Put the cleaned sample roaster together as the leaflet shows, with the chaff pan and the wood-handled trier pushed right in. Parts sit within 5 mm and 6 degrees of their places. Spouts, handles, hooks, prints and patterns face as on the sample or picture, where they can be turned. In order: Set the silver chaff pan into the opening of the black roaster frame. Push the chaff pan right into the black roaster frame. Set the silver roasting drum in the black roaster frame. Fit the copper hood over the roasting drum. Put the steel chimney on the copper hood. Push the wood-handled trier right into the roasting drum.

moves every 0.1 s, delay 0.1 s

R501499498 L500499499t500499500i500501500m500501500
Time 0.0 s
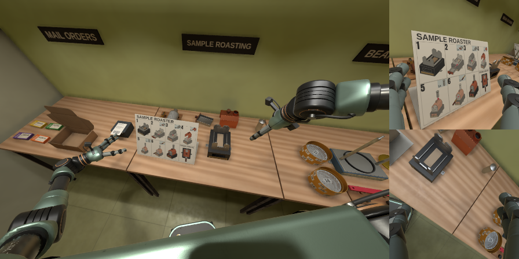C550 R574600337507590543581470550126t500425646i512574647m488574647e625512266 L395650349575510565566481427126t500575645i512426647m488426647e395611253

L497494494t500491500i500509500m500509500
L493486486499500501500t500488500i500512500m500512500
L488477475499501503500t500492500i500503500m500503500
L485468466499502503500t500491502i500506502m500506502
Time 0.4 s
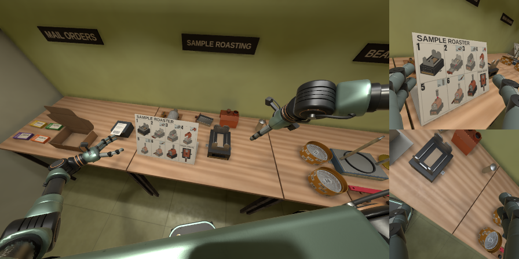C550 R574600336507590543581470551126t500425646i512574647m488574647e625512265 L393646345575511565566481427112t500565646i512436647m488436647e393611248

L486464462498501503500t500501500i500503500m500503500
L491461460498500504500t500500499i500503499m500503499
L497465464499500503500t500500499i500501499m500501499
L500472472499500502500t500490501i500506501m500506501
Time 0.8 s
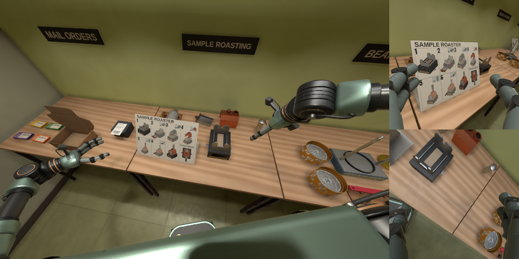C550 R574600337507590543581470550126t500425646i512574647m488574647e626512266 L388632330575518564567483427108t500563646i512439647m488439647e381604226

R501500500 L501483484t500476502i500517502m500517502
L501492493t500497500i500504500m500504500
Lt500509498i500495498m500495498
Li500490498m500490498
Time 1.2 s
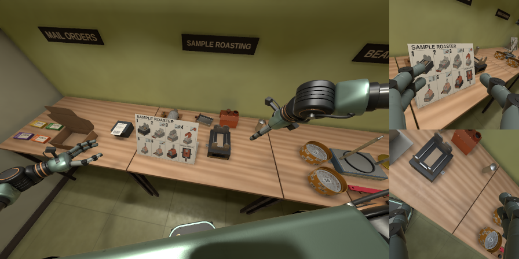C550 R574600337507590543581470550126t500425646i512574647m488574647e624511267 L388626325574519564567483428086t500551647i512448648m488448648e373592216

hold
hold
hold
L501498497
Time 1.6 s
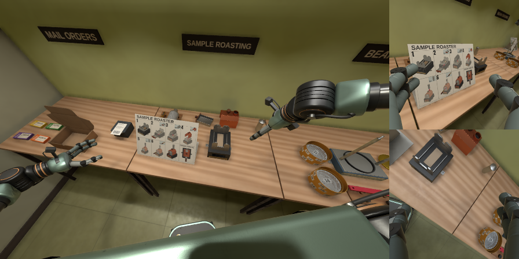C550 R574600337507590543581470550126t500425646i512574647m488574647e625511266 L388626324574519564567483427105t500562645i512440646m488440646e373592216

L501498497
hold
hold
B501501498
B503502493
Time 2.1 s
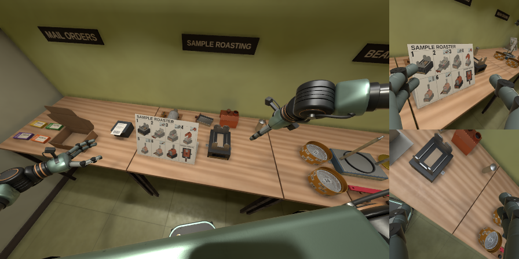C550 R574600337507590543581470550126t500425646i512574647m488574647e625511266 L388626324574519564567483428106t500562645i512439646m488439646e372592215

B506505485
B509508475
B513511467
B516513459
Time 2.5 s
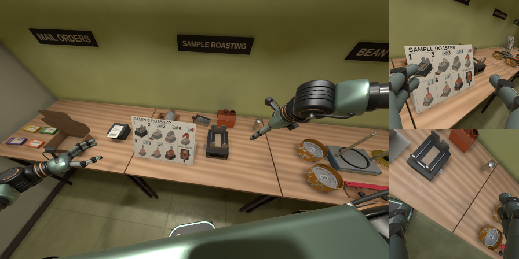C550 R574600337507590543581470550126t500425646i512574647m488574647e624511267 L388626324574519564567483428106t500562645i512439646m488439646e372592216

B520516451
B522518444
B525520437
B527521432
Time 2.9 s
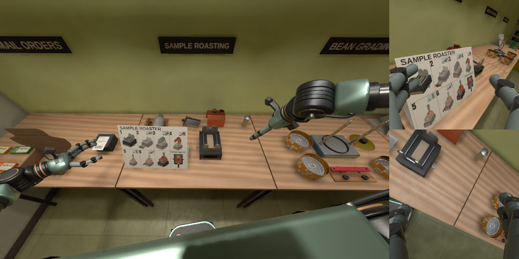C550 R574600337507590543581470550126t500425646i512574647m488574647e624511267 L388626324574519564567483428106t500562645i512439646m488439646e372592216

B529522428
B531523423
B532524421
B533525418
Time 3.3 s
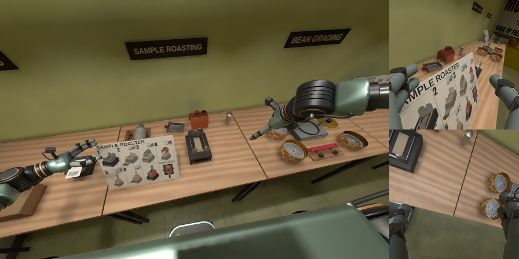C550 R574600337507590543581470550126t500425646i512574647m488574647e625511267 L388626324574519564567483427106t500562645i512439646m488439646e373592216

B534525416
B533525418
B533525417
B532524421
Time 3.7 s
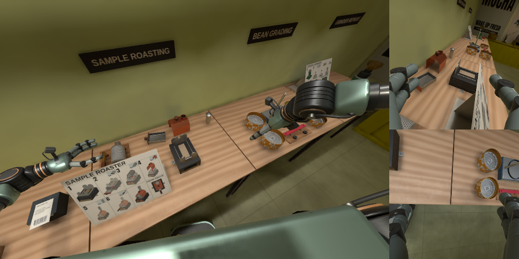C550 R574600337507590543581470550126t500425646i512574647m488574647e625511267 L388626324574519564567483427106t500562645i512439646m488439646e373592216

B531523422
B529522427
B528522429
B526521435
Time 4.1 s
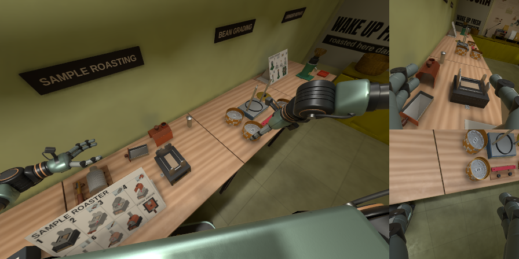C550 R574600337507590543581470550126t500425646i512574647m488574647e625511266 L388626324574519564567483427106t500562645i512439646m488439646e373592215

B522518443
B520516448
B517514456
B515511464
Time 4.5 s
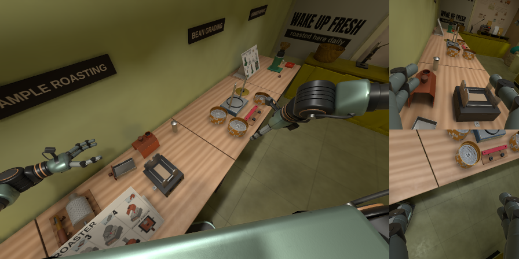C550 R574600337507590543581470551126t500425646i512574647m488574647e626511266 L388626324575519564567483427106t500562645i512439646m488439646e373592215

B511509472
B507506481
B504503490
hold
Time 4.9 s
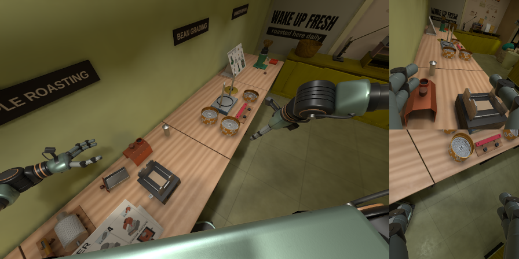C550 R574600337507590543581470551126t500425646i512574647m488574647e625511265 L388626324574519564567483427106t500562645i512439646m488439646e373592215

L502498498
hold
hold
hold
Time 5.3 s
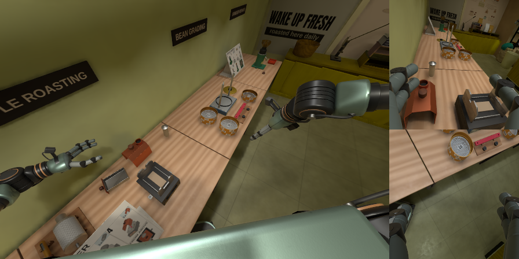C550 R574600337507590543581470550126t500425646i512574647m488574647e625511266 L388626324574519564567483427106t500562645i512439646m488439646e372592215

hold
L498508497498500503500
L495518494497501507500
L492529492496502511500
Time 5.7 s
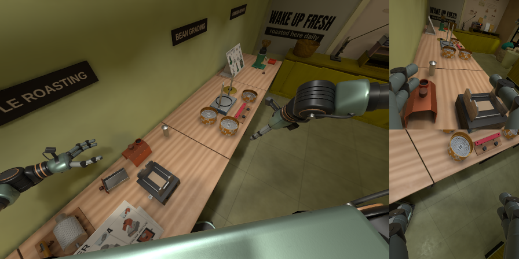C550 R574600337507590543581470550126t500425646i512574647m488574647e625511266 L388627324574521564567483428106t500562645i512439646m488439646e373592215

L489537491495502514500
L487541491494501515500
L487543490493501516500
L486543490493502517500
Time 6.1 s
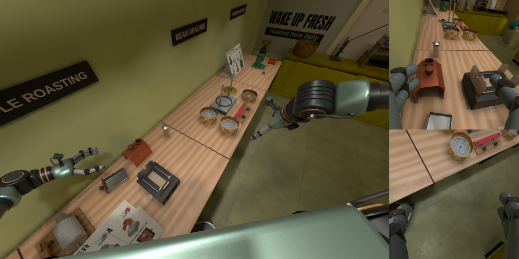C550 R574600337507590543581470550126t500425646i512574647m488574647e625511266 L383643320570539560568491427106t500562645i512439646m488439646e375596217

L485544489493502517500
L485543490492501515500
L485543492491501514500
L486544493490501514500
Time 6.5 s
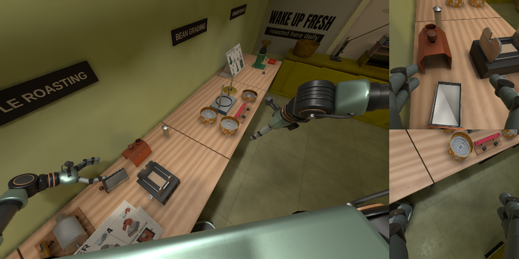C550 R574600337507590543581470550126t500425646i512574647m488574647e625511266 L377663316560560553567498426106t500562645i512439646m488439646e378601220

L487544493489501514500
L489542495488502513500
L493539497489502512500
L497529498492501511500
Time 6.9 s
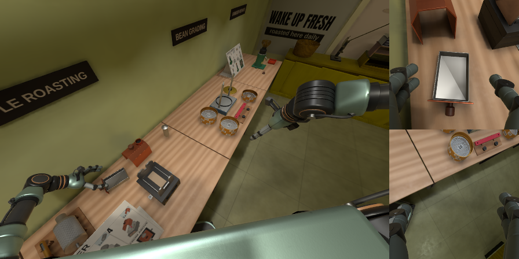C550 R574600337507590543581470550126t500425646i512574647m488574647e625511266 L371682313548578541566499424106t500562645i512439646m488439646e384608228

L499520499494501509500
L499510499
L500503499499500502500
hold
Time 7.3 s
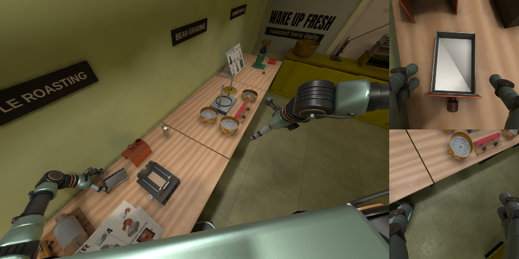C550 R574600337507590543581470550126t500425646i512574647m488574647e625511266 L369692313539586532564500423106t500562645i512439646m488439646e388611233

hold
hold
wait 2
L500499500
hold
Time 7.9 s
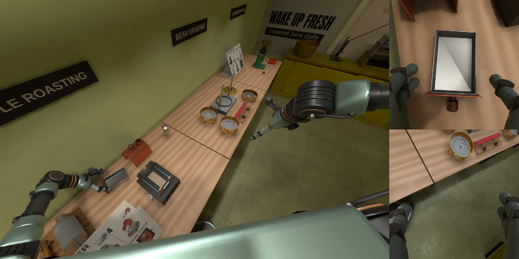C550 R574600337507590543581470550126t500425646i512574647m488574647e625511266 L369693313538587532565500424106t500562645i512439646m488439646e388612233

hold
hold
L500509499
L501519499
L501522499
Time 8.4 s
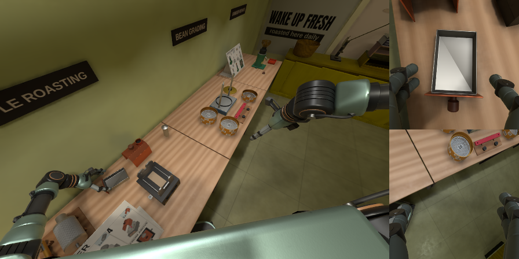C550 R574600337507590543581470550126t500425646i512574647m488574647e625511266 L369694313538587532564500424106t500562645i512439646m488439646e389612235

L501520499
L500516499
L501513499
L500506499
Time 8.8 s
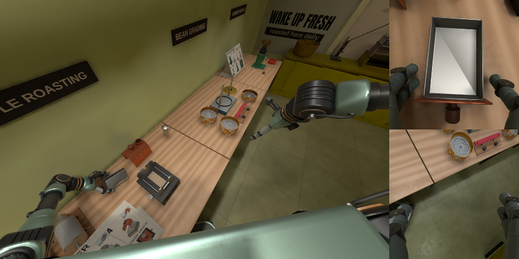C550 R574600337507590543581470550126t500425646i512574647m488574647e625511266 L369703313539586532564500424106t500562645i512439646m488439646e392613242

hold
hold
Lt500494500i500505500m500505500
Lt500486500i500513500m500513500
hold
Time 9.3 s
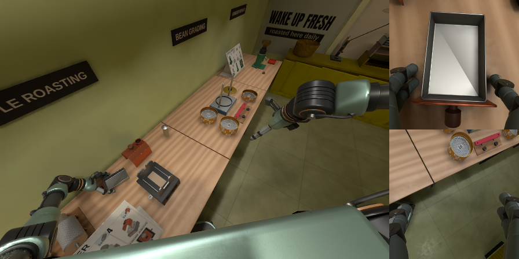C550 R574600337507590543581470550126t500425646i512574647m488574647e625511266 L369705313538587532564500424104t500561645i512440646m488440646e393613244

Li500512500m500513500
Lt500504500i500501500m500502500
Lt500493501i500510500m500509501
Lt500477499i500520499m500519500
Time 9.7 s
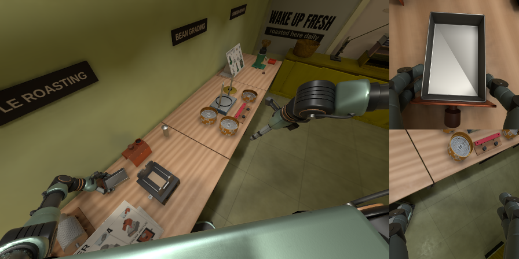C550 R574600337507590543581470550126t500425646i512574647m488574647e625511266 L369705313538587533565500424084t500552645i512451646m488450646e393613244

Lt500465496i500528497m500529498
Li500528497
Lt500462492i500534494m500532495
hold
Li500533494
hold
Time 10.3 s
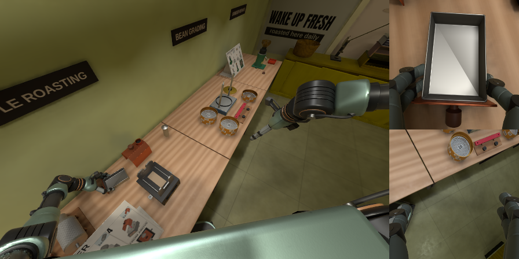C550 R574600337507590543581470550126t500425646i512574647m488574647e625511266 L369705313538587533564501424079t500550646i512453647m488453646e393613244

L501498499
L500490499
L500480499500499500500
L501476499500494501500
L504477498499488502500
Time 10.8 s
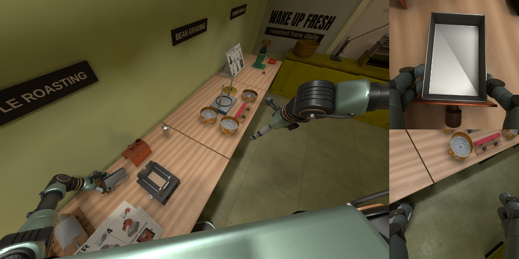C550 R574600337507590543581470550126t500425646i512574647m488574647e625511266 L369701313538587532565500424079t500550646i512454647m488453647e392613239

L508476498499484502500
L511477499500482502500
L514477500500482502500
L517476500500482502500
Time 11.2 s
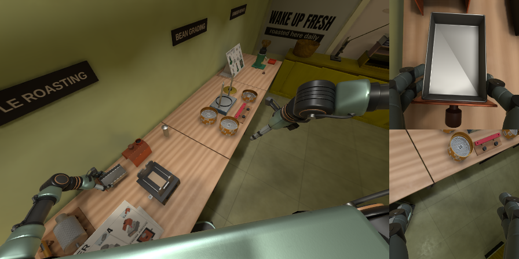C550 R574600337507590543581470550126t500425646i512574647m488574647e625511266 L372692313527588538580502439079t500550646i512454647m488453647e389612224

L520475500500482502500
L522475500500481502500
L524474500499481502500
L525475500499482502500
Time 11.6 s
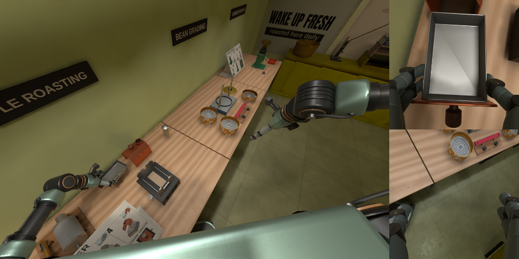C550 R574600337507590543581470550126t500425646i512574647m488574647e625511266 L379682313512590543593505463079t500550646i512454647m488454647e387610212

L527474501499482502500
L529473501499482502500
L529471501499482503500
L530469501499481503500
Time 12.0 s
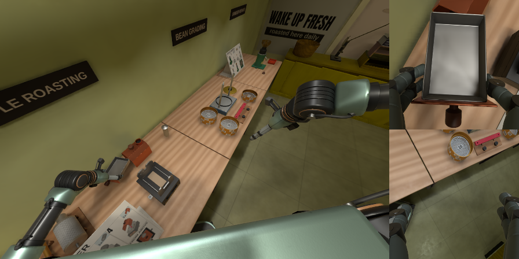C550 R574600337507590543581470550126t500425646i512574647m488574647e625511266 L390671314497591542599508489079t500550646i512454647m488454647e392613210

L529470501499482503500
L529470502499482503500
L527471501499482504500
L524473501499482503500
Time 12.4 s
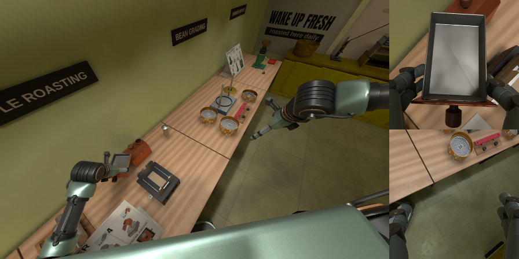C550 R574600337507590543581470550126t500425646i512574647m488574647e624511266 L402659315482591538598513516079t500550646i512454647m488454647e410625215

L518479500499485502500
L512485500499490502500
L505493499500495501500
hold
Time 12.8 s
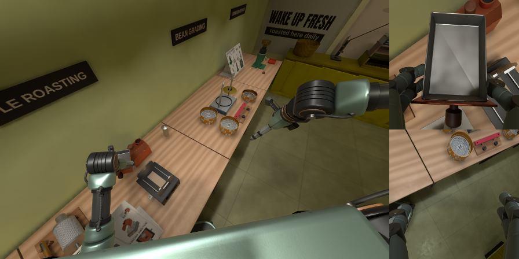C550 R574600337507590543581470550126t500425646i512574647m488574647e624511266 L410650315471590532592517537079t500550646i512454647m488454647e434631225

L498499498500500500500
hold
hold
hold
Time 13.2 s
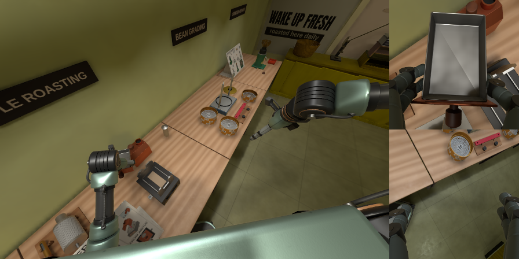C550 R574600337507590543581470550126t500425646i512574647m488574647e625511266 L410649315470590531591517538079t500550646i512454647m488454647e436632226

hold
L499500500
hold
hold
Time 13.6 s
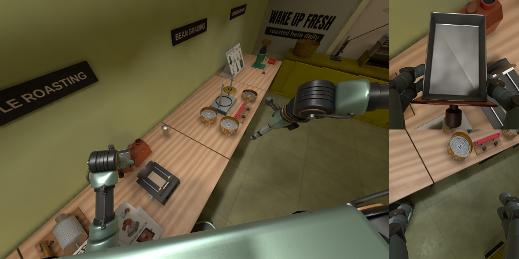C550 R574600337507590543581470550126t500425646i512574647m488574647e624511266 L410649315470590531591517538079t500550646i512454647m488454647e435632226

hold
B499498501
B497492502
B493483505
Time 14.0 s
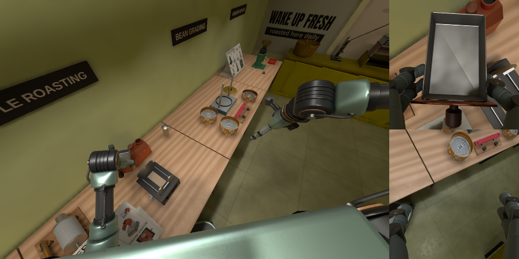C550 R574600337507590543581470550126t500425646i512574647m488574647e625511266 L410650315470590531591517538079t500550646i512454647m488454647e436631226

B490473508
B487464511
B484457512
B481452514
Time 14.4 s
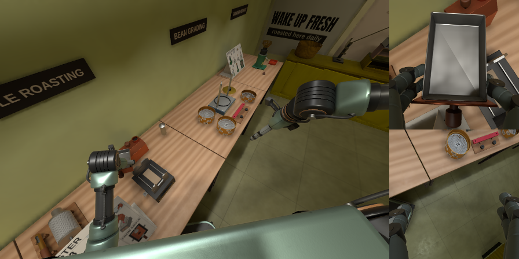C550 R574599337507590543581469550126t500425646i512574647m488574647e624512266 L411650315470590531591517538079t500550646i512454647m488454647e435631226

B479445516
B478441518
B477436519
B477436519
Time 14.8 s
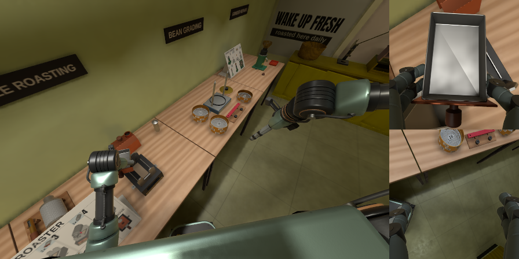C550 R574600337507590543581469550126t500425646i512574647m488574647e622511266 L410650315470590531591517538079t500550646i512454647m488454647e433632227

B476435519
B476436519
B477437519
B478439518
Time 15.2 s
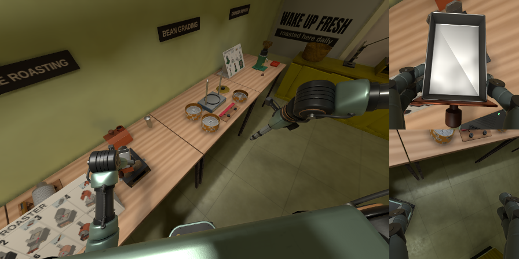C550 R574600337507590543581470550126t500425646i512574647m488574647e620511266 L410649315470590531591517538079t500550646i512454647m488454647e431632227

B479443517
B482451515
B484457513
B486464510
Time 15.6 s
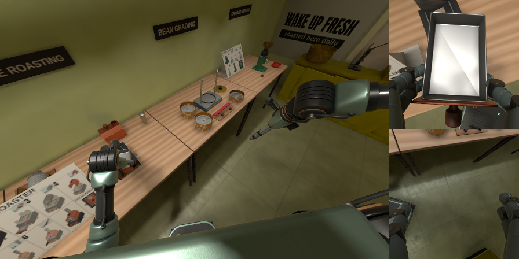C550 R573600337507590543581470550126t500425646i512574647m488574647e620511267 L409649315470590531591517538079t500550646i512454647m488454647e431632227

B489472508
B493481506
B496490503
hold
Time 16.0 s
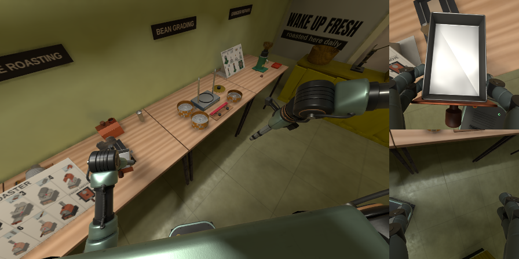C550 R573600337507590543581470551126t500425646i512574647m488574647e622510267 L409649315470590531591517538079t500550646i512454647m488454647e433632226

hold
hold
hold
hold
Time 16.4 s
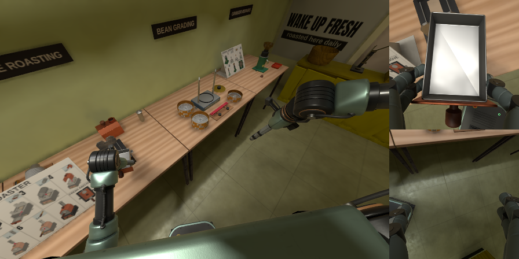C550 R574600337507590543581469551126t500425646i512574647m488574647e625511266 L410650315470590531591517538079t500550646i512454647m488454647e436631226

hold
hold
hold
hold
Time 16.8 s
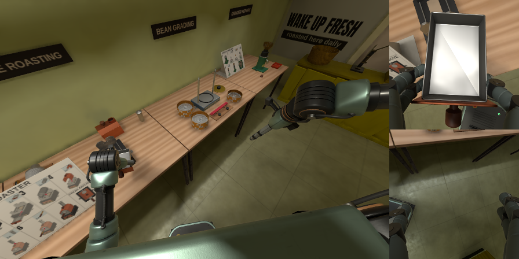C550 R574600337507590543581470550126t500425646i512574647m488574647e624511266 L410649315470590531591517538079t500550646i512454647m488454647e435632226

L498509499501498499500
L499520498503496499500
L500531496504493499500
L501539494504491498500
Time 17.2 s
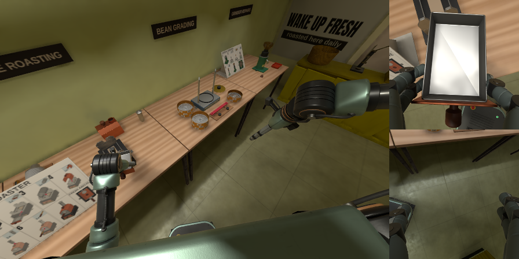C550 R574600337507590543581470550126t500425646i512574647m488574647e624511266 L410655315470590532590515542079t500550646i512454647m488454647e436631223

L502545493505491498500
L502546493505491498500
L501547493505490498500
L500546495506490498500
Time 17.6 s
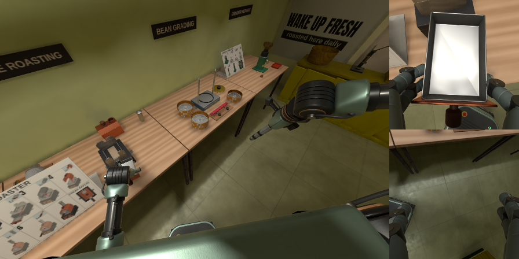C550 R574600337507590543581470550126t500425646i512574647m488574647e624511266 L410675313468589533583510555079t500550646i512454647m488454647e440631216

L496544500506490498500
L491541504506490498500
L487529508505491498500
L488517509503494498500
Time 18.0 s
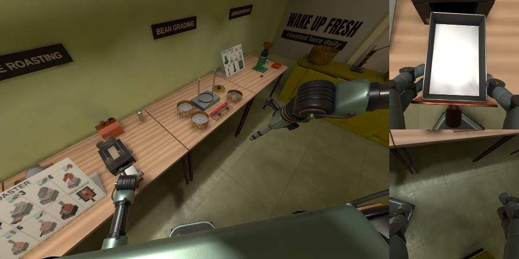C550 R574600337507590543581470550126t500425646i512574647m488574647e624511266 L408694314465587535574502567079t500550646i512454647m488454647e440631215

L493507506502497499500
L497501502
hold
L500498498
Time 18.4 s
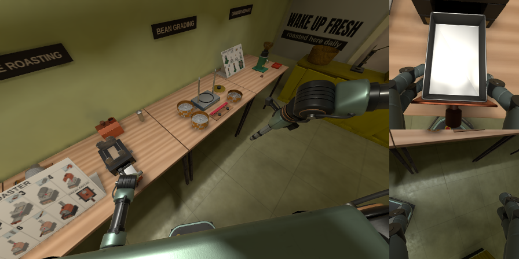C550 R574600337507590543581470550126t500425646i512574647m488574647e624511266 L406697316465586536571500570079t500550646i512454647m488454647e438631218

L499498499
L496499503
L492499507
L490498509
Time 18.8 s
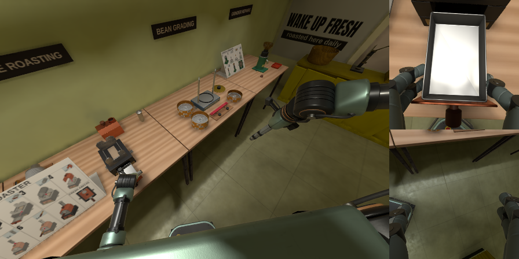C550 R574600337507590543581470550126t500425646i512574647m488574647e624511266 L404697317465586536571500570079t500550646i512454647m488454647e437631219

L489498510
L487499512
L483498516
L481499518
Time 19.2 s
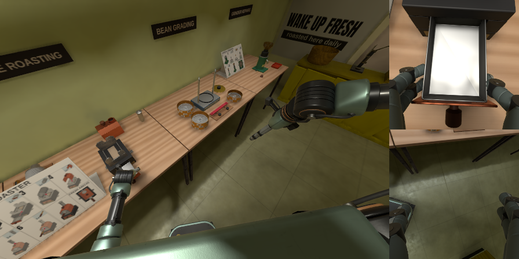C550 R574600337507590543581470550126t500425646i512574647m488574647e624511266 L399697322465586536571500570079t500550646i512454647m488454646e433631223

L479499520
L479499520
L480499518
L488499511
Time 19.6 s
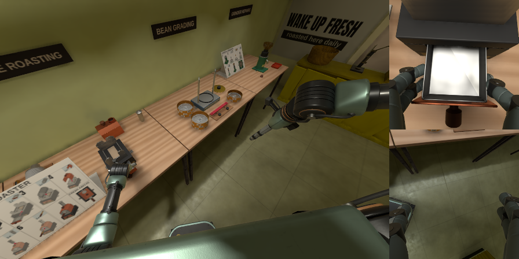C550 R574600337507590543581470550126t500425646i512574647m488574647e624511266 L391697330465586536571500570079t500550646i512454646m488454646e427630232

hold
hold
hold
L499499499t500480499i500517499m500516499
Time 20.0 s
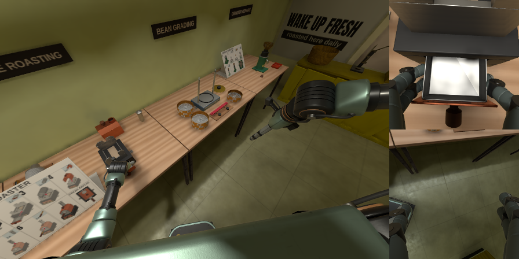C550 R574600337507590543581470550126t500425646i512574647m488574647e624511266 L390697332465586536571500570079t500550646i512454646m488454646e425630235

Lt500499500i500500501m500500501
Lt500501500i500499500m500499500
Lt500502500i500497500m500497500
Lt500503500i500497500m500497500
Lt500506500i500492500m500492500
Li500493500m500493500
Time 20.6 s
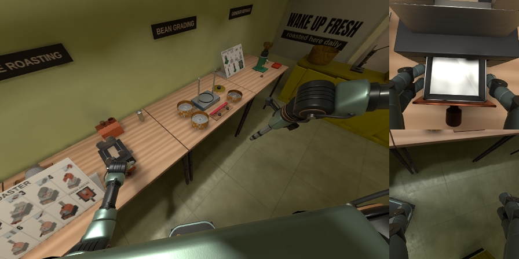C550 R574600337507590543581470550126t500425646i512574647m488574647e624511266 L389697332465586536571500570087t500554645i512450647m488450647e425630235

Lt500502500
hold
hold
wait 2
L502489498t500502500i500498500m500498500
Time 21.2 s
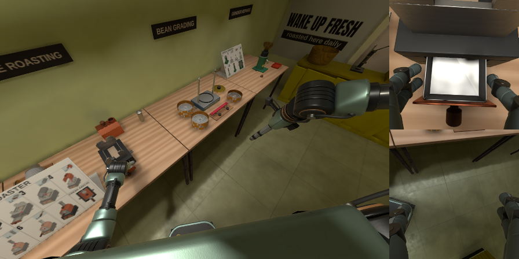C550 R574600337507590543581470550126t500425646i512574647m488574647e624511266 L389697332465586536571500570096t500557645i512444647m488444647e425630235

L504479496
L508475492502500502500
L512478487504500503500
L517484484505500505500
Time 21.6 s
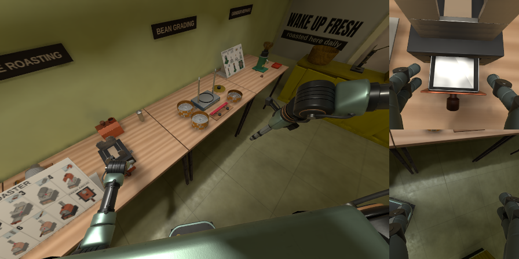C550 R574600337507590543581470550126t500425646i512574647m488574647e625511266 L392689330463585538571500570099t500559646i512443647m488443647e426630231

L521492482506499506500t500494500i500503500m500503500
L522503482506500507500t500486500i500511500m500511500
L521512483507500507500t500488500m500511500
L516520487507500507500t500492500i500511500m500511500
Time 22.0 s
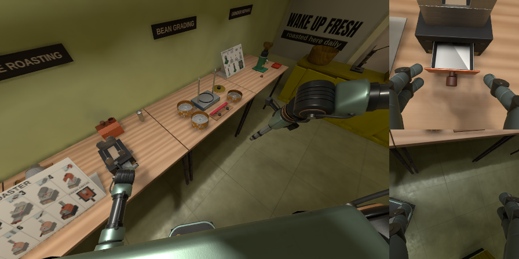C550 R574600337507590543581470550126t500425646i512574647m488574647e624511266 L401687323456578544571500570085t500550646i512449647m488449647e436631220

L510524493506500506500i500509500m500509500
L501523501504500504500t500497500i500504500m500505500
L492520507t500495500i500504500m500504500
L487511512t500496500i500507499m500507499
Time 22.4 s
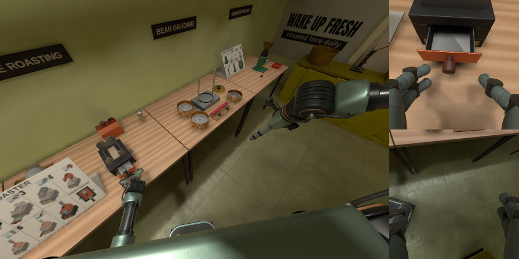C550 R574600337507590543581470550126t500425646i512574647m488574647e624511267 L403697322450571550571500571070t500545646i512457647m488458647e444631217

L485503514t500501500i500502500m500502500
L485499514t500495500i500504500m500504500
L485498514t500499500i500499500m500498500
L484498516
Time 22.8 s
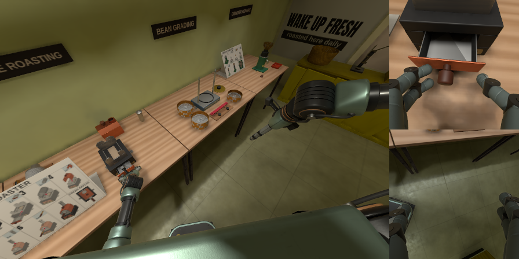C550 R574600337507590543581470550126t500425646i512574647m488574647e624511267 L398699328450571549570500571063t500541646i512460646m488462647e439632223

L483499516
L484499515
L486499513i500500501
L487499512
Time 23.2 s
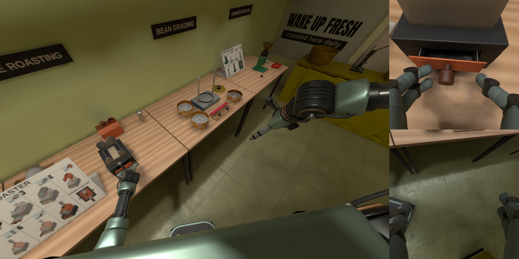C550 R574600337507590543581470550126t500425646i512574647m488574647e624511267 L392699333449571549570501571064t500541646i512460646m488460646e435631230

L489499510
L493498506
hold
L494498505501502500500i500499502
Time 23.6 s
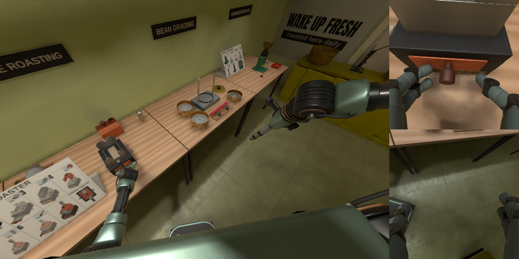C550 R574600337507590543581470550126t500425646i512574647m488574647e623511267 L390699336449571549570500572064t500541646i512461646m488460646e432631234

hold
hold
L501496498t500504500i500494502m500496500
L508492491500502500500t500512500i500483501m500488500
L515483484497500499500t500520500i500474499m500480500
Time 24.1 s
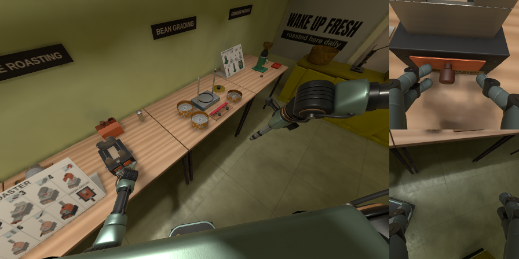C550 R574600337507590543581470550126t500425646i512574647m488574647e624511267 L391698335450571549570500571068t500543646i512458648m488458647e433631232

L517471482494497499500t500519500i500480498m500480500
L510460491492495499500t500514500i500490499
L500453501492495499500
L491450510492496499500
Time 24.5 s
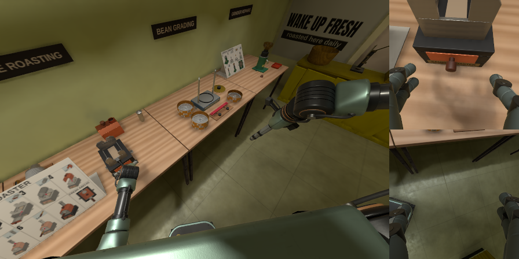C550 R574600337507590543581470550126t500425646i512574647m488574647e624511267 L396685330449576540566505575111t500564646i512436647m488437647e438632227

L486453513492496499500t500500499
L484453515493497499500
L484453514494498499500
L485453513494498499500
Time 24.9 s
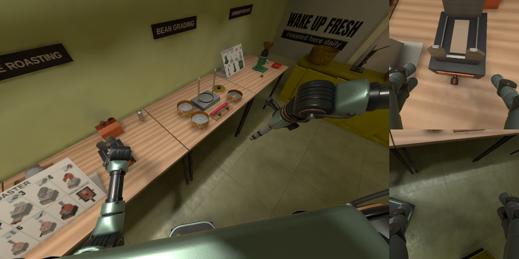C550 R574600337507590543581470550126t500425646i512574647m488574647e624511266 L391665335448580530563513576112t500565645i512436647m488436647e434630238

L486455512493498499500
L489464509495499499500
L492474506496499499500
L496486502
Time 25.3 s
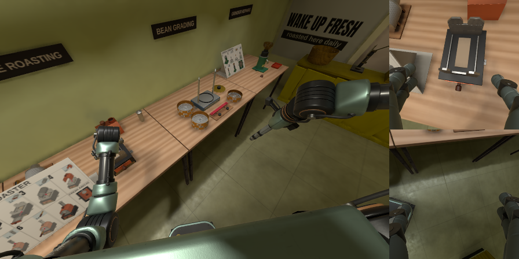C550 R574600337507590543581470550126t500425646i512574647m488574647e624511266 L385648340449583522562518577112t500565645i512436647m488436647e426626251

L498494500
hold
hold
hold
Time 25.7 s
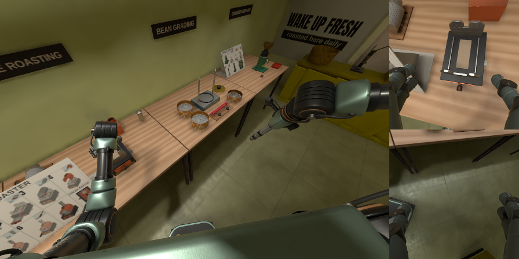C550 R574600337507590543581470550126t500425646i512574647m488574647e625511266 L385645340449584520561519577112t500565645i512436647m488436647e425625254

B501505498
B503514495
B505524492
B506534489
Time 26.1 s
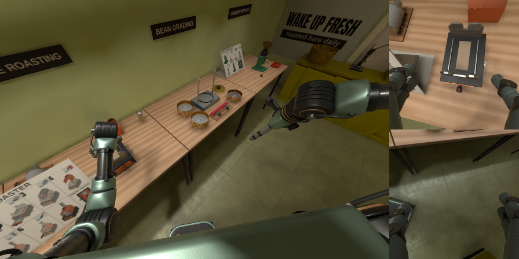C550 R573600337506590543581470550126t500425646i512574647m488574647e623511266 L384645340449583520561519577112t500565645i512436647m488436647e424625254

B508542486
B510551483
B511557481
B512562479
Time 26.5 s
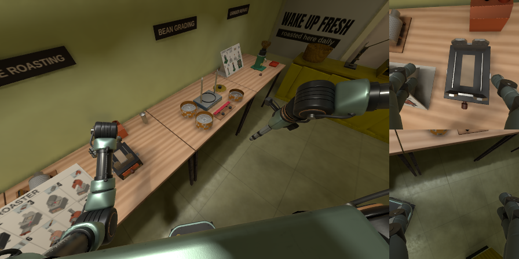C550 R573600337507590543581470551126t500425646i512574647m488574647e626510267 L384645340449583520561519577112t500565645i512436647m488436647e427625254

B513565478
B514567477
B514568477
B513567478
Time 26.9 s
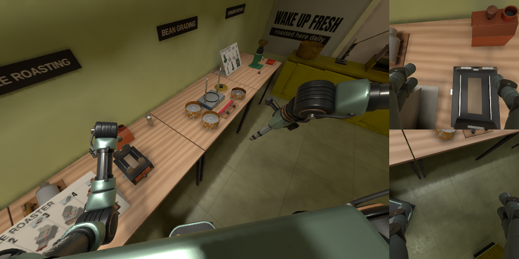C550 R574600337507590543581470550126t500425646i512574647m488574647e627511267 L385645340449584520561519577112t500565645i512436647m488436647e428625254

B513565478
B512560480
B511556481
B509548484
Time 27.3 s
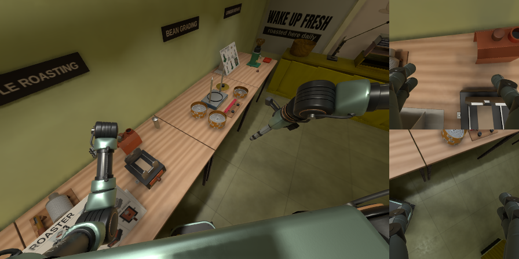C550 R574600337507590543581469550126t500425646i512574647m488574647e628511267 L385646340449584520561519577112t500565645i512436647m488436647e429625254

B508540486
B506533488
B504524492
B503514496
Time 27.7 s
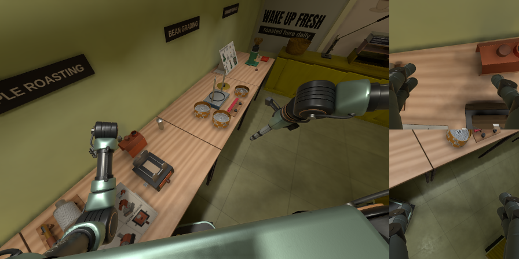C550 R574600337507590543581469550126t500425646i512574647m488574647e627511266 L385646340449584520562519577112t500565645i512436647m488436647e427625254

hold
hold
hold
hold
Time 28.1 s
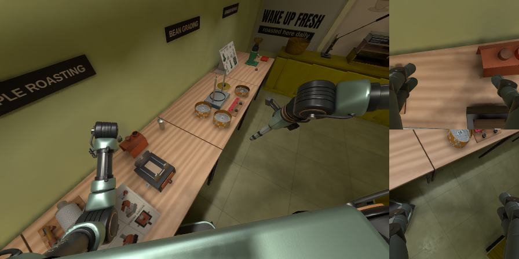C550 R574600337507590543581470550126t500425646i512574647m488574647e625511266 L385646340449584520561519577112t500565645i512436647m488436647e425625254

hold
hold
hold
hold
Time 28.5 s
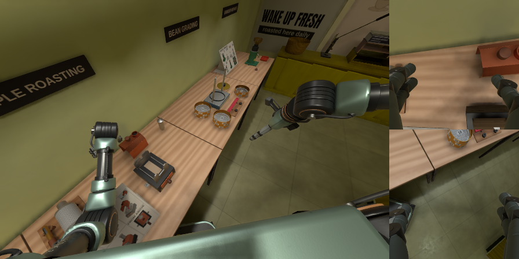C550 R574600337507590543581470550126t500425646i512574647m488574647e625511266 L385646340449584520561519577112t500565645i512436647m488436647e425625254

hold
hold
L495503490499500500500
L489508480498499500500
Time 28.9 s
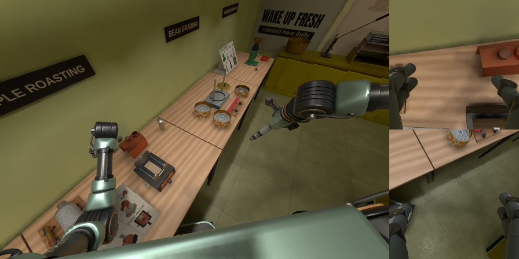C550 R574600337507590543581470550126t500425646i512574647m488574647e624511266 L385646340449584520561519577112t500565645i512436647m488436647e425625254

L482513469498498499500
L477515461497498499500
L475515456496498499500
L475514455496498499500
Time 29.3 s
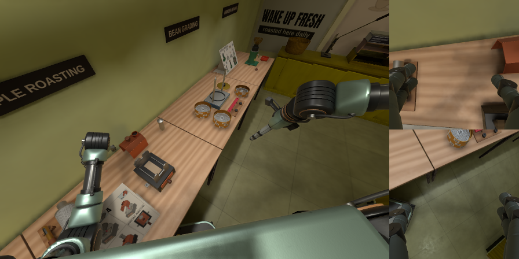C550 R574600337507590543581470551126t500425646i512574647m488574647e625511266 L377651326449585516560522577112t500565645i512436647m488436647e417626244

L475513455497498500500
L475512456497498500500
L475512456496498499500
L476512457496498499500
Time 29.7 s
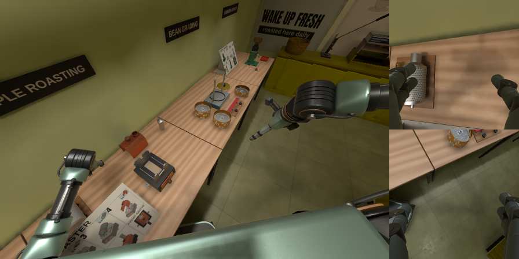C550 R574600337507590543581470550126t500425646i512574647m488574647e625511266 L367657307449586510558525578112t500565645i512436647m488436647e400620225

L475515456496498499500
L476516457496498499500
L477519459496498499500
L478524460496498499500
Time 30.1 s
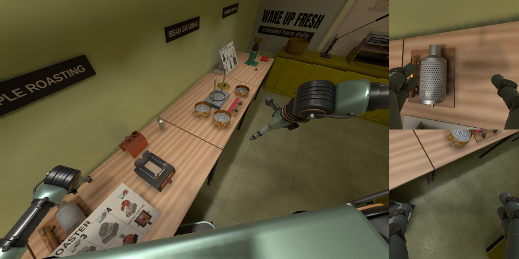C550 R574600337507590543581470550126t500425646i512574647m488574647e625511266 L356664289450587504556529578112t500565645i512436647m488436647e384605210

L479529464496497499500
L483531470496497500500
L488530479497498500500
L493524487498499500500
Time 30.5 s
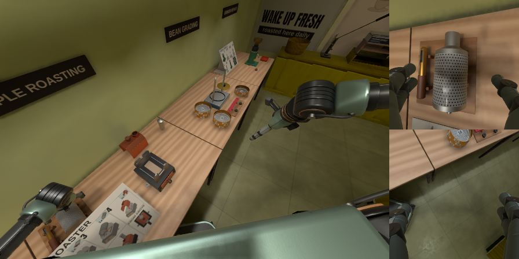C550 R574600337507590543581470550126t500425646i512574647m488574647e625511267 L348677275451587497553533578112t500565645i512436647m488436647e380598203

L497512494
L500503497499500500500
hold
hold
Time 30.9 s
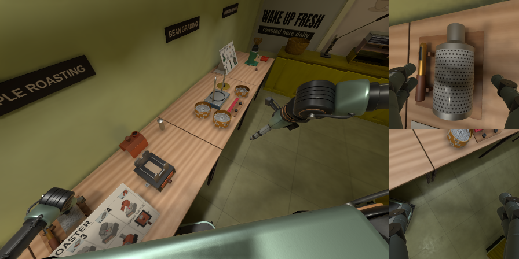C550 R574600337507590543581470550126t500425646i512574647m488574647e624511266 L347682272451587495553534578112t500565645i512436647m488436647e383601202

L500499499
hold
L499503498
L497511496
L496518494
L496521494
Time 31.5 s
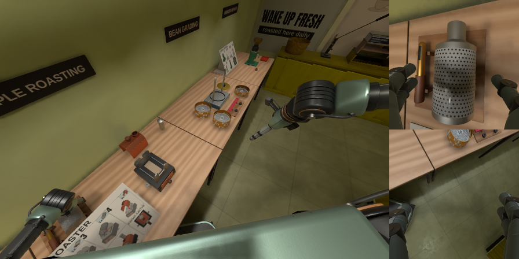C550 R574600337507590543581470550126t500425646i512574647m488574647e624511266 L346686272451587495553534578112t500565645i512436647m488436647e384603202

L496520494
L497517494
L498514495
L498511496
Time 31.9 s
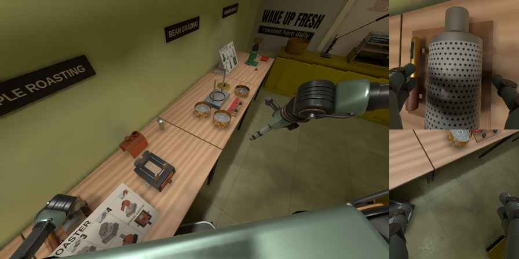C550 R574600337507590543581470550126t500425646i512574647m488574647e625511266 L344694269451587494553534578112t500565645i512436647m488436647e389608203

L499507496
hold
L500500498
Lt500495501i500503500m500504500
Lt500487501i500511500m500512500
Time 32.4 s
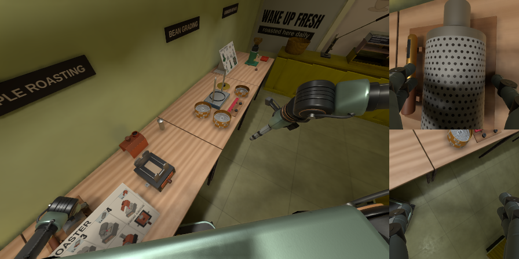C550 R574600337507590543581470550126t500425646i512574647m488574647e624511266 L344697268451587495553534578112t500565645i512436647m488436647e390609203

Lt500488500m500512500
Li500511500m500512500
Lt500496500i500511500m500512500
Lt500497500i500511500m500512500
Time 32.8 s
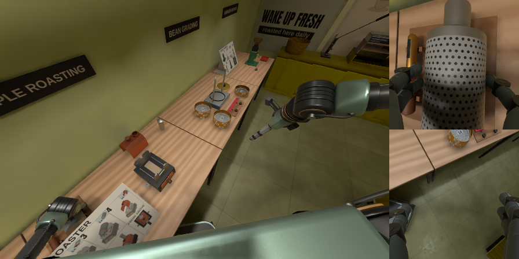C550 R574600337507590543581470550126t500425646i512574647m488574647e624511266 L344697268451587495553534578088t500553645i512447647m488449647e390609203

Lt500495500i500511500m500501500
Lt500492500i500499500m500498500
Lt500497501i500504500m500506500
Lt500483499i500516498m500519498
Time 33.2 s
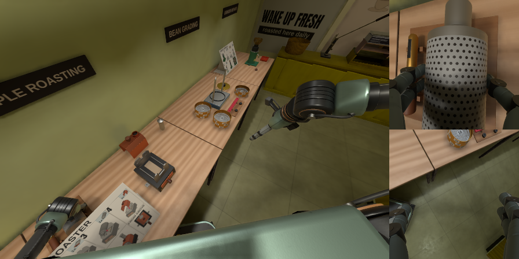C550 R574600337507590543581470550126t500425646i512574647m488574647e624511267 L344697268451587495553534578080t500550646i512454647m488453647e390609203

Lt500470496i500529496m500530496
Lt500465493i500530495m500531495
Lt500462492i500533494m500533494
hold
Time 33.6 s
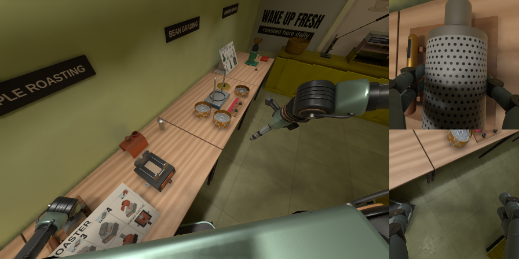C550 R574600337507590543581470550126t500425646i512574647m488574647e624511267 L344697268451587495553534578076t500548646i512455647m488456647e390609203

L501499500
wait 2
L500488500
L500478500
L500476499500503500500
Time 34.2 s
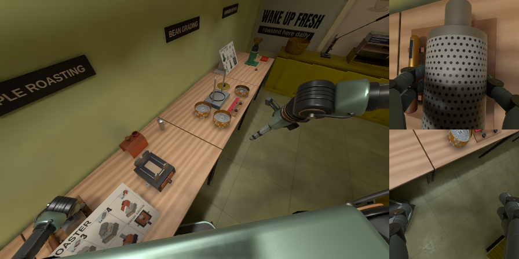C550 R574600337507590543581470550126t500425646i512574647m488574647e625511267 L344694268451587495553534578075t500548646i512456647m488456647e389608202

L502479499500506500500
L504482502500512500500
L507484505500517500500
L511484508500519500500
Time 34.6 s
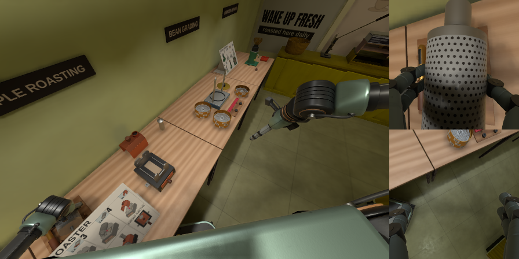C550 R574600337507590543581470550126t500425646i512574647m488574647e625511266 L345686269451587501563534570075t500548646i512456647m488456647e382599199

L513483511500518500500
L516480514500519500500
L519478516500519500500
L522477518500519500500
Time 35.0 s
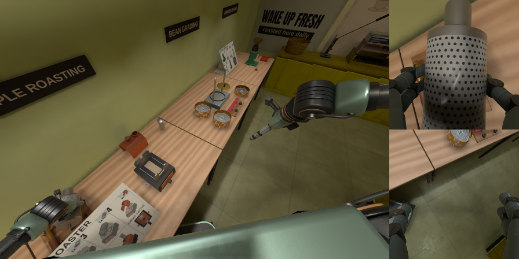C550 R574600337507590543581470550126t500425646i512574647m488574647e625511267 L351678275453587515579535550075t500548646i512456647m488456647e376589198

L524477520500519501500
L525477521500519501500
L526477521499519500500
L527478521499519500500
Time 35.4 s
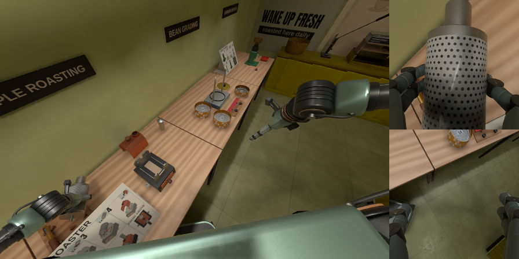C550 R574600337507590543581470550126t500425646i512574647m488574647e625511266 L361669284458587527590536526075t500548646i512456647m488456647e370580201

L529478522500519500500
L529479522500519500500
L529480522500519500500
L530481522500519500500
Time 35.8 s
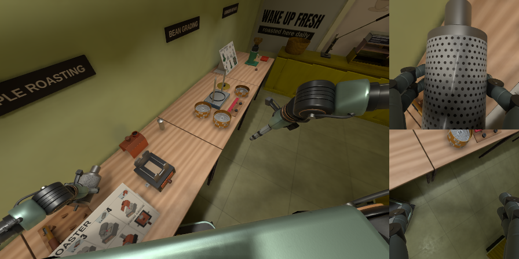C550 R574600337507590543581470550126t500425646i512574647m488574647e625511266 L373660295467587537593536498075t500548646i512456647m488456647e368576204

L530483521500519500500
L531484521500519500500
L530485520499519500500
L530487519499519500500
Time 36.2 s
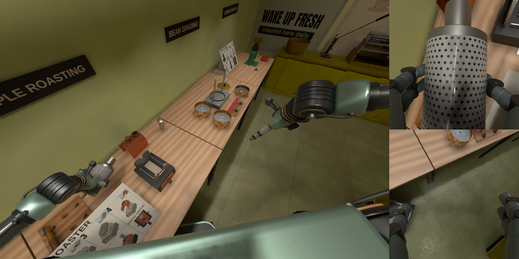C550 R574600337507590543581470550126t500425646i512574647m488574647e625511266 L386653304479587544589536472075t500548646i512456647m488456647e373588204

L529489518500519499500
L529490517500519499500
L528491517500519500500
L527493516500519500500
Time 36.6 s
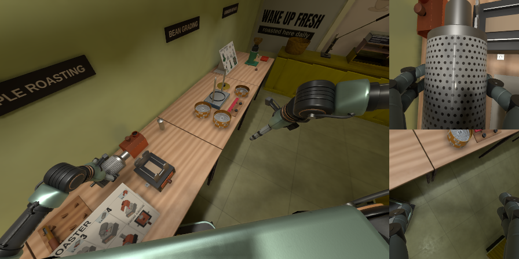C550 R574600337507590543581470550126t500425646i512574647m488574647e625511266 L399649313492588547578535448075t500548646i512456647m488456647e382603207

L526495514500519499500
L526496513500519499500
L525497512500519499500
L524498511500519499500
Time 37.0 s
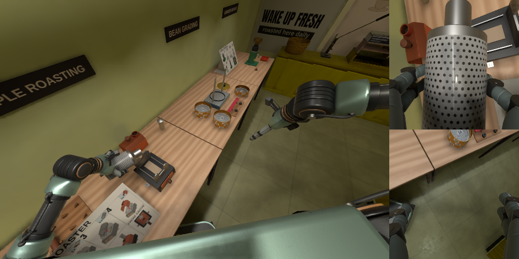C550 R574600337507590543581470550126t500425646i512574647m488574647e624511266 L411648319507588547561534428075t500548646i512456647m488456647e393615215

L523499510500519499500
L521500509501519499500
L520501509501519499500
L518502508500519499500
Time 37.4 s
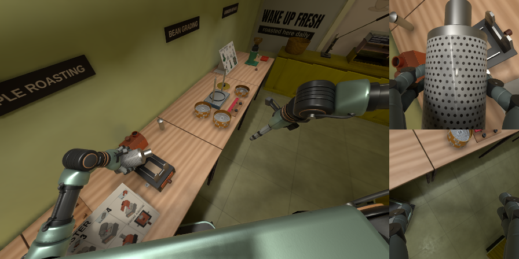C550 R574600337507590543581470550126t500425646i512574647m488574647e624511266 L420648324521588544538533414075t500548646i512456647m488456647e403622222

L517502507500519499500
L517503506500519500500
L516504505500519500500
L514505504501519499500
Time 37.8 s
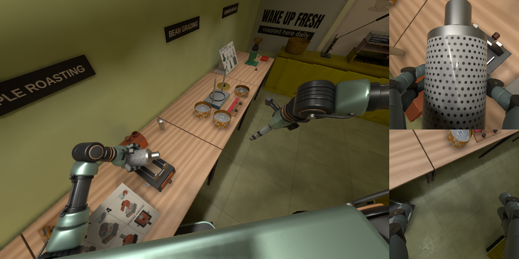C550 R574600337507590543581470550126t500425646i512574647m488574647e625511266 L428650327533587536513533407075t500548646i512456647m488456647e410625231

L512505503501519499500
L511505503500519499500
L509504503500519500500
L508505502500519500500
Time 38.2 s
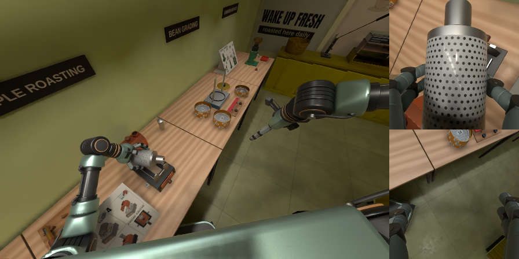C550 R574600337507590543581470550126t500425646i512574647m488574647e625511266 L434652329543587525487533407075t500548646i512456647m488456647e415626238

L507505501500519500500
L505504501500519500500
L504503501501517500500
L502502500501514500500
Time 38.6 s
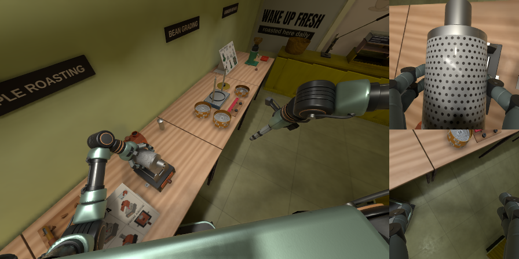C550 R574600337507590543581470550126t500425646i512574647m488574647e624511266 L437655330548587512461534414075t500548646i512456647m488456647e419626246

L500501499500511500500
L500500499500506500500
L500499499500502500500
hold
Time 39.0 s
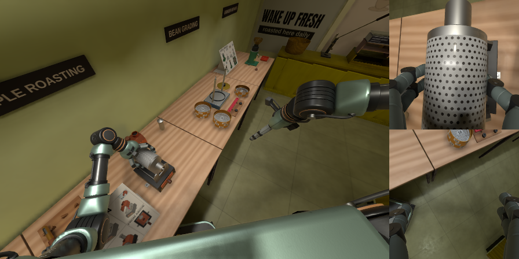C550 R574600337507590543581470550126t500425646i512574647m488574647e625511266 L437656330550587506450534420075t500548646i512456647m488456647e420625250

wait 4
L499498498
hold
hold
L499499499
L499500499
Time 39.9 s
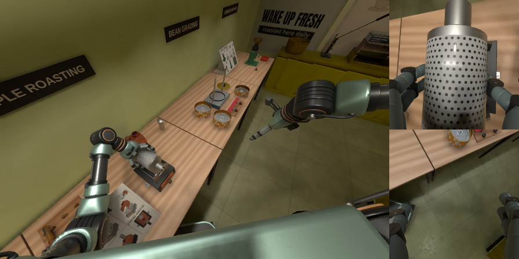C550 R574600337507590543581470550126t500425646i512574647m488574647e625511266 L437656330550587506450534420075t500548646i512456647m488456647e420625250

L500506500500500499500
L500514500
L500519499
L499521499
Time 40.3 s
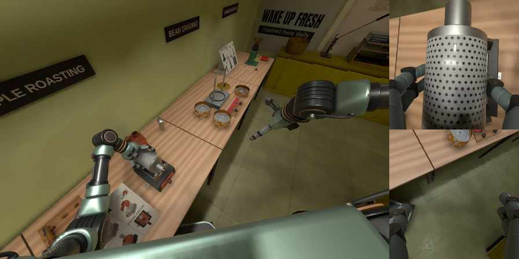C550 R574600337507590543581470550126t500425646i512574647m488574647e625511266 L437660330550586505450534420075t500548646i512456647m488456647e420625250

L498521499
L498520499
L498517500500500500500
L499515500
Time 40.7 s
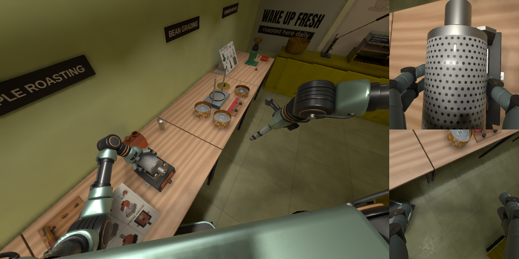C550 R574600337507590543581470550126t500425646i512574647m488574647e625511266 L437669330550586505450534420075t500548646i512456647m488456647e421626249

L499512500
L499510499
hold
hold
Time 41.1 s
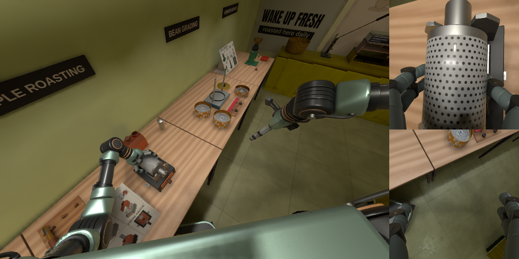C550 R574600337507590543581470550126t500425646i512574647m488574647e625511266 L436675331551586505450534420075t500548646i512456647m488456647e422626249

L500501499t500471495i500525496m500525496
Lt500490500i500509500m500509500
Lt500501500i500499500m500499500
Lt500502500i500498500m500498500
Lt500503500i500497500m500497500
L499500498t500503500i500496500m500497500
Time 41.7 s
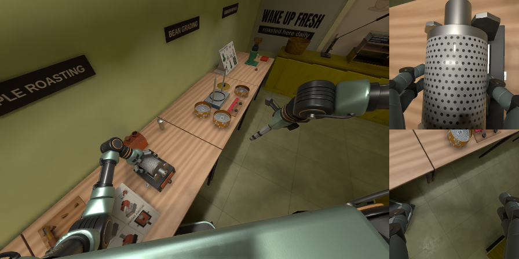C550 R574600337507590543581470550126t500425646i512574647m488574647e624511266 L436675331550586505450534420081t500551645i512453647m488453647e422626250

Lt500508500i500490500m500490500
Lt500505500i500492500m500492500
Li500495500
hold
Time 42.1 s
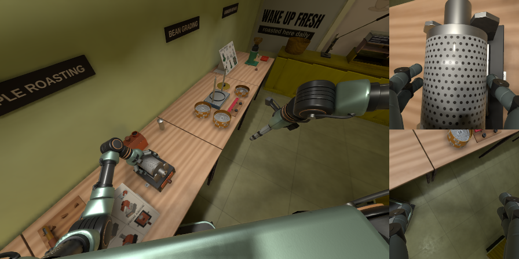C550 R574600337507590543581470550126t500425646i512574647m488574647e624511266 L436675330550586505450534420095t500557646i512444647m488445647e422626249

hold
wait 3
L500488499
L500476499
L500468499
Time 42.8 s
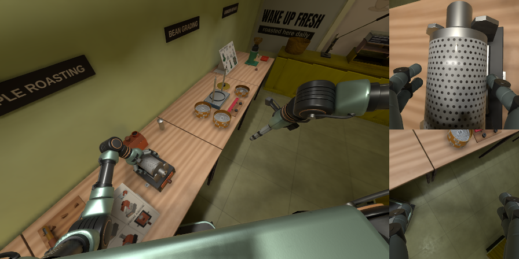C550 R574600337507590543581470550126t500425646i512574647m488574647e624511266 L436672331550586505450534420095t500557646i512444647m488445647e422626249

L500467499
L498470500499495498500
L497475501498490496500t500495500i500504500m500504500
L494479504498486495500t500487500i500512500m500512500
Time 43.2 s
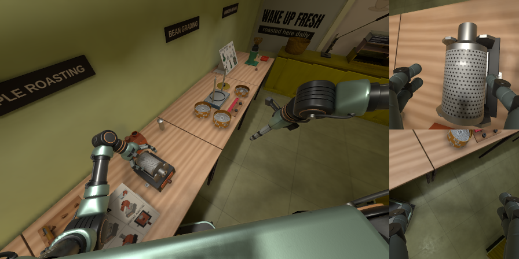C550 R574600337507590543581470550126t500425646i512574647m488574647e624511266 L436659331551586507455534418095t500557646i512444647m488445647e419625250

L491481508498484495500
L488482511498483494500i500512500m500512500
L486482515498482494500t500496500i500511500m500511500
L483485517498482495500t500497500i500505500m500505500
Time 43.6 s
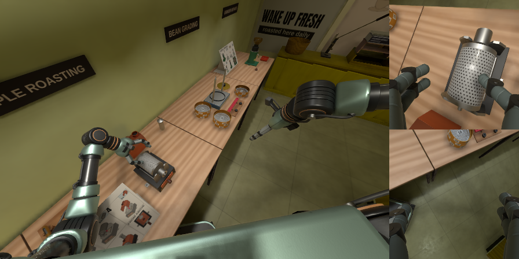C550 R574600337507590543581470550126t500425646i512574647m488574647e625511266 L432651335555582517478534408070t500545646i512457647m488458647e413623249

L481486519498482495500t500495500i500505500m500505500
L479489520498483494500t500502500
L478491521498483494500t500494499i500509499m500509499
L476493522498482495500t500497500i500501500m500501500
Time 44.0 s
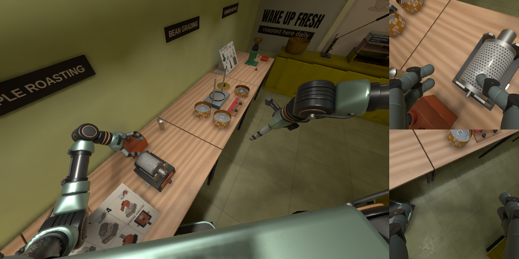C550 R574600337507590543581470550126t500425646i512574647m488574647e625511266 L424646345556578529506531405062t500542646i512463647m488464647e407619251

L475494522498483495500t500492499i500504499m500504499
L475497521498483495500t500498500i500497500m500497500
L474499522499482495500
L475502521499482495500
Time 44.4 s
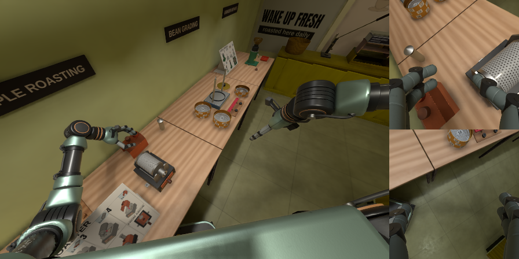C550 R574600337507590543581470550126t500425646i512574647m488574647e625511266 L413644355552575540533526409053t500536645i512466646m488466646e402615255

L475503520498482495500
L476506518498482495500
L477508517498482495500
L477510516498482495500
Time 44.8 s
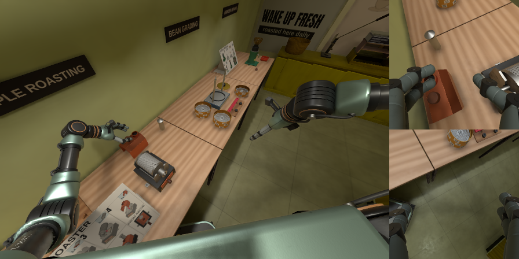C550 R574600337507590543581470550126t500425646i512574647m488574647e625511266 L402647364546572551557520420055t500537645i512464646m488465646e400612258

L479511515498482495500
L481514513498482495500
L483514511498483495500
L486516508498483495500
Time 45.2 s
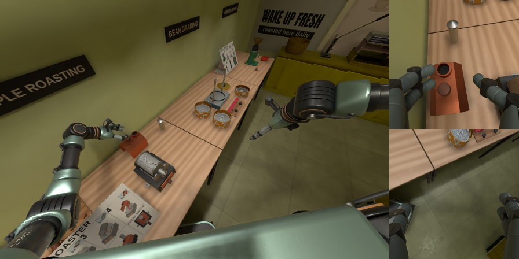C550 R574600337507590543581470550126t500425646i512574647m488574647e625511266 L393652371537571560577512438055t500537645i512464646m488464646e401611261

L489517507498482495500
L491519505498482495500
L493519503498483496500
L496516501499486496500
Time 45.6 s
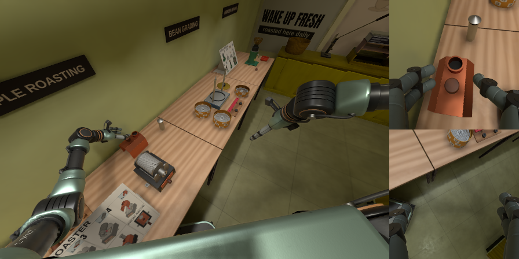C550 R574600337507590543581470550126t500425646i512574647m488574647e625511266 L388660374526570566591504459055t500537645i512464646m488464646e402611262

L499511500499489497500
L500505499
hold
hold
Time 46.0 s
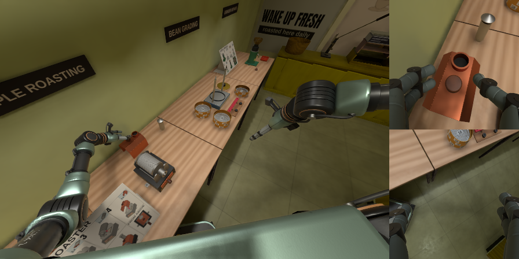C550 R574600337507590543581470550126t500425646i512574647m488574647e625511266 L387664374520571568596500471055t500537645i512464646m488464646e405613261

hold
L500507499
L500516499
L500519499
L500515499
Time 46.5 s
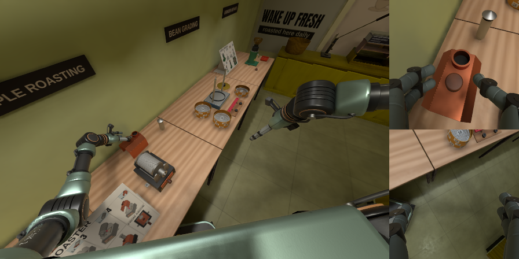C550 R574600337507590543581470550126t500425646i512574647m488574647e625511266 L387668374520571568596500471055t500537645i512464646m488464646e405613262

L501513499
L500510498
L500506498
hold
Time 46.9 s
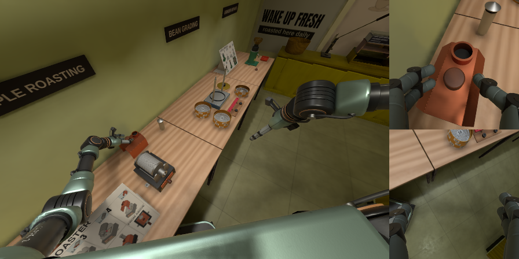C550 R574600337507590543581470550126t500425646i512574647m488574647e625511266 L387674374520571568596500471055t500537645i512464646m488464646e407613264

hold
L500498499t500496500i500504500m500504500
Lt500488500i500512500m500512500
hold
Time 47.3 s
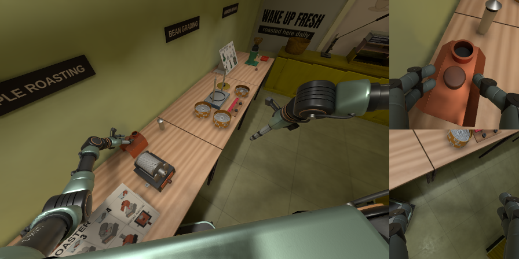C550 R574600337507590543581470550126t500425646i512574647m488574647e625511266 L387675374520571568596500471052t500535645i512466646m488466646e407613264

Lt500488500i500512500m500512500
Lt500488500i500512500m500512500
Lt500497500i500502500m500502500
Lt500488495i500508497m500508497
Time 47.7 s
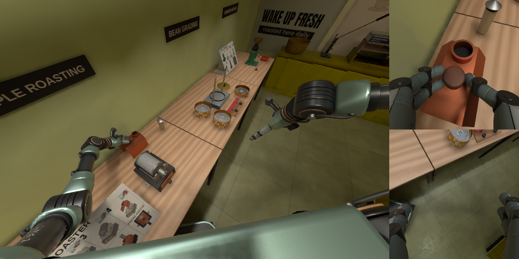C550 R574600337507590543581470550126t500425646i512574647m488574647e625511266 L387675374520571568596500471026t500522646i512479647m488479647e407613264

Lt500475488i500517493m500518492
Lt500469483i500524490m500525489
Li500523490
Lt500469483i500525489m500526489
Lt500469484
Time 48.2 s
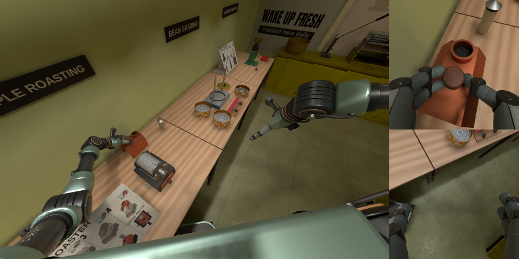C550 R574600337507590543581470550126t500425646i512574647m488574647e625511266 L387675374520571568596500471023t500520644i512480646m488479646e407613264

hold
L500498499
L500489499
L500478499500498500500
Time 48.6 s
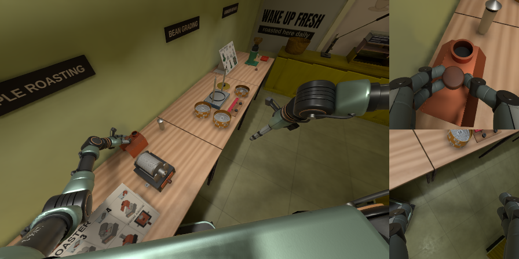C550 R574600337507590543581470550126t500425646i512574647m488574647e625511266 L387674374520571568596500471023t500520644i512480646m488479646e407613264

L500468497500493500500
L502464494499488500500
L504461490498484500500
L506461487498482500500
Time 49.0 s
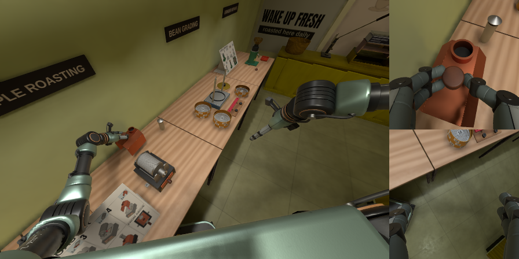C550 R574600337507590543581470550126t500425646i512574647m488574647e625511266 L388661373511572569599500483023t500520644i512480646m488479646e406616258

L507460483498481500500
L507461481498482500500
L507461478498481500500
L508463477498481499500
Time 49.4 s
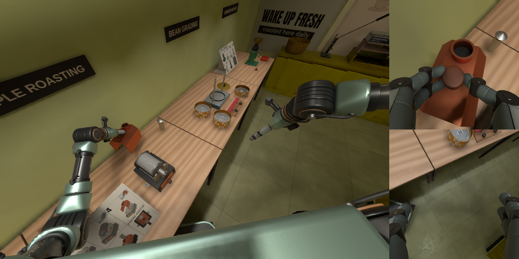C550 R574600337507590543581470550126t500425646i512574647m488574647e625511266 L390645366492574567599501511023t500520644i512480646m488479646e408620251

L508462476498482499500
L508462476497482500500
L508462477497481500500
L508463479498482500500
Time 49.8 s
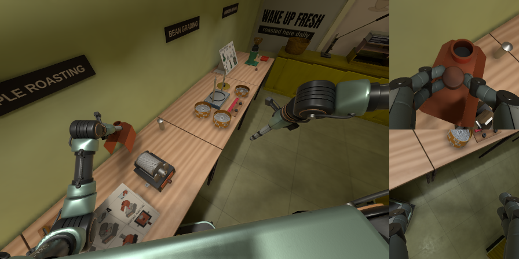C550 R574600337507590543581470550126t500425646i512574647m488574647e625511266 L393629356475576560593501538023t500520644i512480646m488479646e412622250

L506469483498485500500
L504477488498489500500
L502487493
hold
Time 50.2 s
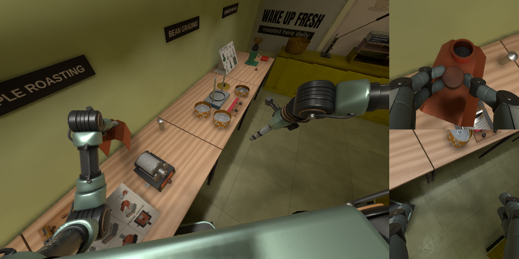C550 R574600337507590543581470550126t500425646i512574647m488574647e624511266 L394618349464577552583502555023t500520644i512480646m488479646e419622256

L500499499500500500500
hold
hold
hold
B500495503
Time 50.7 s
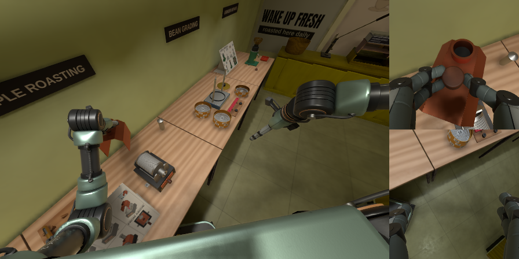C550 R574600337507590543581470550126t500425646i512574647m488574647e625511266 L395618349463578551583502555023t500520644i512480646m488479646e421622257

B501486509
B502474516
B502464522
B503455527
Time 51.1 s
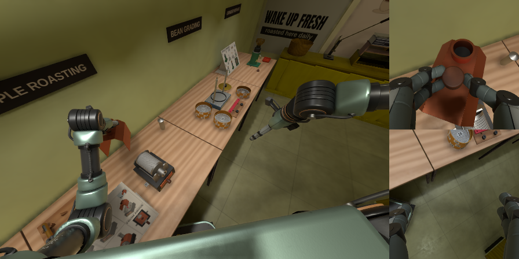C550 R574599337508590543581469550126t500425646i512574647m488574647e627511267 L396618350464578551583502555023t500520644i512480646m488479646e423622258

B504448532
B504442536
B504438539
Lt500470485i500526489m500527489 B505435541
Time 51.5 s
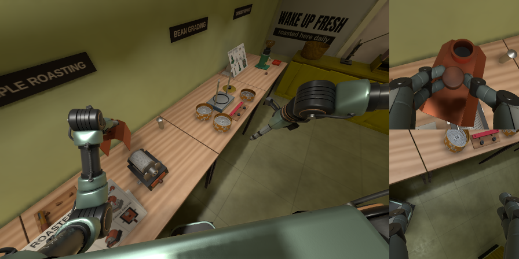C550 R574600337507590543581470550126t500425646i512574647m488574647e624511266 L395618349464578551583502555023t500520644i512480646m488479646e420622258

B506432542
B506432542
B506435541
B505437540
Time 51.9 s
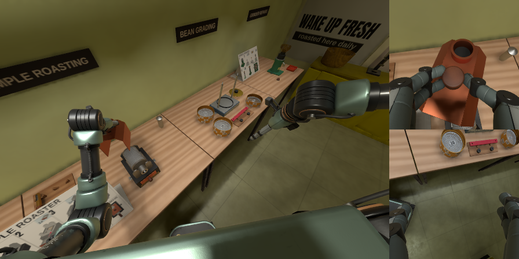C550 R574600337507590543581470550126t500425646i512574647m488574647e624511266 L395618350464578551583502555023t500520644i512480646m488480646e420622258

B505441536
L497499498 B504448532
B503455528
B502463523
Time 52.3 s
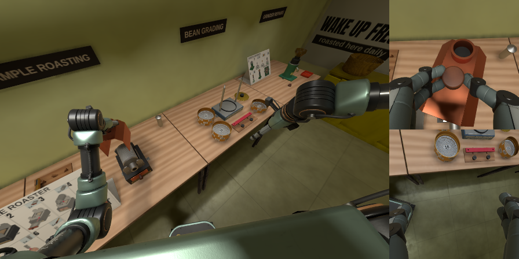C550 R574600337507590543581470550126t500425646i512574647m488574647e623511266 L394618349463578551583503555023t500520644i512480646m488480646e419622257

B502473517
B501483511
B500493505
hold
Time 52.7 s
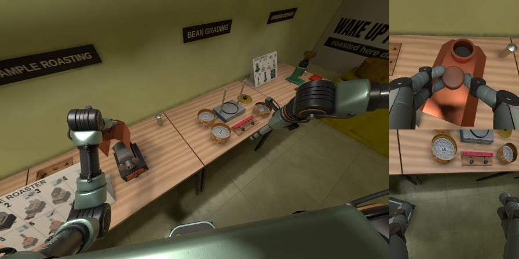C550 R573600336507590543581470551126t500425646i512574647m488574647e623511266 L394618349463578551583503555023t500520644i512480646m488480646e418622257

hold
hold
hold
hold
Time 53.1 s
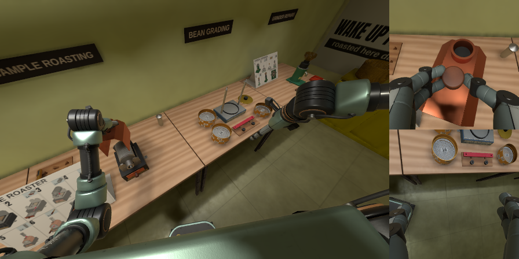C550 R574599337507590543581469551126t500425646i512574647m488574647e625511266 L395618349464578551583502555023t500520644i512480646m488480646e421622257

hold
hold
hold
hold
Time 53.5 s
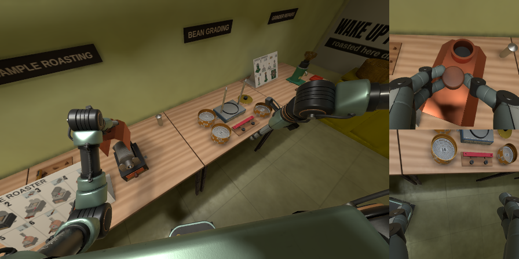C550 R574600337507590543581470550126t500425646i512574647m488574647e624511266 L395618349463578551583503555023t500520644i512480646m488480646e420622257

L499505498500496500500
L500511498499491500500
L500518497498486500500
L499521497498484500500
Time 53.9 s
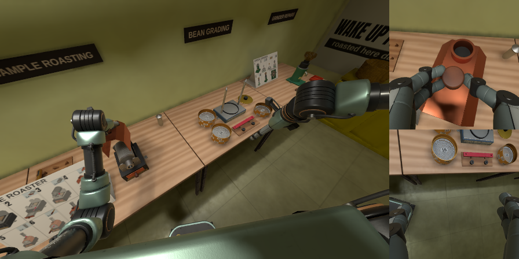C550 R574600337507590543581470550126t500425646i512574647m488574647e625511266 L395621349461578548580503561023t500520644i512480646m488480646e424623258

L500522497498486500500
L500518496498489500500
L499510497499494500500
L499503498
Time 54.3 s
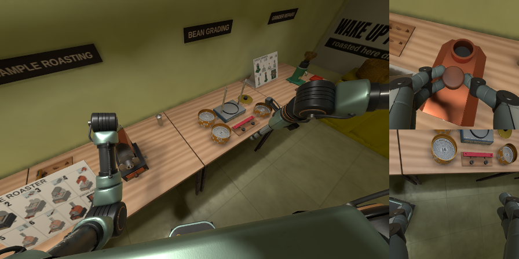C550 R574600337507590543581470550126t500425646i512574647m488574647e624511266 L394630348452580537566505575023t500520644i512480646m488480646e432624258

hold
hold
L500504499
L501510499
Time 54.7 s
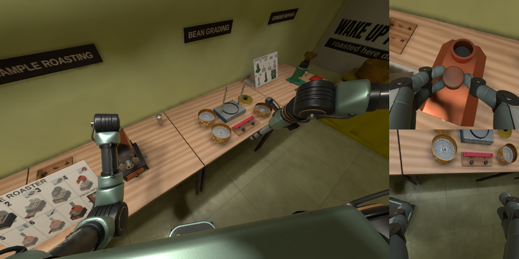C550 R574600337507590543581470550126t500425646i512574647m488574647e625511266 L394631348451580536564505576023t500520644i512480646m488480646e432624258

L500512499
L500511499
L499509499
L499507500
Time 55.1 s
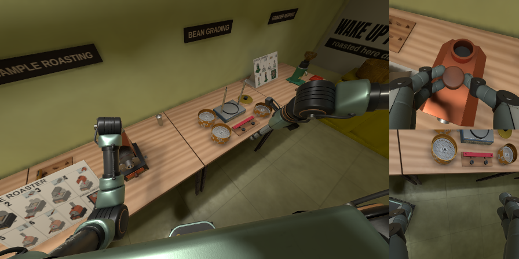C550 R574600337507590543581470550126t500425646i512574647m488574647e624511266 L394636348451580536564505576023t500520644i512480646m488480646e433625256

L498505501
L498504501
L498504500
L500505498502500501500
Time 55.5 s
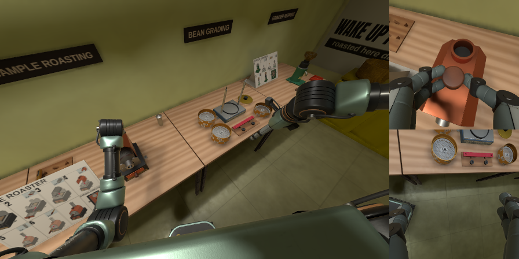C550 R574600337507590543581470550126t500425646i512574647m488574647e625511266 L394639349451580536564505576023t500520644i512480646m488480646e433625256

L502507495503500502500
L503509493504500502500
L504511492505500503500
L505512491505500503500
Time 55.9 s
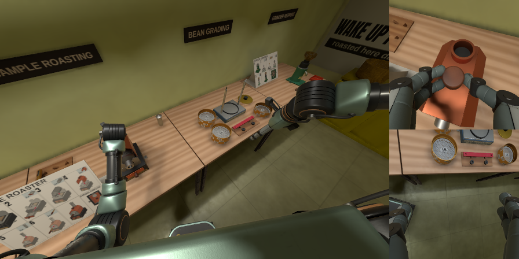C550 R574600337507590543581470550126t500425646i512574647m488574647e624511266 L394642347450577538564504576023t500520644i512480646m488480646e434627252

L504513492504500503500
L503515494503500502500
L501516497502500501500
L500516498
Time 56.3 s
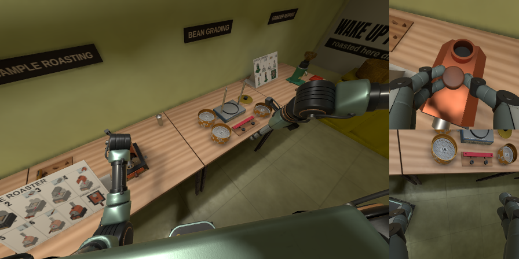C550 R574600337507590543581470550126t500425646i512574647m488574647e624511266 L396648345447573543564502577023t500520644i512480646m488480646e439629245

L499514499
L499511499
L499506498
Lt500471486i500526488m500527488
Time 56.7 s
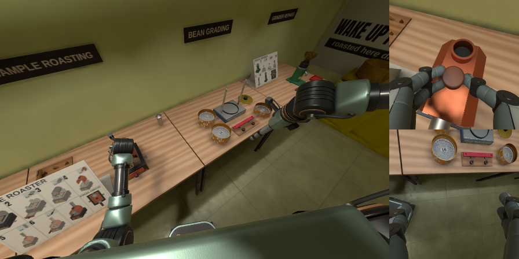C550 R574600337507590543581470550126t500425646i512574647m488574647e624511266 L396655345446573543564502577023t500520644i512480646m488480646e439630243

L500500498
hold
Lt500477490i500520492m500521492
Lt500492498i500507498m500507498
Lt500501500i500499500m500499500
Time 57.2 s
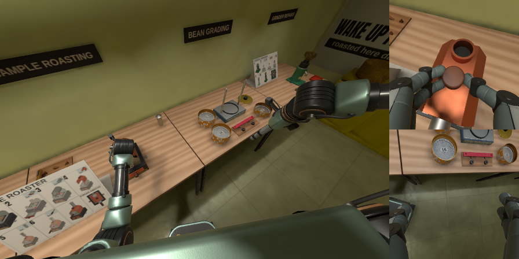C550 R574600337507590543581470550126t500425646i512574647m488574647e624511266 L396655345446572543564502577023t500520644i512480646m488480646e439630243

Lt500502500i500498500m500498500
Lt500503500i500497500m500497500
Lt500503500i500496500m500496500
Lt500509500i500492500m500492500
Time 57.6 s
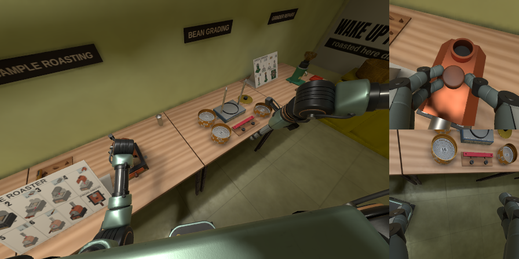C550 R574600337507590543581470550126t500425646i512574647m488574647e624511266 L396655345446573543564502577030t500524645i512477646m488477646e439630243

hold
hold
hold
hold
hold
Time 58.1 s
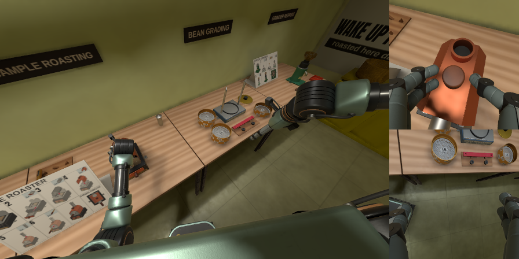C550 R574600337507590543581470550126t500425646i512574647m488574647e624511266 L396655345446573543564502577045t500532645i512470646m488469646e439630243

L499491499t500505500i500495500m500495500
L499482499t500508500i500492500m500492500
L499476499i500492500
L500473500499502500500
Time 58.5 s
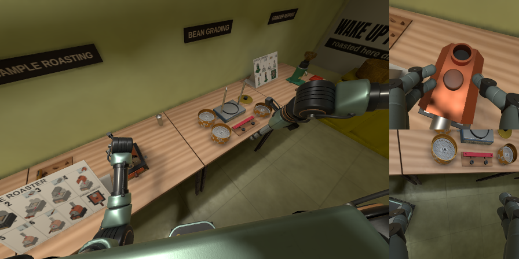C550 R574600337507590543581470550126t500425646i512574647m488574647e624511266 L396651345446573543564502577056t500537645i512464646m488464646e439630243

L504474503499507500500
L508478505499510500500
L508485505498509500500
L506490504498507499500
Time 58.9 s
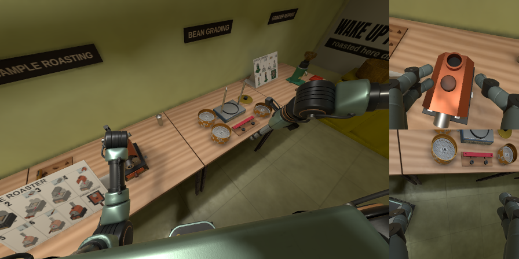C550 R574600337507590543581470550126t500425646i512574647m488574647e624511266 L399641347451573547572503570061t500540645i512461646m488462646e438629246

L503494503500504499500t500500501
L500498500500502500500
hold
hold
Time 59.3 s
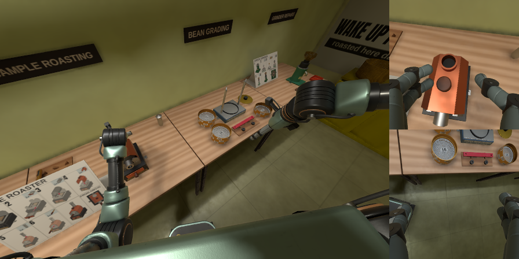C550 R574600337507590543581470550126t500425646i512574647m488574647e624511266 L400639348454574549576504565061t500540646i512461646m488462646e438628248

B501500499
B507503496
B518509490
B530516483
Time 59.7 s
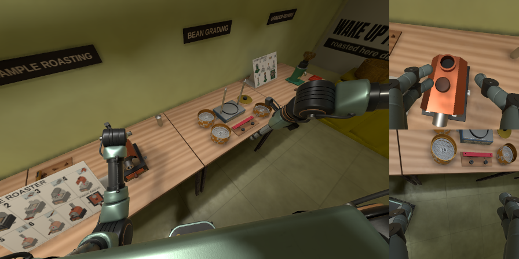C550 R574600337507590543581470550126t500425646i512574647m488574647e624511267 L400639348454574549576504565061t500540646i512461646m488462646e437629248

B542521477
B550524474
B554526471
B555527470
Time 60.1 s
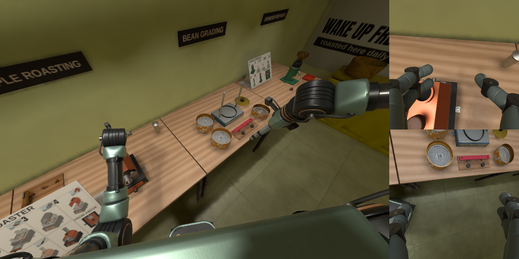C550 R574600337507590543581470551126t500425646i512574647m488574647e625510266 L400639348454574549576504565061t500540646i512461646m488462646e439629245

B551525471
B545522474
B537518479
B526513485
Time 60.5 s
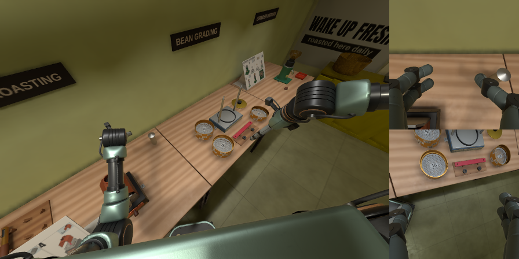C551 R574600336507590543581470551126t500425646i512574647m488574647e626511264 L400639347454574549575504565061t500540646i512461646m488462646e439628244

B513507492
hold
hold
hold
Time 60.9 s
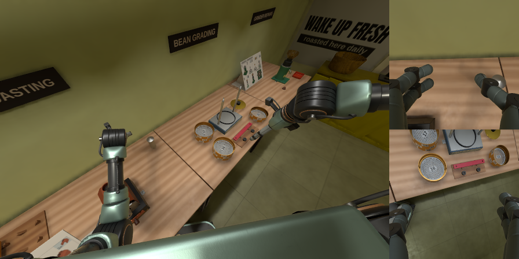C551 R574600336507590543581470551126t500425646i512574647m488574647e626512264 L400639347454574549575504565061t500540646i512461646m488462646e438629246

hold
hold
hold
hold
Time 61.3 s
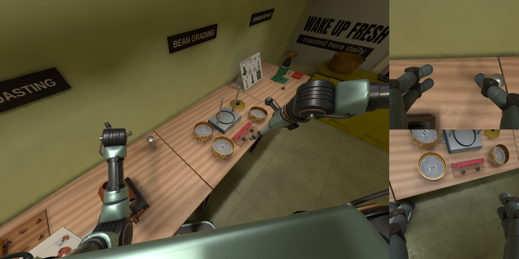C550 R574600337507590543581470550126t500425646i512574647m488574647e624511266 L400639348454574549575504565061t500540646i512461646m488462646e437628248

hold
hold
L501500498
L504509502501504500500
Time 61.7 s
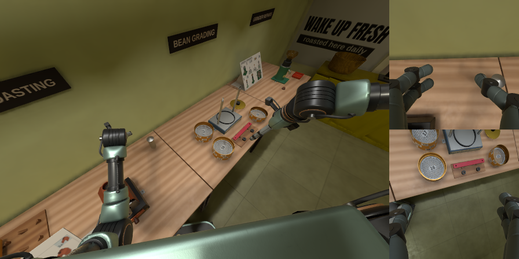C550 R574600337507590543581470550126t500425646i512574647m488574647e624511266 L400639348454574549575504565061t500540646i512461646m488462646e438629248

L510521506501508500500
L516532508502512500500
L522540509502516500500
L525543508503517500500
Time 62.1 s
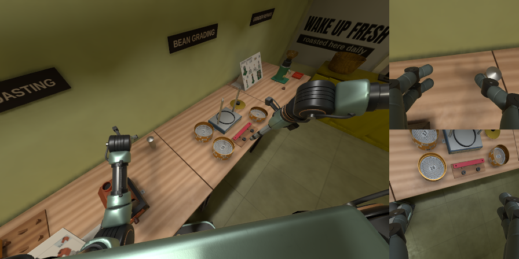C550 R574600337507590543581470550126t500425646i512574647m488574647e624511266 L406650351461573556584503555061t500540646i512461646m488462646e440629244

L526545507503517499500
L525545508503517499500
L523545511503518500500
L519543516503518500500
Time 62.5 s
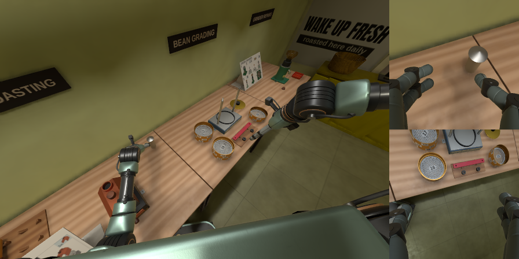C550 R574600337507590543581470550126t500425646i512574647m488574647e624511266 L417669356477571567595501532061t500540646i512461646m488462646e442631238

L515540521503518499500
L508531521502515499500
L502519518502511500500
L499508511501506500500
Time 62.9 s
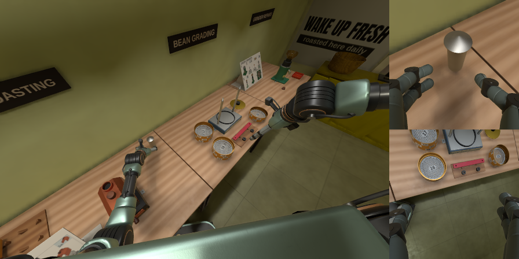C550 R574600337507590543581470550126t500425646i512574647m488574647e624511266 L423685364493569572600500509061t500540646i512461646m488462646e439630243

hold
L500498499
hold
L500500500
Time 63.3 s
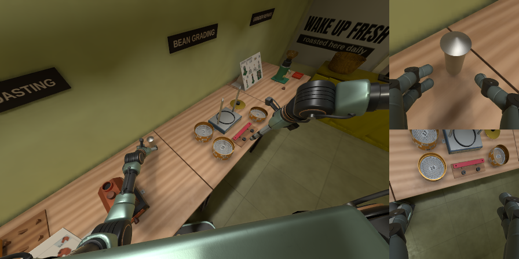C550 R574600337507590543581470550126t500425646i512574647m488574647e624511266 L423686366496568573600500506061t500540646i512461646m488462646e437629247

L499504506
L499509513501501500500
L499512518
L499512518
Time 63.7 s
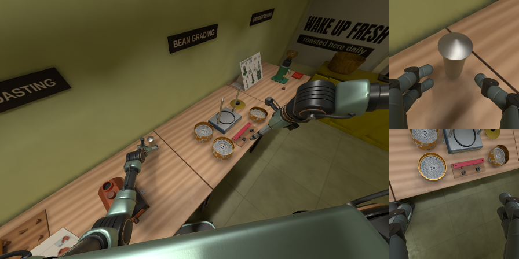C550 R574600337507590543581470550126t500425646i512574647m488574647e624511266 L423689370496568573600500505061t500540646i512461646m488462646e437628251

L499510516
L499509513
L499507510
L499505507
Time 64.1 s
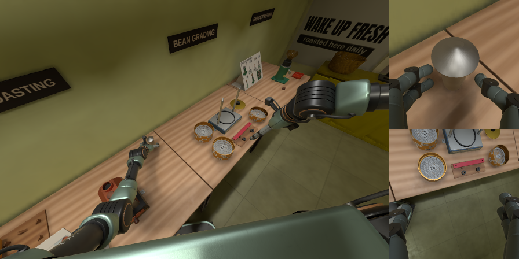C550 R574600337507590543581470550126t500425646i512574647m488574647e624511266 L423694377497568573600500505061t500540646i512461646m488462646e436623261

L499502503
hold
hold
Lt500496500i500504501m500504501
Lt500488500i500512501m500512501
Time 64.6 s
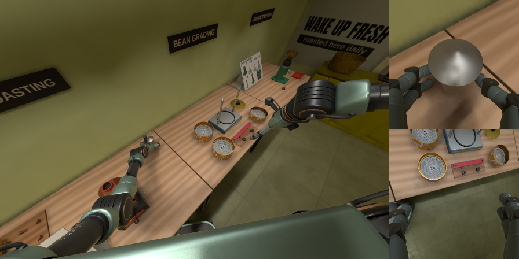C550 R574600337507590543581470550126t500425646i512574647m488574647e624511266 L423695379496568574600500505061t500540646i512461646m488462646e435621265

Lt500488499i500512500m500512500
Lt500487500i500512500m500512500
Lt500496499i500503499m500503499
Lt500486496i500511497m500511497
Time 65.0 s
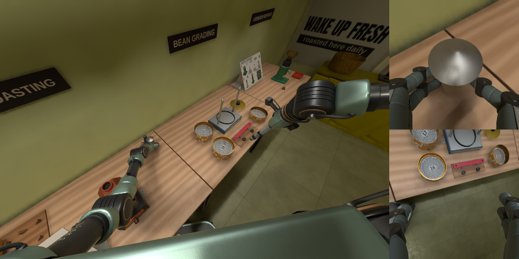C550 R574600337507590543581470550126t500425646i512574647m488574647e624511266 L422695379496568573600500505038t500528645i512472647m488473647e435621265

Lt500475489i500520493m500520493
Lt500467484i500527490m500527490
hold
Li500527490m500527490
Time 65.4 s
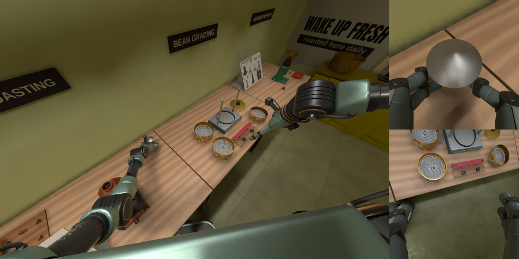C550 R574600337507590543581470550126t500425646i512574647m488574647e624511266 L423695379496568573600500505032t500524644i512475646m488475646e435621265

hold
hold
L500489499
L499478499500501500500
L499468495500505500500
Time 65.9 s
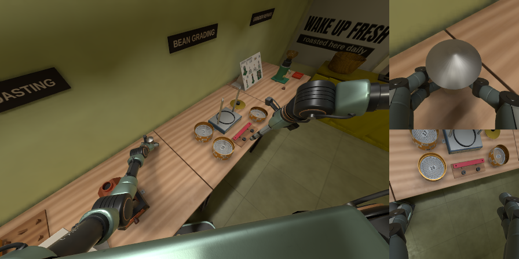C550 R574600337507590543581470550126t500425646i512574647m488574647e625511266 L423694379496568573600500505032t500524644i512475646m488475646e435621264

L499460490499511500500
L501457481499515500500
L502457473500517500500
L503459466500518500500
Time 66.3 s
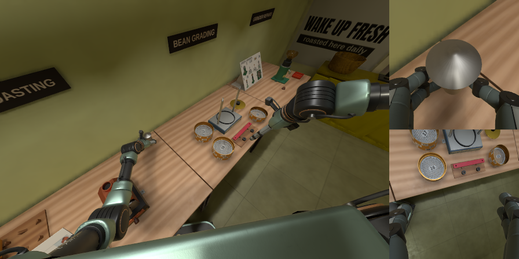C550 R574600337507590543581470550126t500425646i512574647m488574647e624511266 L423679375506569572600500492032t500524644i512475646m488475646e432625255

L503461465500518500500
L504463464500517500500
L504464466500516500500
L503470473500514500500
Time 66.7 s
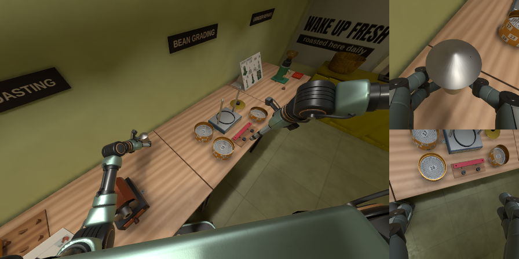C550 R574600337507590543581470550126t500425646i512574647m488574647e625511266 L425662361524569568594501466032t500524644i512475646m488475646e424628242

L501477480499510500500
L500487489499506500500
L500495497500502500500
L500499500
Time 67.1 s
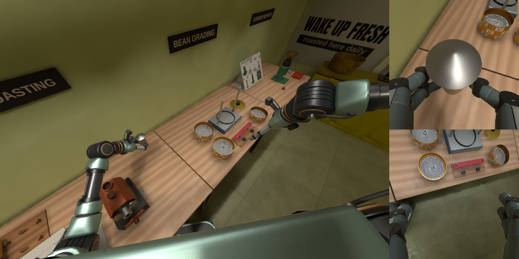C550 R574600337507590543581470550126t500425646i512574647m488574647e625511266 L426652352533570563588501453032t500524644i512475646m488475646e416627237

hold
hold
hold
B498504504
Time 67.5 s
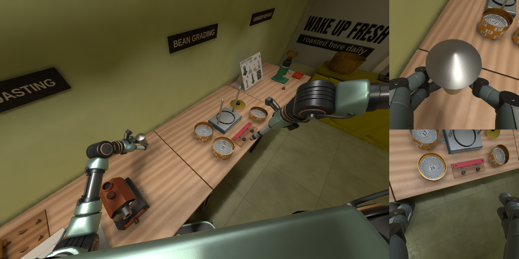C550 R574600337507590543581470550126t500425646i512574647m488574647e624511266 L426652352534569564588501452032t500524644i512475646m488475646e416627237

B493514515
B485528529
B477540541
B473547548
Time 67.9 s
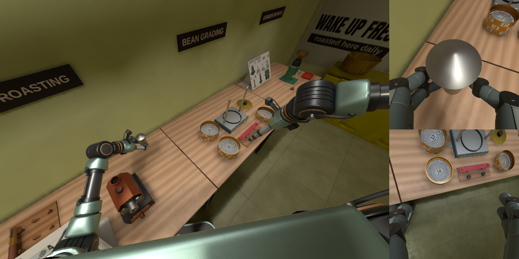C551 R572601336506590542581471551126t500425646i512574647m488574647e624511263 L425652351533570563588501453032t500524644i512475646m488475646e415627238

B475545546
B479539540
B485526528
B493511513
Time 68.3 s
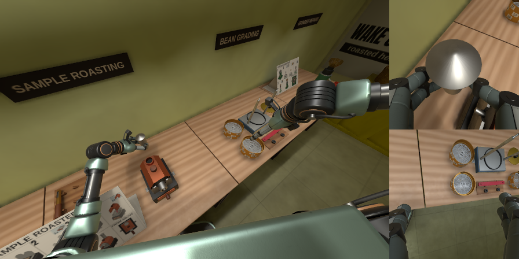C550 R575598337508590543580468550126t500425646i512574647m488574647e631511267 L428653353534569564588500452032t500524644i512475646m488475646e422627241

hold
hold
hold
hold
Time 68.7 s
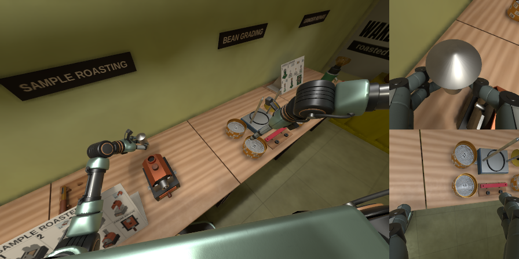C550 R574600337507590543581470550126t500425646i512574647m488574647e623512265 L426652352533570563588501452032t500524644i512475646m488475646e415627237

hold
hold
hold
hold
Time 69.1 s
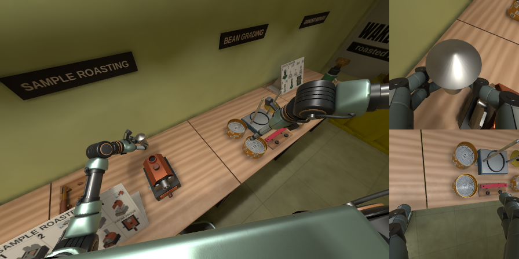C550 R574599337507590543581469550126t500425646i512574647m488574647e626511267 L427652352534569564588501452032t500524644i512475646m488475646e417627238

hold
L504492495500501499500
L507484489501502498500
L511475483501504496500
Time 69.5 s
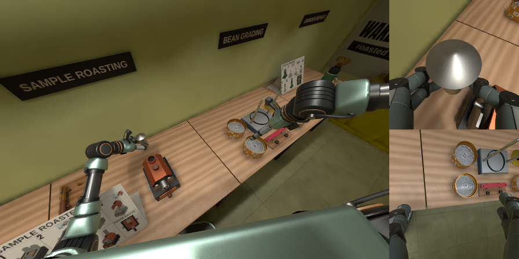C550 R574600337507590543581470551126t500425646i512574647m488574647e624511266 L427650351535569563587500452032t500524644i512475646m488475646e416627236

L514469479501505495500
L517467475501506496500
L519471471501507499500
L520480468500509503500
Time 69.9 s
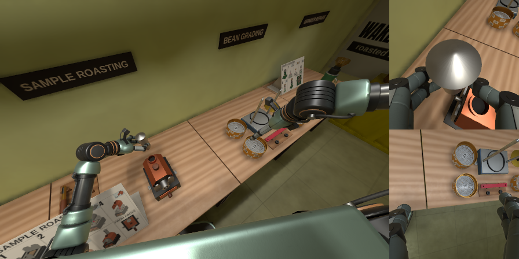C550 R574600337507590543581470550126t500425646i512574647m488574647e625511266 L435638342543566561584497445032t500524644i512475646m488475646e412626232

L519490467499509505500
L515501474499508505500
L509509483499507503500
L504508491499505501500
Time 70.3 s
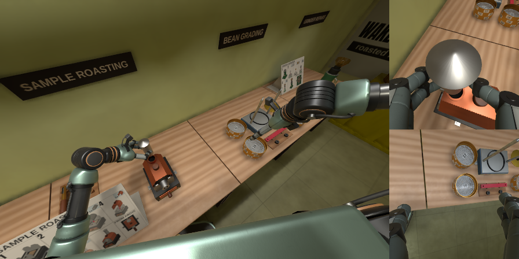C550 R574600337507590543581470550126t500425646i512574647m488574647e624511266 L442636330546570555576501436032t500524644i512475646m488475646e412627225

hold
hold
hold
L499503499
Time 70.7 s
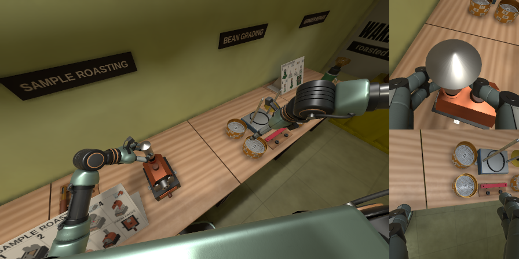C550 R574600337507590543581470550126t500425646i512574647m488574647e624511266 L443637329547570553574501433032t500524644i512475646m488475646e413627224

L499508499
L499510498501500500500
L499509499
L500509499
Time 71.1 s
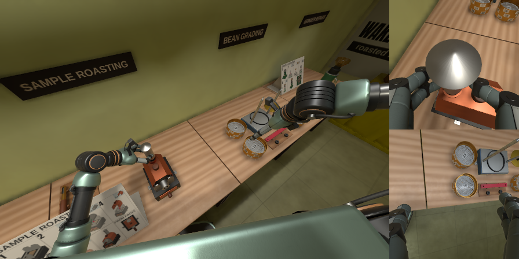C550 R574600337507590543581470550126t500425646i512574647m488574647e624511266 L442641329547570554574502433032t500524644i512475646m488475646e414627223

L500509499
L500509499
L499508498
L499504498
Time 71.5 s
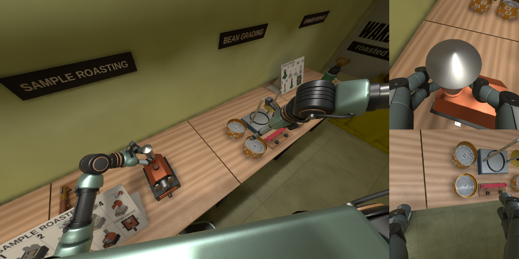C550 R574600337507590543581470550126t500425646i512574647m488574647e624511266 L442645329547570554574502433032t500524644i512475646m488475646e416628222

L500500499
hold
hold
L499500499t500476491i500521493m500521493
Lt500492497i500507498m500507498
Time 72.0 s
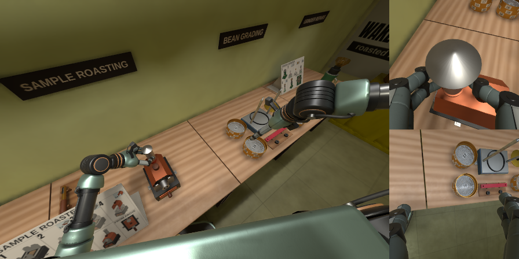C550 R574600337507590543581470550126t500425646i512574647m488574647e624511266 L442646329547570554574502433032t500524644i512475646m488475646e416628221

Lt500501500i500499500m500499500
Lt500502500i500498500m500498500
Lt500502500i500497500m500497500
Lt500503500i500496500m500496500
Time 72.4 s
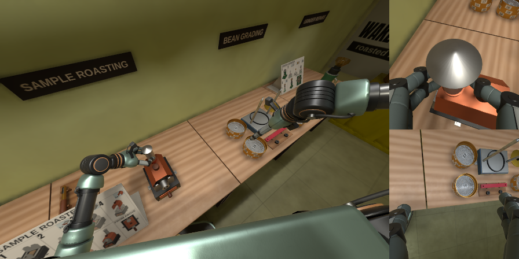C550 R574600337507590543581470550126t500425646i512574647m488574647e624511266 L442646329547570554574502433037t500527644i512473646m488473646e416628221

Lt500509500i500493500m500492500
Lt500509501
Lt500506501
hold
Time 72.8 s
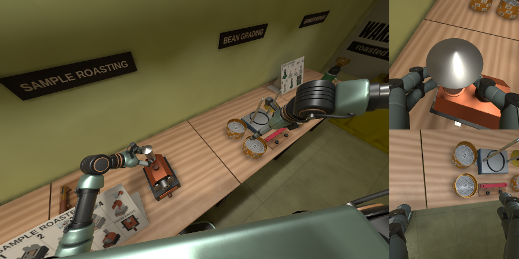C550 R574600337507590543581470550126t500425646i512574647m488574647e624511266 L442646329547570554574502433051t500535645i512467646m488466646e416628221

L500499499
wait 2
L492494491
L485490483
L480487477
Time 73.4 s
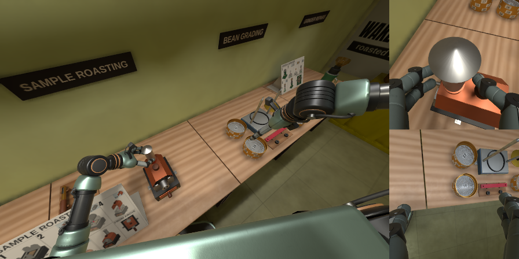C550 R574600337507590543581470551126t500425646i512574647m488574647e624511266 L440645327547570554574502433053t500536645i512466646m488465646e413627220

L479486476499499500500t500496500i500504500m500504500
L482489480496494502500t500495500
L484494485493489505500t500495500i500505500m500504500
L483498488491486506500i500502500m500502500
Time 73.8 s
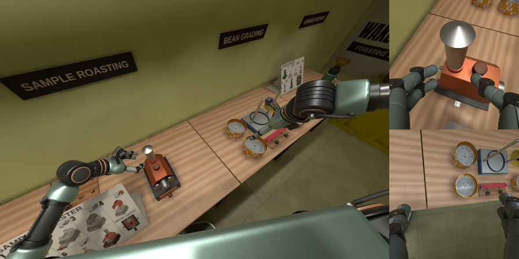C550 R574600337507590543581470550126t500425646i512574647m488574647e625511267 L433640318542573554578501438047t500532645i512469646m488468646e394615211

L478501488491485506500t500490498i500508499m500508499
L471504487491485506500t500497499i500502500m500501500
L465508486490485507500t500501500i500500501m500501500
L460511485490485507500i500497501m500498501
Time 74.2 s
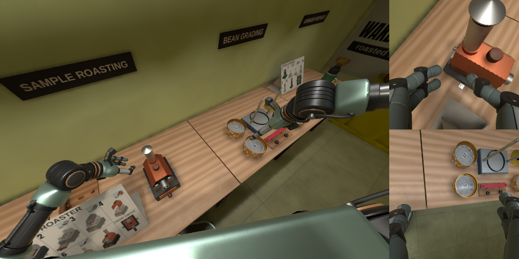C550 R574600337507590543581470550126t500425646i512574647m488574647e624511266 L421642313523583550590501456036t500526644i512473646m488472646e385607209

L457512485491485506500t500503501
L454514486491485506500
L453515487491485506500
L451517486492485507500
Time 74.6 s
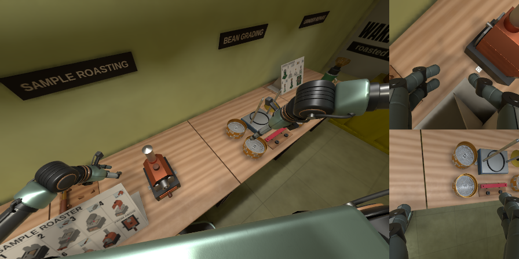C550 R574600337507590543581470550126t500425646i512574647m488574647e625511266 L402648307505591541597505477042t500530645i512471647m488471647e374592208

L452517486492486506500
L452517486492486505500
L452517486493486505500
L452518487493487506500
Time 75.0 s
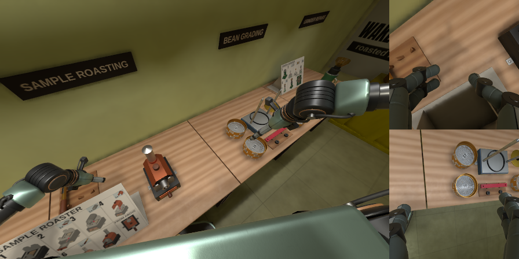C550 R574600337507590543581470550126t500425646i512574647m488574647e625511266 L381656301490595529599511497042t500530645i512471647m488471647e368581209

L451519487493487506500
L451520487493486505500
L451520487493486505500
L452521488492486505500
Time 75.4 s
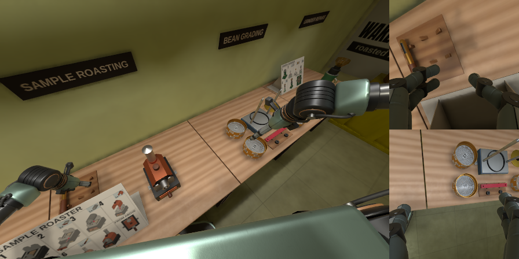C550 R574600337507590543581470550126t500425646i512574647m488574647e625511266 L359665296479596516597519515042t500530645i512471647m488471647e370586209

L453523488492485505500
L454526489492485506500
L456527489492485506500
L462529490491484506500
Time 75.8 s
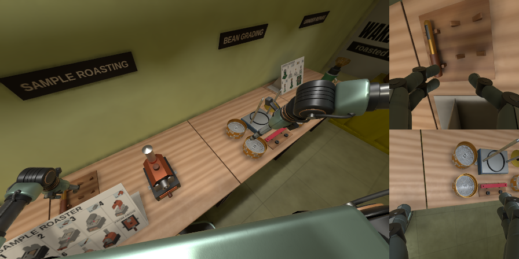C550 R574600337507590543581470550126t500425646i512574647m488574647e625511266 L339675290471596498590528533042t500530645i512471647m488471647e377599216

L469529492491485506500
L479526495493488506500
L487520496495491505500
L494510497497495503500
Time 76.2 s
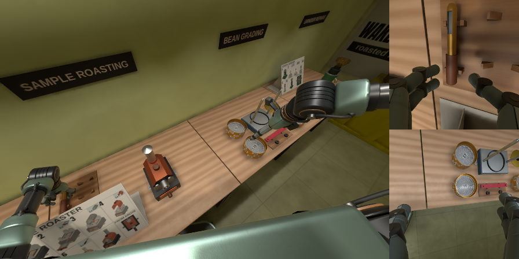C550 R574600337507590543581470550126t500425646i512574647m488574647e625511266 L327687287467592481580539546042t500530645i512471647m488471647e386609231

hold
L500499499
hold
L500501499
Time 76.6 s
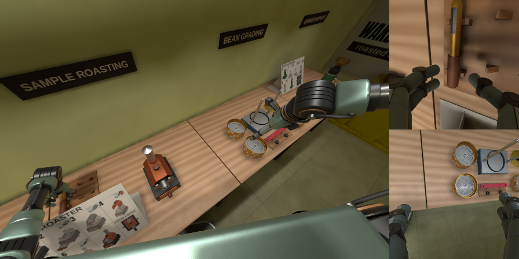C550 R574600337507590543581470550126t500425646i512574647m488574647e625511266 L326689286466591478578541548042t500530645i512471647m488471647e387610236

L497508498
L494516496500501501500
L493520495
L493518495
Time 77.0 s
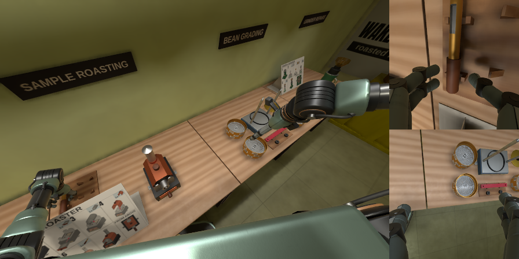C550 R574600337507590543581470550126t500425646i512574647m488574647e625511266 L324694285465591478578541547042t500530645i512471647m488471647e388611238

L494515495
L495511496
L497505498
hold
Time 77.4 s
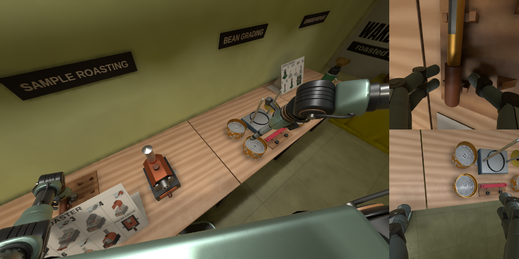C550 R574600337507590543581470550126t500425646i512574647m488574647e625511266 L321701284465591478578541547042t500530645i512471647m488471647e390610244

L501499499
Lt500496500i500505500m500504500
Lt500495500m500505500
Lt500495500i500505500m500505500
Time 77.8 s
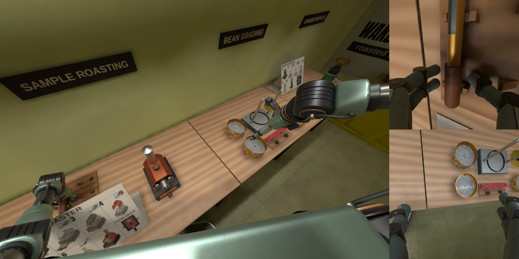C550 R574600337507590543581470550126t500425646i512574647m488574647e625511266 L321701284465591478578542547039t500528645i512473647m488472647e390610245

Lt500495500i500505500m500505500
Lt500495500i500505500m500505500
Lt500495500i500505500m500505500
Lt500495500i500505500m500505500
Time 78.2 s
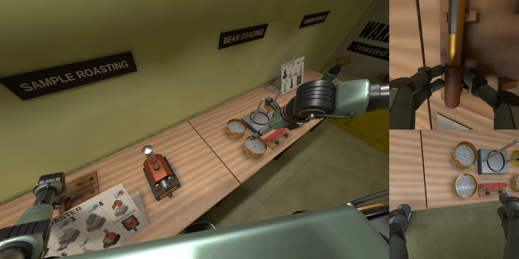C550 R574600337507590543581470550126t500425646i512574647m488574647e625511266 L321701284465591478578542547027t500522645i512479647m488478647e390610244

Lt500495500i500506500m500505500
Lt500499500i500501500m500501500
Lt500494498i500505498m500505498
Lt500488495i500510496m500509496
Lt500484493i500512495m500512495
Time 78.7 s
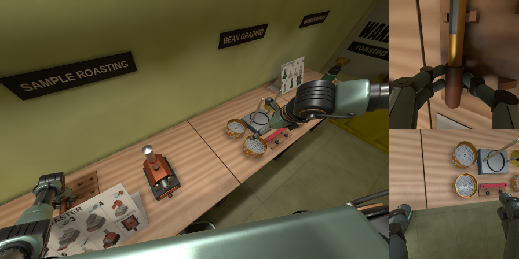C550 R574600337507590543581470550126t500425646i512574647m488574647e625511266 L321701284465591478578542547023t500520646i512481647m488481647e390610245

Lm500510497
Li500512496m500511497
hold
hold
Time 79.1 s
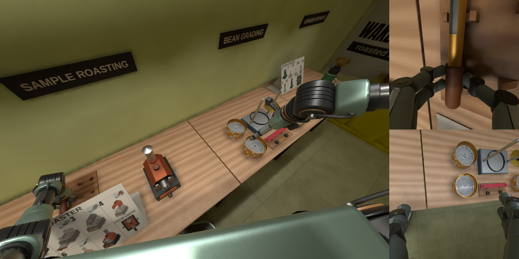C550 R574600337507590543581470550126t500425646i512574647m488574647e625511266 L321701284465591478578542547020t500519645i512481646m488481646e390610244

hold
hold
L501499499
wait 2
L500489499
L500478499
L500468499
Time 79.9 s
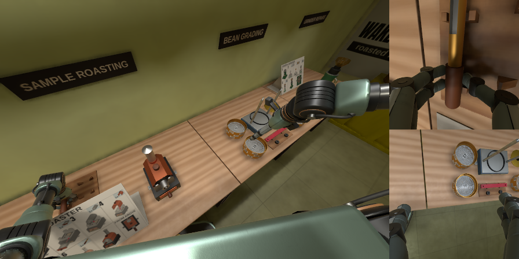C550 R574600337507590543581470550126t500425646i512574647m488574647e625511266 L322699284465591478578541547020t500519645i512481646m488482646e390610243

L502463499
R501499498 L503455500500501501500
L506450502500502501500
L509447503499502501500
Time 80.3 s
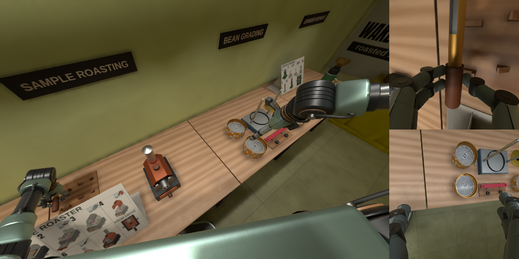C550 R574600337507590543581470550126t500425646i512574647m488574647e625511266 L322684284464591479578542546020t500519645i512481646m488482646e384608232

L510447504499502501500
L511448504
L511447505500501501500
L512448505499502501500
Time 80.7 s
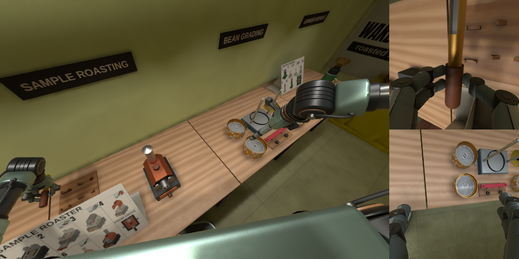C550 R574600337507590543581470550126t500425646i512574647m488574647e625511266 L326662286461590479579544544020t500519645i512481646m488482646e376599224

L512448505499502501500
L512449505499501501500
L511450505500501501500
L509459503500501501500
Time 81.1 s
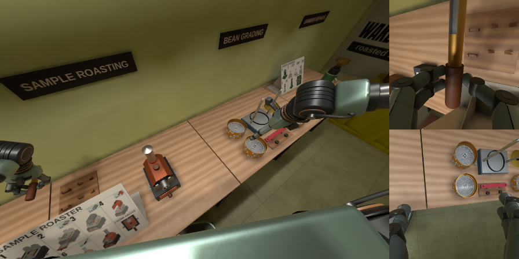C550 R574600337507590543581470550126t500425646i512574647m488574647e625511266 L331640289459589479579546541020t500519645i512481646m488482646e369587222

L506469501
L503484500
L501494499
hold
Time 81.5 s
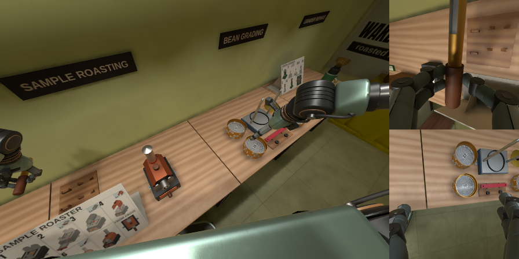C550 R574600337507590543581470550126t500425646i512574647m488574647e625511266 L334627290458588480579547540020t500519645i512481646m488481646e366580223

hold
hold
hold
B499496501
B498490502
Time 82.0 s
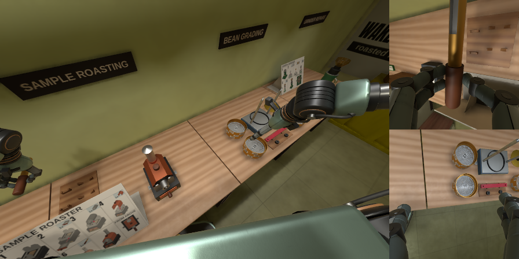C550 R574600337507590543581470550126t500425646i512574647m488574647e625511266 L334627290458589479579547540020t500519645i512481646m488481646e366580223

B496481504
B494473506
B492466507
B491459508
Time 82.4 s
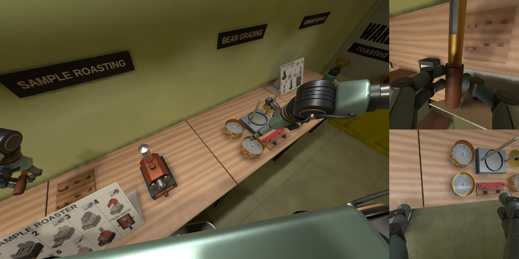C550 R575599337508590543581469550126t500425646i512574647m488574647e625512266 L335628290459589479579546540020t500519645i512481646m488481646e366580223

B490453509
B489447511
B488442512
B487438513
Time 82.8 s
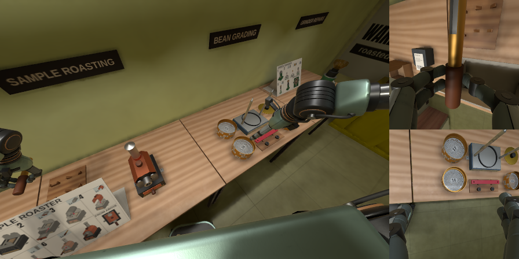C550 R574599337507590543581469550126t500425646i512574647m488574647e623511266 L334627290458589479579546540020t500519645i512481646m488481646e364580224

B486436513
B485431514
B485429515
B485428515
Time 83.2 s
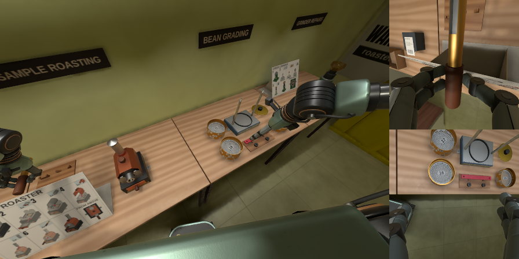C550 R574600337507590543581469550126t500425646i512574647m488574647e622511266 L334627290458589480579546540020t500519645i512481646m488481646e363580224

B486430515
B486431514
B486433514
B486435514
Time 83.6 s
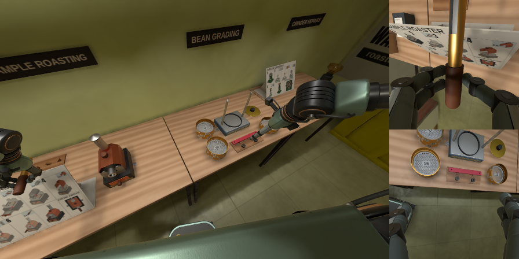C550 R574600337507590543581470550126t500425646i512574647m488574647e620511266 L334627290458588480579547540020t500519645i512481646m488482646e362580224

B487439513
B488443512
B489448511
B490452510
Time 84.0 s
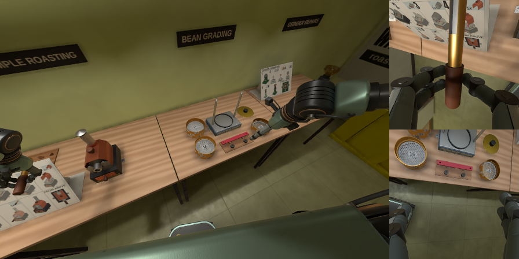C550 R574600337507590543581470550126t500425646i512574647m488574647e621511266 L334627290458588480579547540020t500519645i512481646m488481646e363580224

B491459508
B492466507
B494474505
B496481504
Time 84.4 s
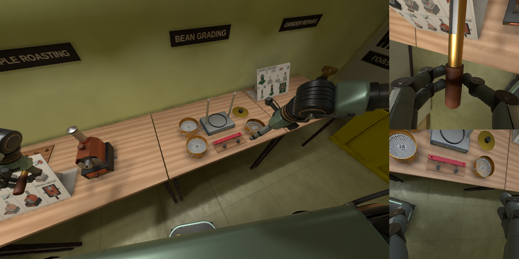C550 R574600337507590543581470551126t500425646i512574647m488574647e622511266 L333627290458588479579547540020t500519645i512481646m488481646e364580223

B498489502
hold
Lm500512496
hold
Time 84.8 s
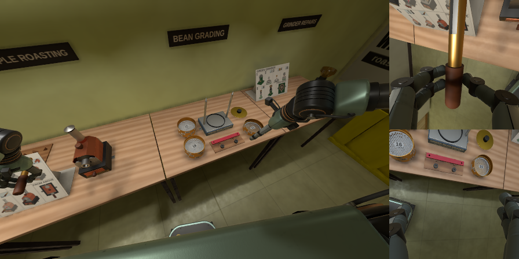C550 R574600337507590543581470551126t500425646i512574647m488574647e624511266 L333627290458588479579547540020t500519645i512481646m488482646e366580223

hold
hold
hold
hold
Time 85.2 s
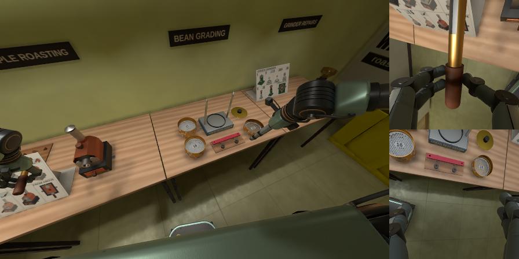C550 R574600337507590543581469550126t500425646i512574647m488574647e625511266 L334627290458589479579547540020t500519645i512481646m488482646e367580223

hold
hold
L505509500
L512520500500501501500
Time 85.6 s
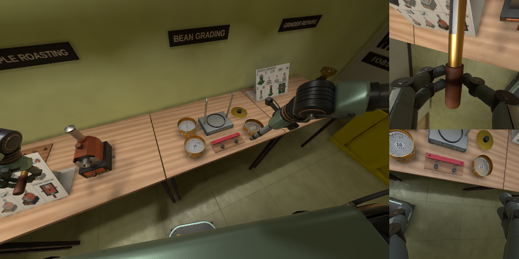C550 R574600337507590543581470550126t500425646i512574647m488574647e625511266 L334627290458588479579547540020t500519645i512481646m488482646e366580223

L519531500499502501500
L524538498499502501500
L528543497500502501500
L528543497500502501500
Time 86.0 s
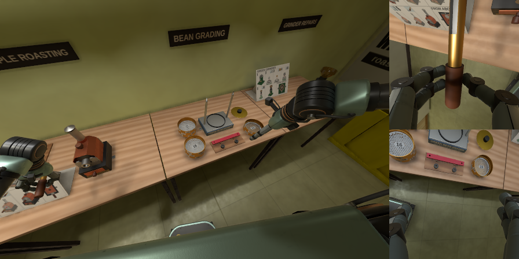C550 R574600337507590543581470550126t500425646i512574647m488574647e625511266 L342642290457588479579548538020t500519645i512481646m488482646e372593223

L528546497499502501500
L525544500499502501500
L524545506500502501500
L519541513500502502500
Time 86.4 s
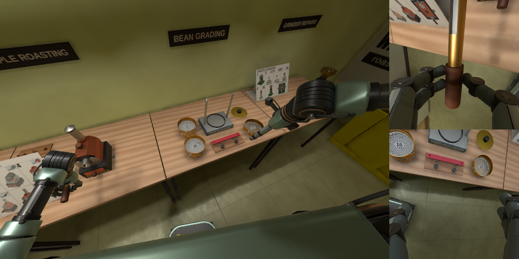C550 R574600337507590543581470550126t500425646i512574647m488574647e625511266 L353662290455587480580549535020t500519645i512481646m488482646e386610223

L512532518500502502500
L504519519500502501500
L500509511
hold
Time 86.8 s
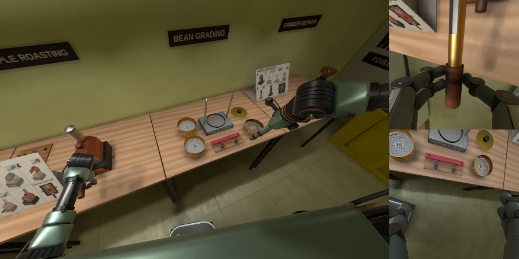C550 R574600337507590543581470550126t500425646i512574647m488574647e624511266 L357674298453586480580551533020t500519645i512481646m488482646e400620230

L500499499
hold
hold
L499498503
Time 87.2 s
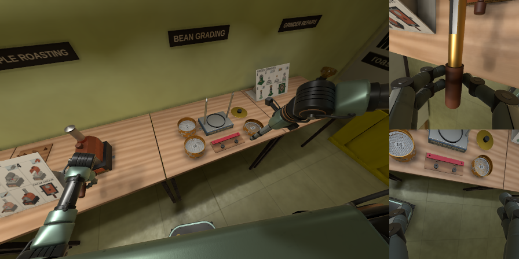C550 R574600337507590543581470550126t500425646i512574647m488574647e625511266 L357674298453586481580551533020t500519645i512481646m488482646e401621232

L497498508500500501500
L496499510
L496499510
L496498509
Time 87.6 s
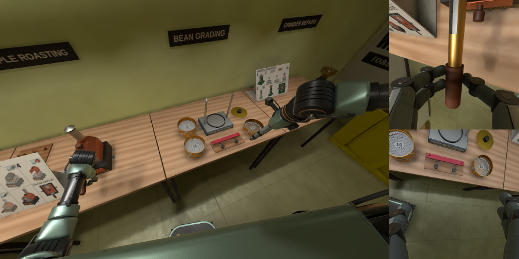C550 R574600337507590543581470550126t500425646i512574647m488574647e625511266 L356674302452586480579552533020t500519645i512481646m488482646e402621235

L497498508
L498499504
hold
hold
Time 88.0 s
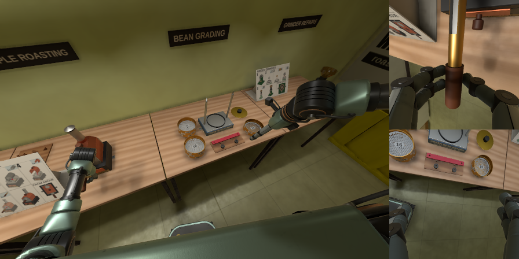C550 R574600337507590543581470550126t500425646i512574647m488574647e625511266 L355674305452586480579552533020t500519645i512481647m488482646e402620239

L499499501t500483493i500514495m500515494
L499499503t500478490i500518493m500519492
L499499504t500477489i500519493
L498499504
hold
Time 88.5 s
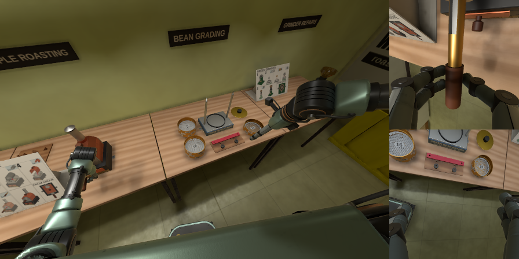C550 R574600337507590543581470550126t500425646i512574647m488574647e625511266 L354674306452586480579552533020t500519645i512482646m488482646e403620240

L499499501
hold
hold
L497499509
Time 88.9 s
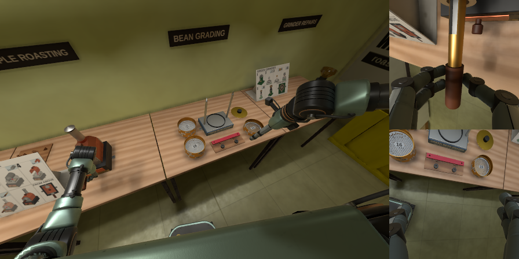C550 R574600337507590543581470550126t500425646i512574647m488574647e625511266 L354674307452586481579552533020t500519645i512482646m488482646e403620241

L493499519
L490498525
L489498527
L490499526
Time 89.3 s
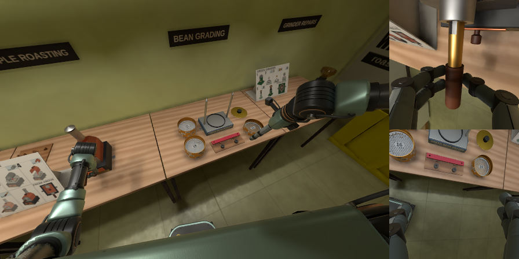C550 R574600337507590543581470550126t500425646i512574647m488574647e624511267 L351674313452586480579552533020t500519645i512482646m488482646e404619249

L491499523
L492498519
L494498515
L497498508
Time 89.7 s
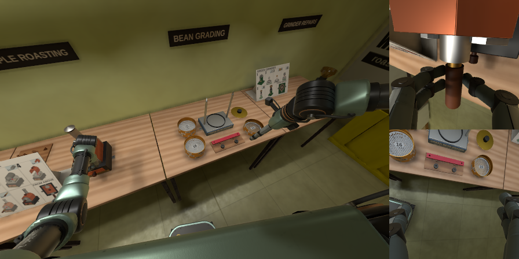C550 R574600337507590543581470550126t500425646i512574647m488574647e625511266 L347674322452586480579552533020t500519645i512482646m488482646e404614260

L499499503
hold
hold
L499499501t500482493i500514495m500514495
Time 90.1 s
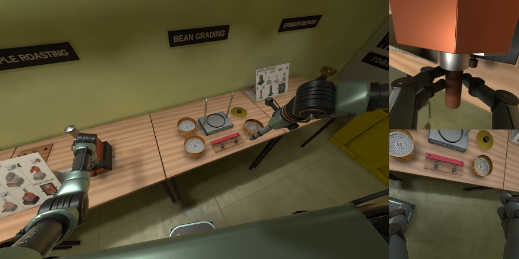C550 R574600337507590543581470550126t500425646i512574647m488574647e624511267 L346674324452586480579552533020t500518645i512482646m488482646e404612263

L500499500t500494498i500505499m500505499
Lt500501500i500499500m500499500
Lt500502500i500498500m500498500
L500499500500500500500t500503500i500497500m500497500
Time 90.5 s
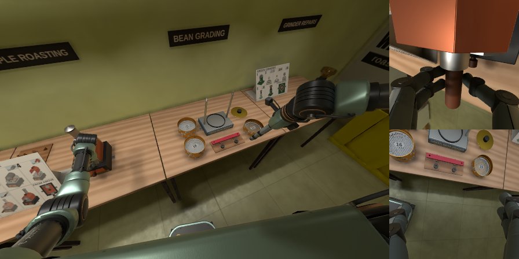C550 R574600337507590543581470550126t500425646i512574647m488574647e624511266 L347674324452586480579552533022t500520645i512481647m488481647e405613262

L500499499t500504500i500496500m500496500
Lt500507500i500493500m500494500
Li500493499
hold
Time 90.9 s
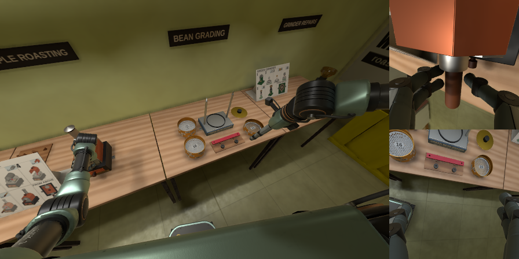C550 R574600337507590543581470550126t500425646i512574647m488574647e625511266 L347674324452586480579552533031t500524645i512476647m488476647e405613262

Lt500501500i500499500
L500499498
L499499498
hold
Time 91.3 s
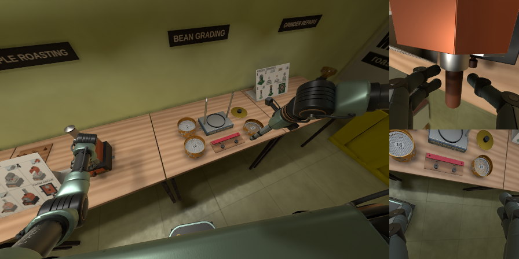C550 R574600337507590543581470550126t500425646i512574647m488574647e625511266 L347674323452586480579552533038t500528645i512472647m488473647e405613262

hold
hold
L506493495t500509500i500492500m500491500
L513486490t500516500i500484500m500484500
L517481486
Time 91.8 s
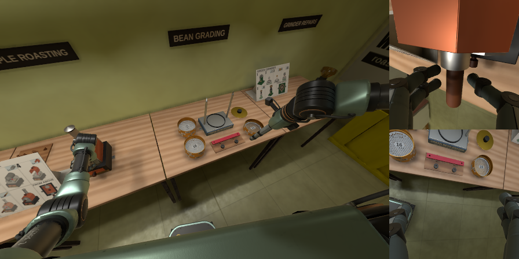C550 R574600337507590543581470550126t500425646i512574647m488574647e625511266 L347673323452586480579552533041t500530645i512471647m488472647e405613261

L517478484
L515475479
L512474476
L509477478
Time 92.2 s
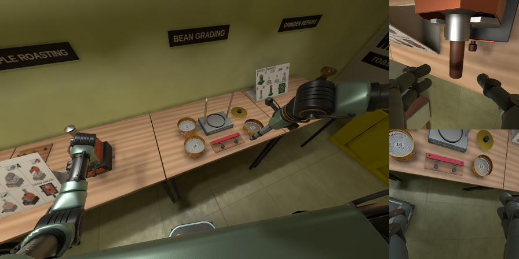C550 R574600337507590543581470550126t500425646i512574647m488574647e625511266 L354664317452586481579552533069t500543645i512457647m488458647e404618251

L506482482
L503490490499500500500
L501497496
hold
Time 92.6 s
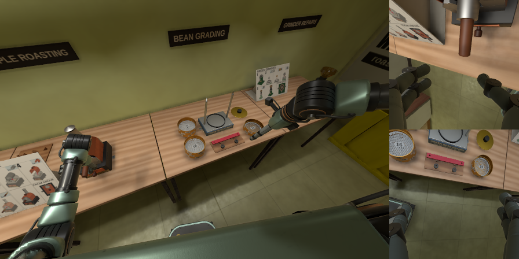C550 R574600337507590543581470550126t500425646i512574647m488574647e625511266 L357657310452586481579552532069t500544645i512457647m488458647e401618244

hold
hold
L500499499
hold
L500499500
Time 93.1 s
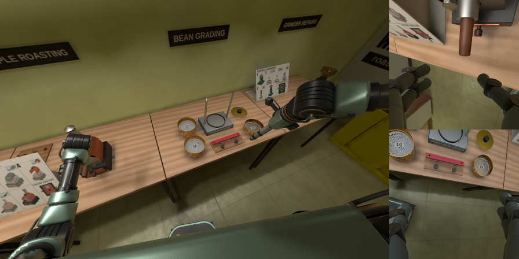C550 R574600337507590543581470550126t500425646i512574647m488574647e625511266 L357657309452585480579552532069t500544645i512457647m488458647e401618244

hold
hold
hold
L500499499
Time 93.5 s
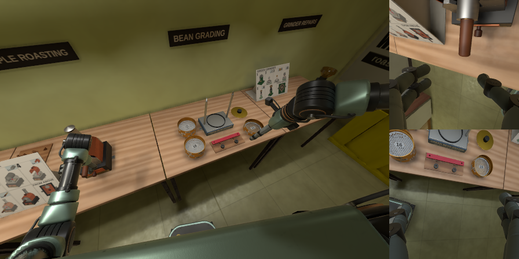C550 R574600337507590543581470550126t500425646i512574647m488574647e625511266 L357657310452585480579552532069t500544645i512457647m488458647e401618244

hold
hold
hold
hold
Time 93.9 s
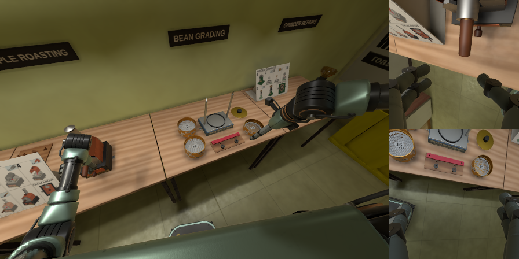C550 R574600337507590543581470550126t500425646i512574647m488574647e625511266 L357657310452585480579552532069t500544645i512457647m488458647e401618244

hold
hold
hold
hold
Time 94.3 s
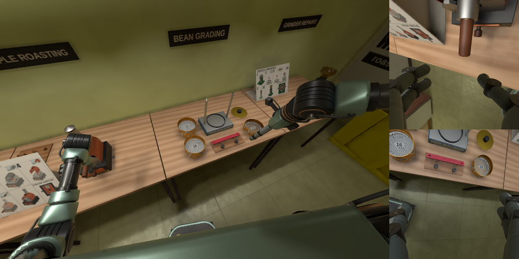C550 R574600337507590543581470550126t500425646i512574647m488574647e625511266 L357657310452585480579552532069t500544645i512457647m488458647e401618244

done
